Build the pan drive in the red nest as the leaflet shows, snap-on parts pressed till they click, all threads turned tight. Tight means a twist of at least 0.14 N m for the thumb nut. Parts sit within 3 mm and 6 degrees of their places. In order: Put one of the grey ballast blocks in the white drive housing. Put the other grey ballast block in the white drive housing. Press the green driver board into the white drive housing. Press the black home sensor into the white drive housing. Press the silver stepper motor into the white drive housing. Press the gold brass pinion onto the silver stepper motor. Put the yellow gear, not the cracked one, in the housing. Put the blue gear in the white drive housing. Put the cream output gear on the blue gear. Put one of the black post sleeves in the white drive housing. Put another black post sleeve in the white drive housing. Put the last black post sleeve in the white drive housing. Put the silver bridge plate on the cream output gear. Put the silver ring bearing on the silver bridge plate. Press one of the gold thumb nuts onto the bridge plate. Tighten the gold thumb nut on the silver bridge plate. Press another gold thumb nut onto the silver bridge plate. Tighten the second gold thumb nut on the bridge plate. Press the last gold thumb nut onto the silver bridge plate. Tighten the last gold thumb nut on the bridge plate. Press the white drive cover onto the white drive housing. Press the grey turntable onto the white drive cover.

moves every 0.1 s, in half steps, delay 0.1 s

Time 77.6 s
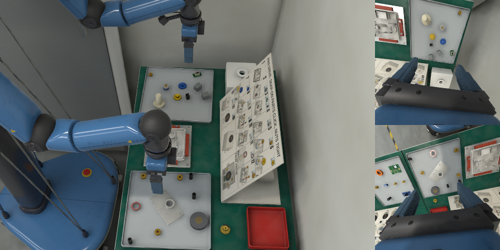C554 R482753394500600500509500600094e407718405 L503753516500600500509500600094e425714517

hold
R492500500 L489500500
R479502502500500497500 L473500502
R458502504500500494500 L448502503500500497500
R434504509500500492500 L418504505500500494500
R415506511498500490500 L398504506498500493500
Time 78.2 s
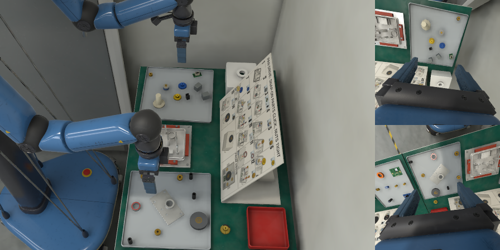C554 R474754395504600500509500600094e397722406 L492754517502600500509500600094e414719517

R407506511498500490500 L393504506498500493500
R405506510500500492500 L393506506500500494500
R408508510500500494500 L394508507500500494500
R410508511500500494500 L395508506500500494500
R408506510500500494500 L395508506500500494500
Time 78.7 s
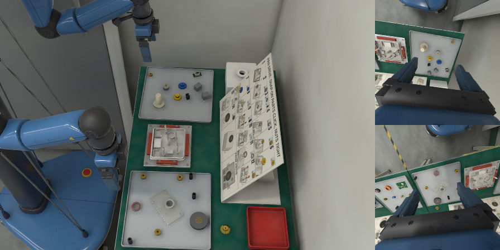C554 R448756398512599499509500600094e367726411 L462756519510600499509500600094e382726518

R408504510 L395506506500500494500
R411504510 L398506506500500494500
R429504508500500500500 L415504505
R453502506 L444504504500500497500
R479502502 L472504501
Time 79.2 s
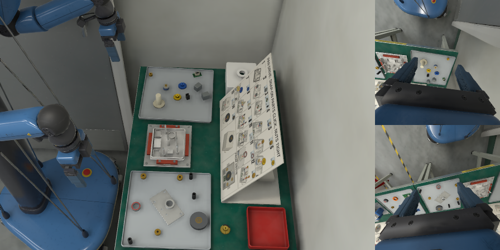C554 R427757401514599499509500600094e344721415 L438757520515599499509500600094e353722516

R496502502
hold
hold
hold
B503499501
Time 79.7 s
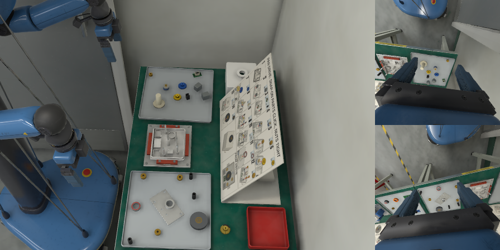C554 R427757401513599499509500600094e343721415 L437757520514599499509500600094e352721516

B510497503
R501500499 B519494505
R508502497500500500500 B527492508
B532491510
B534490510
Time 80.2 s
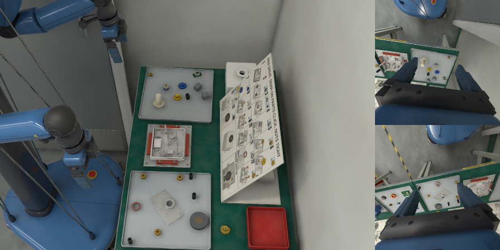C554 R439757398514599499506500600094e355721411 L446757518515599499506500600094e361721511

B534490510
L496498502 B530491509
R493498502 B523493507
B514496504
hold
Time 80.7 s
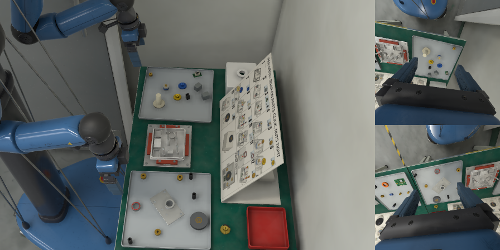C554 R456757395514599500503500600094e371721405 L460757515514599500503500600094e374721506

hold
hold
hold
hold
hold
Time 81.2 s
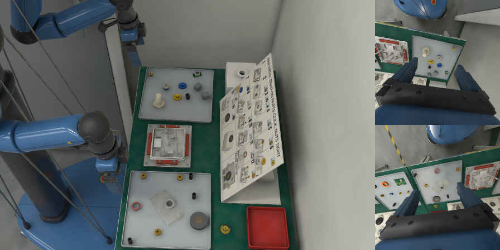C554 R455757395514599500503500600094e371721406 L459757515515599500503500600094e374721506

L518502501500506503460
L535508503500514503460
L558524505500524503460
L577542506500532506500
L585556506502536507460
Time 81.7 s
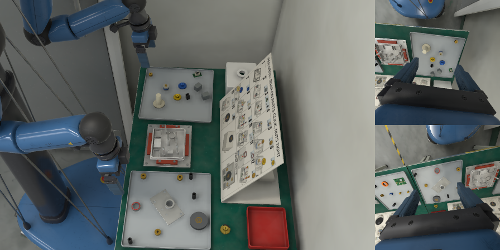C554 R455757395514599500503500600094e371721406 L471762516511599498521500598076e388725508

L585566506503534506464
L581570508502532504500
L577572506502532504500
L574574506503532503500
L575574508503532503500
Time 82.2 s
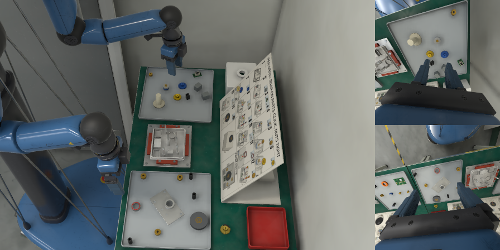C554 R455757395514599500503500600094e371721406 L494782518504600497550500586040e412725510

L578568508504532504500
L577560506504530504500
L561540505503524503500
L543520504503518500500
L520508502
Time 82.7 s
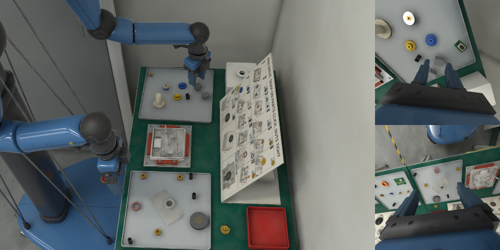C554 R455757395514599500503500600094e371721406 L512796519500600500570500571040e433720512

L503504500
L497502500
L497502500500500500500
L500500500
hold
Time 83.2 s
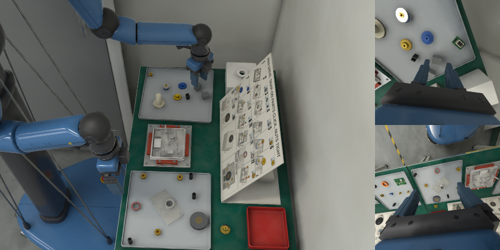C554 R455757395514599500503500600094e371721406 L512797520500600500571500570040e434720512

hold
hold
hold
hold
L499500501
hold
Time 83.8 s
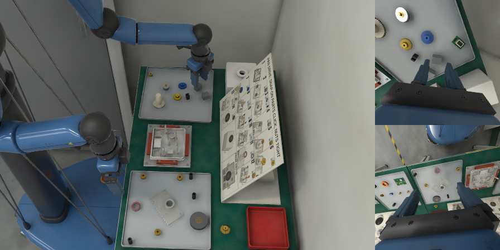C554 R455757395514599500503500600094e371721406 L512797520500600500571500570040e434720512

hold
hold
L496502499
L493506499
L496514499500498500500
L499522499
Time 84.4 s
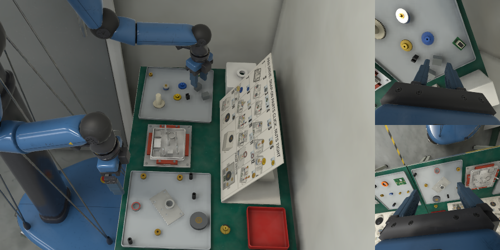C554 R455757395514599500503500600094e371721406 L511798520500600500571500571040e434720512

L500524500
L500524500500500500460
L500516500
L500506500
L500502500
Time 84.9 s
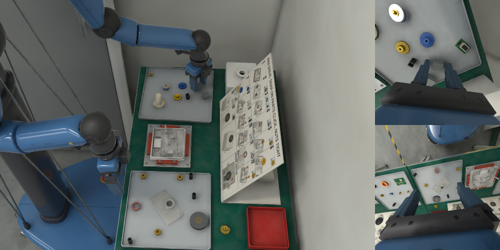C554 R455757395514599500503500600094e371721406 L511804519500600500570500571030e435720512

L500502500
hold
hold
L500486500
L499470499
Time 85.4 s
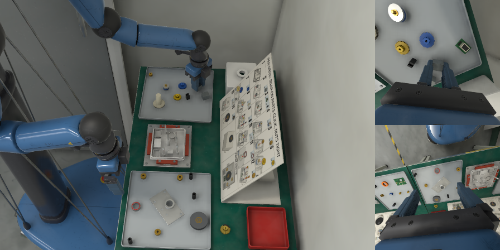C554 R455757395514599500503500600094e371721406 L511803519500600500570500571025e435720512

L493456487500496500500
L481450471500490500500
L466450449500480500500
L453456428500472500500
L447464417500468500500
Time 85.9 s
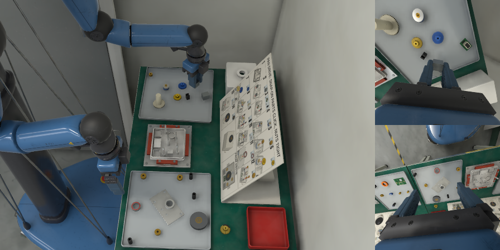C554 R455757395514599500503500600094e371721406 L506791511501600500562499579025e424723509

L445470412499466501500
L444476411499466501500
L444480411499466501500
L442484410499464501500
L442488410499464501500
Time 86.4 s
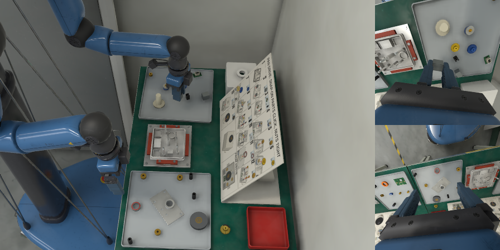C554 R455757395514599500503500600094e371721406 L490784487501600501534499594025e412725507

L441496411500466500500
L445502415500466500500
L457514432497472500500
L472526454497482500500
L487532476
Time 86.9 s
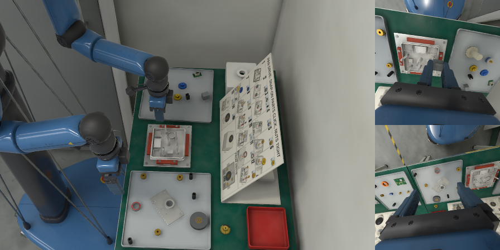C554 R455757395514599500503500600094e371721406 L476786465501600501504499600025e407726507

L496532493
L500522500
L500510500500498500500
hold
hold
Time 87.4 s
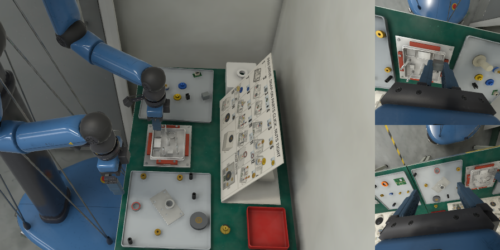C554 R455757395514599500503500600094e371721406 L475791464500600500502500600025e408726506

hold
L500506500
L500516500
L500528500
L500534500
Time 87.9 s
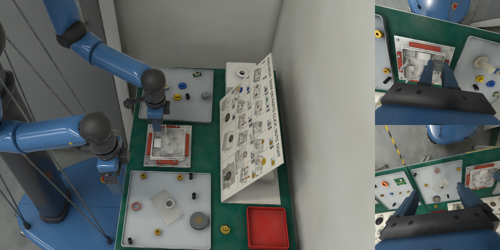C554 R455757395514599500503500600094e371721406 L475795464500600500502500600025e408726506

L500530500
L499522501
L499514501
L500510500
hold
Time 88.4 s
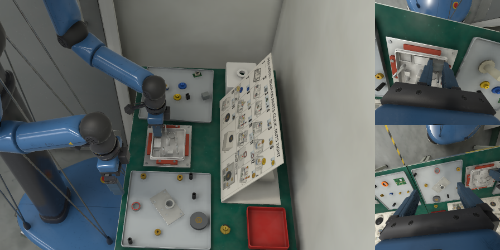C554 R455757395514599500503500600094e371721406 L475801464500600500502500600025e409725506

L500500500
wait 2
L500502500
L500506500
hold
L500502500
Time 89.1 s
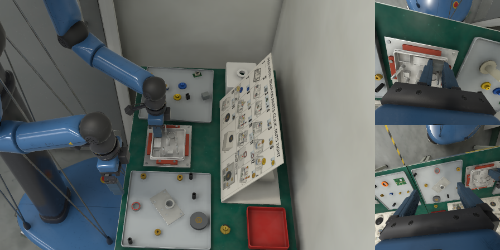C554 R455757395514599500503500600094e371721406 L475801464500600500503500600025e409725506

hold
hold
L500502500500500500510
L500502500500500500508
hold
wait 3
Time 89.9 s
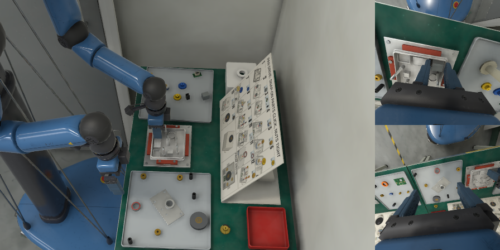C554 R455757395514599500503500600094e371721406 L475802464500600500503500600033e409725506

L500492500
L500478500
L500460500
L499442501
L503442506500504500500
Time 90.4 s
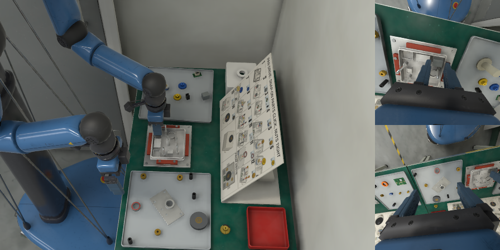C554 R455757395514599500503500600094e371721406 L475793464501600500503500600033e408726506

L513460512500512500500
L531480529500524500500
L552492552501538501500
L566502567501550501507
L570510572500556500500
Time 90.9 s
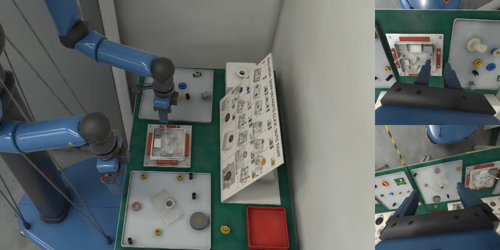C554 R455757395514599500503500600094e371721406 L486788474500600500531500595033e412725506

L570514574500556500500
L572516576501556499500
L571518573501556499500
L571518573501556499500
L571518573500554500500
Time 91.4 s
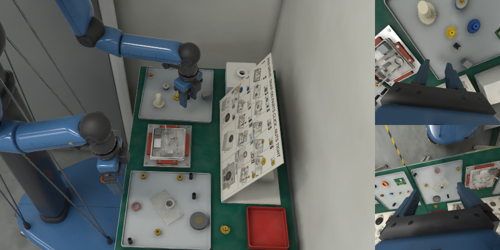C554 R455757395514599500503500600094e371721406 L505792495500600500575500566040e427722506

L567518569500552500500
L555514558501544499500
L539510540501532499500
L522506523501518499500
L509504508
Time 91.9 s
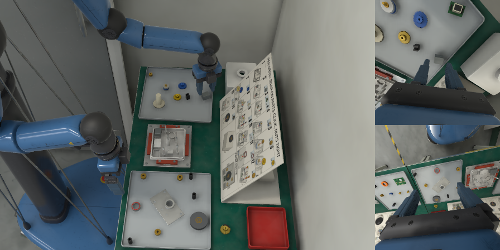C554 R455757395514599500503500600094e371721406 L519796508500600500594500535040e441717509

hold
hold
hold
hold
L497512500
L496526499
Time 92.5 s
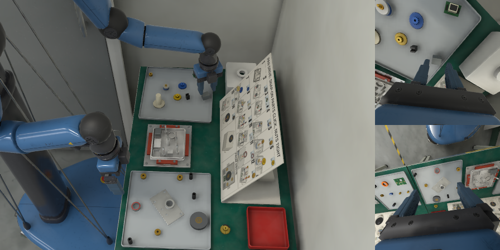C554 R455757395514599500503500600094e371721406 L519797508500600500594500535040e441717509

L496530499
L499528499499500499460
L499518499
L500508500
L500504500
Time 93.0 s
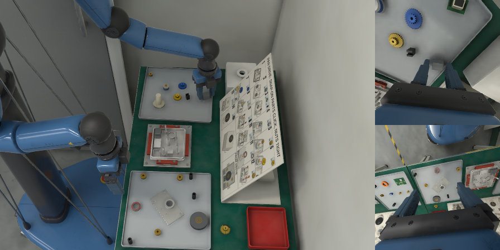C554 R455757395514599500503500600094e371721406 L518803508501600499594500535029e443716509

hold
hold
hold
L499486499
L494468492500496500500
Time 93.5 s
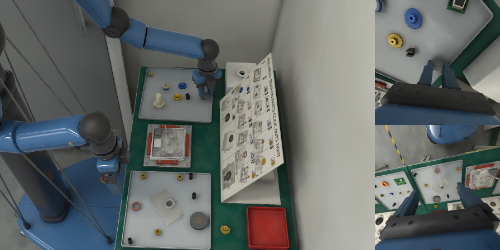C554 R455757395514599500503500600094e371721406 L518803508501600499594500535025e442717509

L481444474500486500500
L467428453501476501500
L456432433501468501500
L448446421499460501500
L442458415499456501500
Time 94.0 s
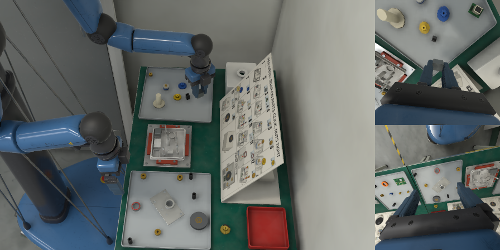C554 R455757395514599500503500600094e371721406 L509786494501600500582499558025e429722506

L442468413499454501500
L442476410500454500500
L441482408500454500500
L438490408499452501500
L439496407499452501500
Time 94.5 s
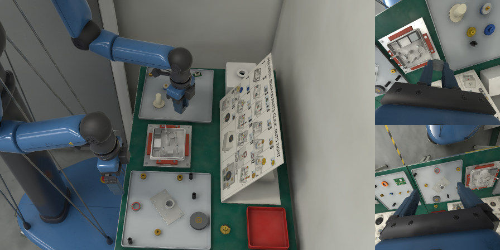C554 R455757395514599500503500600094e371721406 L492780469501600500549499587025e419724502

L439504407499452501500
L441512408499452501500
L442526415499456501500
L450536425500460500500
L467538450499474499500
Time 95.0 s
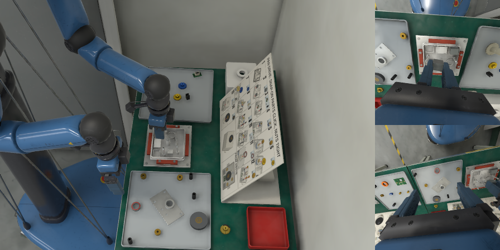C554 R455757395514599500503500600094e371721406 L476786445501600501506499600025e416724498

L485534475497488500500
L494524492
L500510497
hold
L500500500
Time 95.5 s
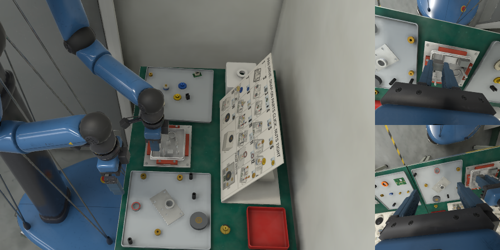C554 R455757395514599500503500600094e371721406 L475791443500600500503500600025e416724497

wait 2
L500508500
L499516501
L500526500
L500534500
L500530500
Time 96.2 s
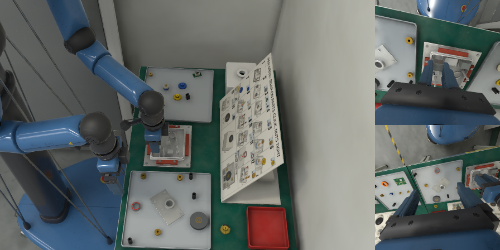C554 R455757395514599500503500600094e371721406 L475797443500600500503500600025e417724496

L500520500
L500514500
L500510500500498500500
hold
hold
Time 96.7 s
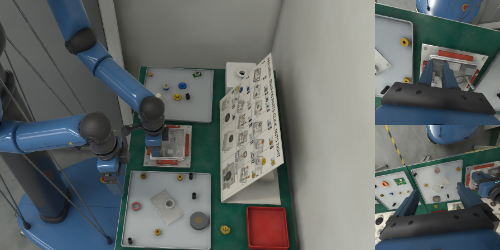C554 R455757395514599500503500600094e371721406 L475801443500600500502500600025e417724496

hold
L500504500
L500506500
L500504500
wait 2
L499502501500500500510
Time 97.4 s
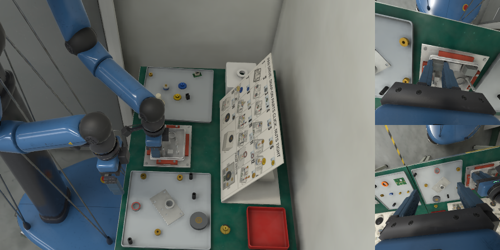C554 R455757395514599500503500600094e371721406 L475801443500600500502500600025e418723496

L499502501500500500508
hold
hold
hold
hold
L500492500
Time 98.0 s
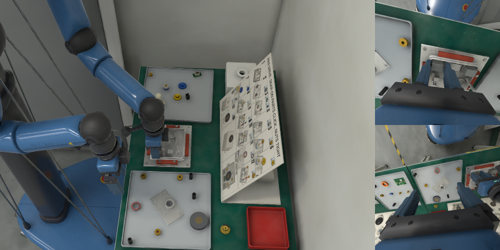C554 R455757395514599500503500600094e371721406 L474802443500600500502500600033e417724496

L500476500
L500456500
L500438500
L503438508500504500500
L508456524501510501500
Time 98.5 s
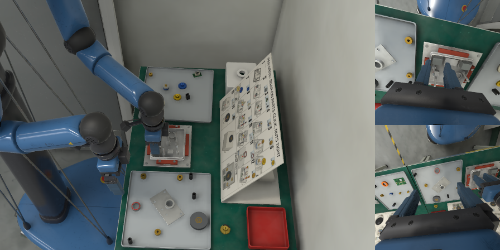C554 R455757395514599500503500600094e371721406 L475791443501600500503500600033e416724498

L518476548501518501500
L531488575500528500500
L535500594500534500500
L537508598500536500500
L537512598501538499500
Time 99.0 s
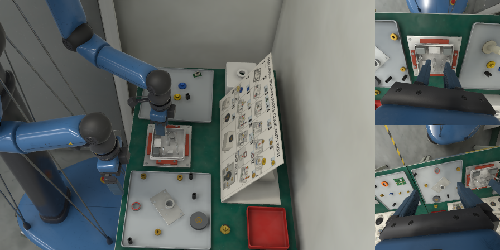C554 R455757395514599500503500600094e371721406 L482786461500600499526501596033e413725504

L537514598501538499500
L538516596501536499500
L538518596503536500500
L538518596503538500500
L540518598500538500500
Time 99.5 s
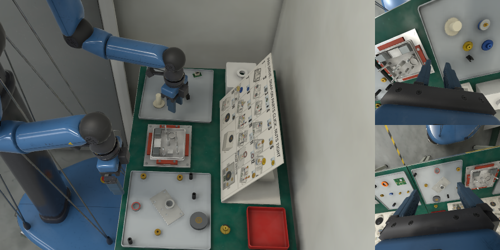C554 R455757395514599500503500600094e371721406 L492790488500600500558500581033e415725507

L540518598500536500500
L540518598501536499500
L538518599501536499500
L537518598501536499500
L538516596501536499500
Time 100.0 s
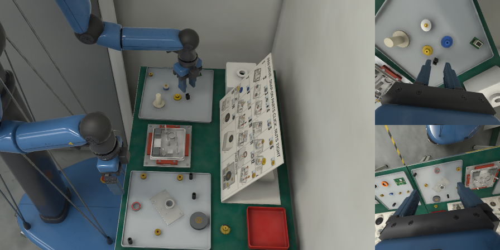C554 R455757395514599500503500600094e371721406 L503795515500600499583501556033e425723512

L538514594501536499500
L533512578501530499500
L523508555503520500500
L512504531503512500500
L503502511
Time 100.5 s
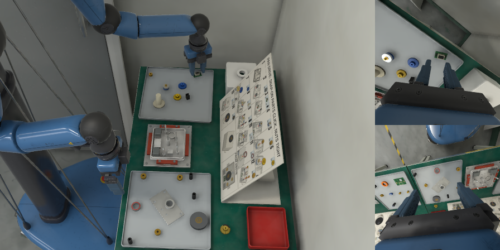C554 R455757395514599500503500600094e371721406 L511799536500600499595500532033e436719518

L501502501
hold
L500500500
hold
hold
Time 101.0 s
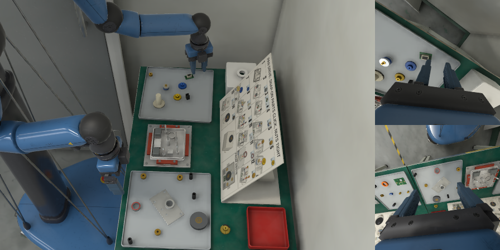C554 R455757395514599500503500600094e371721406 L511799536500600500595500531033e436719518

L491498497
L480496495
L467494491
L459492491
L466498493500502500500
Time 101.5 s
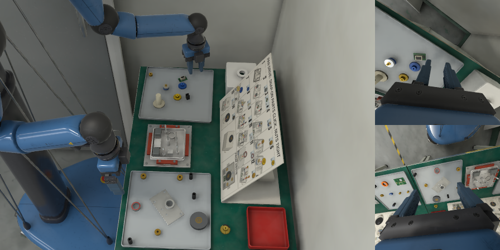C554 R455757395514599500503500600094e371721406 L506798535500600500595500531033e429722516

L477504495
L489506498
L497506500
hold
hold
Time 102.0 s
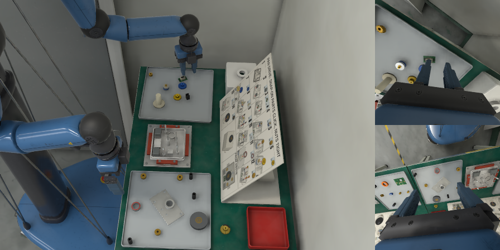C554 R455757395514599500503500600094e371721406 L501799534500600500595500530033e426723515

hold
L490494493500492500500
L478492488500486500500
L474496487500486500500
L478500488500488500500
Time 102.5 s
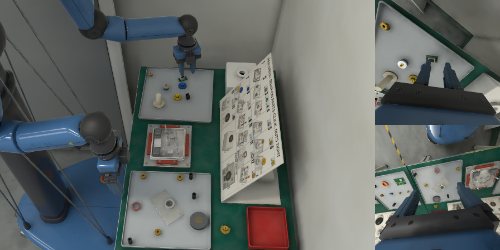C554 R455757395514599500503500600094e371721406 L499798533500600500593500537033e422724514

L487504493500492500500
L496506499
hold
hold
hold
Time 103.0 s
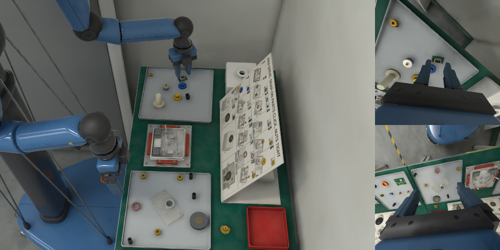C554 R455757395514599500503500600094e371721406 L496799531500600500591500541033e420724514

hold
L500512500
L500524500
L500528500
L500526500500500500467
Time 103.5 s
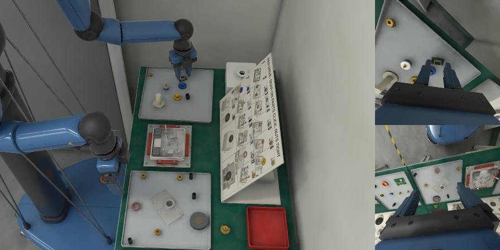C554 R455757395514599500503500600094e371721406 L496804532500600500591500541033e421724514

L500518500
L500508500
hold
L500502500
hold
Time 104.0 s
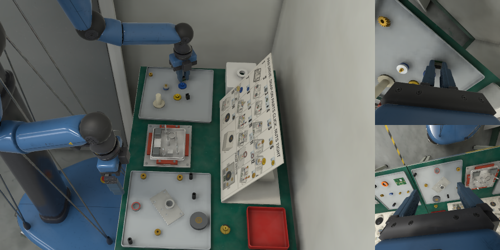C554 R455757395514599500503500600094e371721406 L496806531500600500591500541017e422724514

hold
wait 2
L500484500
L500466497
L495452482500492500500
L489444462500484500500
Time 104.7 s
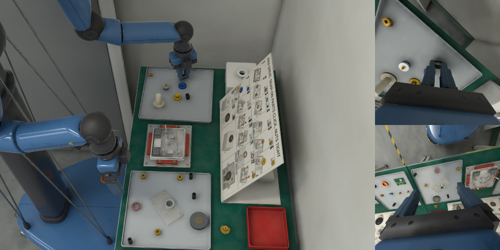C554 R455757395514599500503500600094e371721406 L496801531500600500591500542017e419724513

L481446435500474500500
L475456413499464501500
L473466400499460501500
L473474398499458501500
L471482396499456501500
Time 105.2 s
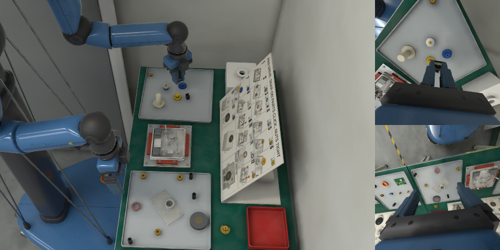C554 R455757395514599500503500600094e371721406 L491789510501600501574499567017e410726509

L473486395497456500500
L471490393499456499500
L471494393500456500500
L470498395499456501500
L471502393499456501500
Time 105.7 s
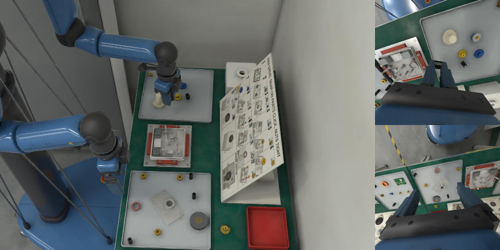C554 R455757395514599500503500600094e371721406 L483786481501600501541499591017e407726508

L473508395497456500500
L474514399497458500500
L478524419499468501500
L484530444499478501500
L492534473499488499500
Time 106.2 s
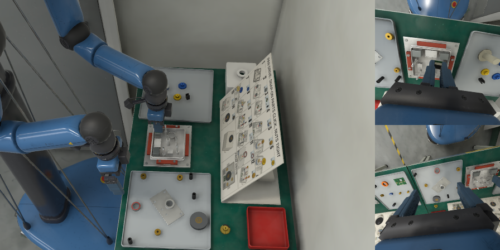C554 R455757395514599500503500600094e371721406 L476790456500600501506499600017e412725502

L498532490499496499500
L499522499
L499510501
hold
hold
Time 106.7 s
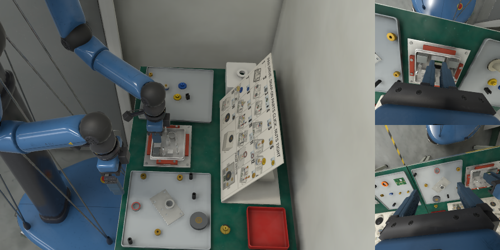C554 R455757395514599500503500600094e371721406 L475796453501600500503500600017e413725502

L500500500
hold
L500502500
L500510500
L500518500
L501522499
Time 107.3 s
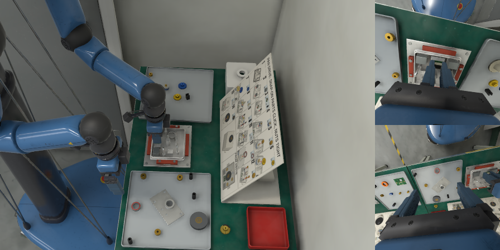C554 R455757395514599500503500600094e371721406 L475798453501600500503500600017e413725502

L500522500
L500516500
L500510500
L500504500
hold
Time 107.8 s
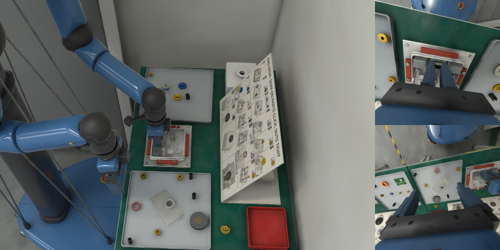C554 R455757395514599500503500600094e371721406 L475802453501600500503500600017e414725501

hold
L500504500
L500506500
L500510500
L500514500
L500516500
L500518500
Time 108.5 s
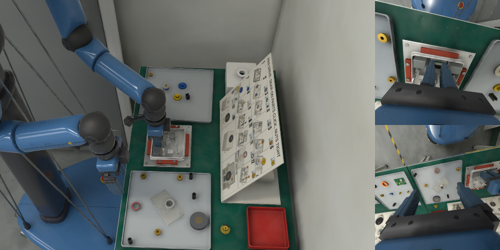C554 R455757395514599500503500600094e371721406 L475802453501600500503500600017e414725501

L500518500
hold
L500512500
L500506500
hold
hold
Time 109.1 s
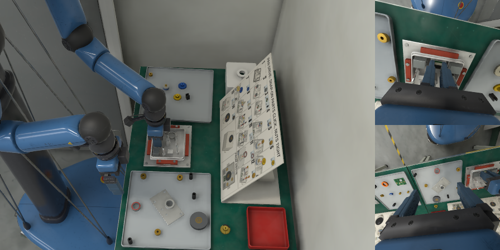C554 R455757395514599500503500600094e371721406 L475802453500600500503500600017e414725501

L500504500
hold
hold
L500500500
L500496500
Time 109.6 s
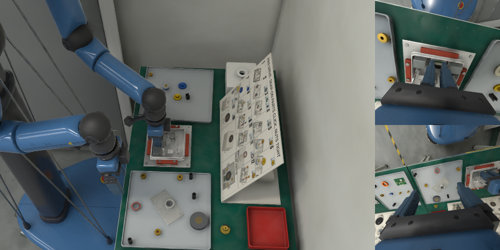C554 R455757395514599500503500600094e371721406 L475802453501600500503500600017e414725501

hold
hold
hold
L500496500500500500510
L500496500500500500506
hold
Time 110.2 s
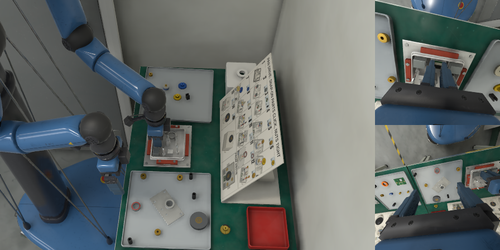C554 R455757395514599500503500600094e371721406 L475802453500600500503500600017e414725501

hold
hold
hold
L497492500
L500478500
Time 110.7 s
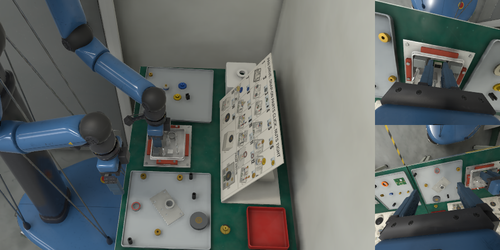C554 R455757395514599500503500600094e371721406 L475801453501600500503500600023e413725501

L500456500
L500432500
L500430503501502501500
L503448508501504501500
L512470528500516500500
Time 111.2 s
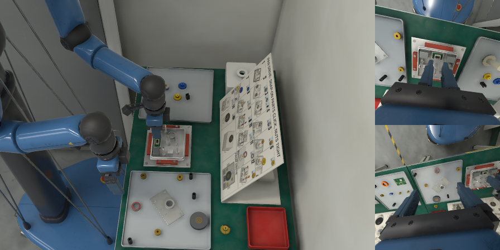C554 R455757395514599500503500600094e371721406 L476786454501600500504500600023e412725503

L526490557500534500500
L536504578500546500503
L541514588500552500500
L544522593500554500500
L544526593501556499500
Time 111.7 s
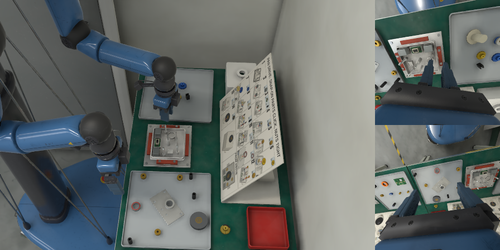C554 R455757395514599500503500600094e371721406 L486787475500600499545501589026e412725506

L544526591501556499500
L544528591501554499500
L544528591501554499500
L542526589503554500500
L536518575501544499500
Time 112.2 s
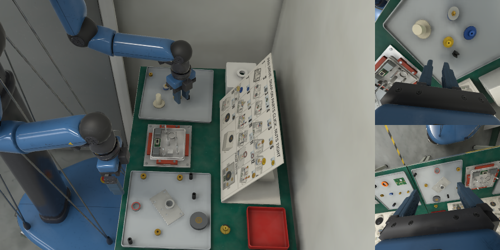C554 R455757395514599500503500600094e371721406 L497795500500600499584500554026e419724508

L524512553501530499500
L514506529501518499500
L505504510
L501504501
hold
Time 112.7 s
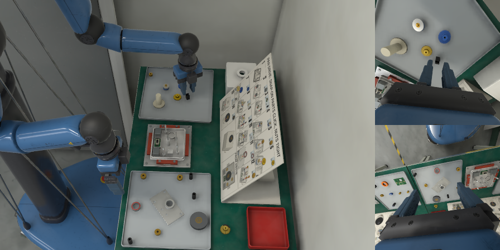C554 R455757395514599500503500600094e371721406 L501797507501600499591500541026e422724509

hold
L501512499500502500500
L501526499
L500530500
L500528500500500500474
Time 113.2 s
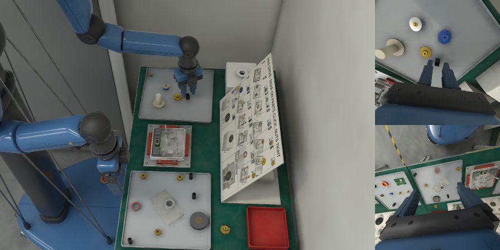C554 R455757395514599500503500600094e371721406 L501802507500600499592500540026e423723509

L500520500
hold
L500504500
hold
hold
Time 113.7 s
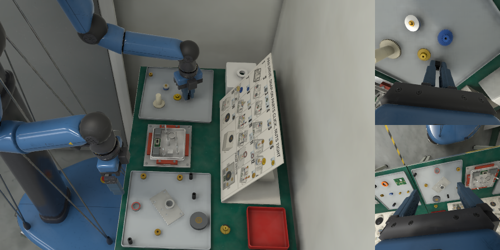C554 R455757395514599500503500600094e371721406 L501805507501600499592500540011e424723509

hold
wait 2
L497486494500498500500
L494472483500492500500
L489458456500478500500
L484450433500466500500
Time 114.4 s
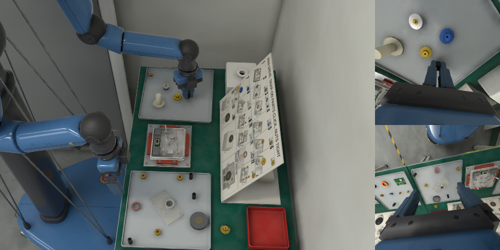C554 R455757395514599500503500600094e371721406 L500801505501600500589500545011e421724508

L482450417501458501500
L479456409499454501500
L477462404499452501500
L479468403499450501500
L480472402499448501500
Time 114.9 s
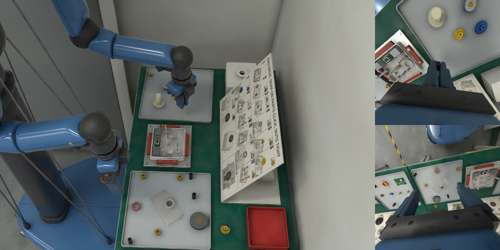C554 R455757395514599500503500600094e371721406 L495788480501600501563499577011e419724504

L479476400500448500500
L477484399500448500500
L477494399497448500500
L480508407497454500500
L482522423500460500500
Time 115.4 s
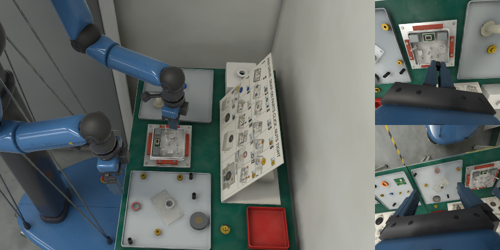C554 R455757395514599500503500600094e371721406 L489784453501600500519499598011e422723496

L489530451500474500500
L495530479497488500500
L500520494
L500510500
hold
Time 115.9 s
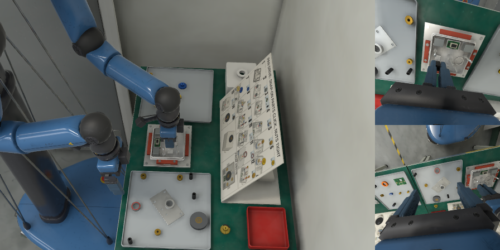C554 R455757395514599500503500600094e371721406 L487791444500600500503500600011e424722493

hold
hold
L500514500
L500530500
L501536501
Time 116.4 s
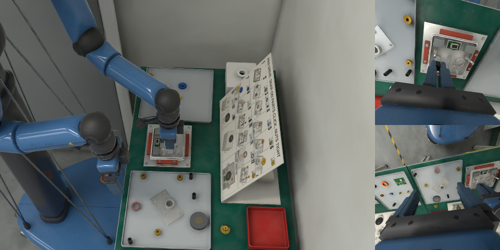C554 R455757395514599500503500600094e371721406 L486794444500600500503500600011e424722493

L501532501
L500522500
L499512499
L499506499
hold
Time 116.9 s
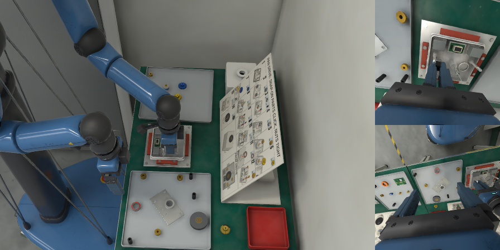C554 R455757395514599500503500600094e371721406 L487800444501600500503500600011e425721492

hold
L500502500
L500504500
L500508500
L500512500
L499516501
L499518501
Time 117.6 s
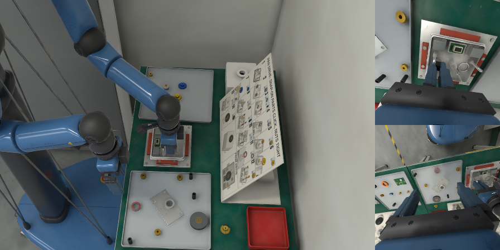C554 R455757395514599500503500600094e371721406 L487800444501600500503500600011e426721492

hold
hold
L500510500
L500504500
hold
hold
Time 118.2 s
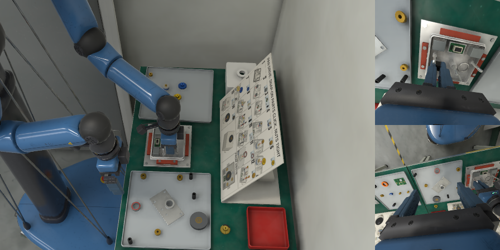C554 R455757395514599500503500600094e371721406 L487800444500600500503500600011e426721492

L500502500
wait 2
L500498500
L500496500
L500494500
hold
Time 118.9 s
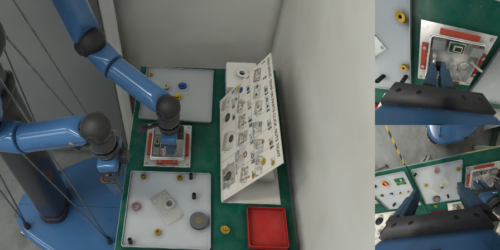C554 R455757395514599500503500600094e371721406 L487800444500600500503500600011e425721492

hold
L500494500500500500510
L500494500500500500507
hold
hold
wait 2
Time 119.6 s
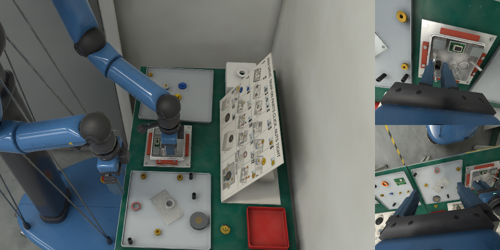C554 R455757395514599500503500600094e371721406 L487799444501600500503500600018e425721492

L499494501
L499478501
L500458500
L499444499
L497446509
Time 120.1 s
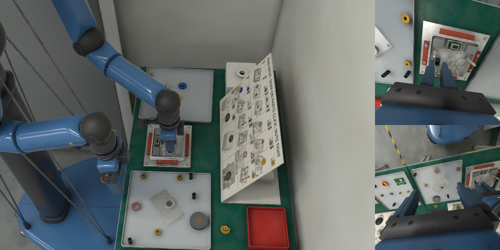C554 R455757395514599500503500600094e371721406 L487791444501600500503500600018e424722493

L498464526
L496480551501500501500
L494486579
L493492598500500500520
L492496605
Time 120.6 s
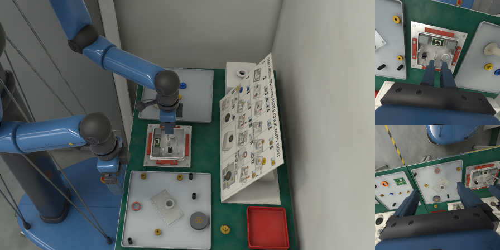C554 R455757395514599500503500600094e371721406 L485785461500600500503500600018e416724502

L490500606
L490504606
L492508605
L492510605
L492512605
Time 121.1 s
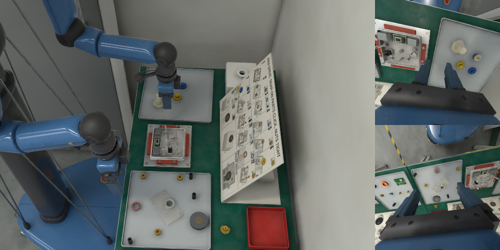C554 R455757395514599500503500600094e371721406 L483786490500600499503501600038e405726509

L493516606
L493522603
L493528598
L494532577
L496532548
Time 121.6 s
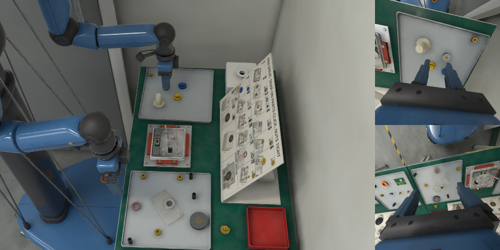C554 R455757395514599500503500600094e371721406 L481792516500600499503501600038e401726509

L499524524
L502512507
L501506501
L500502500
hold
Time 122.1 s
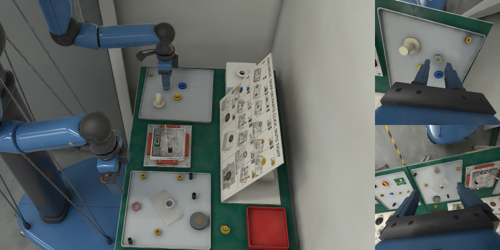C554 R455757395514599500503500600094e371721406 L481796519500600500503500600038e402726509

hold
hold
L500508500
L500520500
L500530500
L500534500
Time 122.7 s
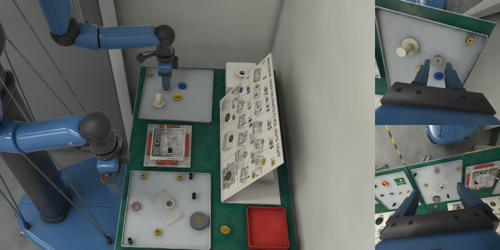C554 R455757395514599500503500600094e371721406 L481800519500600500503500600038e403726509

L500530500
L500522500500500500462
L500514500
hold
L500502500
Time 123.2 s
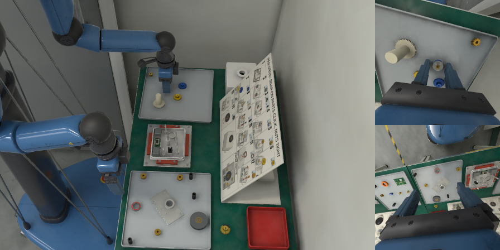C554 R455757395514599500503500600094e371721406 L481805519500600500503500600033e404726510

hold
hold
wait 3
L499484499
L500462494500504500500
L504440476500514500500
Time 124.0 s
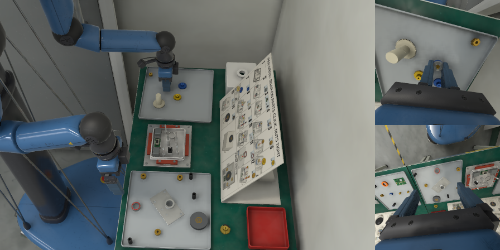C554 R455757395514599500503500600094e371721406 L481803519500600500503500600022e403726510

L506428450500524500500
L508436425500538500500
L511454406500550500500
L514472395499554501500
L515484391499556501500
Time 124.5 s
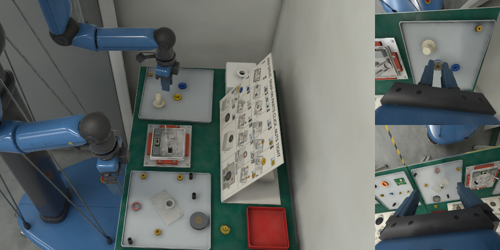C554 R455757395514599500503500600094e371721406 L483787501501600501536499593022e404726509

L514496389499558501500
L514502389497558500500
L512508391497556500500
L511510398499552499500
L510508422500540500500
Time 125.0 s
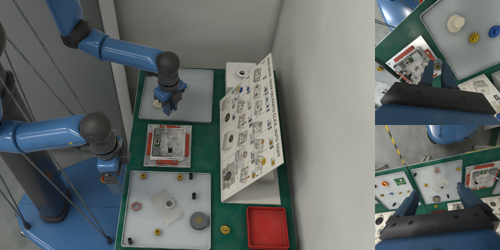C554 R455757395514599500503500600094e371721406 L486788471500600500578500562022e415725504

L507506449499526501500
L504506476497514500500
L501506493
hold
hold
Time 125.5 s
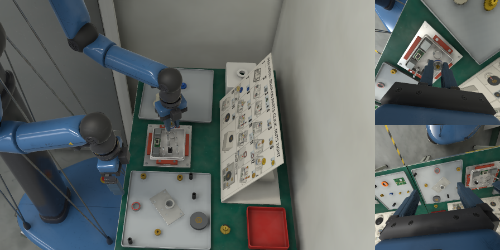C554 R455757395514599500503500600094e371721406 L487789461500600499588500547022e418724501

hold
hold
L500512500
L500526500
L500538500
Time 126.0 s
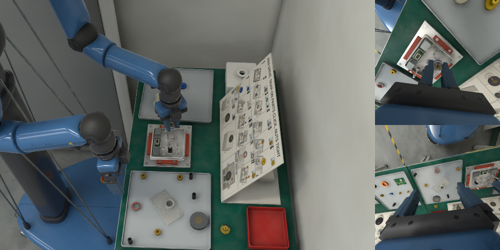C554 R455757395514599500503500600094e371721406 L487791461500600499588500547022e418724501

L500544500
L499538501
L500530500
L500520500
L500510500
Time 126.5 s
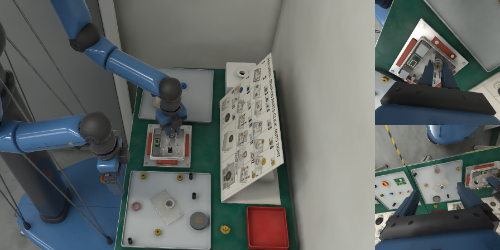C554 R455757395514599500503500600094e371721406 L487802461500600499588500547022e420724500

L500504500
hold
hold
L500504500
L500508500
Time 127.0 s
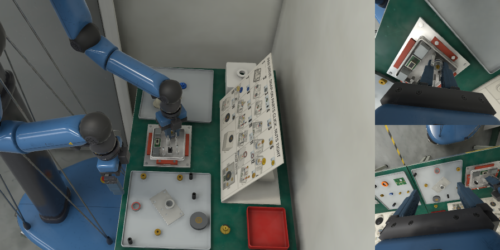C554 R455757395514599500503500600094e371721406 L487803461500600499588500547022e420724500

L500510500
L500514500
L500516500
L500520500
L500518500
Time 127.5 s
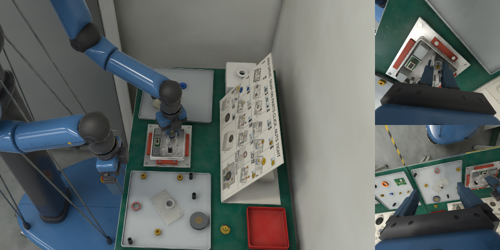C554 R455757395514599500503500600094e371721406 L488803461500600500588500547023e421723499

hold
L500510500
L500504500
hold
L500502500
hold
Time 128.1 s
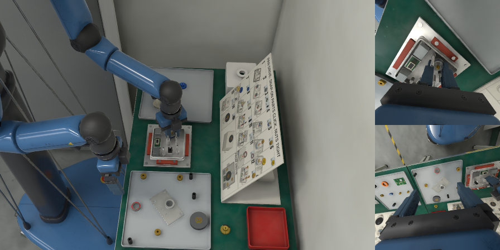C554 R455757395514599500503500600094e371721406 L488803461500600500588500547022e420724500

hold
L500500500
L500496500
hold
hold
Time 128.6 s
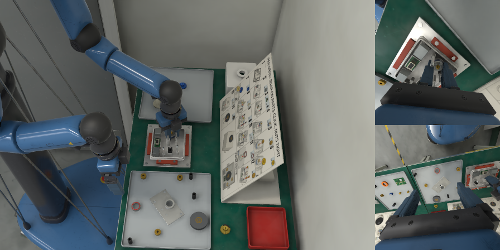C554 R455757395514599500503500600094e371721406 L488803461500600500588500547022e420724500

hold
L500496500500500500510
L500496500500500500505
hold
hold
L500496500
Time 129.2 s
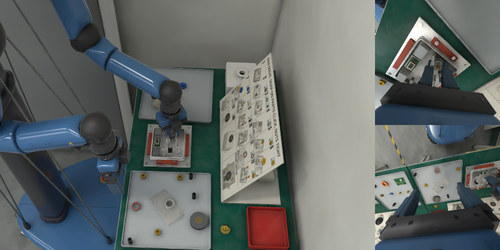C554 R455757395514599500503500600094e371721406 L488803461501600499588500547028e420724500

hold
L500490500
L500474500
L499456501
L499438501
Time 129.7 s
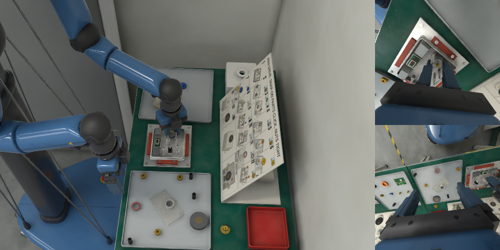C554 R455757395514599500503500600094e371721406 L488799461501600499588500547027e419724501

L496440510500496500500
L492460523501490501500
L484480549501480501500
L475488579500468500500
L470494598500462500500
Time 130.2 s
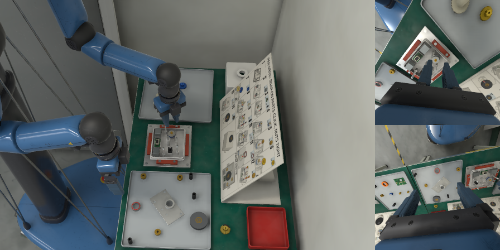C554 R455757395514599500503500600094e371721406 L485787469501600500582500557027e411725506

L466500606500460500500
L465506607501458501500
L466508606501456501500
L469510606501456499500
L469514606503458500500
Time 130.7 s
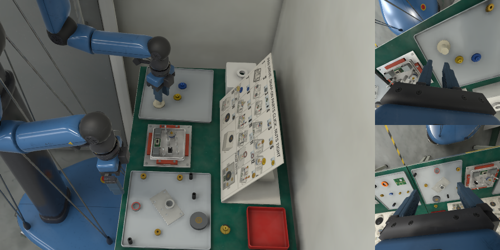C554 R455757395514599500503500600094e371721406 L476788498500600499553501585027e396725510

L469516606501458501500
L469520606501458501500
L469526603503460500500
L470532598503460500500
L475534579503468500500
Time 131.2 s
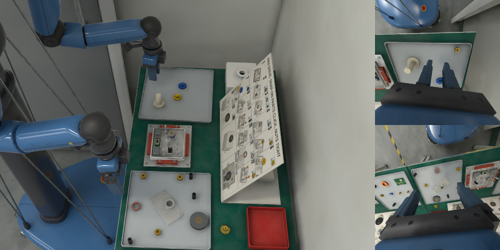C554 R455757395514599500503500600094e371721406 L468793527500600499516501599027e391725506

L486532550503480500500
L495524526
L499514510
L499506501500498500500
L500502500
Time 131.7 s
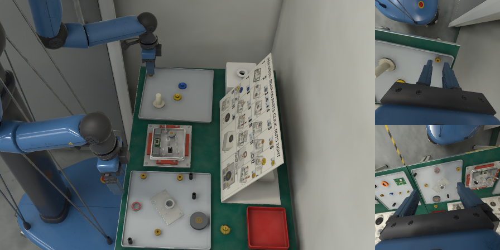C554 R455757395514599500503500600094e371721406 L465800537500600500503500600027e393725505

hold
hold
hold
L500512500
L500526500
L500530500
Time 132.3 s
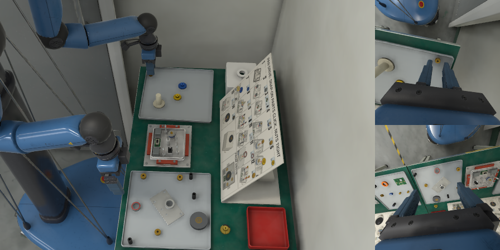C554 R455757395514599500503500600094e371721406 L465802537500600500503500600027e394725505

L500526500500500500473
L500518500
L501508501
hold
L500500500
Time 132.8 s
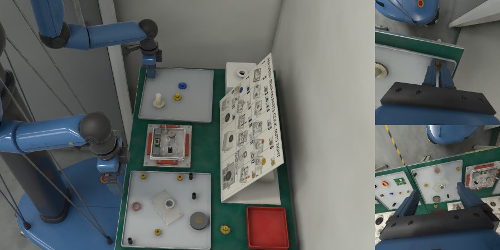C554 R455757395514599500503500600094e371721406 L465807537500600500503500600012e395725506

hold
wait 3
L499484499
L500468494500502500500
L508454474500506500500
L516446451500510500500
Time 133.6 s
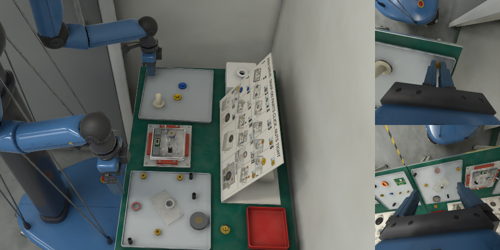C554 R455757395514599500503500600094e371721406 L466801534500600500505500600012e393725505

L522450427500514500500
L527460413500518500500
L530470404500520500500
L531478403497520500500
L532484401497520500500
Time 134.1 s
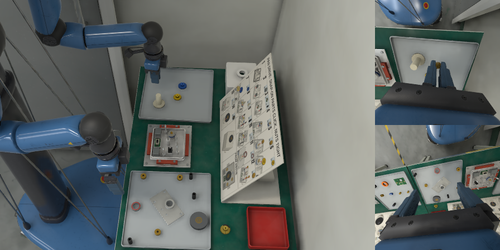C554 R455757395514599500503500600094e371721406 L473790511501600501521499598012e393725509

L531488400497520500500
L532490399497520500500
L532492399500520500500
L532496399500520500500
L531500400497520500500
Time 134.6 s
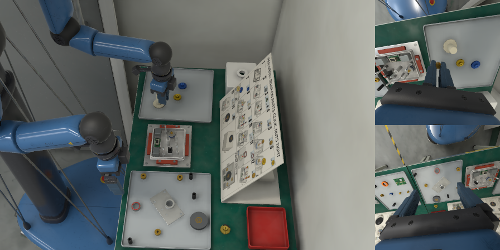C554 R455757395514599500503500600094e371721406 L481788483501600501539499592012e405726509

L531504403497520500500
L528508409499518501500
L522510433500514500500
L514510459499508499500
L505508480
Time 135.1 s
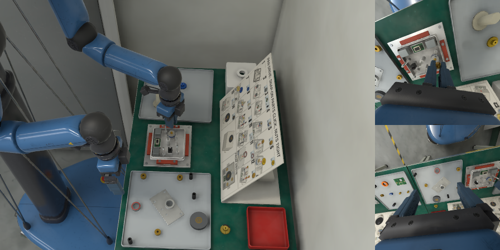C554 R455757395514599500503500600094e371721406 L488790462500600501552499585012e418724501

L503504494
hold
hold
L500500500
hold
L500502500
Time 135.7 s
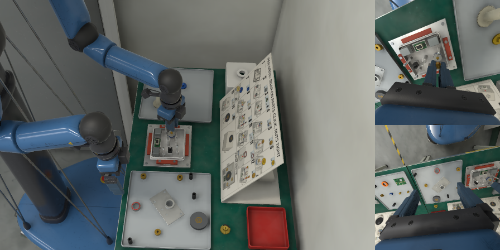C554 R455757395514599500503500600094e371721406 L488791462501600500552500585012e418724501

L500514500
L500526500
L499530501
L500528500
L500520500
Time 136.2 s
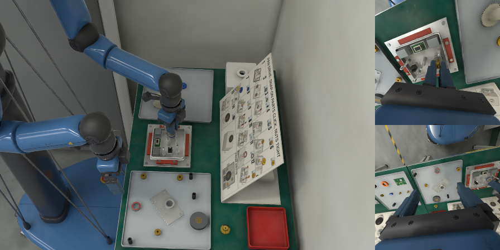C554 R455757395514599500503500600094e371721406 L488797462500600500552500585012e419724500

L500512500
L500506500
hold
hold
L500504500
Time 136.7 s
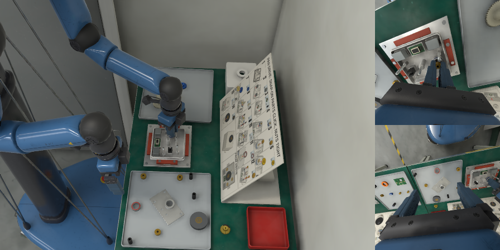C554 R455757395514599500503500600094e371721406 L488799462501600500552500585012e419724500

L500508500
L500510500
L500514500
L500518500
L500520500
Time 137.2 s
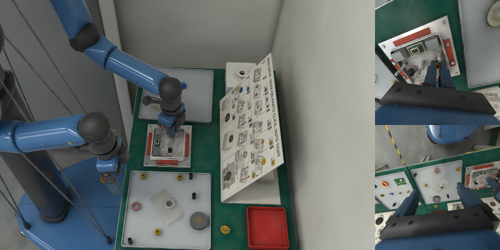C554 R455757395514599500503500600094e371721406 L488800462501600500552500585012e420724500

hold
hold
L500508500
L499502501
L500500500
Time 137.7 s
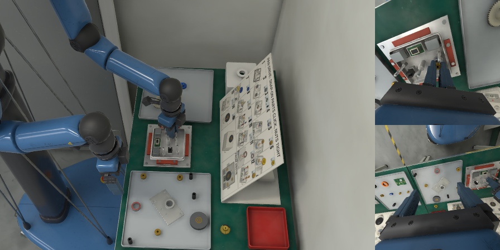C554 R455757395514599500503500600094e371721406 L488800462501600500552500585012e420724500

hold
hold
L500498500
L500496500
hold
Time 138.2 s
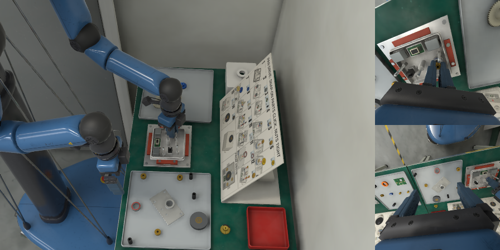C554 R455757395514599500503500600094e371721406 L488800462501600500552500585012e420724500

hold
hold
L500496500500502500510
L500496500500502500506
hold
hold
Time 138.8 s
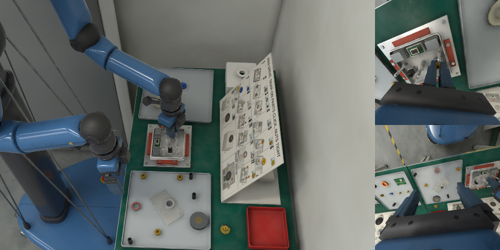C554 R455757395514599500503500600094e371721406 L488800462501600500553500585020e420724500

L499496501
L499482501
L500466500
L500454500
L499450504
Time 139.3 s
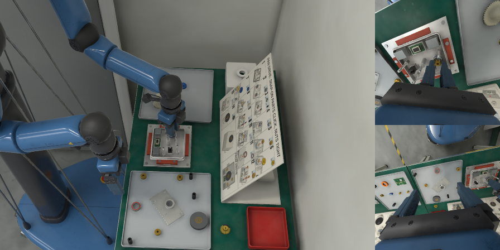C554 R455757395514599500503500600094e371721406 L488795462501600500553500585018e418724501

L501464528
L502482557501500501509
L504502583
L506518602
L506528607
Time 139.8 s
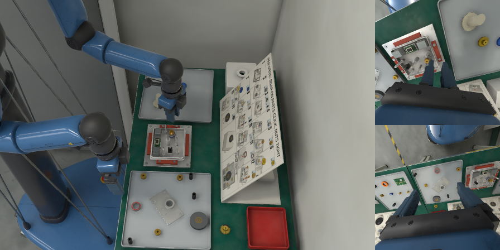C554 R455757395514599500503500600094e371721406 L489789476500600500553500585027e414725506

L506532607500500500500
L507532603
L506530596
L504522575
L503512549
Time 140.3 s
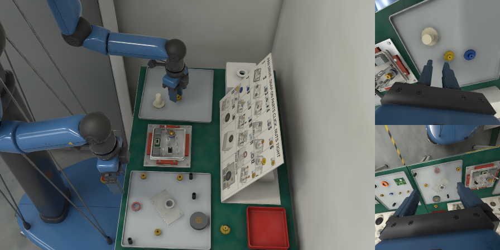C554 R455757395514599500503500600094e371721406 L490797504500600499553501585027e412725509

L502506524
L502506507
hold
hold
hold
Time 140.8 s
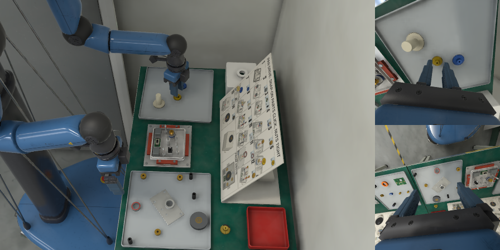C554 R455757395514599500503500600094e371721406 L491799509500600500553500585027e412725509

L499512499
L497526500
L499530501
L500526500500500500473
L501516499
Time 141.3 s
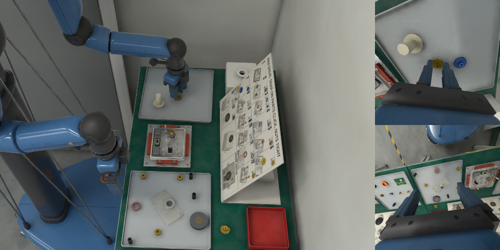C554 R455757395514599500503500600094e371721406 L491804509500600500553500585027e413725509

L500508500
hold
hold
hold
hold
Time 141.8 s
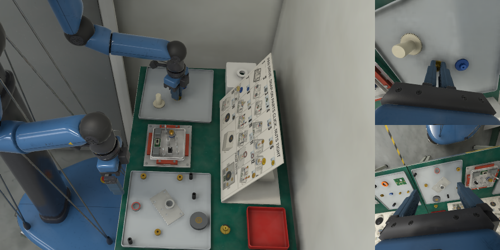C554 R455757395514599500503500600094e371721406 L491806509500600500553500585012e414725509

hold
L500490489
L501478473500502500500
L501466446500506500500
L499460422500508500500
L499460408500510500500
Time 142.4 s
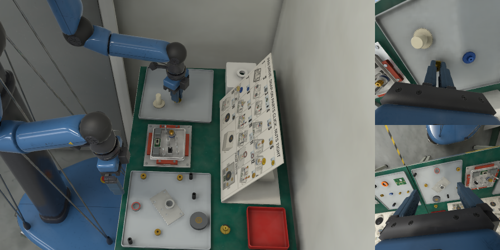C554 R455757395514599500503500600094e371721406 L491799497501600501556499583012e413725508

L500462404499510501500
L501466400497510500500
L503470398497510500500
L500478401499510501500
L500484407500510500500
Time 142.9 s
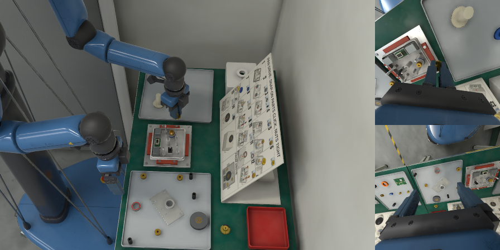C554 R455757395514599500503500600094e371721406 L491791470501600500564499577012e418724503

L501496429
L500504456499504501500
L499506480
L500506494
hold
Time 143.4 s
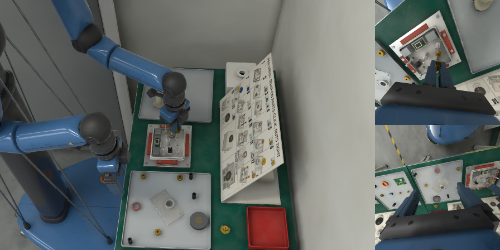C554 R455757395514599500503500600094e371721406 L491791459500600500566500575012e422723499

hold
hold
L500502500
L500506500
L500510500
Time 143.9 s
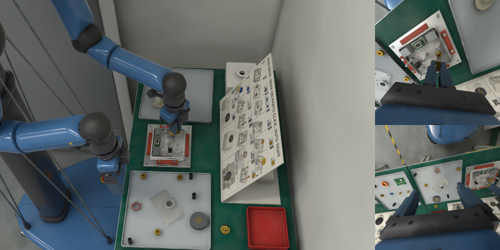C554 R455757395514599500503500600094e371721406 L491792459500600500566500575012e422723499

L501510501
L499508501
hold
L500500500
hold
L500500500
L500508500
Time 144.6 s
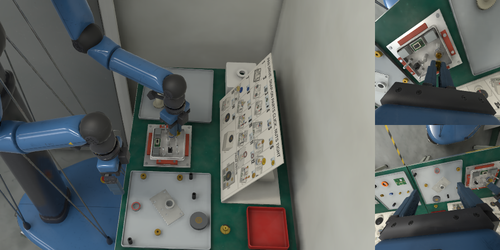C554 R455757395514599500503500600094e371721406 L491794459500600500566500575012e422723499

L500518500
L500522500
L500520500
L500514500
L500508500
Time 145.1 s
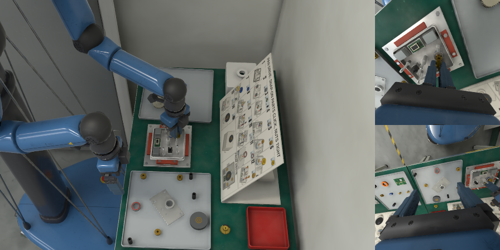C554 R455757395514599500503500600094e371721406 L491798459500600500566500575012e423723498

hold
hold
L499502501500500500510
L499502501500500500505
hold
hold
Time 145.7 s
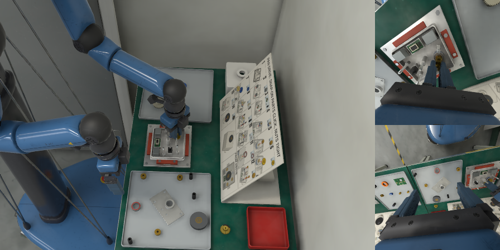C554 R455757395514599500503500600094e371721406 L491799459500600500566500575016e423723498

hold
hold
L500494500
L500480500
L500466500
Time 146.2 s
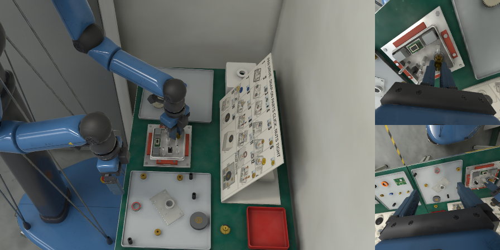C554 R455757395514599500503500600094e371721406 L491797459500600500566500575017e422723498

L499460501
L500464514
L502474535
L506486561500500500510
L508494585
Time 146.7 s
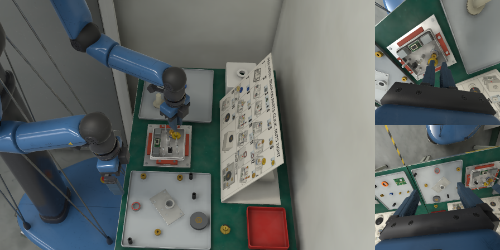C554 R455757395514599500503500600094e371721406 L491789467500600500566500575017e419724502

L507502597
L507506600
L507510600
L509512599
L509516599
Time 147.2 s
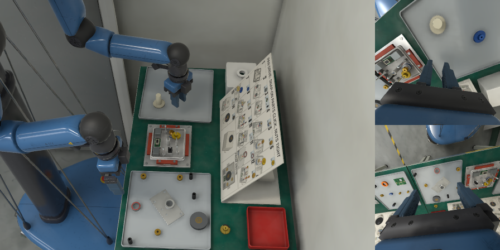C554 R455757395514599500503500600094e371721406 L494791494500600499566500575027e415725508

L509520599
L508522596
L508522593
L505522576
L504518551
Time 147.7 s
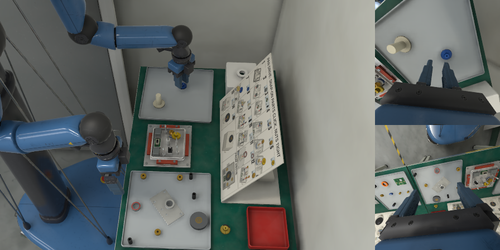C554 R455757395514599500503500600094e371721406 L495797519500600499566500575027e417725511

L502512527
L502508510
hold
hold
L500500500
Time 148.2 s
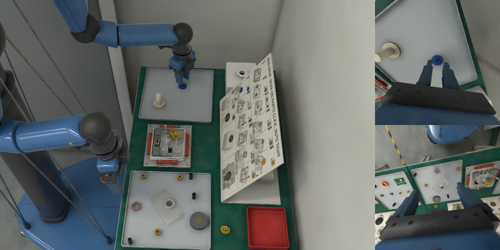C554 R455757395514599500503500600094e371721406 L496799523500600500566500575027e418724512

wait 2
L500512500
L501526499
L501530499
L500526500500500500473
L500516500
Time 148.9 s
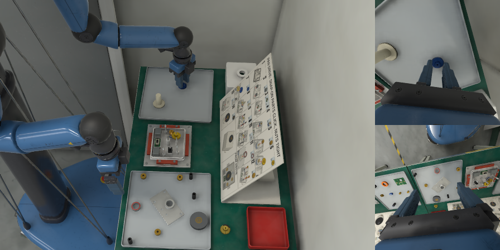C554 R455757395514599500503500600094e371721406 L496804523500600500566500575027e420724512

L500508500
hold
hold
hold
hold
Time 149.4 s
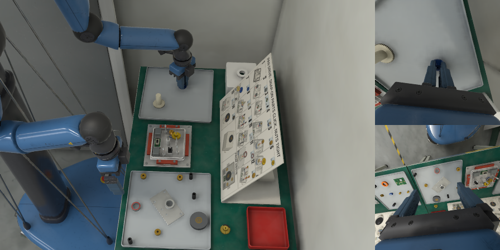C554 R455757395514599500503500600094e371721406 L496806523500600500566500575012e420724512

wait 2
L500496486500504500500
L499490469500510500500
L496482444500516500500
L495474424500522500500
L494470410500526500500
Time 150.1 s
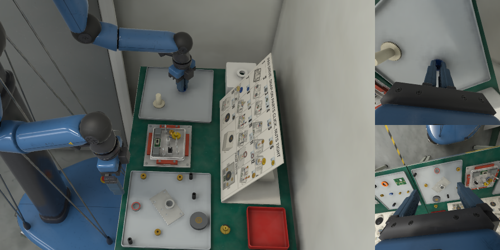C554 R455757395514599500503500600094e371721406 L495803513500600500573499568012e417725510

L494470404497526500500
L494470404497526500500
L494470404499528501500
L494472404500528500500
L496472403500528500500
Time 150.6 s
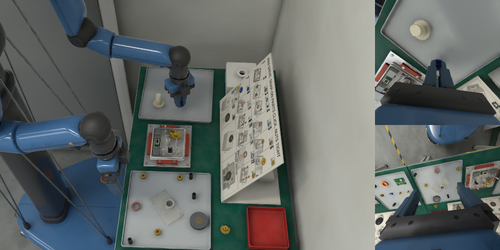C554 R455757395514599500503500600094e371721406 L494795487500600500588500547012e417725506

L496474403499528501500
L496478403499528501500
L496484405497528500500
L495490412497526500500
L495494435500518500500
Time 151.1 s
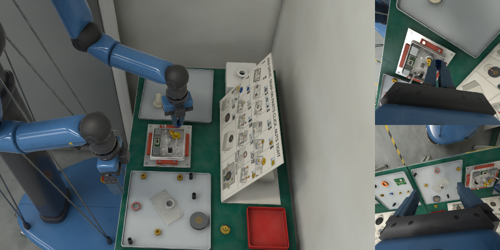C554 R455757395514599500503500600094e371721406 L492789461500600500598500522012e423723498

L497498459500512500500
L499502480
L500504494
hold
hold
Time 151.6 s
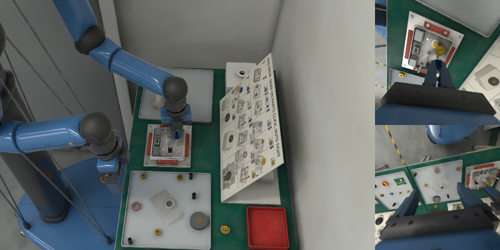C554 R455757395514599500503500600094e371721406 L492789453500600500599500515012e425722496

hold
hold
L500506500
L500512500
L503512500
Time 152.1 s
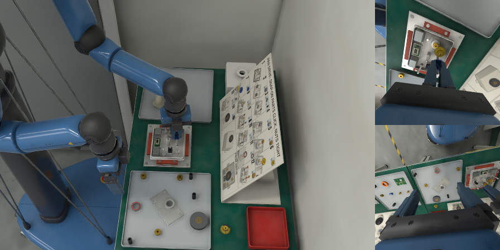C554 R455757395514599500503500600094e371721406 L492791453500600500599500515012e425722496

L500512500
L500512500
L500510500
hold
hold
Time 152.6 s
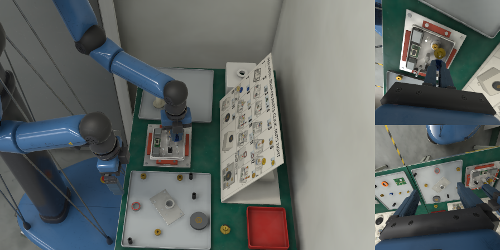C554 R455757395514599500503500600094e371721406 L492794453500600500599500515012e425722495

L500500500
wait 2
L500506500
L500514500
L500516500
L500516500
L500512500
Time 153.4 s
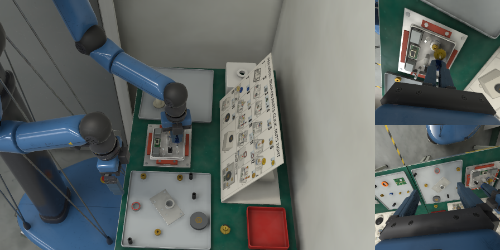C554 R455757395514599500503500600094e371721406 L492797453500600500599500515012e426722495

L500508500
hold
hold
hold
L500504500500500500510
L500504500500500500505
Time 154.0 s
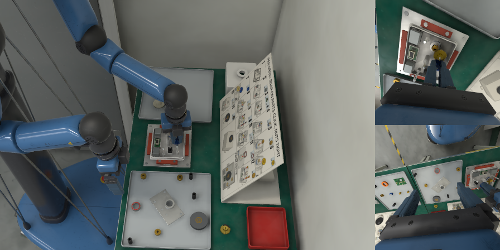C554 R455757395514599500503500600094e371721406 L492798453500600500599500515012e426722495

hold
hold
hold
hold
L500500500
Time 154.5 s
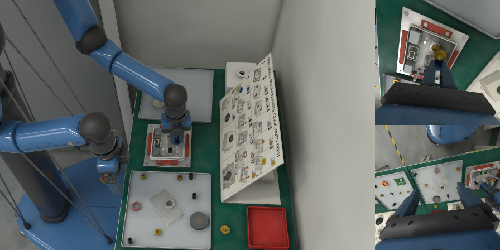C554 R455757395514599500503500600094e371721406 L492798453500600500599500515017e426722495

L500488500
L500472500
L500458500
L497450503500498500500
L493458516500488500500
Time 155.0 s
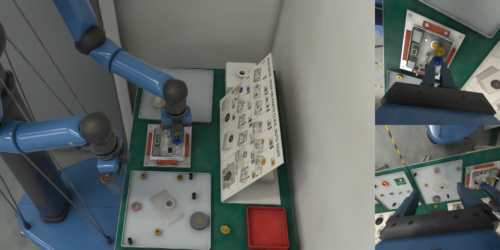C554 R455757395514599500503500600094e371721406 L492789453501600500599500515017e424722496

L488472533500472500500
L479484560500450500500
L470492582500432500517
L466498592500424500500
L465504593500422500500
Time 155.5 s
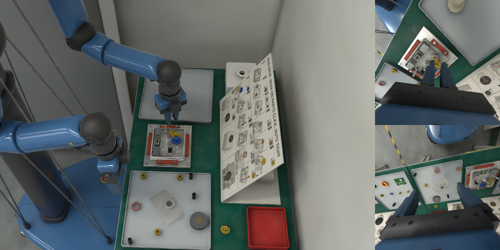C554 R455757395514599500503500600094e371721406 L484785473501600499574500567025e413725505

L465510593501422501500
L466512592501422501500
L466512589500424500500
L468512580500430500500
L476510560501448501500
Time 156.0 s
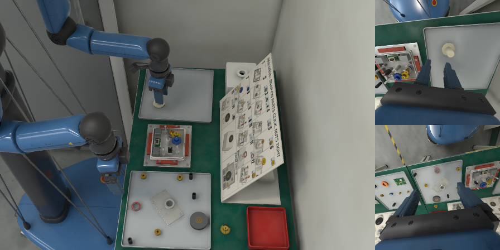C554 R455757395514599500503500600094e371721406 L476788495501600499518501598034e397726511

L486506539503468500500
L493506519503486500500
L499506504
L503502500500500500500
hold
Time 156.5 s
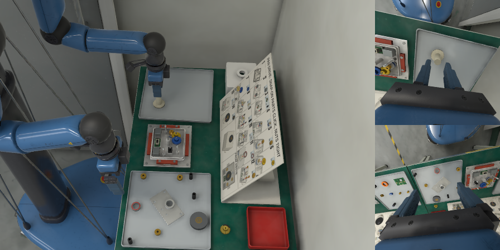C554 R455757395514599500503500600094e371721406 L474789500501600500503500600034e395725511

L500500500
hold
L499502501
L499510501
L497520500
L499532499
L500538500
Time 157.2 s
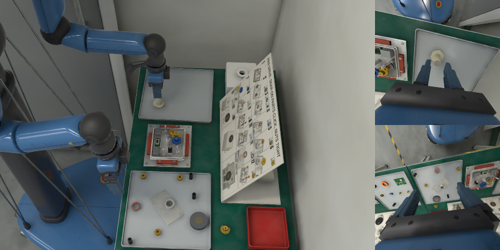C554 R455757395514599500503500600094e371721406 L474792500500600500503500600034e395725511

L500534500
L500526500500500500466
L500514500
L500506500
hold
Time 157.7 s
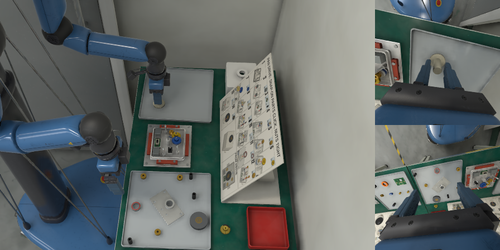C554 R455757395514599500503500600094e371721406 L474800500500600500503500600034e396725510

hold
hold
hold
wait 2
L500482497
L502464489
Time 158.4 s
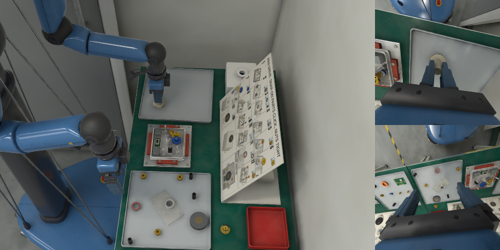C554 R455757395514599500503500600094e371721406 L474798500500600500503500600019e396725510

L509446464
L515436437
L519440416
L521452405
L525466397
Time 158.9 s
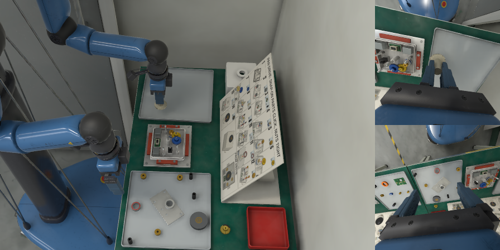C554 R455757395514599500503500600094e371721406 L478783482501600501503499600019e403726510

L525476395
L524484393
L523494400
L516504425
L511510453
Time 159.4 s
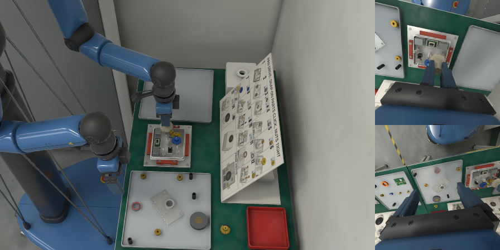C554 R455757395514599500503500600094e371721406 L484780456500600501503499600019e417724500

L506508479
L501506496
hold
L500500500
hold
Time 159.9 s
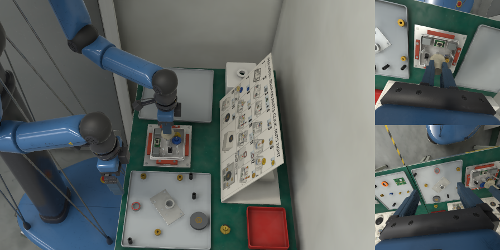C554 R455757395514599500503500600094e371721406 L484782453500600500503500600019e419724499

hold
L500502500
L500506500
L500510500
L500512500
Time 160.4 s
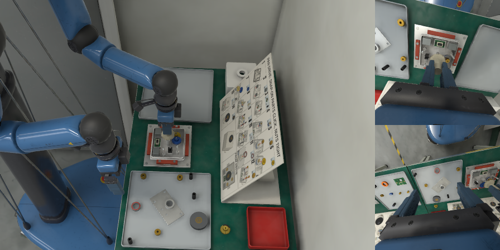C554 R455757395514599500503500600094e371721406 L485783453500600500503500600019e419724499

hold
L500502500
hold
hold
L500510500
L500520500
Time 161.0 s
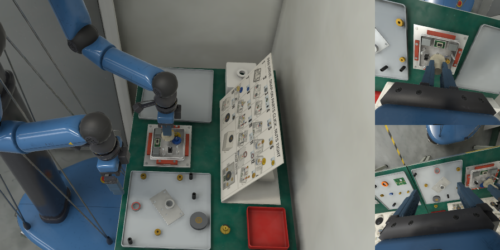C554 R455757395514599500503500600094e371721406 L484785453500600500503500600019e419724499

L500524500
L500522500
L500516500
L500508500
hold
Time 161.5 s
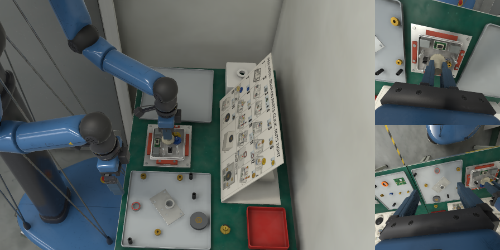C554 R455757395514599500503500600094e371721406 L484790453500600500503500600019e419724498

hold
hold
L500504500500500500510
hold
hold
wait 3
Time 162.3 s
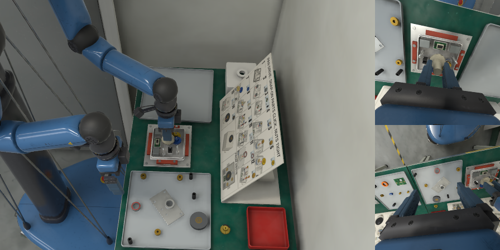C554 R455757395514599500503500600094e371721406 L485791453500600500503500600029e419724498

R501502493500500500460 L500490500
R501506482500500503460 L499476501
R505522466500500506460 L499464501
R507548452500500506500 L500454500
R508568445499500507500 L503456511
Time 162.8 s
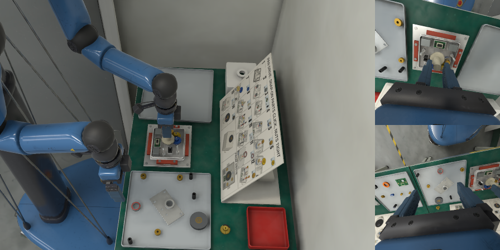C554 R456763388511599500503499600083e375722409 L484783453501600500503500600029e418724499

R508578445499500507460 L508466532501500499500
R506584447499500507460 L512474558501500496537
R506584450499500507473 L515476583500500494500
R506582450499500507500 L518478597500500494500
R506578450499500507500 L519482600500500494500
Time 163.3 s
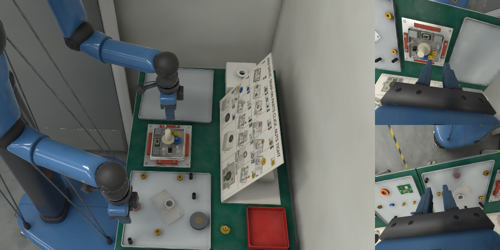C554 R458786373504600501503499600027e385724409 L488775471504600500503500600043e413725505

R507562455 L520486601501500493500
R506538464499500504500 L520488601501500493500
R502518477 L520490601501500493500
R500508492 L521492603503500494500
R500504500 L520496601503500494500
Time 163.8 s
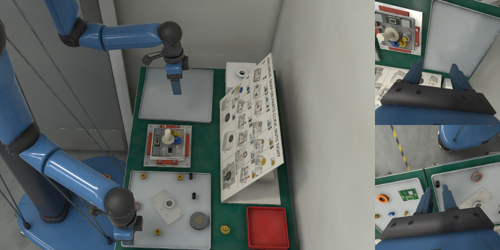C554 R459796365500600500503500600027e392725407 L494772499510599499503500600066e409726509

L518498597501500493500
R500500500 L517500582
L513502556501500496500
L507502531
L503502511
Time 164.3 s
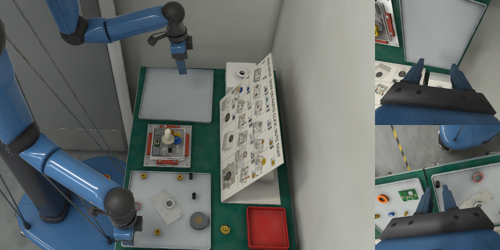C554 R459796365500600500503500600027e392725407 L497772518514599499503500600066e410725510

L501500501
hold
hold
R499512501
R497524503
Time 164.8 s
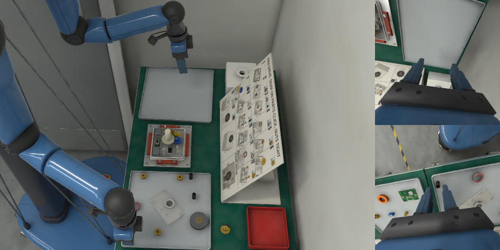C554 R459797365500600500503500600027e392725407 L497772518515599500503500600066e410725510

R497530503
R499528501500500500473
R500518500
R500508500
hold
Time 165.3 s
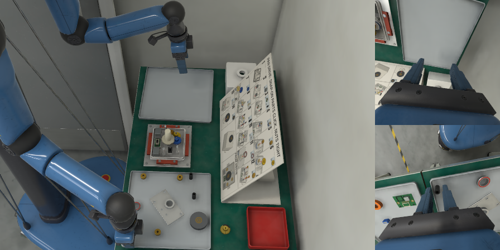C554 R459803366500600500503500600016e392725406 L497772518515599500503500600066e410725510

hold
hold
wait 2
R500486506
R503470517
R510456542
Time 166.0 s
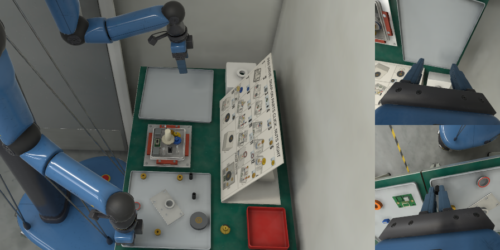C554 R459801367500600500503500600012e391725407 L497772518514599500503500600066e410725510

R516448567
R520452587
R523458596
R523464598
R523470601
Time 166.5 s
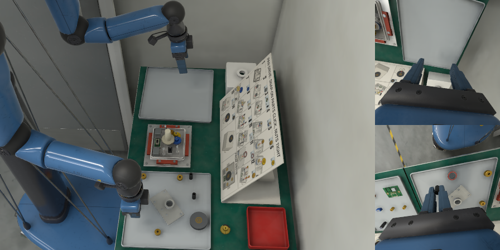C554 R464788388500600499503501600012e386725404 L497772518515599500503500600066e410725510

R524474603
R524474603
R524476603
R526478604
R526482604
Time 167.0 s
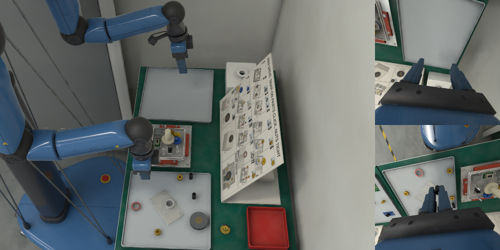C554 R470781416500600499503501600012e393726400 L497772518515599500503500600066e410725510

R526484604
R524484605
R524486605
R527490605
R526494604
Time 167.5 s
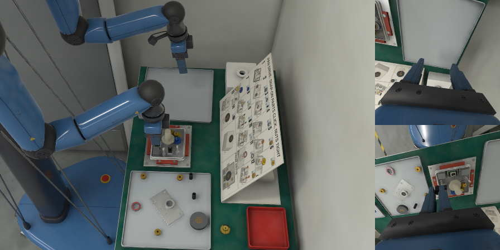C554 R477777445500600499503501600012e409725408 L497772518515599500503500600066e410725510

R523498596
R519506581
R513520551
R505532521
R500538506
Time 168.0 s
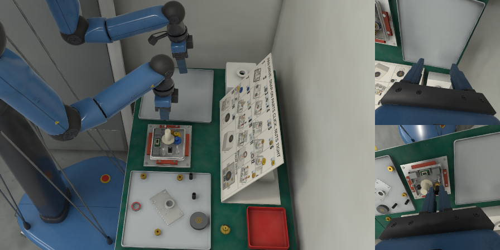C554 R482780465500600500503500600012e419722417 L497772518514599500503500600066e410725510

R500536500
R501522499
R500510500
hold
R500500500
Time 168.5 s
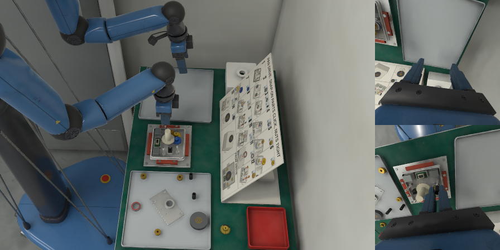C554 R482787465500600500503500600012e419722417 L497772518515599500503500600066e410725510

hold
hold
R499502499
R497506500
R497510500
R499512499
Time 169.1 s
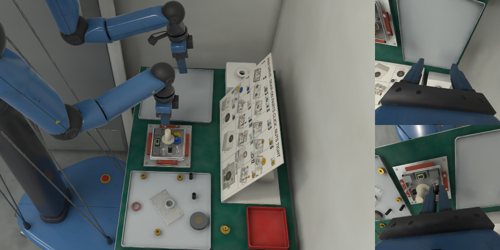C554 R482788465500600500503500600012e419722417 L497772518515599500503500600066e410725510

hold
R500502500
hold
hold
R500508500
R500516500
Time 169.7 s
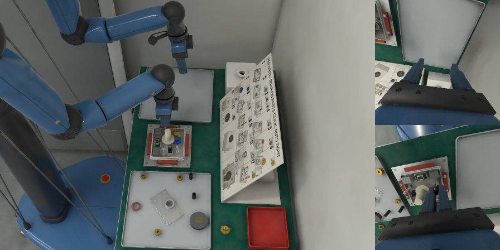C554 R482789465500600500503500600012e419722417 L497772518515599500503500600066e410725510

R500526500
R500532500
R500528500
R500520500
R499512499
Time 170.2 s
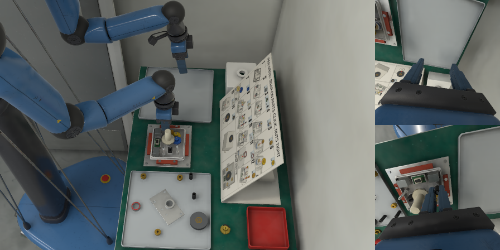C554 R482796465500600500503500600012e420722417 L497772518515599500503500600066e410725510

R499508499
hold
hold
R500502500500500500510
R500502500500500500506
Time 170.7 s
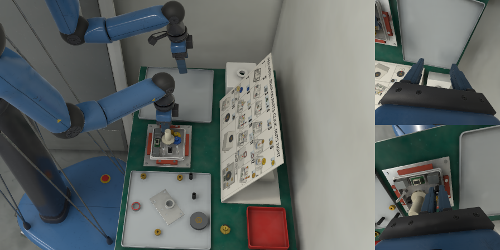C554 R482798465500600500503500600012e420722417 L497772518515599500503500600066e410725510

hold
hold
R500498500
R500486500
R500466500
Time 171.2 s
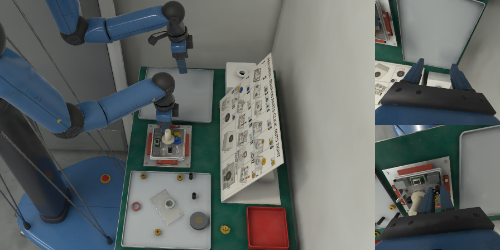C554 R482797465500600500503500600018e420722417 L497772518514599500503500600066e410726510

R500440500
R500424497
R508430483
R519448463499500501509
R534470438
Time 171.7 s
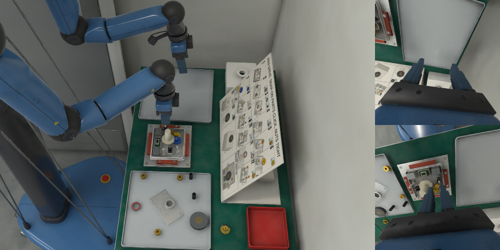C554 R484780461500600500503500600018e418723415 L497772518515599500503500600066e410725510

R544490418
R547508409
R547520409
R547530409
R546536414
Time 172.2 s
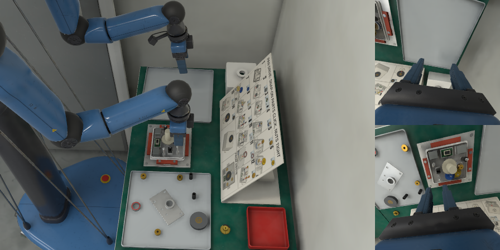C554 R497783437500600500503500600027e422723410 L497772518515599500503500600066e410725510

R542546421
R538550431
R525546453
R515534476
R505520491
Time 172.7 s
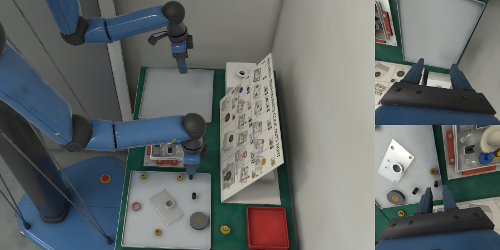C554 R505795421499600500503500600027e428721407 L498772518514599500503500600066e410725510

R500508500
R499502501
hold
hold
R497514500
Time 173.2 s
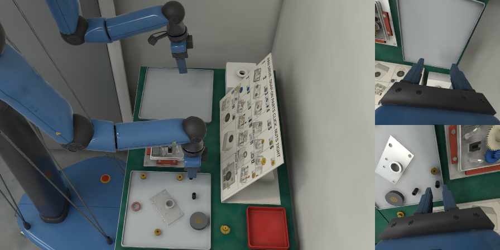C554 R505796421500600500503500600027e428721407 L497772518515599500503500600066e410725510

R494526500
R496530502
R499528501501500499473
R500520500
R500508500500500500500
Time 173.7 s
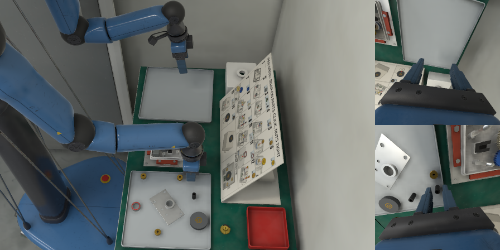C554 R504803421500600500503500600027e429721407 L497772518515599500503500600066e410725510

R500502500
R500500500
hold
hold
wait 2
R499488501
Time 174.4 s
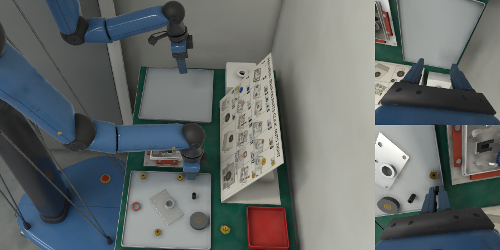C554 R504803421500600500503500600011e429721407 L497772518515599500503500600066e410725510

R497474506
R489456520
R481444535
R472446550
R467452565
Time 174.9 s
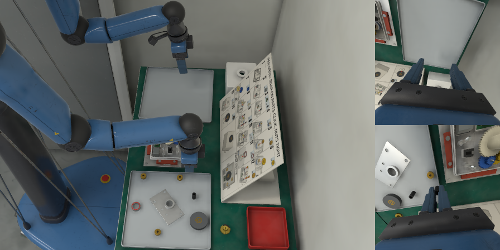C554 R502793427501600500503500600011e424722408 L497772518514599500503500600066e410725510

R462466569
R465478566
R475490550
R485498530
R493504513
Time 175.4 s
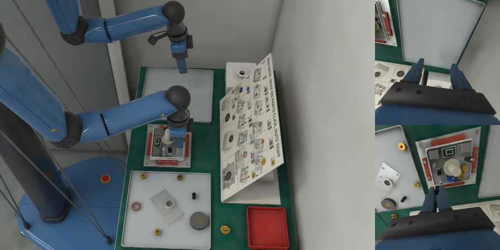C554 R493786443500600500503500600011e420723411 L497772518515599500503500600066e410725510

R497506503
hold
R500500500
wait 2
R500502500
R500506500
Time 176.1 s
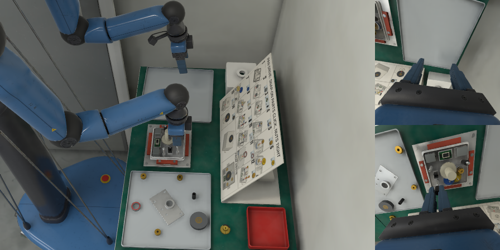C554 R493787444500600500503500600011e420723411 L497772518515599500503500600066e410725510

R500510500
R500512500
hold
hold
hold
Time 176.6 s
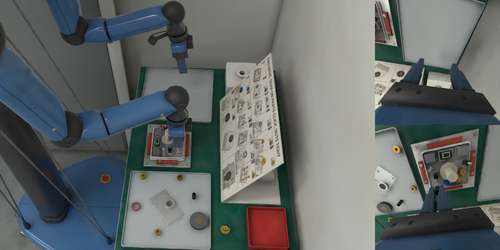C554 R493789444500600500503500600011e420723411 L497772518515599500503500600066e410725510

hold
R499508499
R499518499
R500526500
R500532500
R500530500
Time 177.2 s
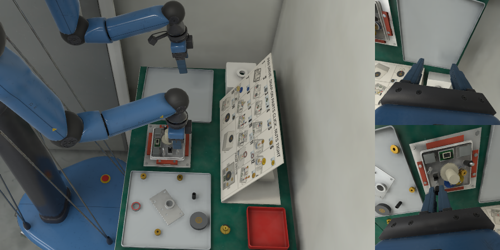C554 R493794444500600500503500600011e421723411 L497772518515599500503500600066e410725510

R500520500
R500512500
R500508500
hold
hold
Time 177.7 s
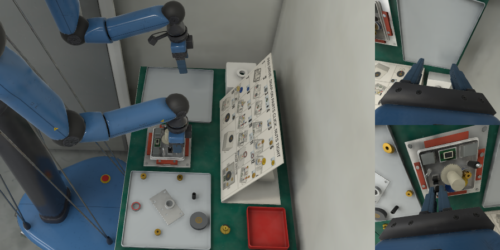C554 R493798444500600500503500600011e421722412 L497772518515599500503500600066e410725510

hold
R499502501500500500510
R499502501500500500507
hold
hold
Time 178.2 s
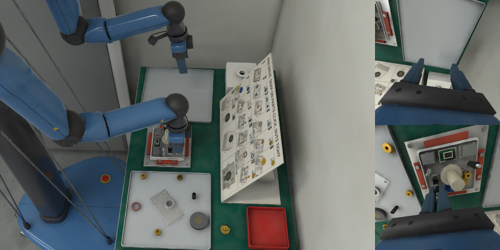C554 R493798444500600500503500600017e421723412 L497772518515599500503500600066e410725510

R500502500
R500500500
R500496500
R499484499
R499470499
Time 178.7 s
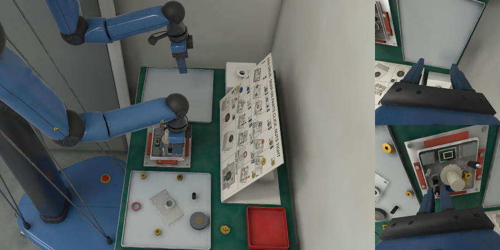C554 R493797444500600500503500600018e421723412 L497772518514599500503500600066e410725510

R500460500
R501456496
R508466474
R516482451500500500508
R523498429
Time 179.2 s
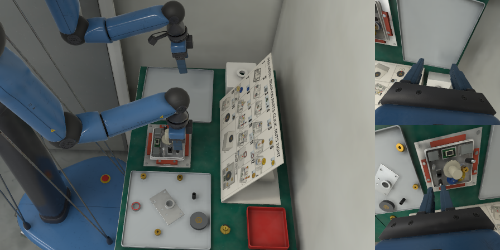C554 R494788438500600500503500600018e420723410 L497772518515599500503500600066e410725510

R531510411
R533518404
R531522406
R530524407
R527522416
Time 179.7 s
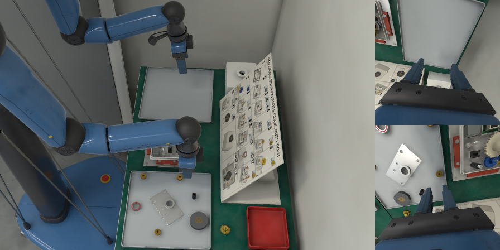C554 R503793413500600501503499600026e424722404 L497772518515599500503500600066e410725510

R521516437
R513510460
R508506480
R503504494
hold
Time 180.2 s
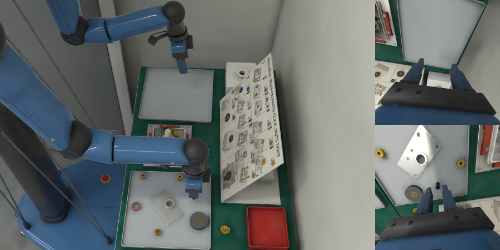C554 R506796403500600500503500600026e427721402 L497772518515599500503500600066e410725510

hold
hold
R499514501
R499528501
R500530500
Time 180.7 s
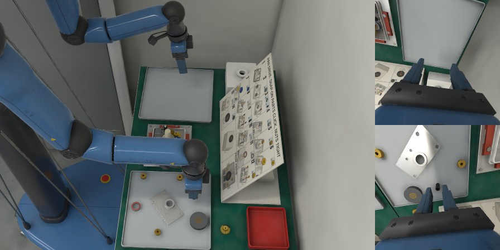C554 R506799403500600500503500600026e428721402 L497772518515599500503500600066e410725510

R500528500500500500474
R500518500
R500508500
hold
hold
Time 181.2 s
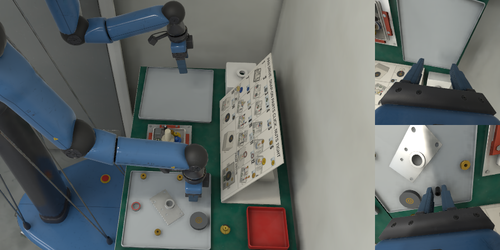C554 R506803403500600500503500600012e429721402 L497772518515599500503500600066e410725510

hold
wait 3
R492494512
R484486526
R470474543
R458464559
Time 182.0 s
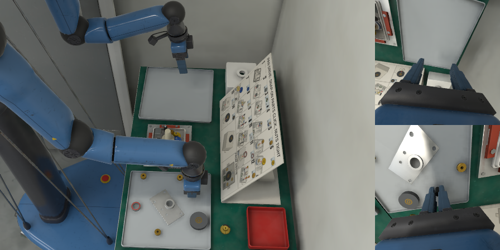C554 R504801407500600500503500600011e425722403 L498772518514599500503500600066e410725510

R451460572
R448458575
R447460577
R447464577
R448470575
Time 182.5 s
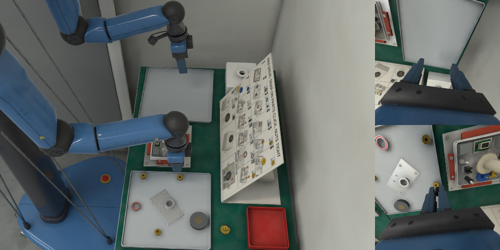C554 R490790427501600500503500600011e412725406 L497772518514599500503500600066e410725510

R453478571
R463488553
R477498536
R489504517
hold
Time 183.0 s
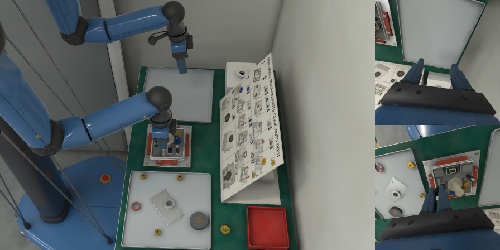C554 R480786442500600500503500600011e408725406 L497772518515599500503500600066e410725510

R500502500
hold
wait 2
R500500500
hold
R500502500
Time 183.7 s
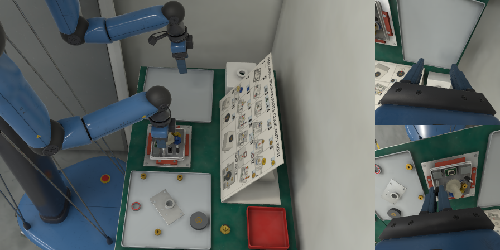C554 R480787442500600500503500600011e408725406 L497772518515599500503500600066e410725510

R500506500
R500510500
R500512500
hold
hold
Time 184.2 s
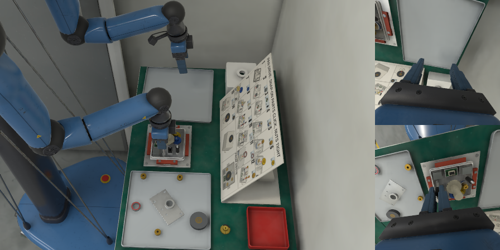C554 R480789442500600500503500600011e408725406 L497772518515599500503500600066e410725510

hold
R500508500
R500518500
R500526500
R500530500
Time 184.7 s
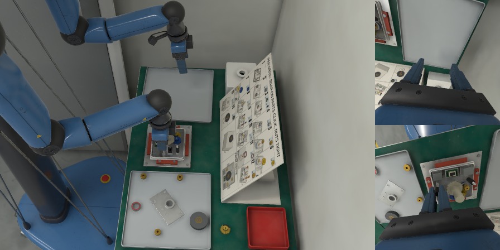C554 R480792442500600500503500600011e409725406 L497772518515599500503500600066e410725510

R500528500
R500520500
R500512500
R500508500
hold
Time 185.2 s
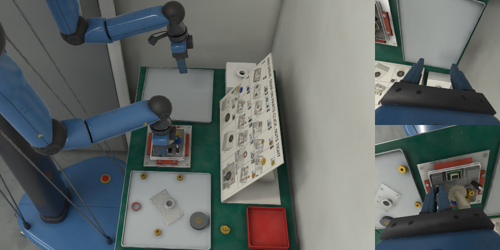C554 R480798442500600500503500600011e410725407 L497772518515599500503500600066e410725510

hold
R499502499500500500510
R499502499500500500507
hold
hold
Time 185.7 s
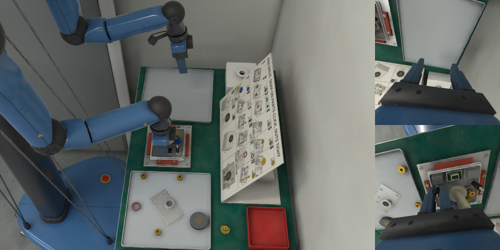C554 R480798442500600500503500600021e409725407 L497772518515599500503500600066e410725510

R500492500
R499478501
R499464501
R500456500
R501460490500512500500
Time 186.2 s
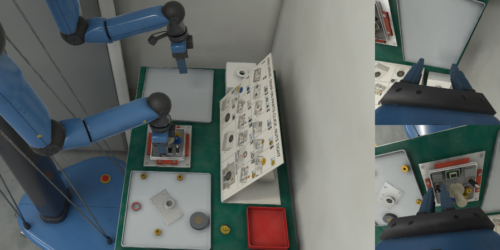C554 R480791442500600500503500600018e408725406 L497772518515599500503500600066e410725510

R505474474500534500500
R507490457500558500528
R508502442499578501500
R509512432499588501500
R511518430500592500500
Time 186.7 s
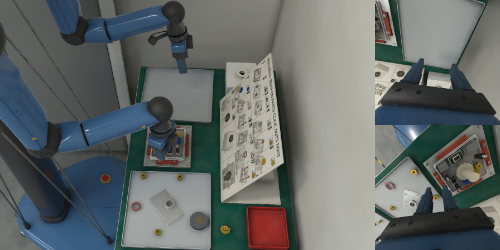C554 R482789429500600500558500581041e406725404 L497772518515599500503500600066e410725510

R511520430500594500500
R511520430500594500500
R511522430499594499500
R511524430499594499500
R509522432499592499500
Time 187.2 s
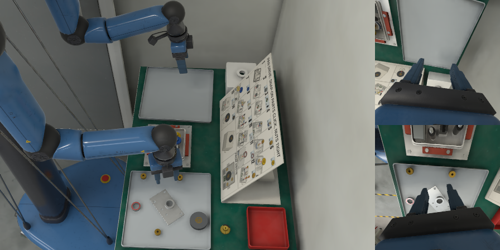C554 R485795409500600500600500504046e406726402 L497772518515599500503500600066e410725510

R509520435500588500500
R510514446500572500500
R507508463497548500500
R502506480497528500500
R501504493
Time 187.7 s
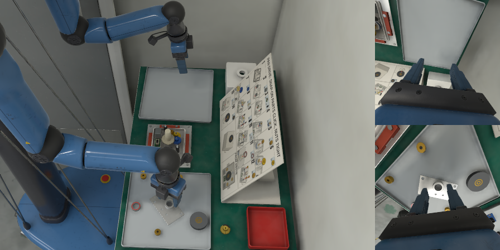C554 R487799397500600500586500448046e409725401 L497772518515599500503500600066e410725510

R499502499
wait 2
R500500500
hold
R500506500
R500518500
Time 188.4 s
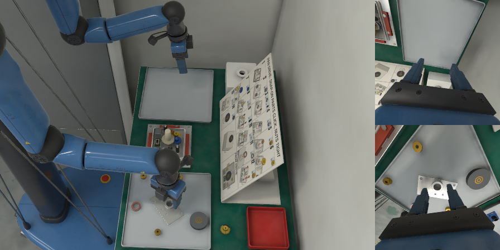C554 R487800397500600500585500448046e409725401 L497772518515599500503500600066e410725510

R500528500
R500530500
R500522500501500499460
R500512500501500499460
R500504500500500500460
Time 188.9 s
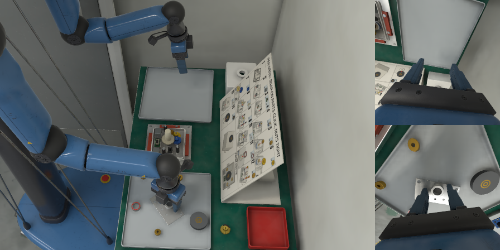C554 R487806397500600500585500448046e410725401 L497772518515599500503500600066e410725510

hold
hold
R500500500500500500469
hold
hold
hold
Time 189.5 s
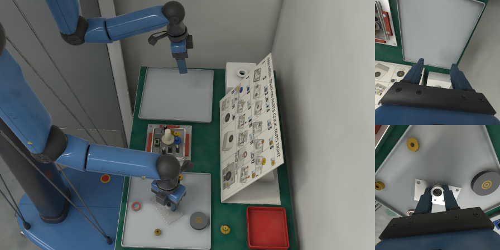C554 R487807397500600500585500448031e411725401 L497772518515599500503500600066e410725510

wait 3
R499486501
R497468506500494500500
R498444520500474500500
R498428537500452500500
R497430555500432500500
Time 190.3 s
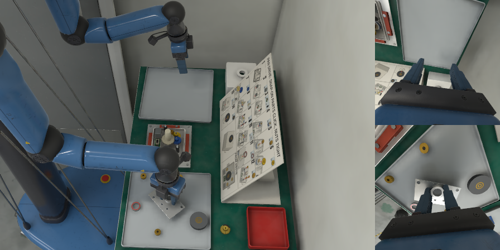C554 R487795401500600500594500465031e407725402 L497772518514599500503500600066e410725510

R498440569500414500500
R498452575500406500500
R495464575500404503500
R495472575500404503500
R498476575501404501500
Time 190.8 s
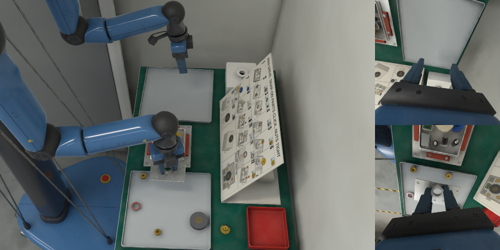C554 R486783421500600499587500549031e408725404 L497772518514599500503500600066e410725510

R498482575501404501500
R495488575500406500500
R495490575501406499500
R497494574501406501500
R498500572501410501500
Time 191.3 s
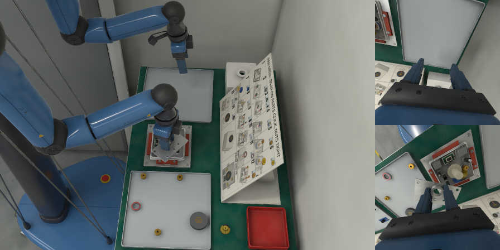C554 R485780442500600500514500599031e412725408 L497772518515599500503500600066e410725510

R498504567500416500500
R497508550500436500500
R498508531501460501500
R498506514503482500500
R500504503
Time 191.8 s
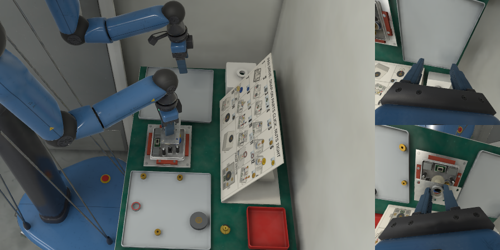C554 R484782453500600500463500593031e416724412 L497772518514599500503500600066e410725510

R499502499500500500500
hold
R500500500
hold
hold
R500502500
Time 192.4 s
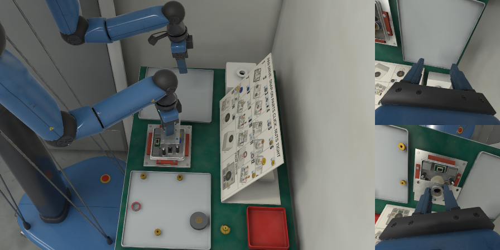C554 R484782453500600500463500593031e416724412 L497772518515599500503500600066e410725510

R500504500
R500508500
R500512500
hold
hold
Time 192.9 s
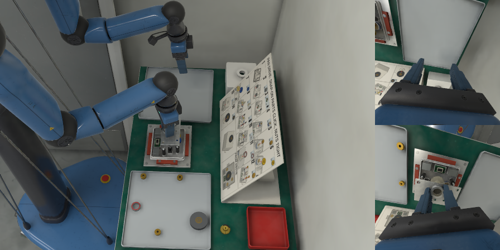C554 R484785453500600500463500593031e416724412 L497772518515599500503500600066e410725510

hold
R499500499
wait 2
R500508500
R500520500
R500530500
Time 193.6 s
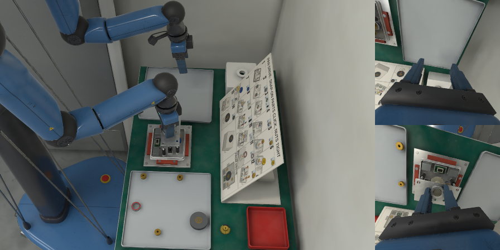C554 R484787453500600500463500593031e416724412 L497772518515599500503500600066e410725510

R500536500
R500532500
R499524499
R499516499
R500508500
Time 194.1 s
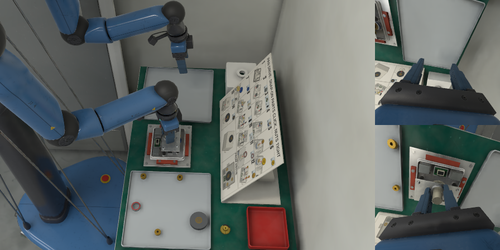C554 R484795453500600500463500593031e417723412 L497772518515599500503500600066e410725510

R500504500
hold
hold
R500504500500500500510
R500504500500500500506
hold
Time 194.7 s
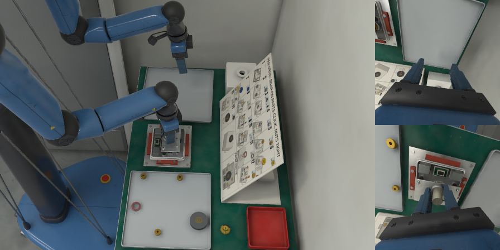C554 R484795453500600500463500593031e417723412 L497772518515599500503500600066e410725510

hold
hold
R499504499
R499494499
R499478499
R500456500
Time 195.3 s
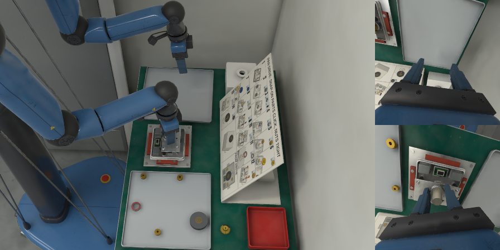C554 R484793453500600500463500593037e417724412 L497772518514599500503500600066e410726510

R499436501
R496438493500502500500
R491458478500504500500
R482480452500508500500
R469498425500514500500
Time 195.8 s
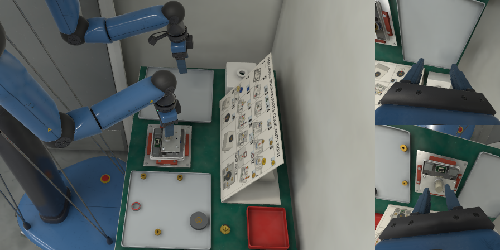C554 R483780450500600500466500594037e412725409 L497772518515599500503500600066e410725510

R462510406500518500507
R459516401499520501500
R459522401499520501500
R459528401499520499500
R460532402499520499500
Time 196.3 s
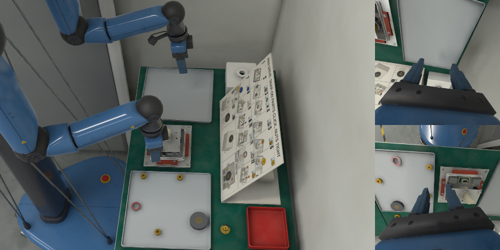C554 R472784424500600501483499598044e394726400 L497772518515599500503500600066e410725510

R462534404499520501500
R462540406499518501500
R465548412499518499500
R472548430499514499500
R483540457497508500500
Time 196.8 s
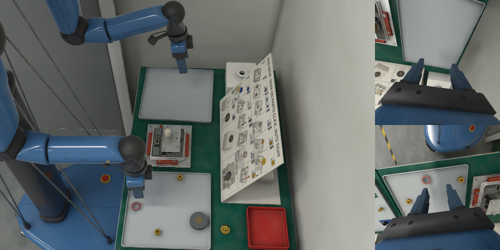C554 R462795399500600501500499600044e383724403 L497772518515599500503500600066e410725510

R492528479
R498516493
hold
R500502500
hold
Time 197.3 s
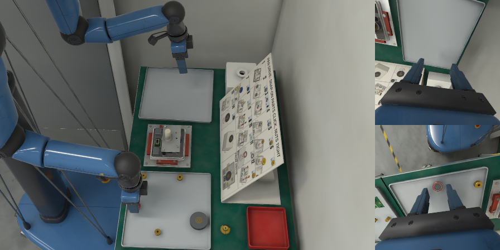C554 R460800395500600500503500600044e383724404 L497772518514599500503500600066e410725510

hold
hold
R501512501
R500522503
R500526500
R500524500500500500460
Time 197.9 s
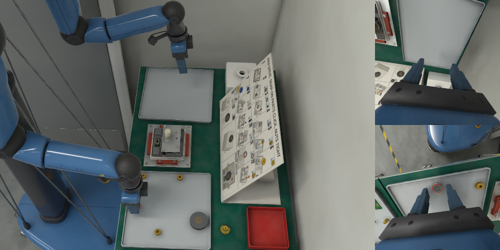C554 R460804395500600500502500600044e384724403 L497772518515599500503500600066e410725510

R500516500500500500460
R500508500500500500460
hold
hold
R500500500500500500470
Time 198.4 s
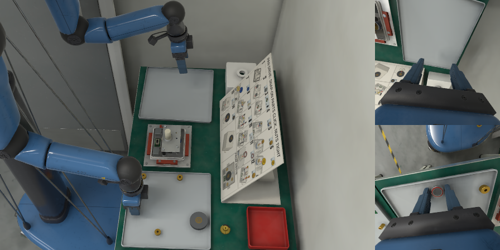C554 R460807395500600500503500600029e385725403 L497772518515599500503500600066e410725510

R500500500
hold
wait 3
R500484500
R502466504
R508448521
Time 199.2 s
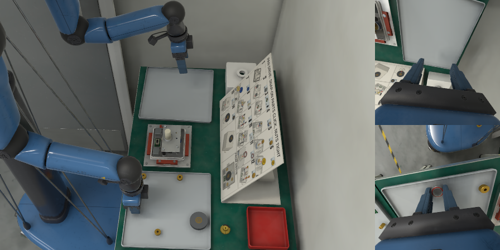C554 R461805395500600500503500600028e384724403 L497772518515599500503500600066e410725510

R515436542
R525438564
R532448577
R535456585
R537464589
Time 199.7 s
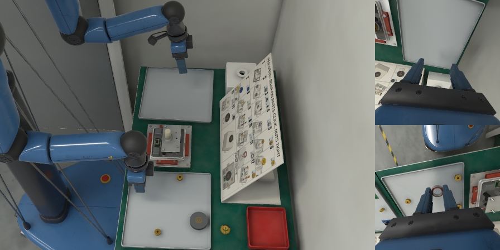C554 R467789410500600499503501600028e389725400 L497772518515599500503500600066e410725510

R538468594
R538474594
R538478594
R538482594
R537490592
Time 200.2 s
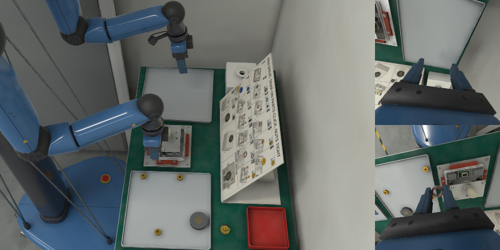C554 R477782436500600499503501600028e406725405 L497772518515599500503500600066e410725510

R534496587
R526502566
R515506539
R506506517
R503504503501500499500
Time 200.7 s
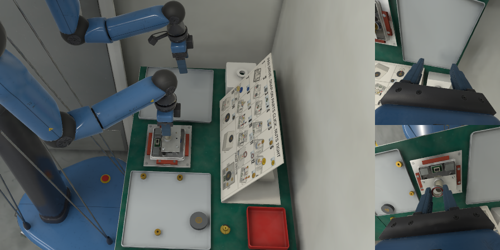C554 R484782453499600500503500600028e416724412 L498772518514599500503500600066e410725510

R501502499
R499502499
hold
hold
R500502500
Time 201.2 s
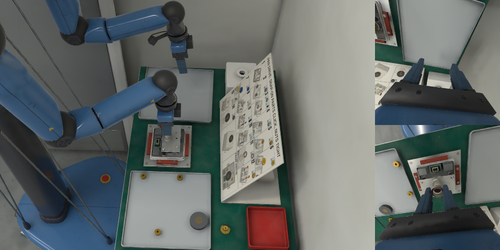C554 R484783453500600500503500600028e416724412 L497772518515599500503500600066e410725510

R500504500
R500508500
R500512500
hold
R500502500
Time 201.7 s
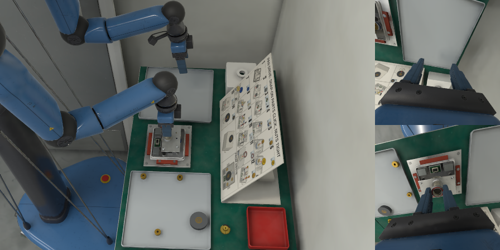C554 R484785453500600500503500600028e416724412 L497772518515599500503500600066e410725510

hold
hold
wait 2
R500512500
R500526500
R500530500
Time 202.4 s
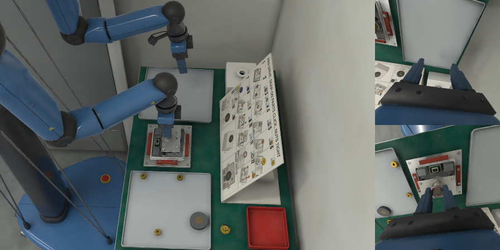C554 R484787453500600500503500600028e416724412 L497772518515599500503500600066e410725510

R500526500
R500518500
R500510500
R500504500
hold
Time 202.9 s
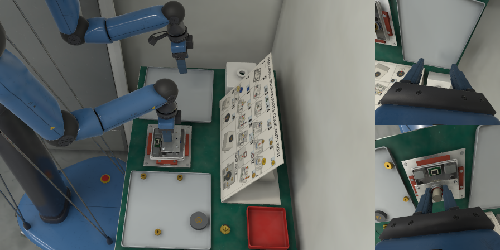C554 R484792453500600500503500600028e417723412 L497772518515599500503500600066e410725510

hold
R499502499500500500510
R499502499500500500508
hold
hold
R500498500
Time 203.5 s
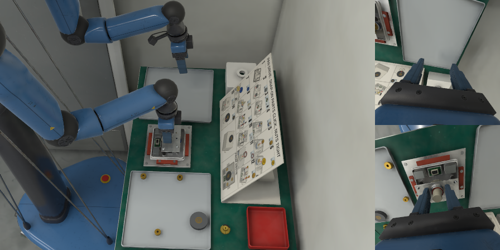C554 R484792453500600500503500600036e416724412 L497772518514599500503500600066e410726510

R500484500
R500466500
R500452500
R500446497500498500500
R505456486500480500500
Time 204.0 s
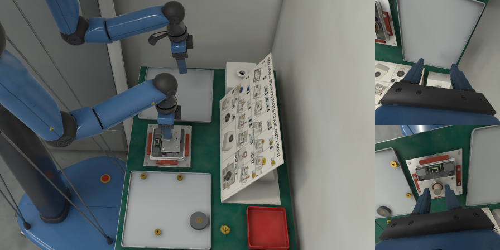C554 R484783453500600500502500600036e416724412 L497772518515599500503500600066e410725510

R510474469500456500500
R517494450500432500500
R521508434499412501497
R523516429499402501500
R523524429499400499500
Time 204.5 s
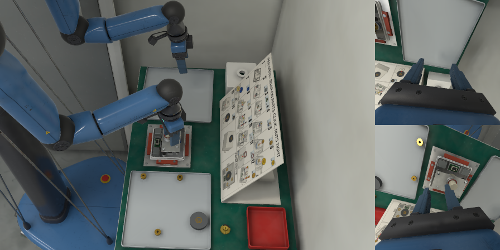C554 R489781439499600501438499579035e416724408 L497772518515599500503500600066e410725510

R522534427499400499500
R522540430499402499500
R519550441499416499500
R516558454499434499500
R509552473500462500500
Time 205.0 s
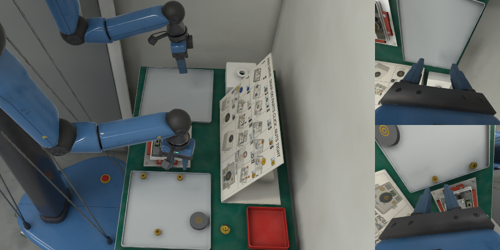C554 R495794421500600500400500508033e417724405 L497772518515599500503500600066e410725510

R503538491
R501522501
R500510503
hold
hold
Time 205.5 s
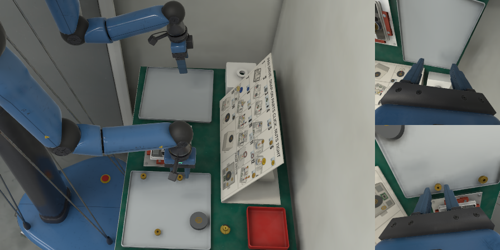C554 R495800421500600500400500503033e419724406 L497772518515599500503500600066e410725510

hold
hold
R499512501
R499524501
R499528501
R499526499500500500467
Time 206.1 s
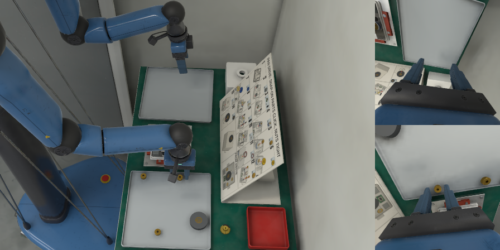C554 R495804421499600500400499503033e420723406 L497772518515599500503500600066e410725510

R500518500
hold
R500500500
hold
hold
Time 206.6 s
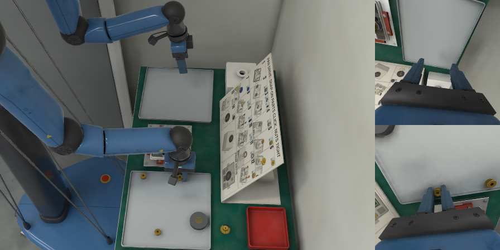C554 R495807421499600500400499503017e421723406 L497772518515599500503500600066e410725510

R500500500
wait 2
R500482500
R500462500
R497440506500492500500
R493426516500478500500
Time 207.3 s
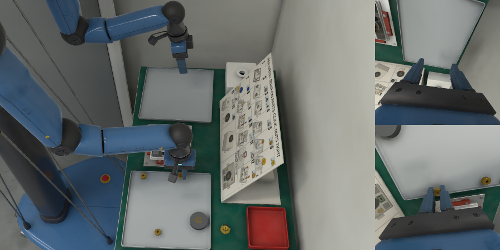C554 R495799421500600500400500500017e418724406 L497772518514599500503500600066e410725510

R487424540500448500500
R481434564500418500500
R478448576500404500500
R477462580499398501500
R477472580500396503500
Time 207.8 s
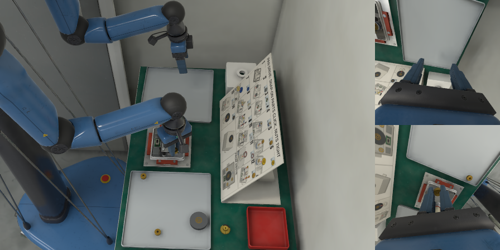C554 R489782440500600499434499425017e416724408 L497772518514599500503500600066e410725510

R477480580501398501500
R478486578503398500500
R477490577500398500500
R478500573500406500500
R481510564501418501500
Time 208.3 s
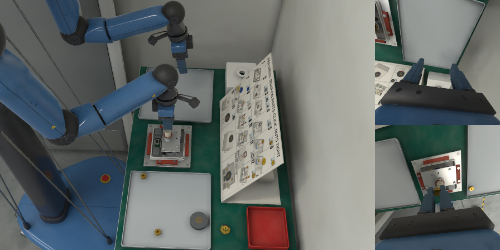C554 R484779459500600499513499401017e418723414 L497772518515599500503500600066e410725510

R487524543501444501500
R495538520500472500500
R499542504
R500536500503498500500
R500524500
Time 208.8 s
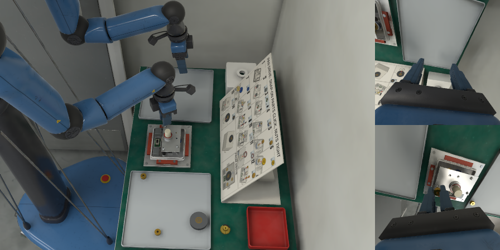C554 R482789465500600500540500408017e419722417 L497772518515599500503500600066e410725510

R500510500
hold
hold
hold
R500504500
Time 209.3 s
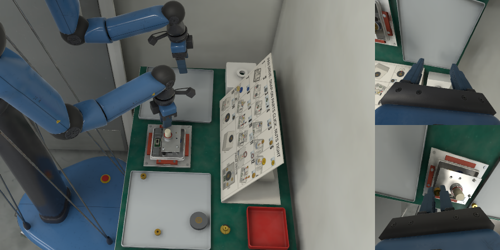C554 R482790465500600500540500408017e419722417 L497772518515599500503500600066e410725510

R499506501
R499510501
R500512500
R499510499
R500508500
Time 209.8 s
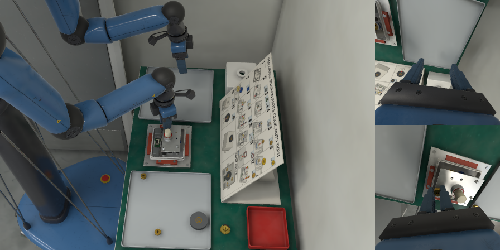C554 R482793465499600500540500408017e419722417 L497772518515599500503500600066e410725510

hold
R500502500
hold
hold
R500502500500550500500
R501502499500600500500
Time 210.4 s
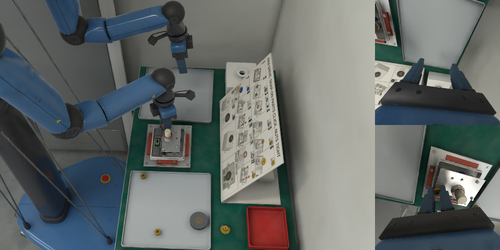C554 R482793465500600500535500406017e419722417 L497772518515599500503500600066e410725510

R500502497500616500500
R500502497499616499500
R499502499500618500500
R499502499500618500500
R499502499500616500500
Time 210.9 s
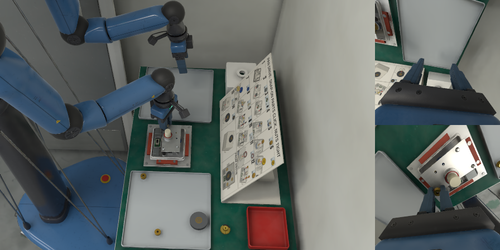C554 R482793465500600500433500426017e419722417 L497772518515599500503500600066e410725510

R499502499500618500500
R499502499500618500500
R499502499500616500500
R497502500500618500500
R497502500500618500500
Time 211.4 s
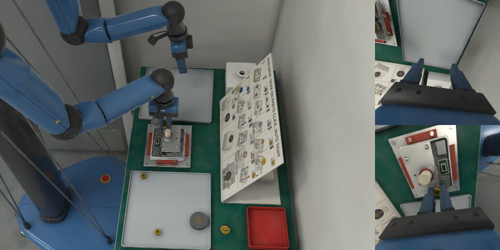C554 R481793465500600500404500527017e419722417 L497772518515599500503500600066e410725510

R497502500501616501500
R497502500501616501500
R497502500500618500500
R499502501500618500500
R499502501501616501500
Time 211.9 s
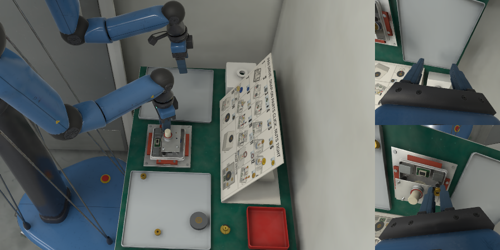C554 R481793465500600500483500598017e419722417 L497772518515599500503500600066e410725510

R499502501501616501500
R499502501500616500500
R499502501500616500500
R500502503501616501500
R501502501501618501500
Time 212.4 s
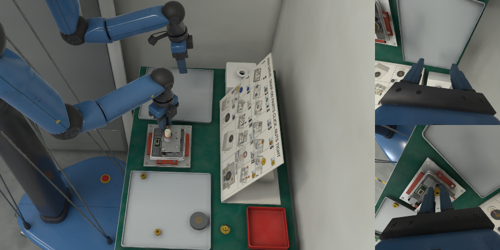C554 R481793465500600500581500559017e419722417 L497772518515599500503500600066e410725510

R501502501500616500500
R501500501500616500500
R501500501500616500500
R501500501500608500510
R500500500500568500507
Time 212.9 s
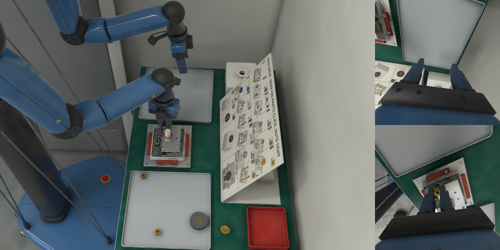C554 R482793465500600500589500454017e419722417 L497772518515599500503500600066e410725510

hold
hold
hold
R500500500500500500500
R500500500500492500500
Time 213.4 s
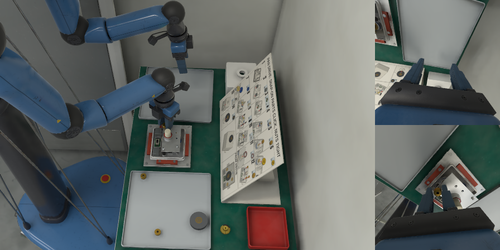C554 R482793465500600500578500438024e419722417 L497772518515599500503500600066e410725510

R499500499500450500500
R497498497500406500500
R499498499500386500500
R500500500500384500500
R500500500500382500500
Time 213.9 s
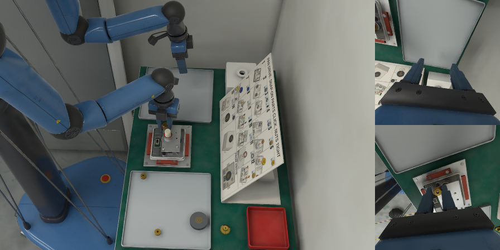C554 R481793465500600500600500504024e419722417 L497772518515599500503500600066e410725510

R500500500500382500500
R500500500500382500500
R500500500500384500500
R500498500500384500500
R500498500500382500500
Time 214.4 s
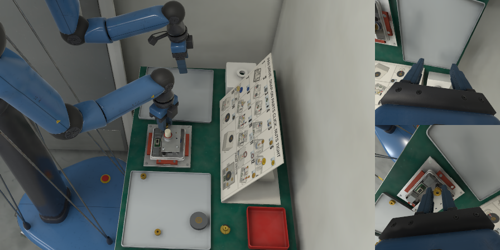C554 R482794465500600500540500592024e419722417 L497772518515599500503500600066e410725510

R499500499500382500500
R499500499500382500500
R500500500499382501500
R500500500499384501500
R500500500500384500500
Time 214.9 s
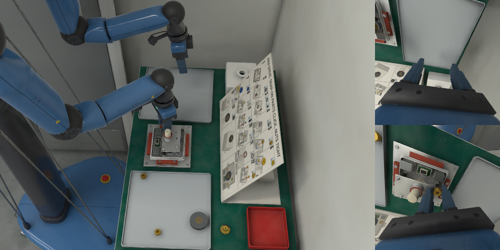C554 R481794465500600500434500575024e419722417 L497772518515599500503500600066e410725510

R500498500500382500500
R500498500500382500500
R500500500500382500500
R500500500500382500500
R500500500500390500476
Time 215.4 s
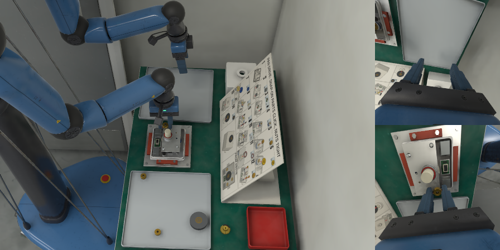C554 R481794465500600500404500473024e419722417 L497772518515599500503500600066e410725510

R500500500500432500500
hold
hold
R500498500500508500500
R500498500500550500500
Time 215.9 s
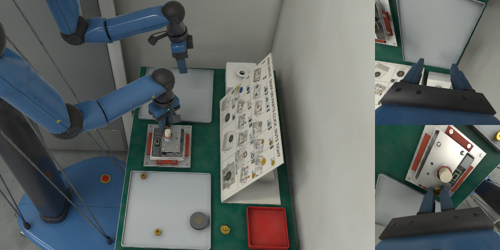C554 R482794465500600500422500437018e419722417 L497772518515599500503500600066e410725510

R500498500500596500500
R500498500500614500500
R500498500500616500500
R500498500500618500500
R500498500500618500500
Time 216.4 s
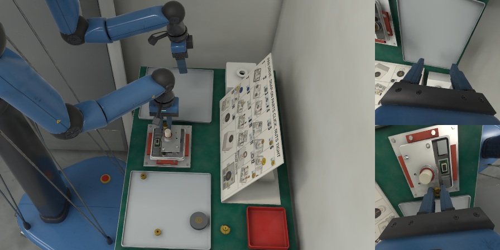C554 R482794465500600500403500525017e419722417 L497772518515599500503500600066e410725510

R500498500500618500500
R500498500500618500500
R500498500499616499500
R500498500499616499500
R500500500500618500500
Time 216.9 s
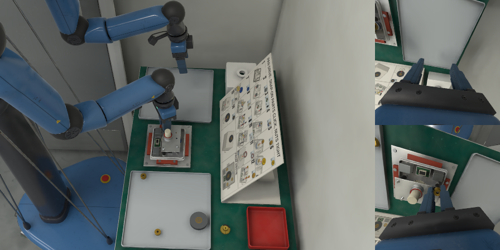C554 R482794465500600500480500598017e419722417 L497772518515599500503500600066e410725510

R500500500500618500500
R500500500500618500500
R500500500500618500500
R500500500500618500500
R500500500500616500500
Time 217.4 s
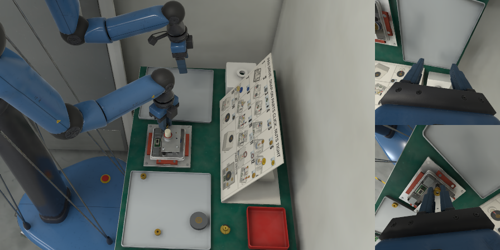C554 R482794465500600500586500550017e419722417 L497772518515599500503500600066e410725510

R500500500500616500500
R500500500500618500500
R500500500500618500500
R500500500500610500510
R500500500500568500506
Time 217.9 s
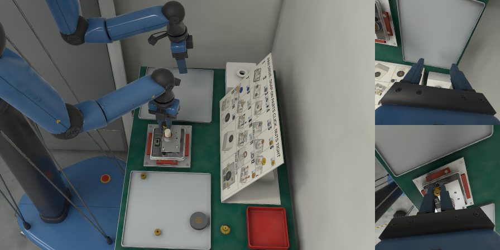C554 R482794465500600500589500455017e419722417 L497772518515599500503500600066e410725510

R500500500500524500500
hold
hold
hold
hold
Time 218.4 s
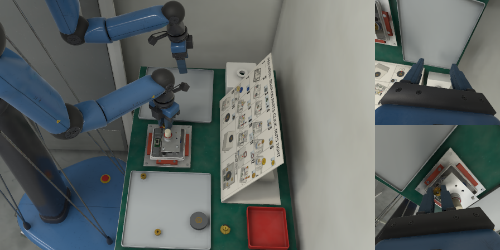C554 R482794465500600500578500437023e419722417 L497772518515599500503500600066e410725510

hold
R499498499500450500500
R499498499500400500500
R500500500500384500500
R500500500500382500500
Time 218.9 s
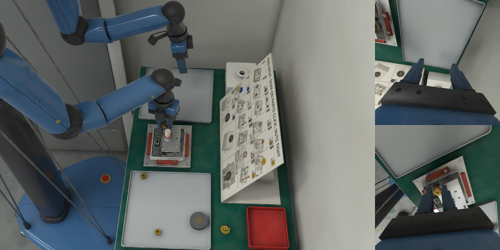C554 R482794465500600500600500492023e419722417 L497772518515599500503500600066e410725510

R500500500500382500500
R500500500500382500500
R500498500500382500500
R500498500500384500500
R499500501500384500500
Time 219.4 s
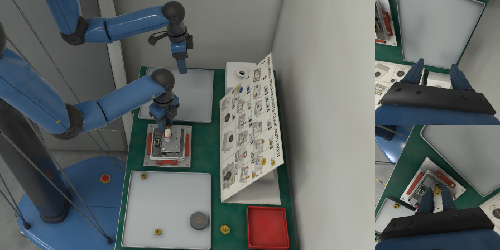C554 R482794465500600500550500587023e419722417 L497772518515599500503500600066e410725510

R499500501500382500500
R500500500500382500500
R500500500500382500500
R499500499500382500500
R499498499500382500500
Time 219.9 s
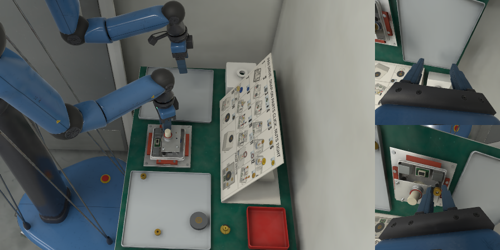C554 R481794465500600500443500582023e419722417 L497772518515599500503500600066e410725510

R500498500500384500500
R500500500500384500500
R500500500500382500500
R500500500500382500500
R500500500499382499500
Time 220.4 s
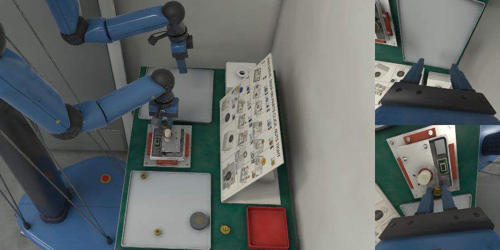C554 R481794465500600500401500484023e419722417 L497772518515599500503500600066e410725510

R500500500499390499476
R500498500500432500500
hold
hold
R500500500500500500500
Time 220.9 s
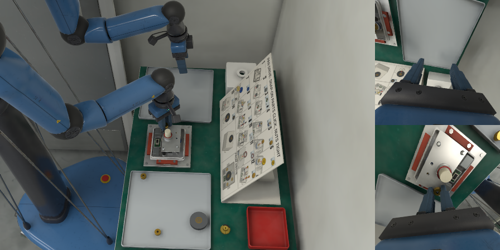C554 R482794465500600500423500437018e419722417 L497772518515599500503500600066e410725510

hold
R500500500500508500500
R500500500500550500500
R500500500500594500500
R500500500500614500500
R500500500500618500500
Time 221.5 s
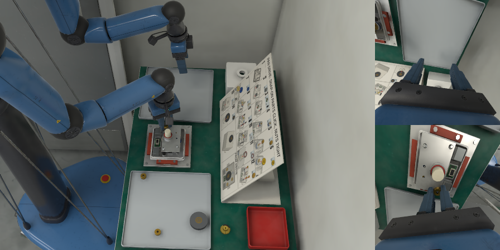C554 R482794465500600500402500480018e419722417 L497772518515599500503500600066e410725510

R500500500500618500500
R500500500500618500500
R500500500500618500500
R500500500500616500500
R500500500500616500500
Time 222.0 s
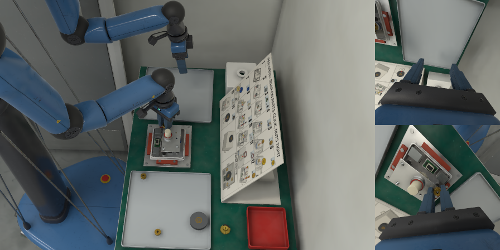C554 R482794465500600500440500580018e419722417 L497772518515599500503500600066e410725510

R500500500500618500500
R500500500500618500500
R500500500500618500500
R500500500500618500500
R500500500500618500500
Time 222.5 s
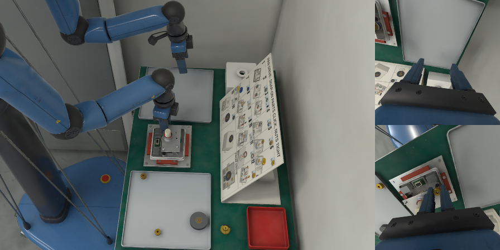C554 R482794465500600500546500589018e419722417 L497772518515599500503500600066e410725510

R500500500500618500500
R500500500500618500500
R500500500500616500500
R500500500500616500500
R500502500500618500500
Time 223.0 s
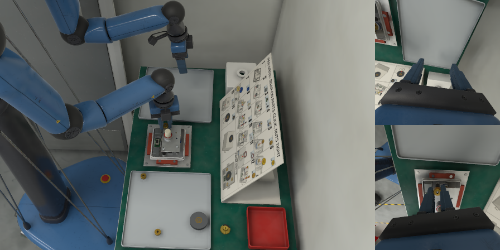C554 R482794465500600500600500497018e419722417 L497772518515599500503500600066e410725510

R500502500500610500510
R500500500500568500506
hold
hold
R500500500500500500500
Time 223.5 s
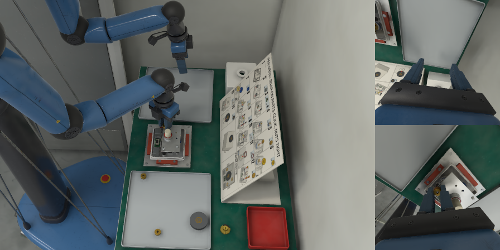C554 R482794465500600500578500438024e419722417 L497772518515599500503500600066e410725510

hold
R500500500500492500500
R500500500500450500500
R500500500500406500500
R500500500500388500500
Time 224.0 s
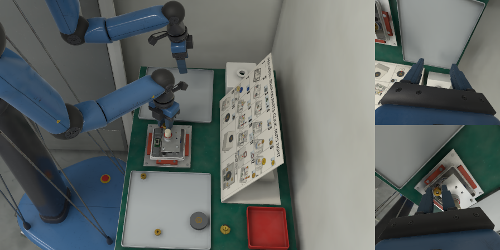C554 R482794465500600500592500460024e419722417 L497772518515599500503500600066e410725510

R500500500500384500500
R500498500500384500500
R499498499500384500500
R499500499500384500500
R500500500500382500500
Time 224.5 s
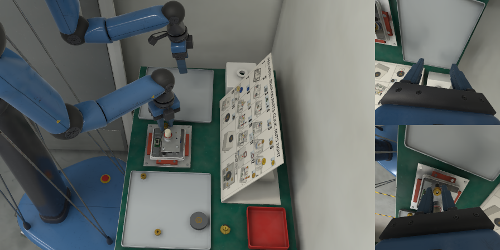C554 R482794465500600500577500564024e419722417 L497772518515599500503500600066e410725510

R499500501500382500500
R499500501500384500500
R500500500500384500500
R500498500500384500500
R500498500500384500500
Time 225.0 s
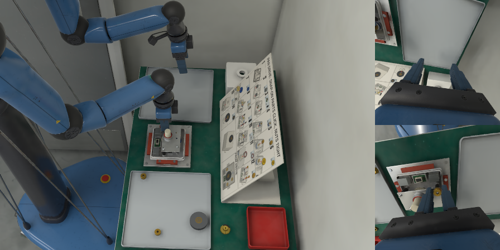C554 R481794465500600500476500597024e419722417 L497772518515599500503500600066e410725510

R500500500500384500500
R500500500500384500500
R500500500499384499500
R500500500499384499500
R500500500500382500500
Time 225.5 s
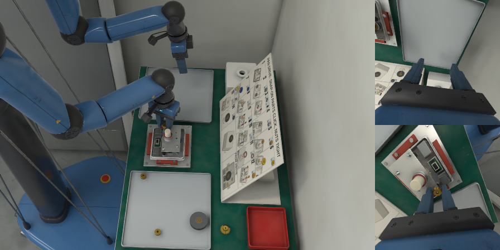C554 R482794465500600500402500521024e419722417 L497772518515599500503500600066e410725510

R500498500500382500500
R499498499500384500500
R499500499500384500500
R500500500500384500500
R500500500500384500500
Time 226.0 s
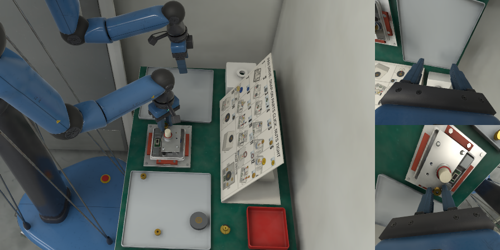C554 R481794465500600500438500421024e419722417 L497772518515599500503500600066e410725510

R500500500500384500500
R500500500500384500500
R500498500500392500476
R500500500500432500500
R500500500
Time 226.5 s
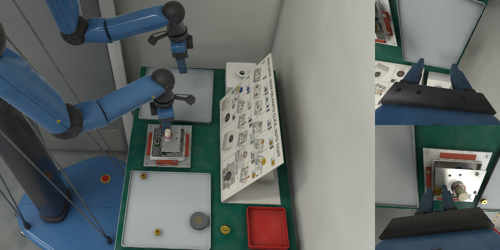C554 R482794465500600500536500407024e419722417 L497772518515599500503500600066e410725510

hold
R499500499500500500500
R499500499
hold
hold
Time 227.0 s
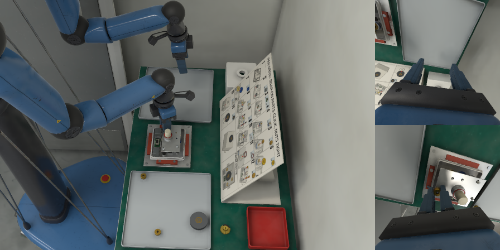C554 R482794465500600500540500408017e419722417 L497772518515599500503500600066e410725510

hold
R499498499500550500500
R500498500500600500500
R500498500500614500500
R500498500500616500500
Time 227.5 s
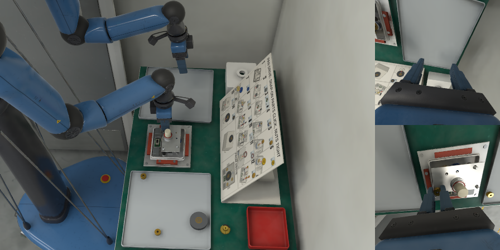C554 R482794465500600500482500402017e419722417 L497772518514599500503500600066e410725510

R500498500500616500500
R500498500500616500500
R500498500500616500500
R500498500500618500500
R500498500500618500500
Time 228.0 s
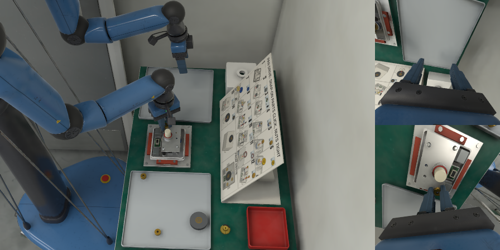C554 R482794465500600500404500473017e419722417 L497772518515599500503500600066e410725510

R500498500500616500500
R500498500500616500500
R500498500500616500500
R500496500500616500500
R500496500500616500500
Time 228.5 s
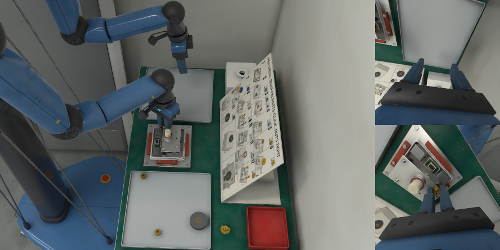C554 R482794465500600500442500581017e419722417 L497772518514599500503500600066e410725510

R500496500500616500500
R500496500500616500500
R500496500500616500500
R500496500500616500500
R500496500500618500500
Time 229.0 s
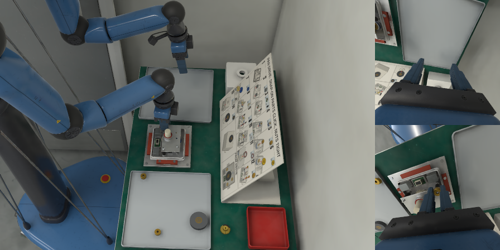C554 R482794465500600500537500593017e419722417 L497772518514599500503500600066e410725510

R500496500500618500500
R500496500500618500500
R500496500500618500500
R500498500500618500500
R500498500500618500500
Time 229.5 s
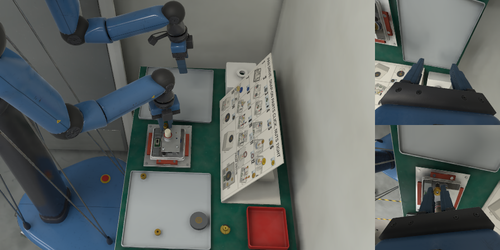C554 R482794465500600500600500508018e419722417 L497772518515599500503500600066e410725510

R500498500500618500500
R500498500500610500500
R500500500499568499500
R499500499499524499500
hold
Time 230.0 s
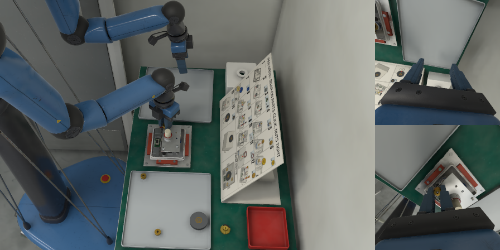C554 R482794465500600500578500438017e419722417 L497772518515599500503500600066e410725510

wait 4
R496500499
hold
hold
R496500499500500500510
R496500499500500500507
hold
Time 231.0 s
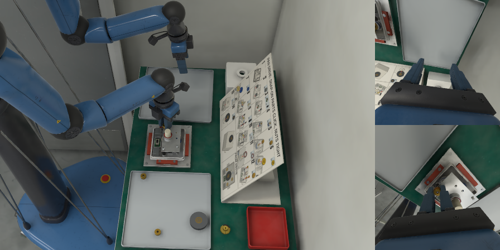C554 R482794465500600500578500437017e419722417 L498772518514599500503500600066e410725510

hold
R499498499
hold
R500490500
R500474500
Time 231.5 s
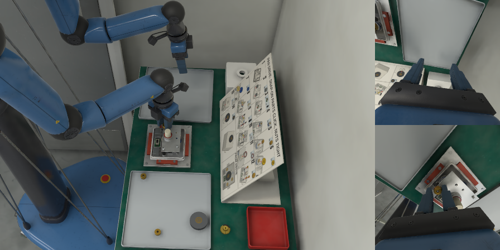C554 R481793465500600500578500437024e418723417 L497772518515599500503500600066e410725510

R500454497500492500500
R497434492500480500500
R492436482500458500500
R488456472500430500500
R486476465499410501509
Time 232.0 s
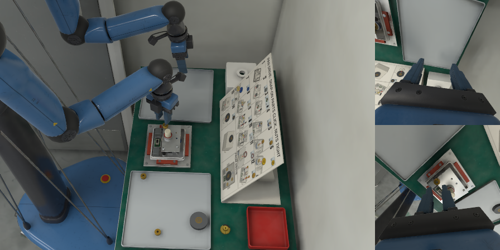C554 R480779462501600500591500458024e415724413 L497772518515599500503500600066e410725510

R483492459499400501500
R485502458500398500500
R485508458500396500500
R485512458500396500500
R483516459500396500500
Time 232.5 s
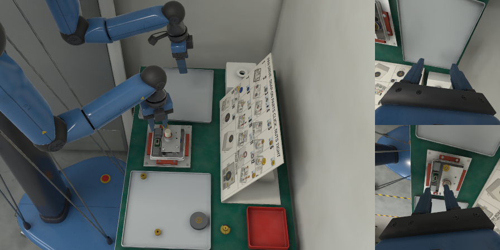C554 R476779451500600501586500551033e408725407 L497772518515599500503500600066e410725510

R483520459499396499500
R485524458499396499500
R485524458499396501500
R485524458499396501500
R483528459500396500500
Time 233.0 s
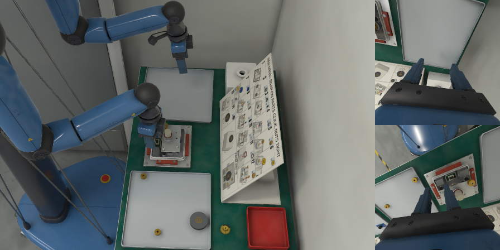C554 R471785439500600500504500600033e400726402 L497772518515599500503500600066e410725510

R483530459500396500500
R483530459499396499500
R483530457499396499500
R485532458500396500500
R485534461500400500500
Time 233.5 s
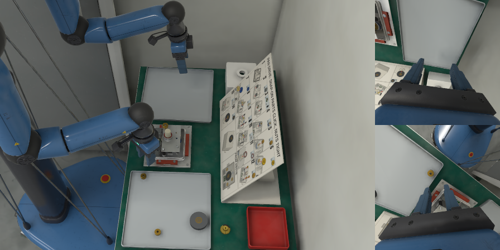C554 R467793428500600500419500558033e392725399 L497772518515599500503500600066e410725510

R486530468500416500500
R489522476499440499500
R495512487499464499500
R497508494500486500500
hold
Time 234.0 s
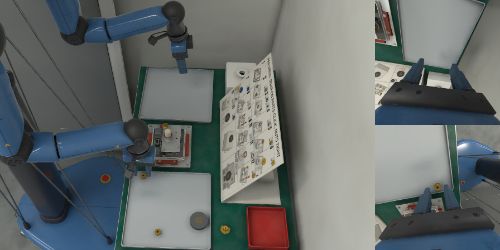C554 R464799421500600500400500503033e389725399 L497772518515599500503500600066e410725510

R500502500
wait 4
R500498500
R501498501
hold
hold
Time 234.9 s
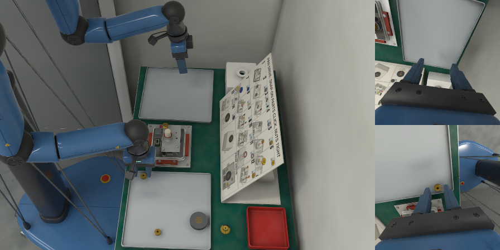C554 R464800421500600500400500503033e389725399 L497772518515599500503500600066e410725510

hold
R500512500
R500524500
R500528500
R500526500500500500467
R500518500
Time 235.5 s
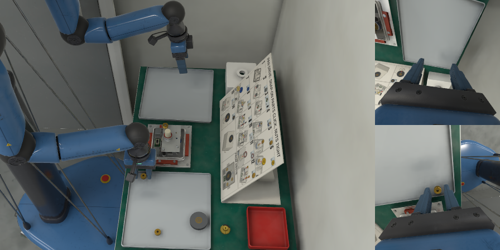C554 R464805421500600500400500503033e391725399 L497772518515599500503500600066e410725510

hold
R499502501
hold
hold
hold
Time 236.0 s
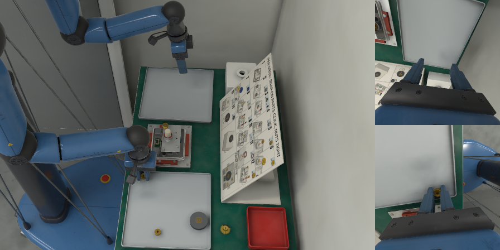C554 R464807422500600500400500503018e391725399 L497772518515599500503500600066e410725510

hold
hold
R500484500
R501466501500494500500
R514448511500474500500
R529436522500452500500
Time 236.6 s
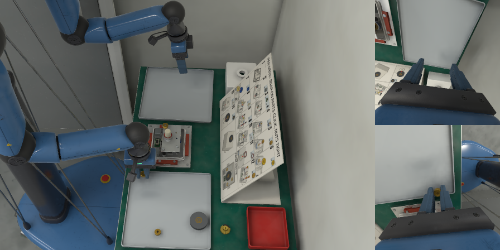C554 R465800422500600500400500494018e391725399 L497772518515599500503500600066e410725510

R542442531500430500500
R548456540500412500500
R554468542500406500500
R554478542500406500500
R552484541500406500500
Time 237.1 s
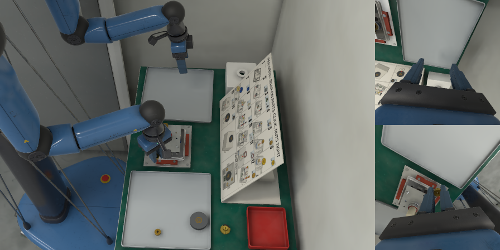C554 R479789433500600500435500424018e404726404 L497772518514599500503500600066e410725510

R551490542500404500500
R551498542500408500500
R546504538501416499500
R535508527501436499500
R523510516500460500500
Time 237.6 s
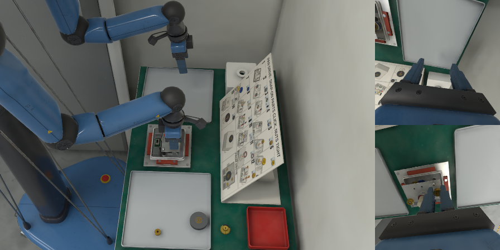C554 R492789443500600500509500400018e419723411 L497772518515599500503500600066e410725510

R510510507500480500500
R501506501
hold
hold
hold
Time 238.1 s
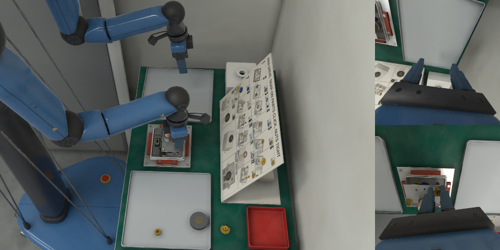C554 R493790444500600500518500402018e421723411 L497772518515599500503500600066e410725510

R501502501
R501506501
R500510500
R499512499
R499512499
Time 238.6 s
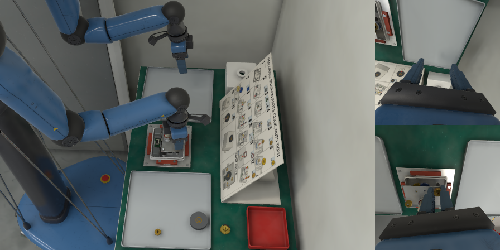C554 R493792444500600500518500402018e421723412 L497772518515599500503500600066e410725510

R500508500
hold
R500502500
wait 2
R500502500500550500500
R500502497500598500500
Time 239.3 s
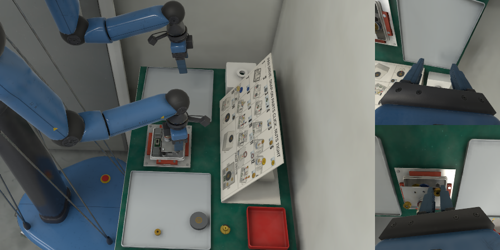C554 R493793444500600500513500401017e421723412 L497772518515599500503500600066e410725510

R499502499500614500500
R499502499500618500500
R499502499500618500500
R499502499500618500500
R499502499500618500500
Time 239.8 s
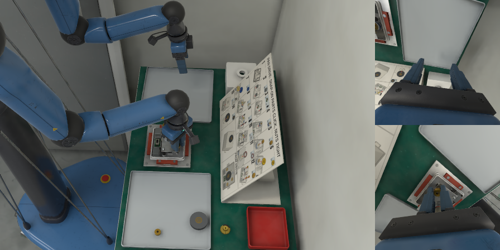C554 R493793444500600500418500443017e421723411 L497772518515599500503500600066e410725510

R497502500500618500500
R497502500500618500500
R497502500500618500500
R497502500500618500500
R497502503500618500500
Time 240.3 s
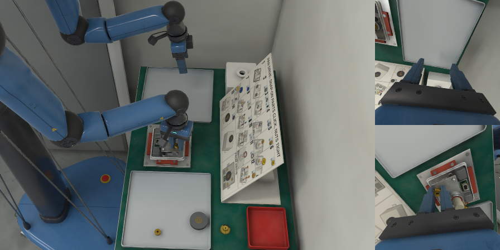C554 R492793444500600500412500548017e420723411 L497772518515599500503500600066e410725510

R497502503500618500500
R497502503500618500500
R499502501500618500500
R499502501500616500500
R500502503500616500500
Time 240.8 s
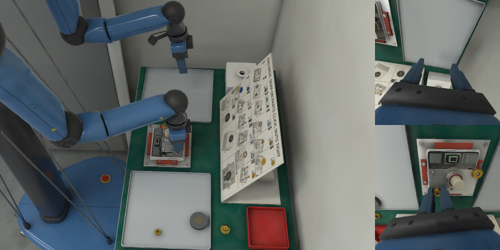C554 R492793444500600500505500600017e420723411 L497772518515599500503500600066e410725510

R500502503500618500500
R500502503500618500500
R500500503500618500500
R501500501500618500500
R501500501500616500500
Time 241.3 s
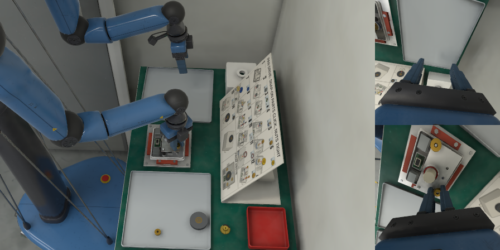C554 R492793444500600500592500539017e420723411 L497772518515599500503500600066e410725510

R501500501500616500500
R501500501500616500500
R503500500500616500500
R501500499500610500510
R500500500500568500506
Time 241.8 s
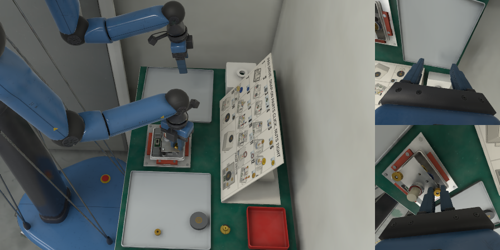C554 R493794444500600500576500435017e421723412 L497772518515599500503500600066e410725510

R500500500500522500500
hold
R500500500500492500500
R499498499500450500500
R497498497500406500500
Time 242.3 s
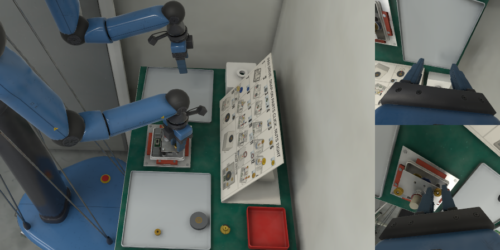C554 R493794444500600500568500427023e421723412 L497772518515599500503500600066e410725510

R496498499500386500500
R497498500500382500500
R500500500500382500500
R500500500500382500500
R500500500500384500500
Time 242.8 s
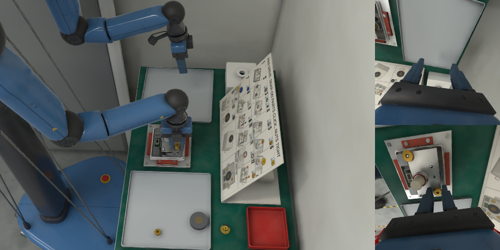C554 R492793444500600500597500526023e420723411 L497772518515599500503500600066e410725510

R500500500500384500500
R500500500501382501500
R500500500500382500500
R500498500500382500500
R499498499500382500500
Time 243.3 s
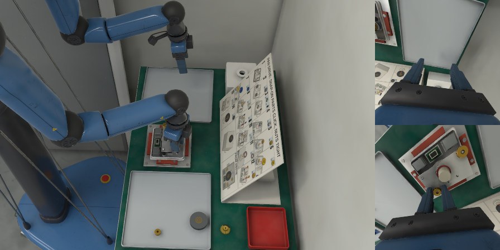C554 R492793444500600500519500598023e420723411 L497772518515599500503500600066e410725510

R500500500500382500500
R500500500500382500500
R500498500500384500500
R500500500500384500500
R500500500500382500500
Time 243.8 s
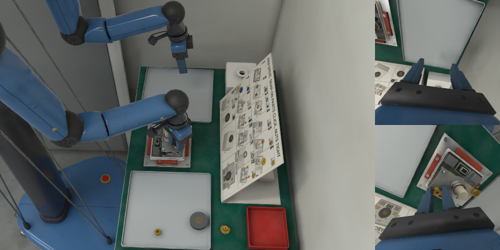C554 R492793444500600500420500559023e420723411 L497772518515599500503500600066e410725510

R500500500499382499500
R500500500499382499500
R499500499500392500476
R500498500500434500500
R500498500500476500500
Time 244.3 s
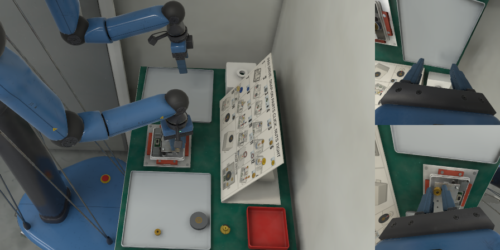C554 R492793444500600500409500458023e420723411 L497772518515599500503500600066e410725510

hold
hold
hold
R500500500500508500500
R500500500500550500500
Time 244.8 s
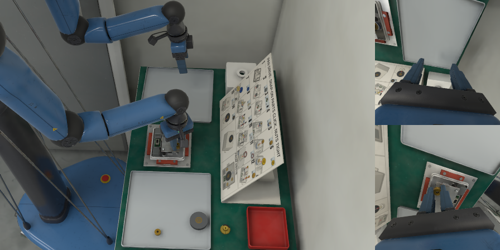C554 R492793444500600500410500456018e421723411 L497772518515599500503500600066e410725510

R500500500500596500500
R500500500500614500500
R500500500500616500500
R500500500500618500500
R500500500500618500500
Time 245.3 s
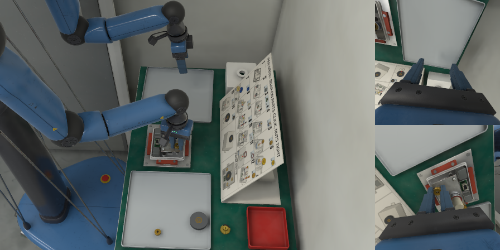C554 R492793444500600500411500546018e421723411 L497772518515599500503500600066e410725510

R500500500500618500500
R500500500500618500500
R499500501500616500500
R499500501500616500500
R499500501500618500500
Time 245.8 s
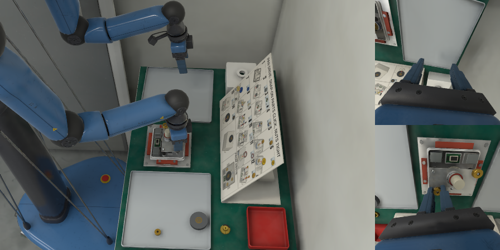C554 R492793444500600500503500600018e420723411 L497772518515599500503500600066e410725510

R499500501500618500500
R499500501500618500500
R499500501500618500500
R499500501500618500500
R499500501500618500500
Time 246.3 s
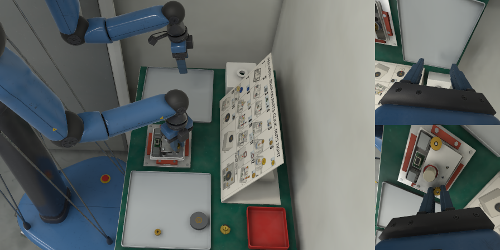C554 R492793444500600500592500540018e420723411 L497772518515599500503500600066e410725510

R499500501500616500500
R499500501500616500500
R499502501500618500500
R499502501500610500510
R500500500500568500506
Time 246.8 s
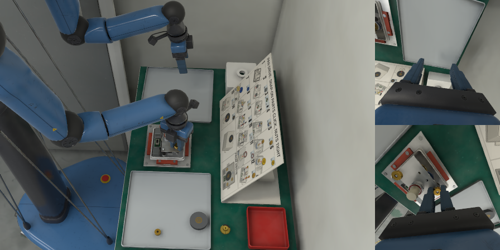C554 R492793444500600500576500435018e420723411 L497772518515599500503500600066e410725510

hold
R500500500500504500500
hold
hold
R500500500
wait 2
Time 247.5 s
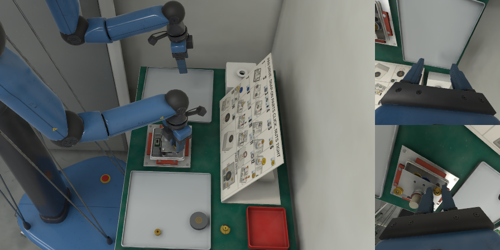C554 R492794444500600500562500421024e421723411 L497772518515599500503500600066e410725510

R499500501500450500500
R500500500500400500500
R499500499500384500500
R499498499500382500500
R500498500500382500500
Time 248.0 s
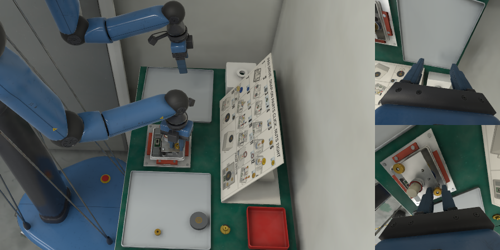C554 R492794444500600500600500492024e420723411 L497772518515599500503500600066e410725510

R500500500500382500500
R500500500500382500500
R500500500500384500500
R500500500500384500500
R500500500500382500500
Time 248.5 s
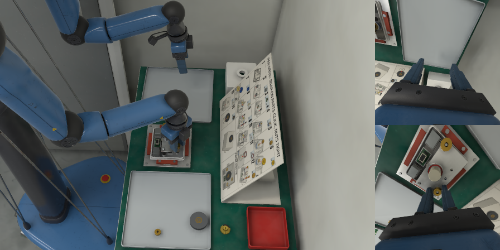C554 R492794444500600500550500587024e420723411 L497772518515599500503500600066e410725510

R500500500500382500500
R500498500500384500500
R500498500500384500500
R500500500500382500500
R500500500500382500500
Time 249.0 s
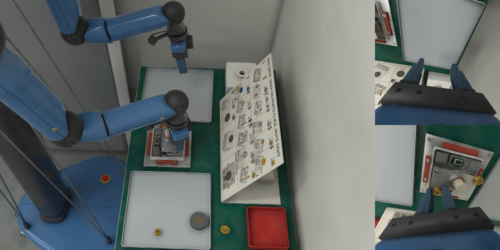C554 R492794444500600501444500583024e420723411 L497772518515599500503500600066e410725510

R500500500499382499500
R499500499499382499500
R497500500500384500500
R499498501500384500500
R500498500500390500476
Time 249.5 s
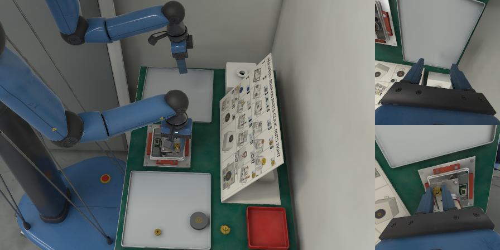C554 R492794444500600500401500485024e420723411 L497772518515599500503500600066e410725510

R500500500500432500500
R500500500500478500500
hold
hold
hold
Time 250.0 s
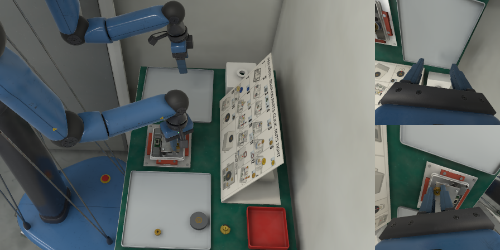C554 R492794444500600500410500456017e420723411 L497772518514599500503500600066e410725510

R500500500500508500500
R500500500500550500500
R500500500500594500500
R500500500500612500500
R500500500500616500500
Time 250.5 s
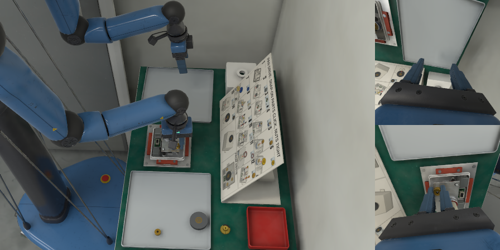C554 R492794444500600500401500514017e420723411 L497772518515599500503500600066e410725510

R499500499500618500500
R499500499500618500500
R499500499500618500500
R497500500500618500500
R497500500501618501500
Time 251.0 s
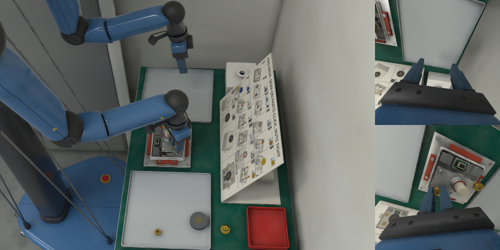C554 R493794444501600500470500595017e420723411 L497772518514599500503500600066e410725510

R499500501501618501500
R499500501500618500500
R499500501500616500500
R499500501500616500500
R499500501501618501500
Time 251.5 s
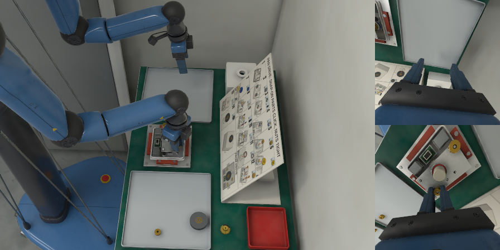C554 R492794444500600500573500568017e420723411 L497772518515599500503500600066e410725510

R499500501501618501500
R499500501500618500500
R499500501500618500500
R499500501500618500500
R499500501500616500500
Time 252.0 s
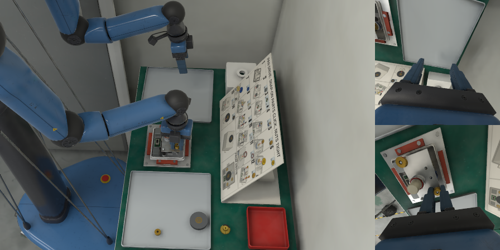C554 R492794444500600500593500463017e421723411 L497772518515599500503500600066e410725510

R499500501500608500510
R499500501500568500507
R500500500500524500500
hold
hold
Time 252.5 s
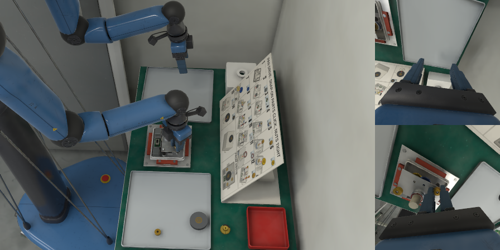C554 R492794444500600500562500422026e421723411 L497772518515599500503500600066e410725510

hold
R500498500500492500500
R500498500500450500500
R500500500500406500500
R500500500500388500500
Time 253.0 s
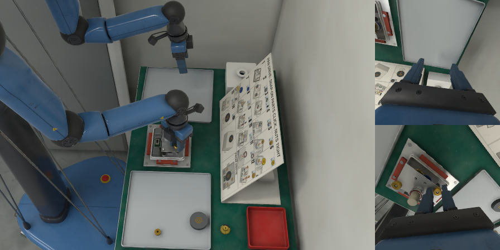C554 R492794444500600500586500450024e421723411 L497772518515599500503500600066e410725510

R500500500500384500500
R500500500500384500500
R499500501500384500500
R499500501500384500500
R500498500500384500500
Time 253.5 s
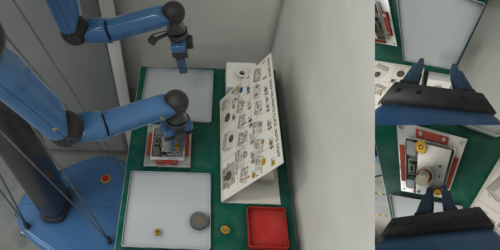C554 R492794444500600500583500555024e420723411 L497772518515599500503500600066e410725510

R500498500500384500500
R500500500500384500500
R500500500500384500500
R499500499500384500500
R499500499500384500500
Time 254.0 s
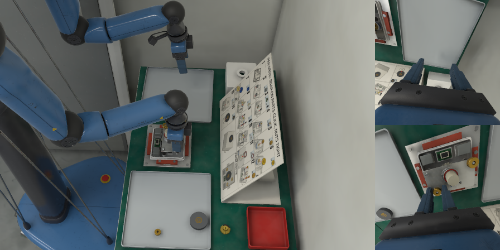C554 R492794444500600500487500599024e420723411 L497772518515599500503500600066e410725510

R500500500499384501500
R500498500499384501500
R500498500500384500500
R500500500500384500500
R500500500500384500500
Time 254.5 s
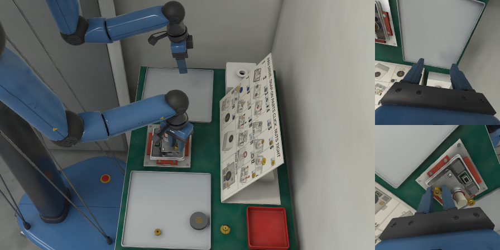C554 R492794444500600500405500533024e421723411 L497772518515599500503500600066e410725510

R500500500500384500500
R500500500500384500500
R500500500500384500500
R500498500500382500500
R500498500500382500500
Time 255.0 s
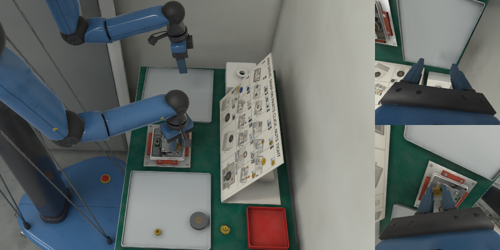C554 R492794444500600500429500429024e421723411 L497772518515599500503500600066e410725510

R500500500500384500500
R500500500500384500500
R500500500500392500476
R500500500500434500500
R499500499500478500500
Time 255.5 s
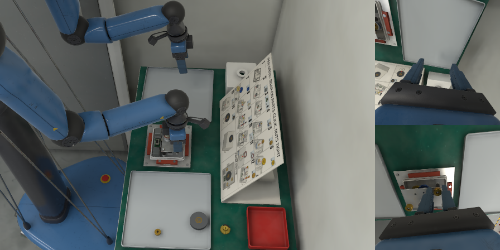C554 R492794444500600499517499401018e421723412 L497772518515599500503500600066e410725510

hold
hold
hold
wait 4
R497498500501548499500
R497498500501598499500
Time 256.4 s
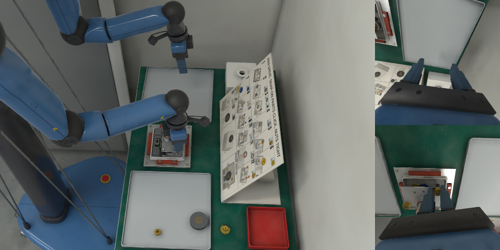C554 R492794444500600500503500400018e420723411 L498772518514599500503500600066e410725510

R497498500501616501500
R497498500501618501500
R497498500500618500500
R497498500500618500500
R497496500500618500500
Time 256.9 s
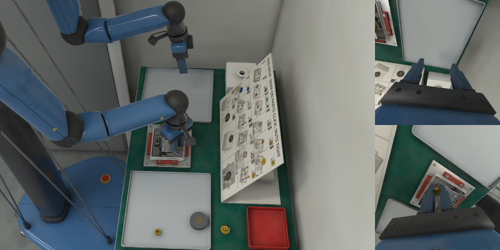C554 R492794444500600500412500453018e420723411 L498772518514599500503500600066e410725510

R497496500501616501500
R497496500501618501500
R497496500500618500500
R497496500500618500500
R497496500500618500500
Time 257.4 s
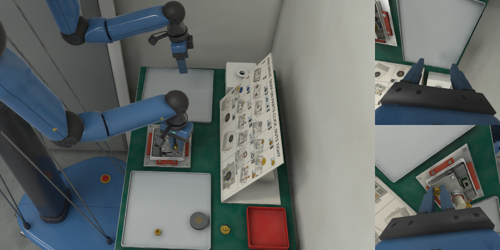C554 R492794444500600500419500558018e420723411 L498772518514599500503500600066e410725510

R497496500500616500500
R497496500500616500500
R497496500500618500500
R499496499500618500500
R499496499500618500500
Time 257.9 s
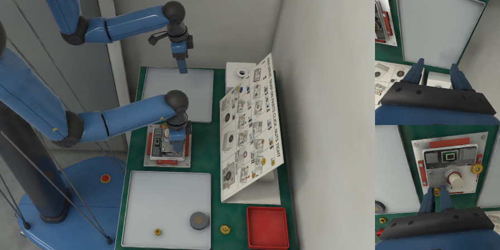C554 R492794444500600500516500599018e420723411 L498772518514599500503500600066e410725510

R499496499500618500500
R499496499500618500500
R499496499500618500500
R499496499500618500500
R499496499500618500500
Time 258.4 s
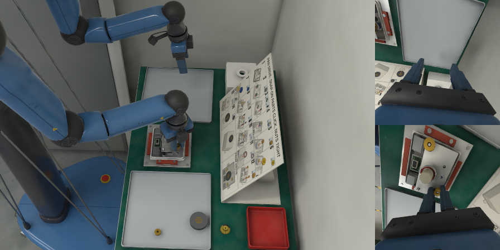C554 R492794444500600500596500530017e420723411 L498772518514599500503500600066e410725510

R499496499500618500500
R499496499500620500500
R497498500500620500500
R497498500500610500500
R499498501500568500500
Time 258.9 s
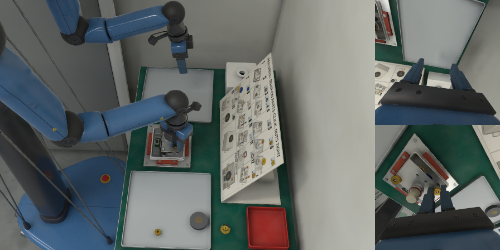C554 R492794444500600500570500428017e420723411 L497772518515599500503500600066e410725510

R500498500500524500500
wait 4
R501496501
hold
hold
R501496501500502500510
R501496501500502500507
hold
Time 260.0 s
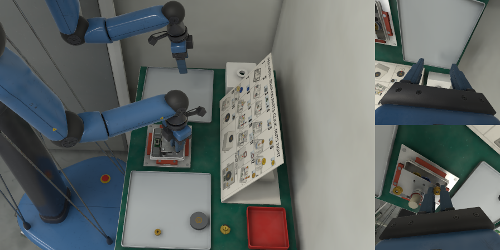C554 R492794444500600500562500422017e421723411 L497772518515599500503500600066e410725510

hold
R497494500500500500500
R499482499
R498474487500488500500
R492474468500468500500
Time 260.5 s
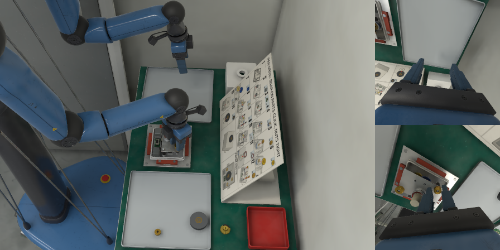C554 R492791444500600500563500422024e420723411 L497772518515599500503500600066e410725510

R487482444500444500509
R485494423500424500500
R483506410500412500500
R482512406500406500500
R482516406500406500500
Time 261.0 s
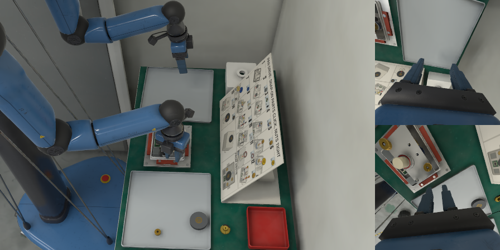C554 R489789425500600501597500477033e410725404 L497772518515599500503500600066e410725510

R482518409497408500500
R483518410497408500500
R483520410499410499500
R482520411499410499500
R482520411497410500500
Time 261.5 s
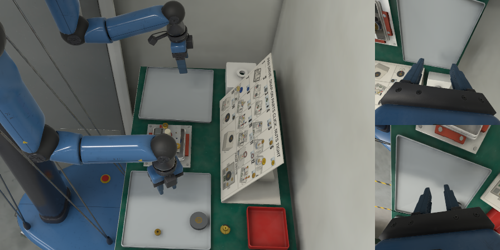C554 R484794399500600501580499560033e404726401 L497772518515599500503500600066e410725510

R483520410499410501500
R483520413500412500500
R486516421499422499500
R491510442497442500500
R495504465497464500500
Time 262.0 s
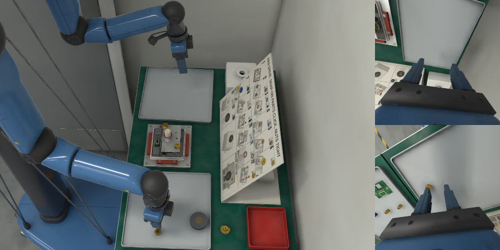C554 R479799377500600501514499599033e404726400 L497772518515599500503500600066e410725510

R498504484497484500500
R498504496
hold
R500500503500500500500
hold
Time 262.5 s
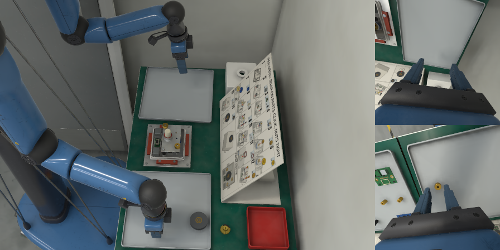C554 R479800373500600500503500600033e405726400 L497772518515599500503500600066e410725510

R500500500
hold
hold
R500500500
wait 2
R500512500
R500526500
R500530500
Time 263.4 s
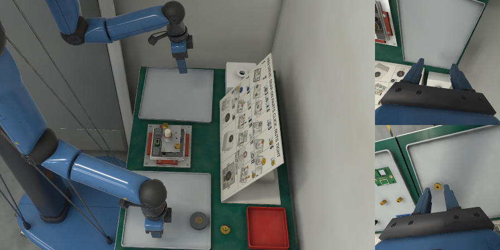C554 R479802374500600500503500600033e405726400 L497772518515599500503500600066e410725510

R500526500500500500467
R500516500
R500506500
R500502500
hold
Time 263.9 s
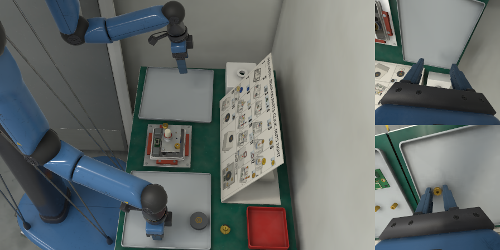C554 R479807374500600500503500600018e406725399 L497772518515599500503500600066e410725510

hold
hold
hold
R499486507500488500500
R501472520500472500500
R501464540500444500500
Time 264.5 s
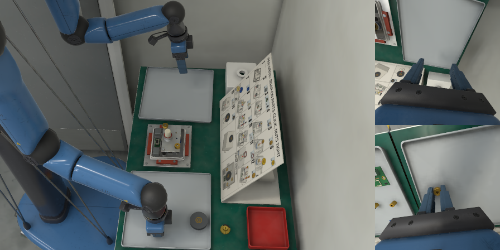C554 R479804375500600500493500600018e405726400 L497772518514599500503500600066e410725510

R500462561500416500500
R501464569500402500500
R501472572501398501500
R502478571501398501500
R502480571501398501500
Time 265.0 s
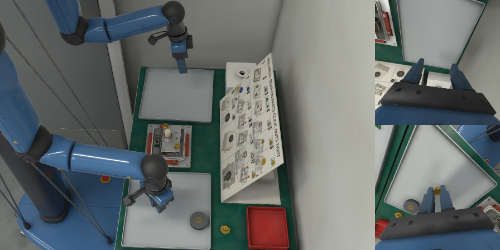C554 R479795394500600499417500556018e400726402 L497772518515599500503500600066e410725510

R502480571503396500500
R502482571501396499500
R501484572500398500500
R501488572501398501500
R504488572501396501500
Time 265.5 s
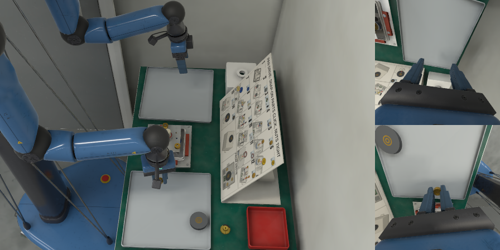C554 R480790414500600500408500461018e401726402 L497772518515599500503500600066e410725510

R504490572500396500500
R502492571501398499500
R501494572503398500500
R502496571501400501500
R502500565500406500500
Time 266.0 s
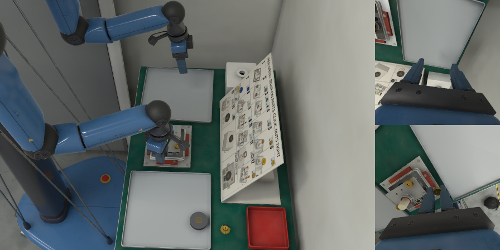C554 R480789434500600499482499402018e406725405 L497772518515599500503500600066e410725510

R500504550500428500500
R501506531501454501500
R500506514501478501500
R500504503
R500502500501500499500
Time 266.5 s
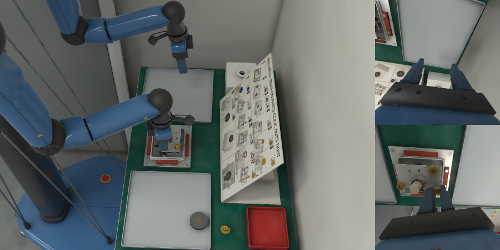C554 R481790442500600500521500402018e409725407 L497772518514599500503500600066e410725510

hold
R500500500
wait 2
R500502500
R500506500
R500510500
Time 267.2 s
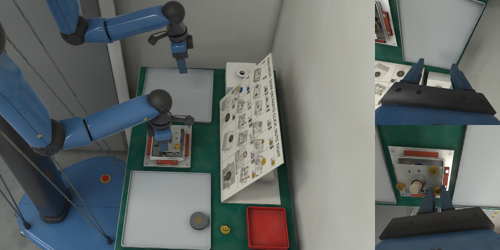C554 R481791442500600500521500402018e409725406 L497772518515599500503500600066e410725510

R500512500
R500510500
R500508500
hold
hold
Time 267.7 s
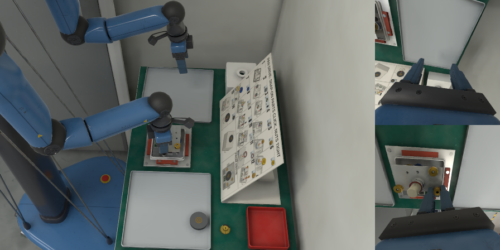C554 R481793442500600500521500402018e409725407 L497772518515599500503500600066e410725510

R500502500500550500500
R500502500500598500500
R500502500500614500500
R500502500500618500500
R499502499500618500500
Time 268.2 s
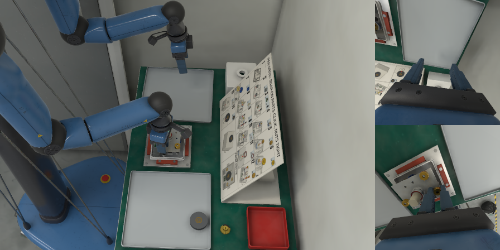C554 R481793442500600500453500412018e409725407 L497772518515599500503500600066e410725510

R499502499500618500500
R499502499500618500500
R499502499500616500500
R499502499500616500500
R499502499500618500500
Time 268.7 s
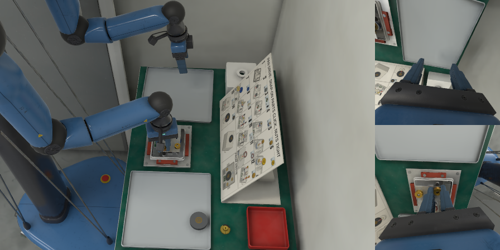C554 R481793442500600500400500503018e410725407 L497772518515599500503500600066e410725510

R499502499500618500500
R499502499500618500500
R499502499500616500500
R499502499500616500500
R499502499500618500500
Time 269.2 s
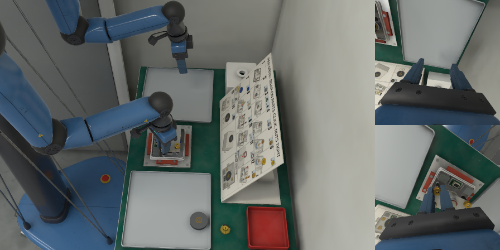C554 R481793442500600500459500591018e410725407 L497772518515599500503500600066e410725510

R499502499500618500500
R499502499500618500500
R499502499500616500500
R499502499500616500500
R499502499500618500500
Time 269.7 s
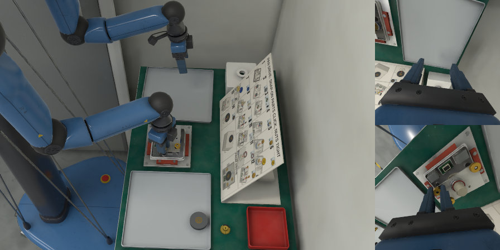C554 R481793441500600500564500577018e410725407 L497772518515599500503500600066e410725510

R499502499500618500500
R499502499500618500500
R499502499500618500500
R499502499500616500500
R499502499500616500500
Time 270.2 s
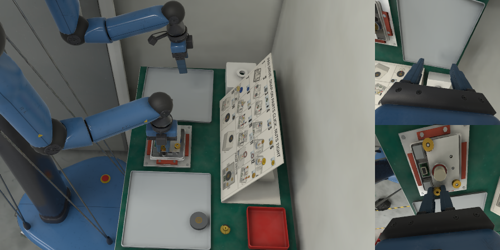C554 R481793441500600500597500477018e410725407 L497772518515599500503500600066e410725510

R500502500500610500510
R500502500500568500506
R500502500500524500500
hold
hold
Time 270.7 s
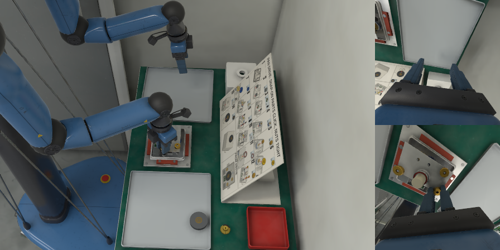C554 R481794441500600500564500423027e410725407 L497772518515599500503500600066e410725510

hold
R499498499500492500500
R499498499500450500500
R499498501500406500500
R501498501500386500500
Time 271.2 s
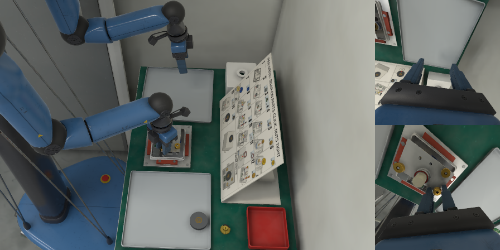C554 R481794441500600500582500443024e409725407 L497772518515599500503500600066e410725510

R501498501500382500500
R500500500500382500500
R500500500500382500500
R499500499500382500500
R499500499500382500500
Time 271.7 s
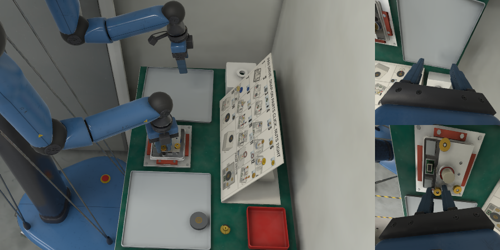C554 R481794442500600500587500549024e409725407 L497772518515599500503500600066e410725510

R500500500500384500500
R500498500500384500500
R500498500500382500500
R500500500500382500500
R500500500500382500500
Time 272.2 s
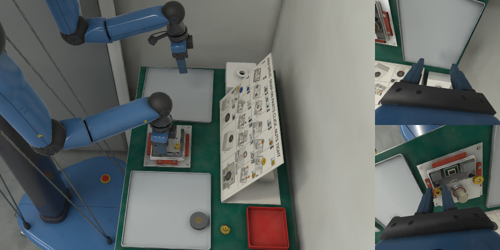C554 R481793441500600500493500600024e409725407 L497772518515599500503500600066e410725510

R500500500500382500500
R500500500500382500500
R500500500500384500500
R500498500500384500500
R500498500499382499500
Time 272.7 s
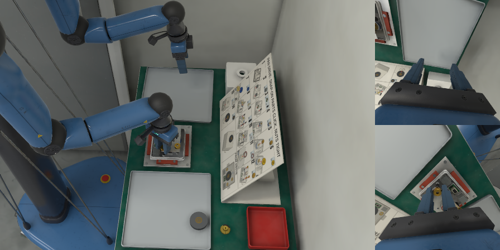C554 R481794441500600501407500537024e409725407 L497772518515599500503500600066e410725510

R500500500499382499500
R499500501500390500476
R500500500500432500500
hold
R500500500500498500500
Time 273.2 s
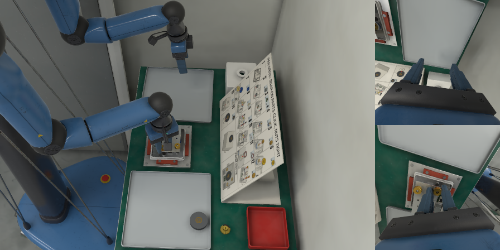C554 R481794442500600500411500454019e409725407 L497772518515599500503500600066e410725510

hold
hold
R499500499500508500500
R499500499500550500500
R499500499500594500500
R500500500500612500500
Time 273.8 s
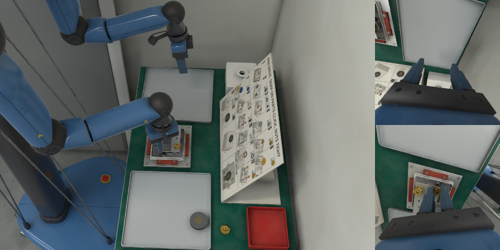C554 R481794442500600500402500479018e409725407 L497772518514599500503500600066e410725510

R500500500500616500500
R500500500500618500500
R500500500500618500500
R500500500500618500500
R500500500500618500500
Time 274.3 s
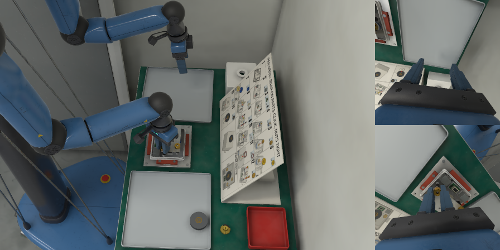C554 R481794442500600500438500578018e409725407 L497772518515599500503500600066e410725510

R500500500500618500500
R500500500500618500500
R500500500500618500500
R500500500500618500500
R499500499500616500500
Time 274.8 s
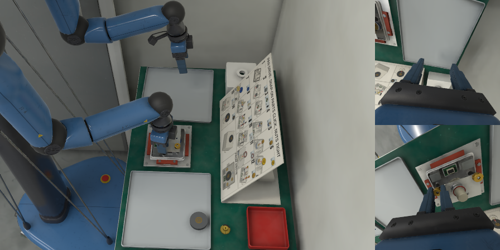C554 R481794442500600500544500590018e410725407 L497772518515599500503500600066e410725510

R499500499500616500500
R499500499500618500500
R499500499500618500500
R499500499500618500500
R499500499500618500500
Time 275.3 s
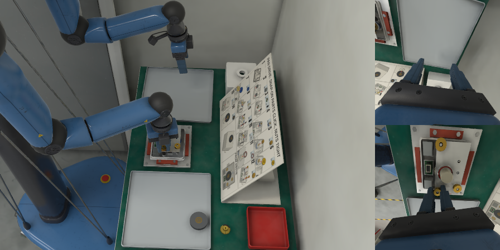C554 R481794442500600500600500499018e410725407 L497772518514599500503500600066e410725510

R499500499500618500500
R499500499500610500510
R499500499500568500506
hold
hold
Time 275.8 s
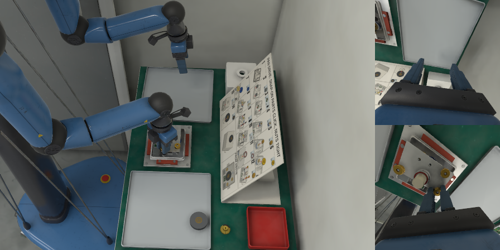C554 R481794442500600500564500423018e409725407 L497772518514599500503500600066e410725510

hold
R500498500500500500500
hold
hold
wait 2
R500500500500450500500
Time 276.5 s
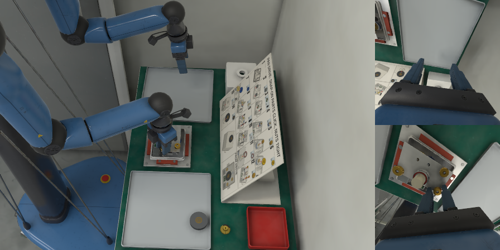C554 R481794441500600500564500423024e409725407 L497772518515599500503500600066e410725510

R500500500500400500500
R500500500500384500500
R500500500500382500500
R500500500500382500500
R500500500500382500500
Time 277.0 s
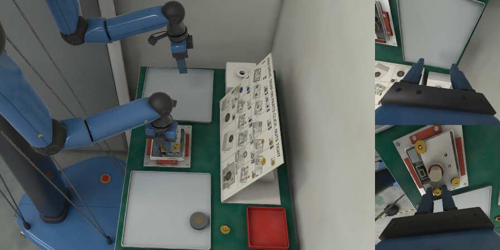C554 R481794441500600500600500506024e410725407 L497772518515599500503500600066e410725510

R500500500500382500500
R500500500500384500500
R499498499500384500500
R499498499500382500500
R500500500500382500500
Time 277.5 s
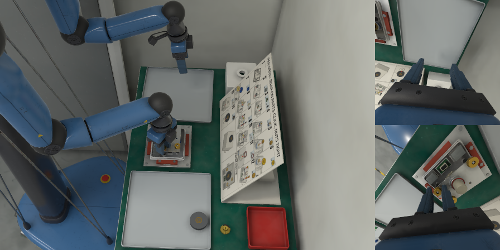C554 R481794441500600500537500593024e409725407 L497772518515599500503500600066e410725510

R500500500500382500500
R500500500500382500500
R500500500500382500500
R500498500500384500500
R500498500500384500500
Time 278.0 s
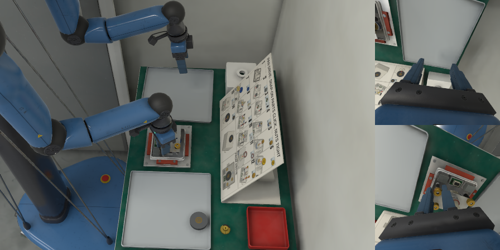C554 R481794441500600500432500574024e409725407 L497772518515599500503500600066e410725510

R500500500500382500500
R500500500499382499500
R500500500499382499500
R499500501500390500476
R499500501500434500500
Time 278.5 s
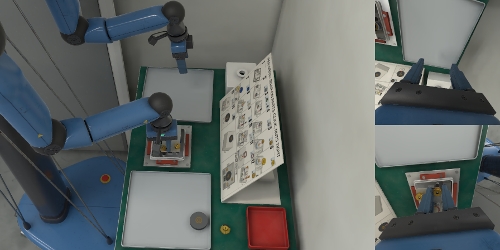C554 R481794441500600500404500471024e409725407 L497772518515599500503500600066e410725510

R500498500500478500500
hold
hold
hold
hold
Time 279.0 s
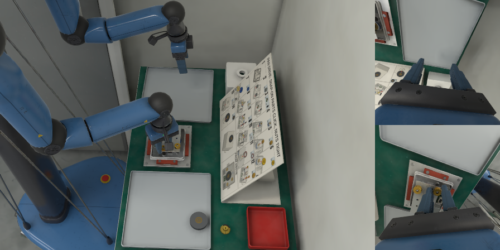C554 R481794442500600500411500454024e409725407 L497772518515599500503500600066e410725510

hold
hold
hold
R499500499500508500500
R499500499500550500500
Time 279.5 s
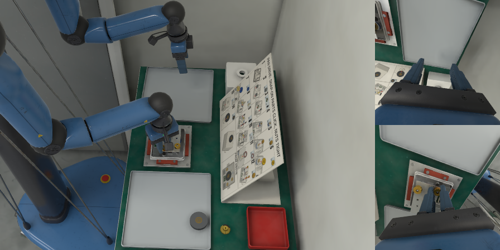C554 R481794442500600500410500456017e409725407 L497772518515599500503500600066e410725510

R499500499500594500500
R499500499500612500500
R499500499500616500500
R500500500500618500500
R500500500500618500500
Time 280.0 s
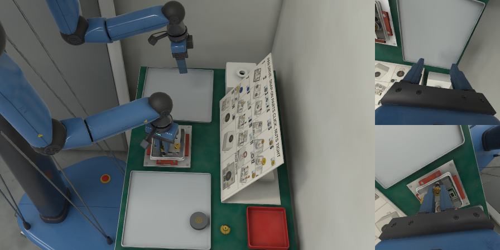C554 R481794442500600500415500553017e409725407 L497772518515599500503500600066e410725510

R499500499500618500500
R499500499500618500500
R499500499500618500500
R499500499500616500500
R499500499500618500500
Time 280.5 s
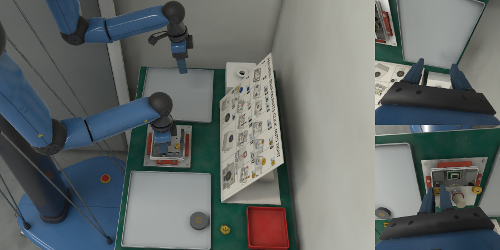C554 R481794442500600500511500599017e409725407 L497772518514599500503500600066e410725510

R499500499500618500500
R499500499500616500500
R499500499500618500500
R499500499500618500500
R499502499500618500500
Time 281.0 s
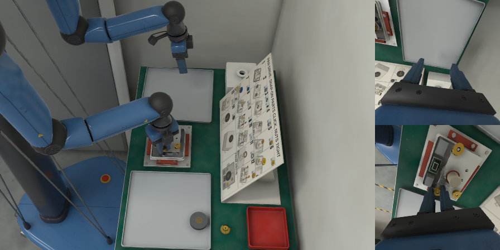C554 R481794442500600500595500532017e410725407 L497772518514599500503500600066e410725510

R499502499500618500500
R499502499500616500500
R499502499500618500500
R499502499500610500510
R499502499500568500507
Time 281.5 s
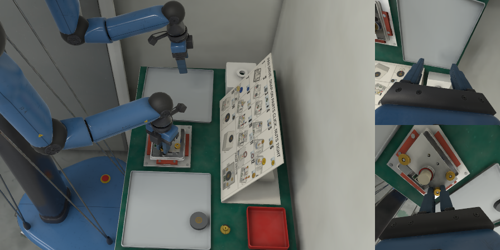C554 R481794442500600500572500430017e410725407 L497772518515599500503500600066e410725510

hold
hold
hold
hold
R500498500500492500500
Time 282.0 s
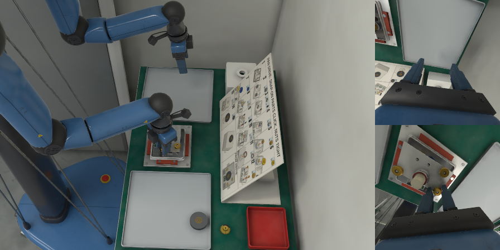C554 R481794441500600500564500423024e410725407 L497772518515599500503500600066e410725510

R501498501500450500500
R501498501500406500500
R500500500500388500500
R500500500500386500500
R500500500500384500500
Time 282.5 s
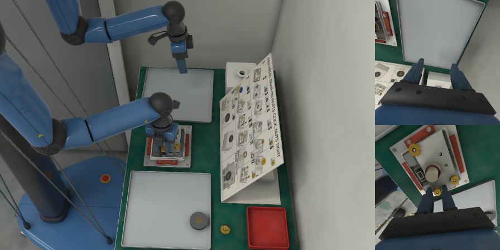C554 R481794441500600500600500494024e410725407 L497772518515599500503500600066e410725510

R500500500500382500500
R499500499500382500500
R497500500500384500500
R500498500500384500500
R501498501500384500500
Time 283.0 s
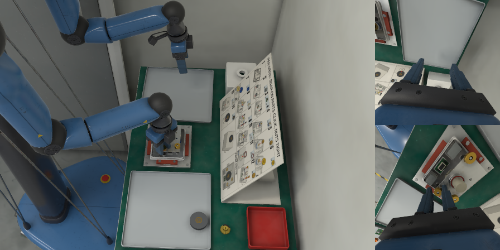C554 R481794441500600500549500587024e409725407 L497772518515599500503500600066e410725510

R500500500500384500500
R500500500500384500500
R500498500500384500500
R500498500500384500500
R500500500500384500500
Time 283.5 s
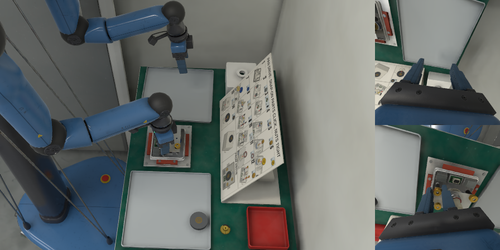C554 R481794442500600500444500583024e409725407 L497772518515599500503500600066e410725510

R500500500500384500500
R500500500500384500500
R500500500500384500500
R500500500499384499500
R499500499499382499500
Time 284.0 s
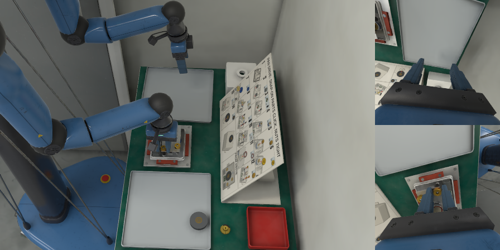C554 R481794442500600500401500486024e409725407 L497772518515599500503500600066e410725510

R499500499500382500500
R500498500500384500500
R500498500500384500500
R500500500500384500500
R500500500500384500500
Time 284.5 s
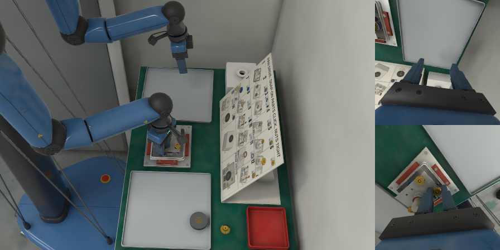C554 R481794441500600500469500405024e410725407 L497772518515599500503500600066e410725510

R500500500500392500476
R500500500500432500500
hold
hold
hold
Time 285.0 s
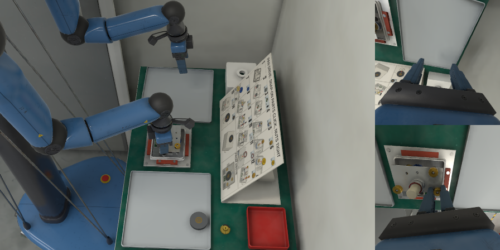C554 R481794442500600500521500402018e410725407 L497772518515599500503500600066e410725510

hold
R499498499500550500500
R499498499500598500500
R499496499500614500500
R500496500500618500500
R500496500500618500500
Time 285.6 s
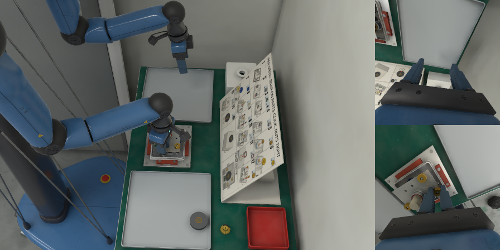C554 R481794442500600500443500418018e409725407 L498772518514599500503500600066e410725510

R499496499500616500500
R499496499500616500500
R499496499500616500500
R499496499500616500500
R499496499500616500500
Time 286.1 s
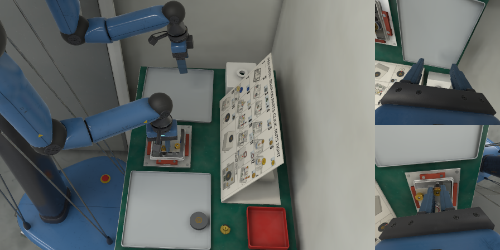C554 R481794442500600500401500515018e409725407 L498772518514599500503500600066e410725510

R499496499500616500500
R499496499500616500500
R499496499500616500500
R499496499500616500500
R499496499501616501500
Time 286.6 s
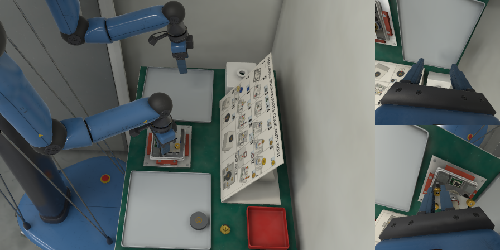C554 R481794442500600500469500595018e409725407 L498772518514599500503500600066e410725510

R499496499501618501500
R499496499500618500500
R499496499500616500500
R499496499500616500500
R499496499500616500500
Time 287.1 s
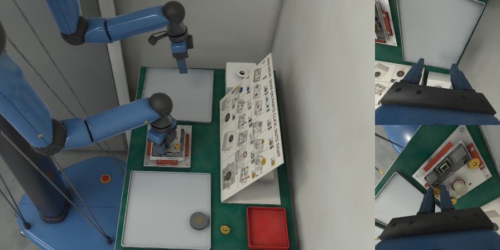C554 R481794442500600500572500569018e409725407 L498772518514599500503500600066e410725510

R499496499500616500500
R499496499500618500500
R499496499500618500500
R500496500500618500500
R499498501500618500500
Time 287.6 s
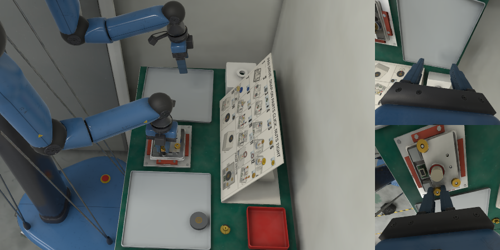C554 R481794441500600500594500467018e409725407 L497772518514599500503500600066e410725510

R499498501500610500500
R500498500500570500500
hold
R500498500500506500500
hold
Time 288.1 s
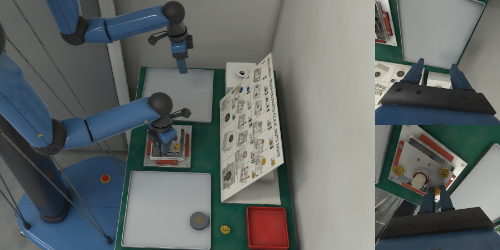C554 R481794442500600500565500424017e409725407 L497772518514599500503500600066e410725510

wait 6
R500498500500500500510
R500498500500500500507
hold
hold
hold
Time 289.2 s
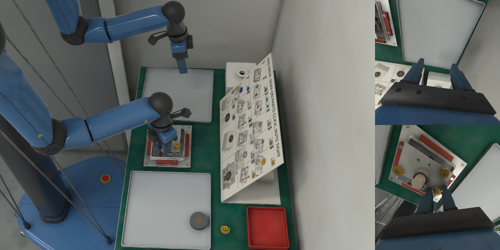C554 R481794442500600500565500424024e410725407 L497772518515599500503500600066e410725510

hold
R499490501 L507500501
R499472501 L520500502499500499500
R499448499 L541502506498500496500
R500424497500498500500 L567506511501500493500
R501418487500480500500 L585512514501498490500
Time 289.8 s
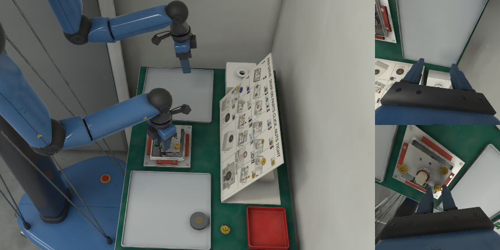C554 R480785441500600500565500424024e409725406 L504773519517599499503500600066e417725511

R499432469500454500500 L594516514500500489500
R496454449499430501540 L594520514500500489500
R494472437499412501540 L592520513500500489500
R495486432500402500540 L590522513500500489500
R494494431500400500540 L590522513501500490500
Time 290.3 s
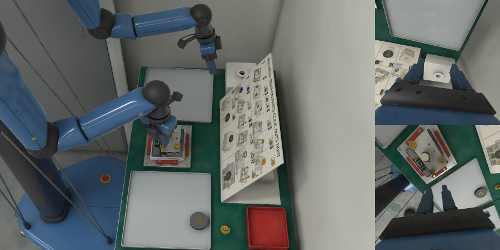C554 R480771430500600500596500473024e404726403 L530778523526597499503500600066e437719514

R494500431499402501540 L587522513500500492500
R497504434497402500529 L584520513498500490500
R497506434499404499500 L574516512500500492500
R495508435500404500500 L553510508501500493500
R495510435499404501500 L534504505500500494500
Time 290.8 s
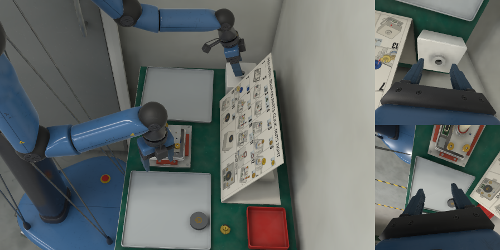C554 R479772411500600501579499561066e400726402 L552784526533595499503500600066e457708517

R494510434497406500500 L517504502
R494510437499408499500 L504502501
R496508449500424500500 L497502500
R498506465500448500500
R499504483499472499500 L500502500
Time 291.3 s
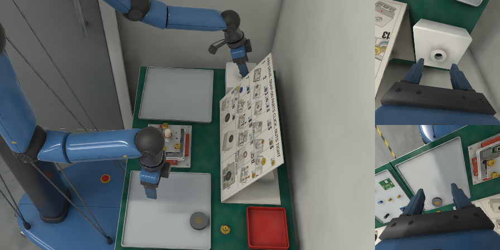C554 R477774395500600501511499599066e399726402 L555785526534594499503500600066e459706517

R500500494
hold
L500498500
hold
L499510499
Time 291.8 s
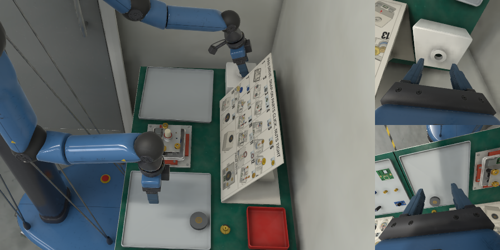C554 R477774393500600500503500600066e398726402 L555785526534594499503500600066e459706517

L497522500
L497528500
L499528501500500500460
L500520500500500500460
L500510500500500500460
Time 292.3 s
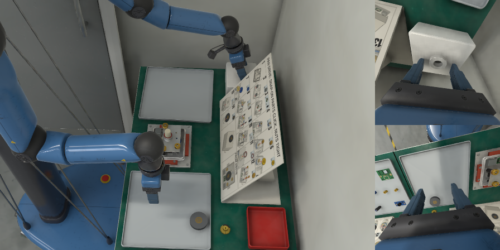C554 R477774393500600500503500600066e398726402 L555792526534594499503500600066e462703518

hold
L499500499500500500460
L497500500500500500490
L500500500500500500490
L500500500500500500490
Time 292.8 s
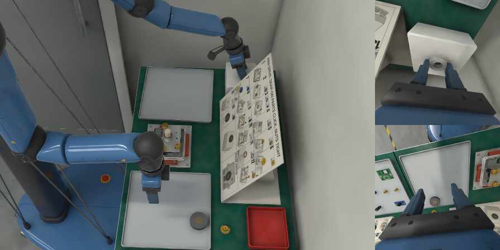C554 R477774393500600500503500600066e398726402 L555792526534594499503500600041e463703518

hold
hold
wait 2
L499484501
L499466501
L500448500
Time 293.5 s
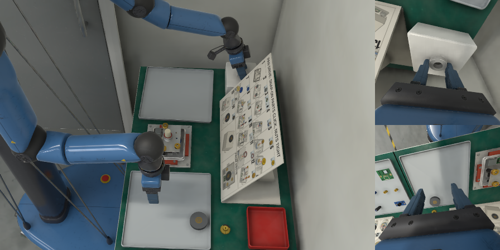C554 R477775393500600500503500600066e398726402 L554790527534594499503500600041e460705517

L492436500
L468436505
L440446512
L418456511
L405464507
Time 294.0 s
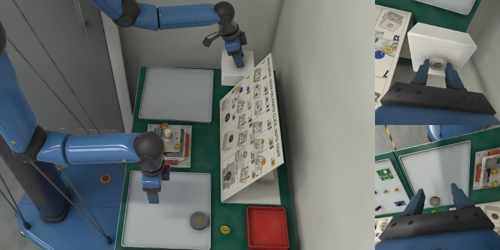C554 R477775393500600500503500600066e398726402 L545774528535594499503500600041e443716516

L401472494
L402476479
L410480459
L418484442
R500500500 L429488427500500500500
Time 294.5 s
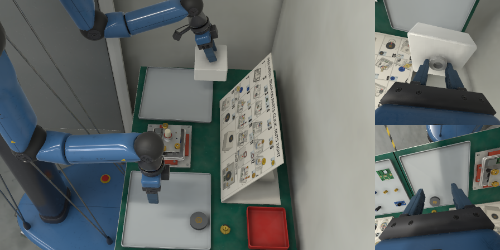C554 R477774393500600500503500600066e398726402 L519767522535594499503500600041e418724511

L438492417
L446494408
L452494405
L459496404
L462498401
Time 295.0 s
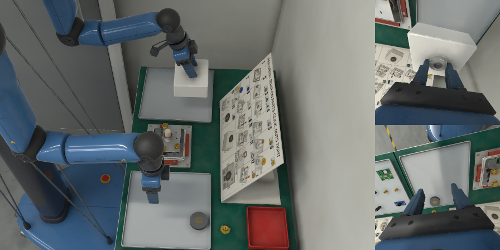C554 R477774393500600500503500600066e398726402 L504765498535594500502500600041e405726509

L463498399500498500500
L465498401
L465500401
L466502399
L466504402
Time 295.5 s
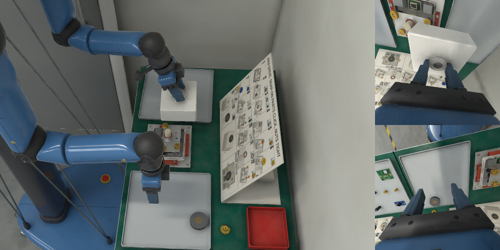C554 R477775393500600500503500600066e398726402 L493764471535594500501499600041e405726508

L468506412
L473508436
L480508460
L491506480
L497506494
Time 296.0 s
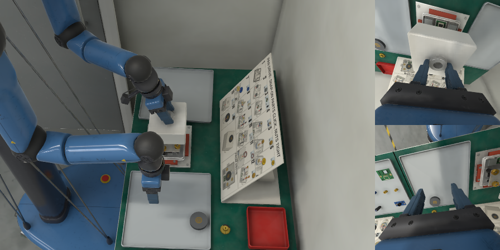C554 R477775393500600500503500600066e398726402 L486766453535594500502499600041e407726506

hold
hold
hold
L500514500
L500530500
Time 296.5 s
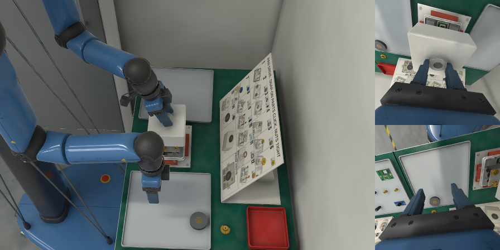C554 R477775393500600500503500600066e398726402 L486767453535594500502500600041e407726506

L499546501
L499554501
L500550500
L500538500
L500524500
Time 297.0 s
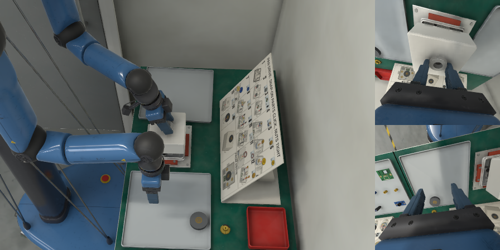C554 R477774393500600500503500600066e398726402 L486780453535594500502500600041e406726506

L499514501
L499514501
L500516500
L500514500
L500510500
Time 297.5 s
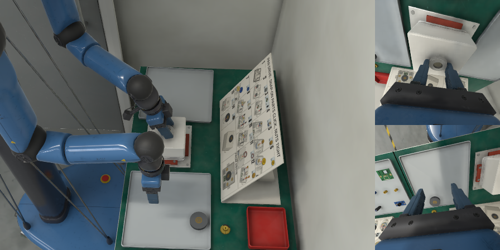C554 R477775393500600500503500600066e398726402 L486785453535594500502500600041e406726506

hold
L500502500
hold
hold
L500504500
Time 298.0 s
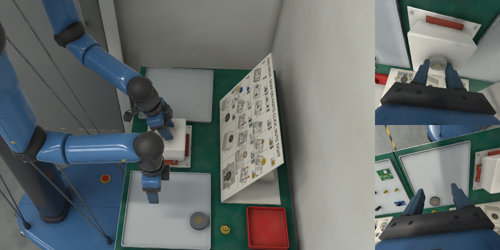C554 R477775393500600500503500600066e398726402 L486786453535594500502500600041e406726506

L500510500
L500512500
L499516501
L500520500
L500524500
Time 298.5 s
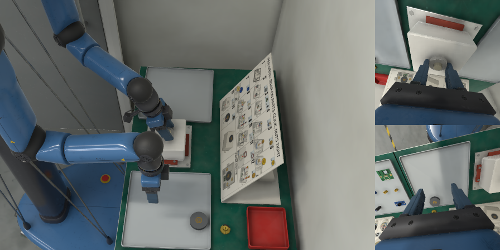C554 R477774394501600500503500600066e398726402 L486787453536593499502500600041e407726506

L499524501
hold
L500514500
L500506500
L500504500
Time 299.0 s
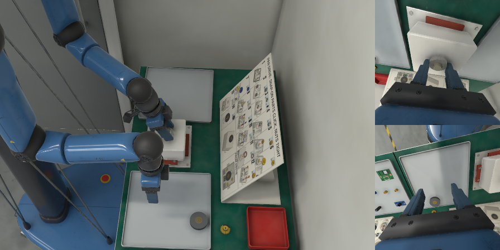C554 R477775394500600500503500600066e398726402 L486788453536593499502500600041e406726507

hold
hold
L500500500
L500496500
hold
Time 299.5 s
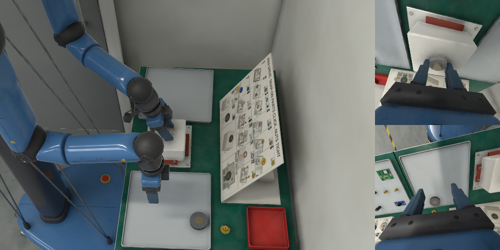C554 R477775393500600500503500600066e398726402 L486788453535594499502500600041e406726506

L500494500
hold
hold
L500496500500500500511
hold
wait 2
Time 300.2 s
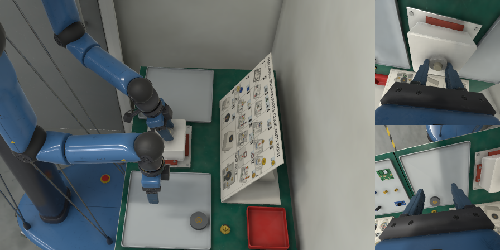C554 R477774393500600500503500600066e398726402 L486788453535594499502500600041e406726506

hold
hold
R508502497500500500504 L499492501
R521504492 L500476500
R543518486 L499466501
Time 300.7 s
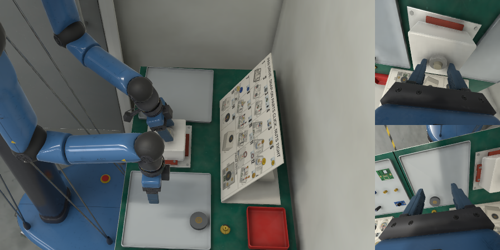C554 R479775393500600500503500600068e401726402 L486785453535594499502500600052e406726507

R564538478 L499466504
R576554475 L499468524500500506500
R577564476 L497472552502500510500
R576568475 L494478579500500514514
R574566477 L492482596499500516500
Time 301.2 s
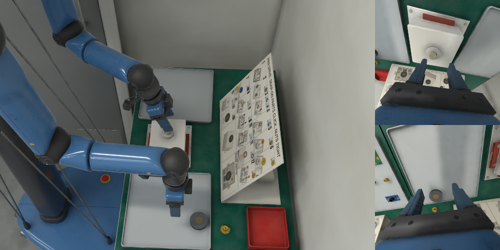C554 R497788387500600501503499600070e421723398 L486777461530595500502500600052e403726509

R562552481 L489488605501500517500
R546530486 L490492606502500518500
R528514491 L490494606502500518500
R511508497 L490496606502500518500
L489500605502500516500
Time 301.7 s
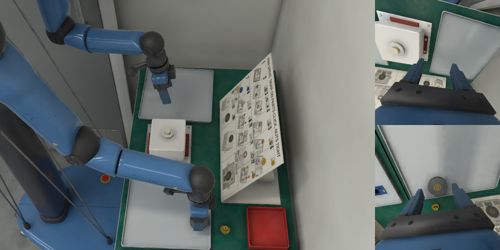C554 R510799383500600500503500600070e434719396 L483774490514599499502500600066e398726510

R500500500 L490502604502500516500
L493504587502500516500
L496504560503500511500
L498504534503500506500
L499502513
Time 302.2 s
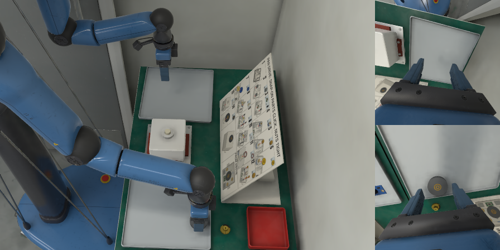C554 R510799383500600500503500600070e434719396 L481774513501600500502500600066e401726509

L500500503501500501500
hold
hold
R500514500
R501528501
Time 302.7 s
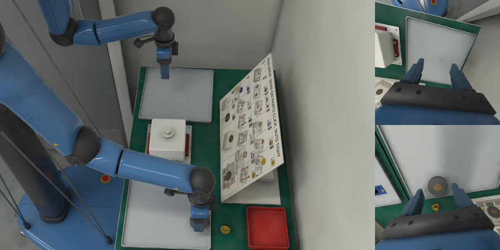C554 R510799383500600500503500600070e434718396 L481775513500600500503500600066e402726509

R501532501
R500530500500500500460
R499520499500500500460
R500508500500500500460
hold
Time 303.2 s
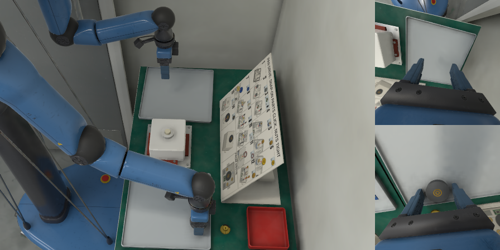C554 R510807383500600500503500600070e438717395 L481775513500600500503500600066e402726509

R500498500500500500460
R500498500500500500490
R500500500500500500490
R500500500500500500490
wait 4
R500482500
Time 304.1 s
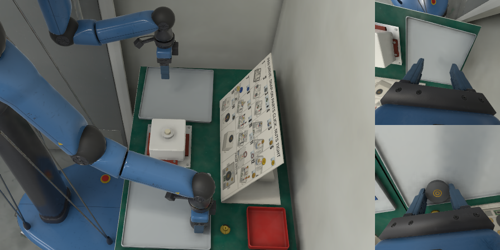C554 R510807383500600500503500600055e438717395 L481775513500600500503500600066e402726509

R499464501
R496450504
R492444514
R484444543
R472450573
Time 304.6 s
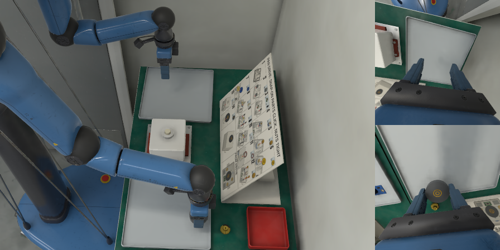C554 R509795385500600500503500600055e430720398 L481775513500600500503500600066e402726509

R466458592
R462466599
R462472602
R462476602
R462480604
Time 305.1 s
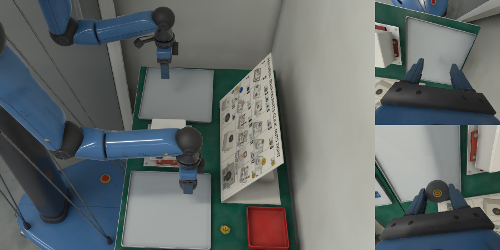C554 R500785411500600500503500600055e419724404 L481775513500600500503500600066e402726509

R462484604
R462486604
R459488604
R461494603
R463500597
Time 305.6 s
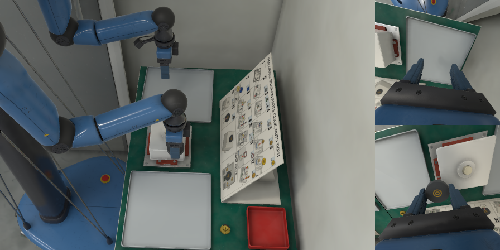C554 R489780439500600500503500600055e415724409 L481775513500600500503500600066e402726509

R472504573
R483508547
R492508523
R497506509
hold
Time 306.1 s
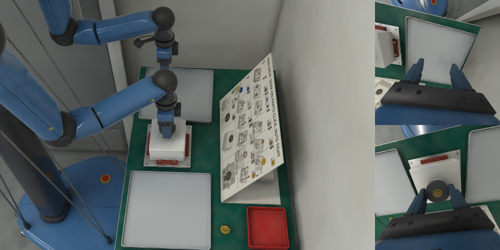C554 R484782453500600500503500600055e416724412 L481775513500600500503500600066e402726509

R500500500
hold
hold
R500502500
R499506499
R499510499
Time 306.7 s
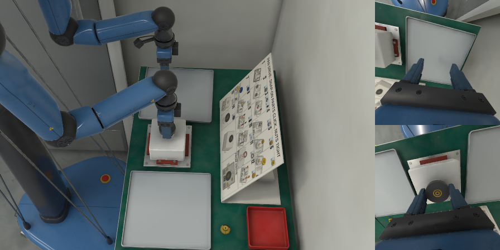C554 R484783453500600500503500600055e416724412 L481775513500600500503500600066e402726509

R500512500
R500508500
hold
R500500500
hold
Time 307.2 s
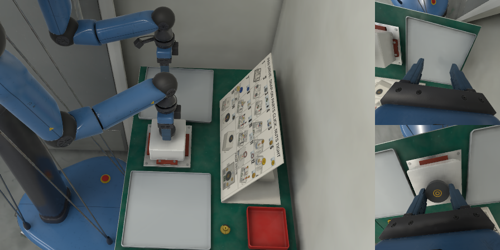C554 R484785453500600500503500600055e416724412 L481775513500600500503500600066e402726509

hold
hold
R500504500
R500508500
R500510500
R499512499
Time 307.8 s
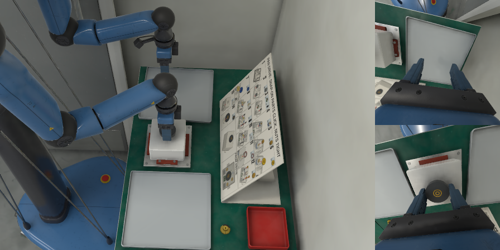C554 R484785453500600500503500600055e416724412 L481775513500600500503500600066e402726509

R499516499 L500500500
R499518499
hold
hold
R497510500
R497504500
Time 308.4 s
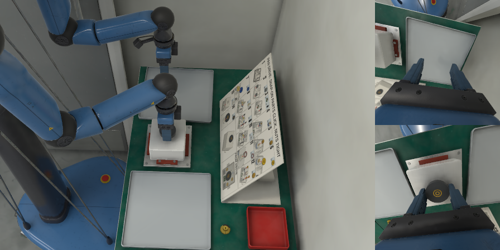C554 R484786453500600500503500600055e416724412 L481775513501600500503500600066e402726509

hold
hold
hold
R499498501
R499492501
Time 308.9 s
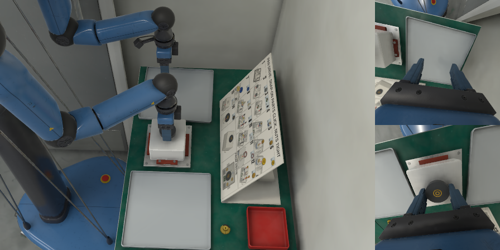C554 R484786453500600500503500600055e416724412 L481775513500600500503500600066e402726509

R500490500
R500492500
hold
hold
R499502501
R499506501500500500511
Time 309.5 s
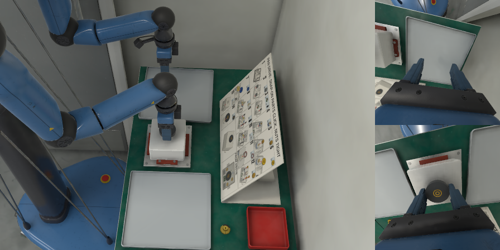C554 R484785453500600500503500600055e416724412 L481775513500600500503500600066e402726509

R499506501
hold
hold
hold
hold
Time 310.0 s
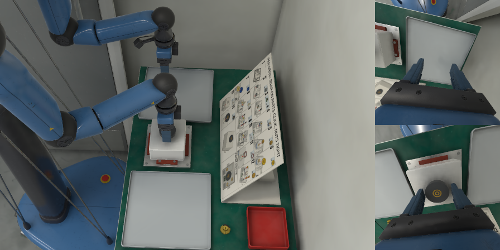C554 R484786454500600500503500600066e416724412 L481775513500600500503500600066e402726509

R500498497
R500486497
R499472499
R498466496
R498468484
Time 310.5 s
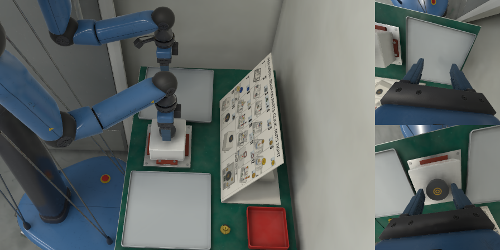C554 R484782453500600500503500600066e415724411 L481775513500600500503500600066e402726509

R496472458
R492476429
R489482410
R487486400
R488490396
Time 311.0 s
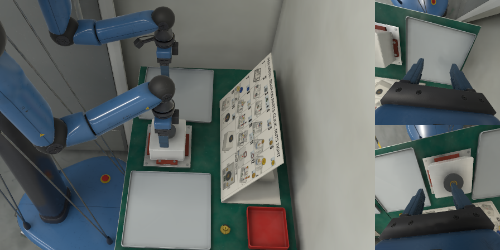C554 R482775436500600501503499600066e408725405 L481775513500600500503500600066e402726509

R488494396
R488498396
R488500396
R489504398
R490506405
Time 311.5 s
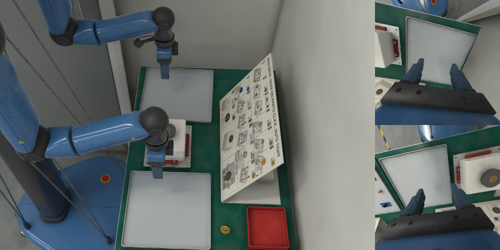C554 R479774407500600501503499600066e399726402 L481775513500600500503500600066e402726509

R492504427
R497502453
R499502477
hold
hold
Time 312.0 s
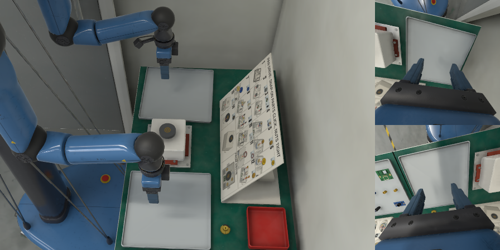C554 R477775393500600501503499600066e399726402 L481775513500600500503500600066e402726509

hold
hold
hold
R500500500
hold
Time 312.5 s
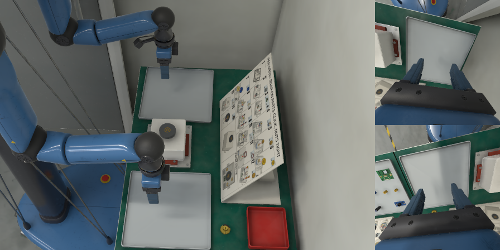C554 R477775393500600500503500600066e399726402 L481775513500600500503500600066e402726509

hold
R500500500
hold
R500500500
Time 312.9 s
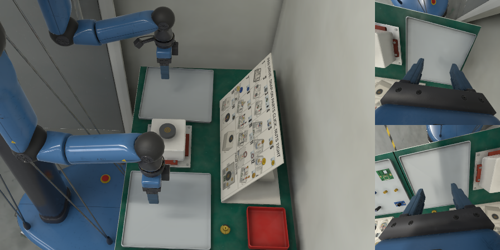C554 R477775393500600500503500600066e399726402 L481775513500600500503500600066e402726509

done
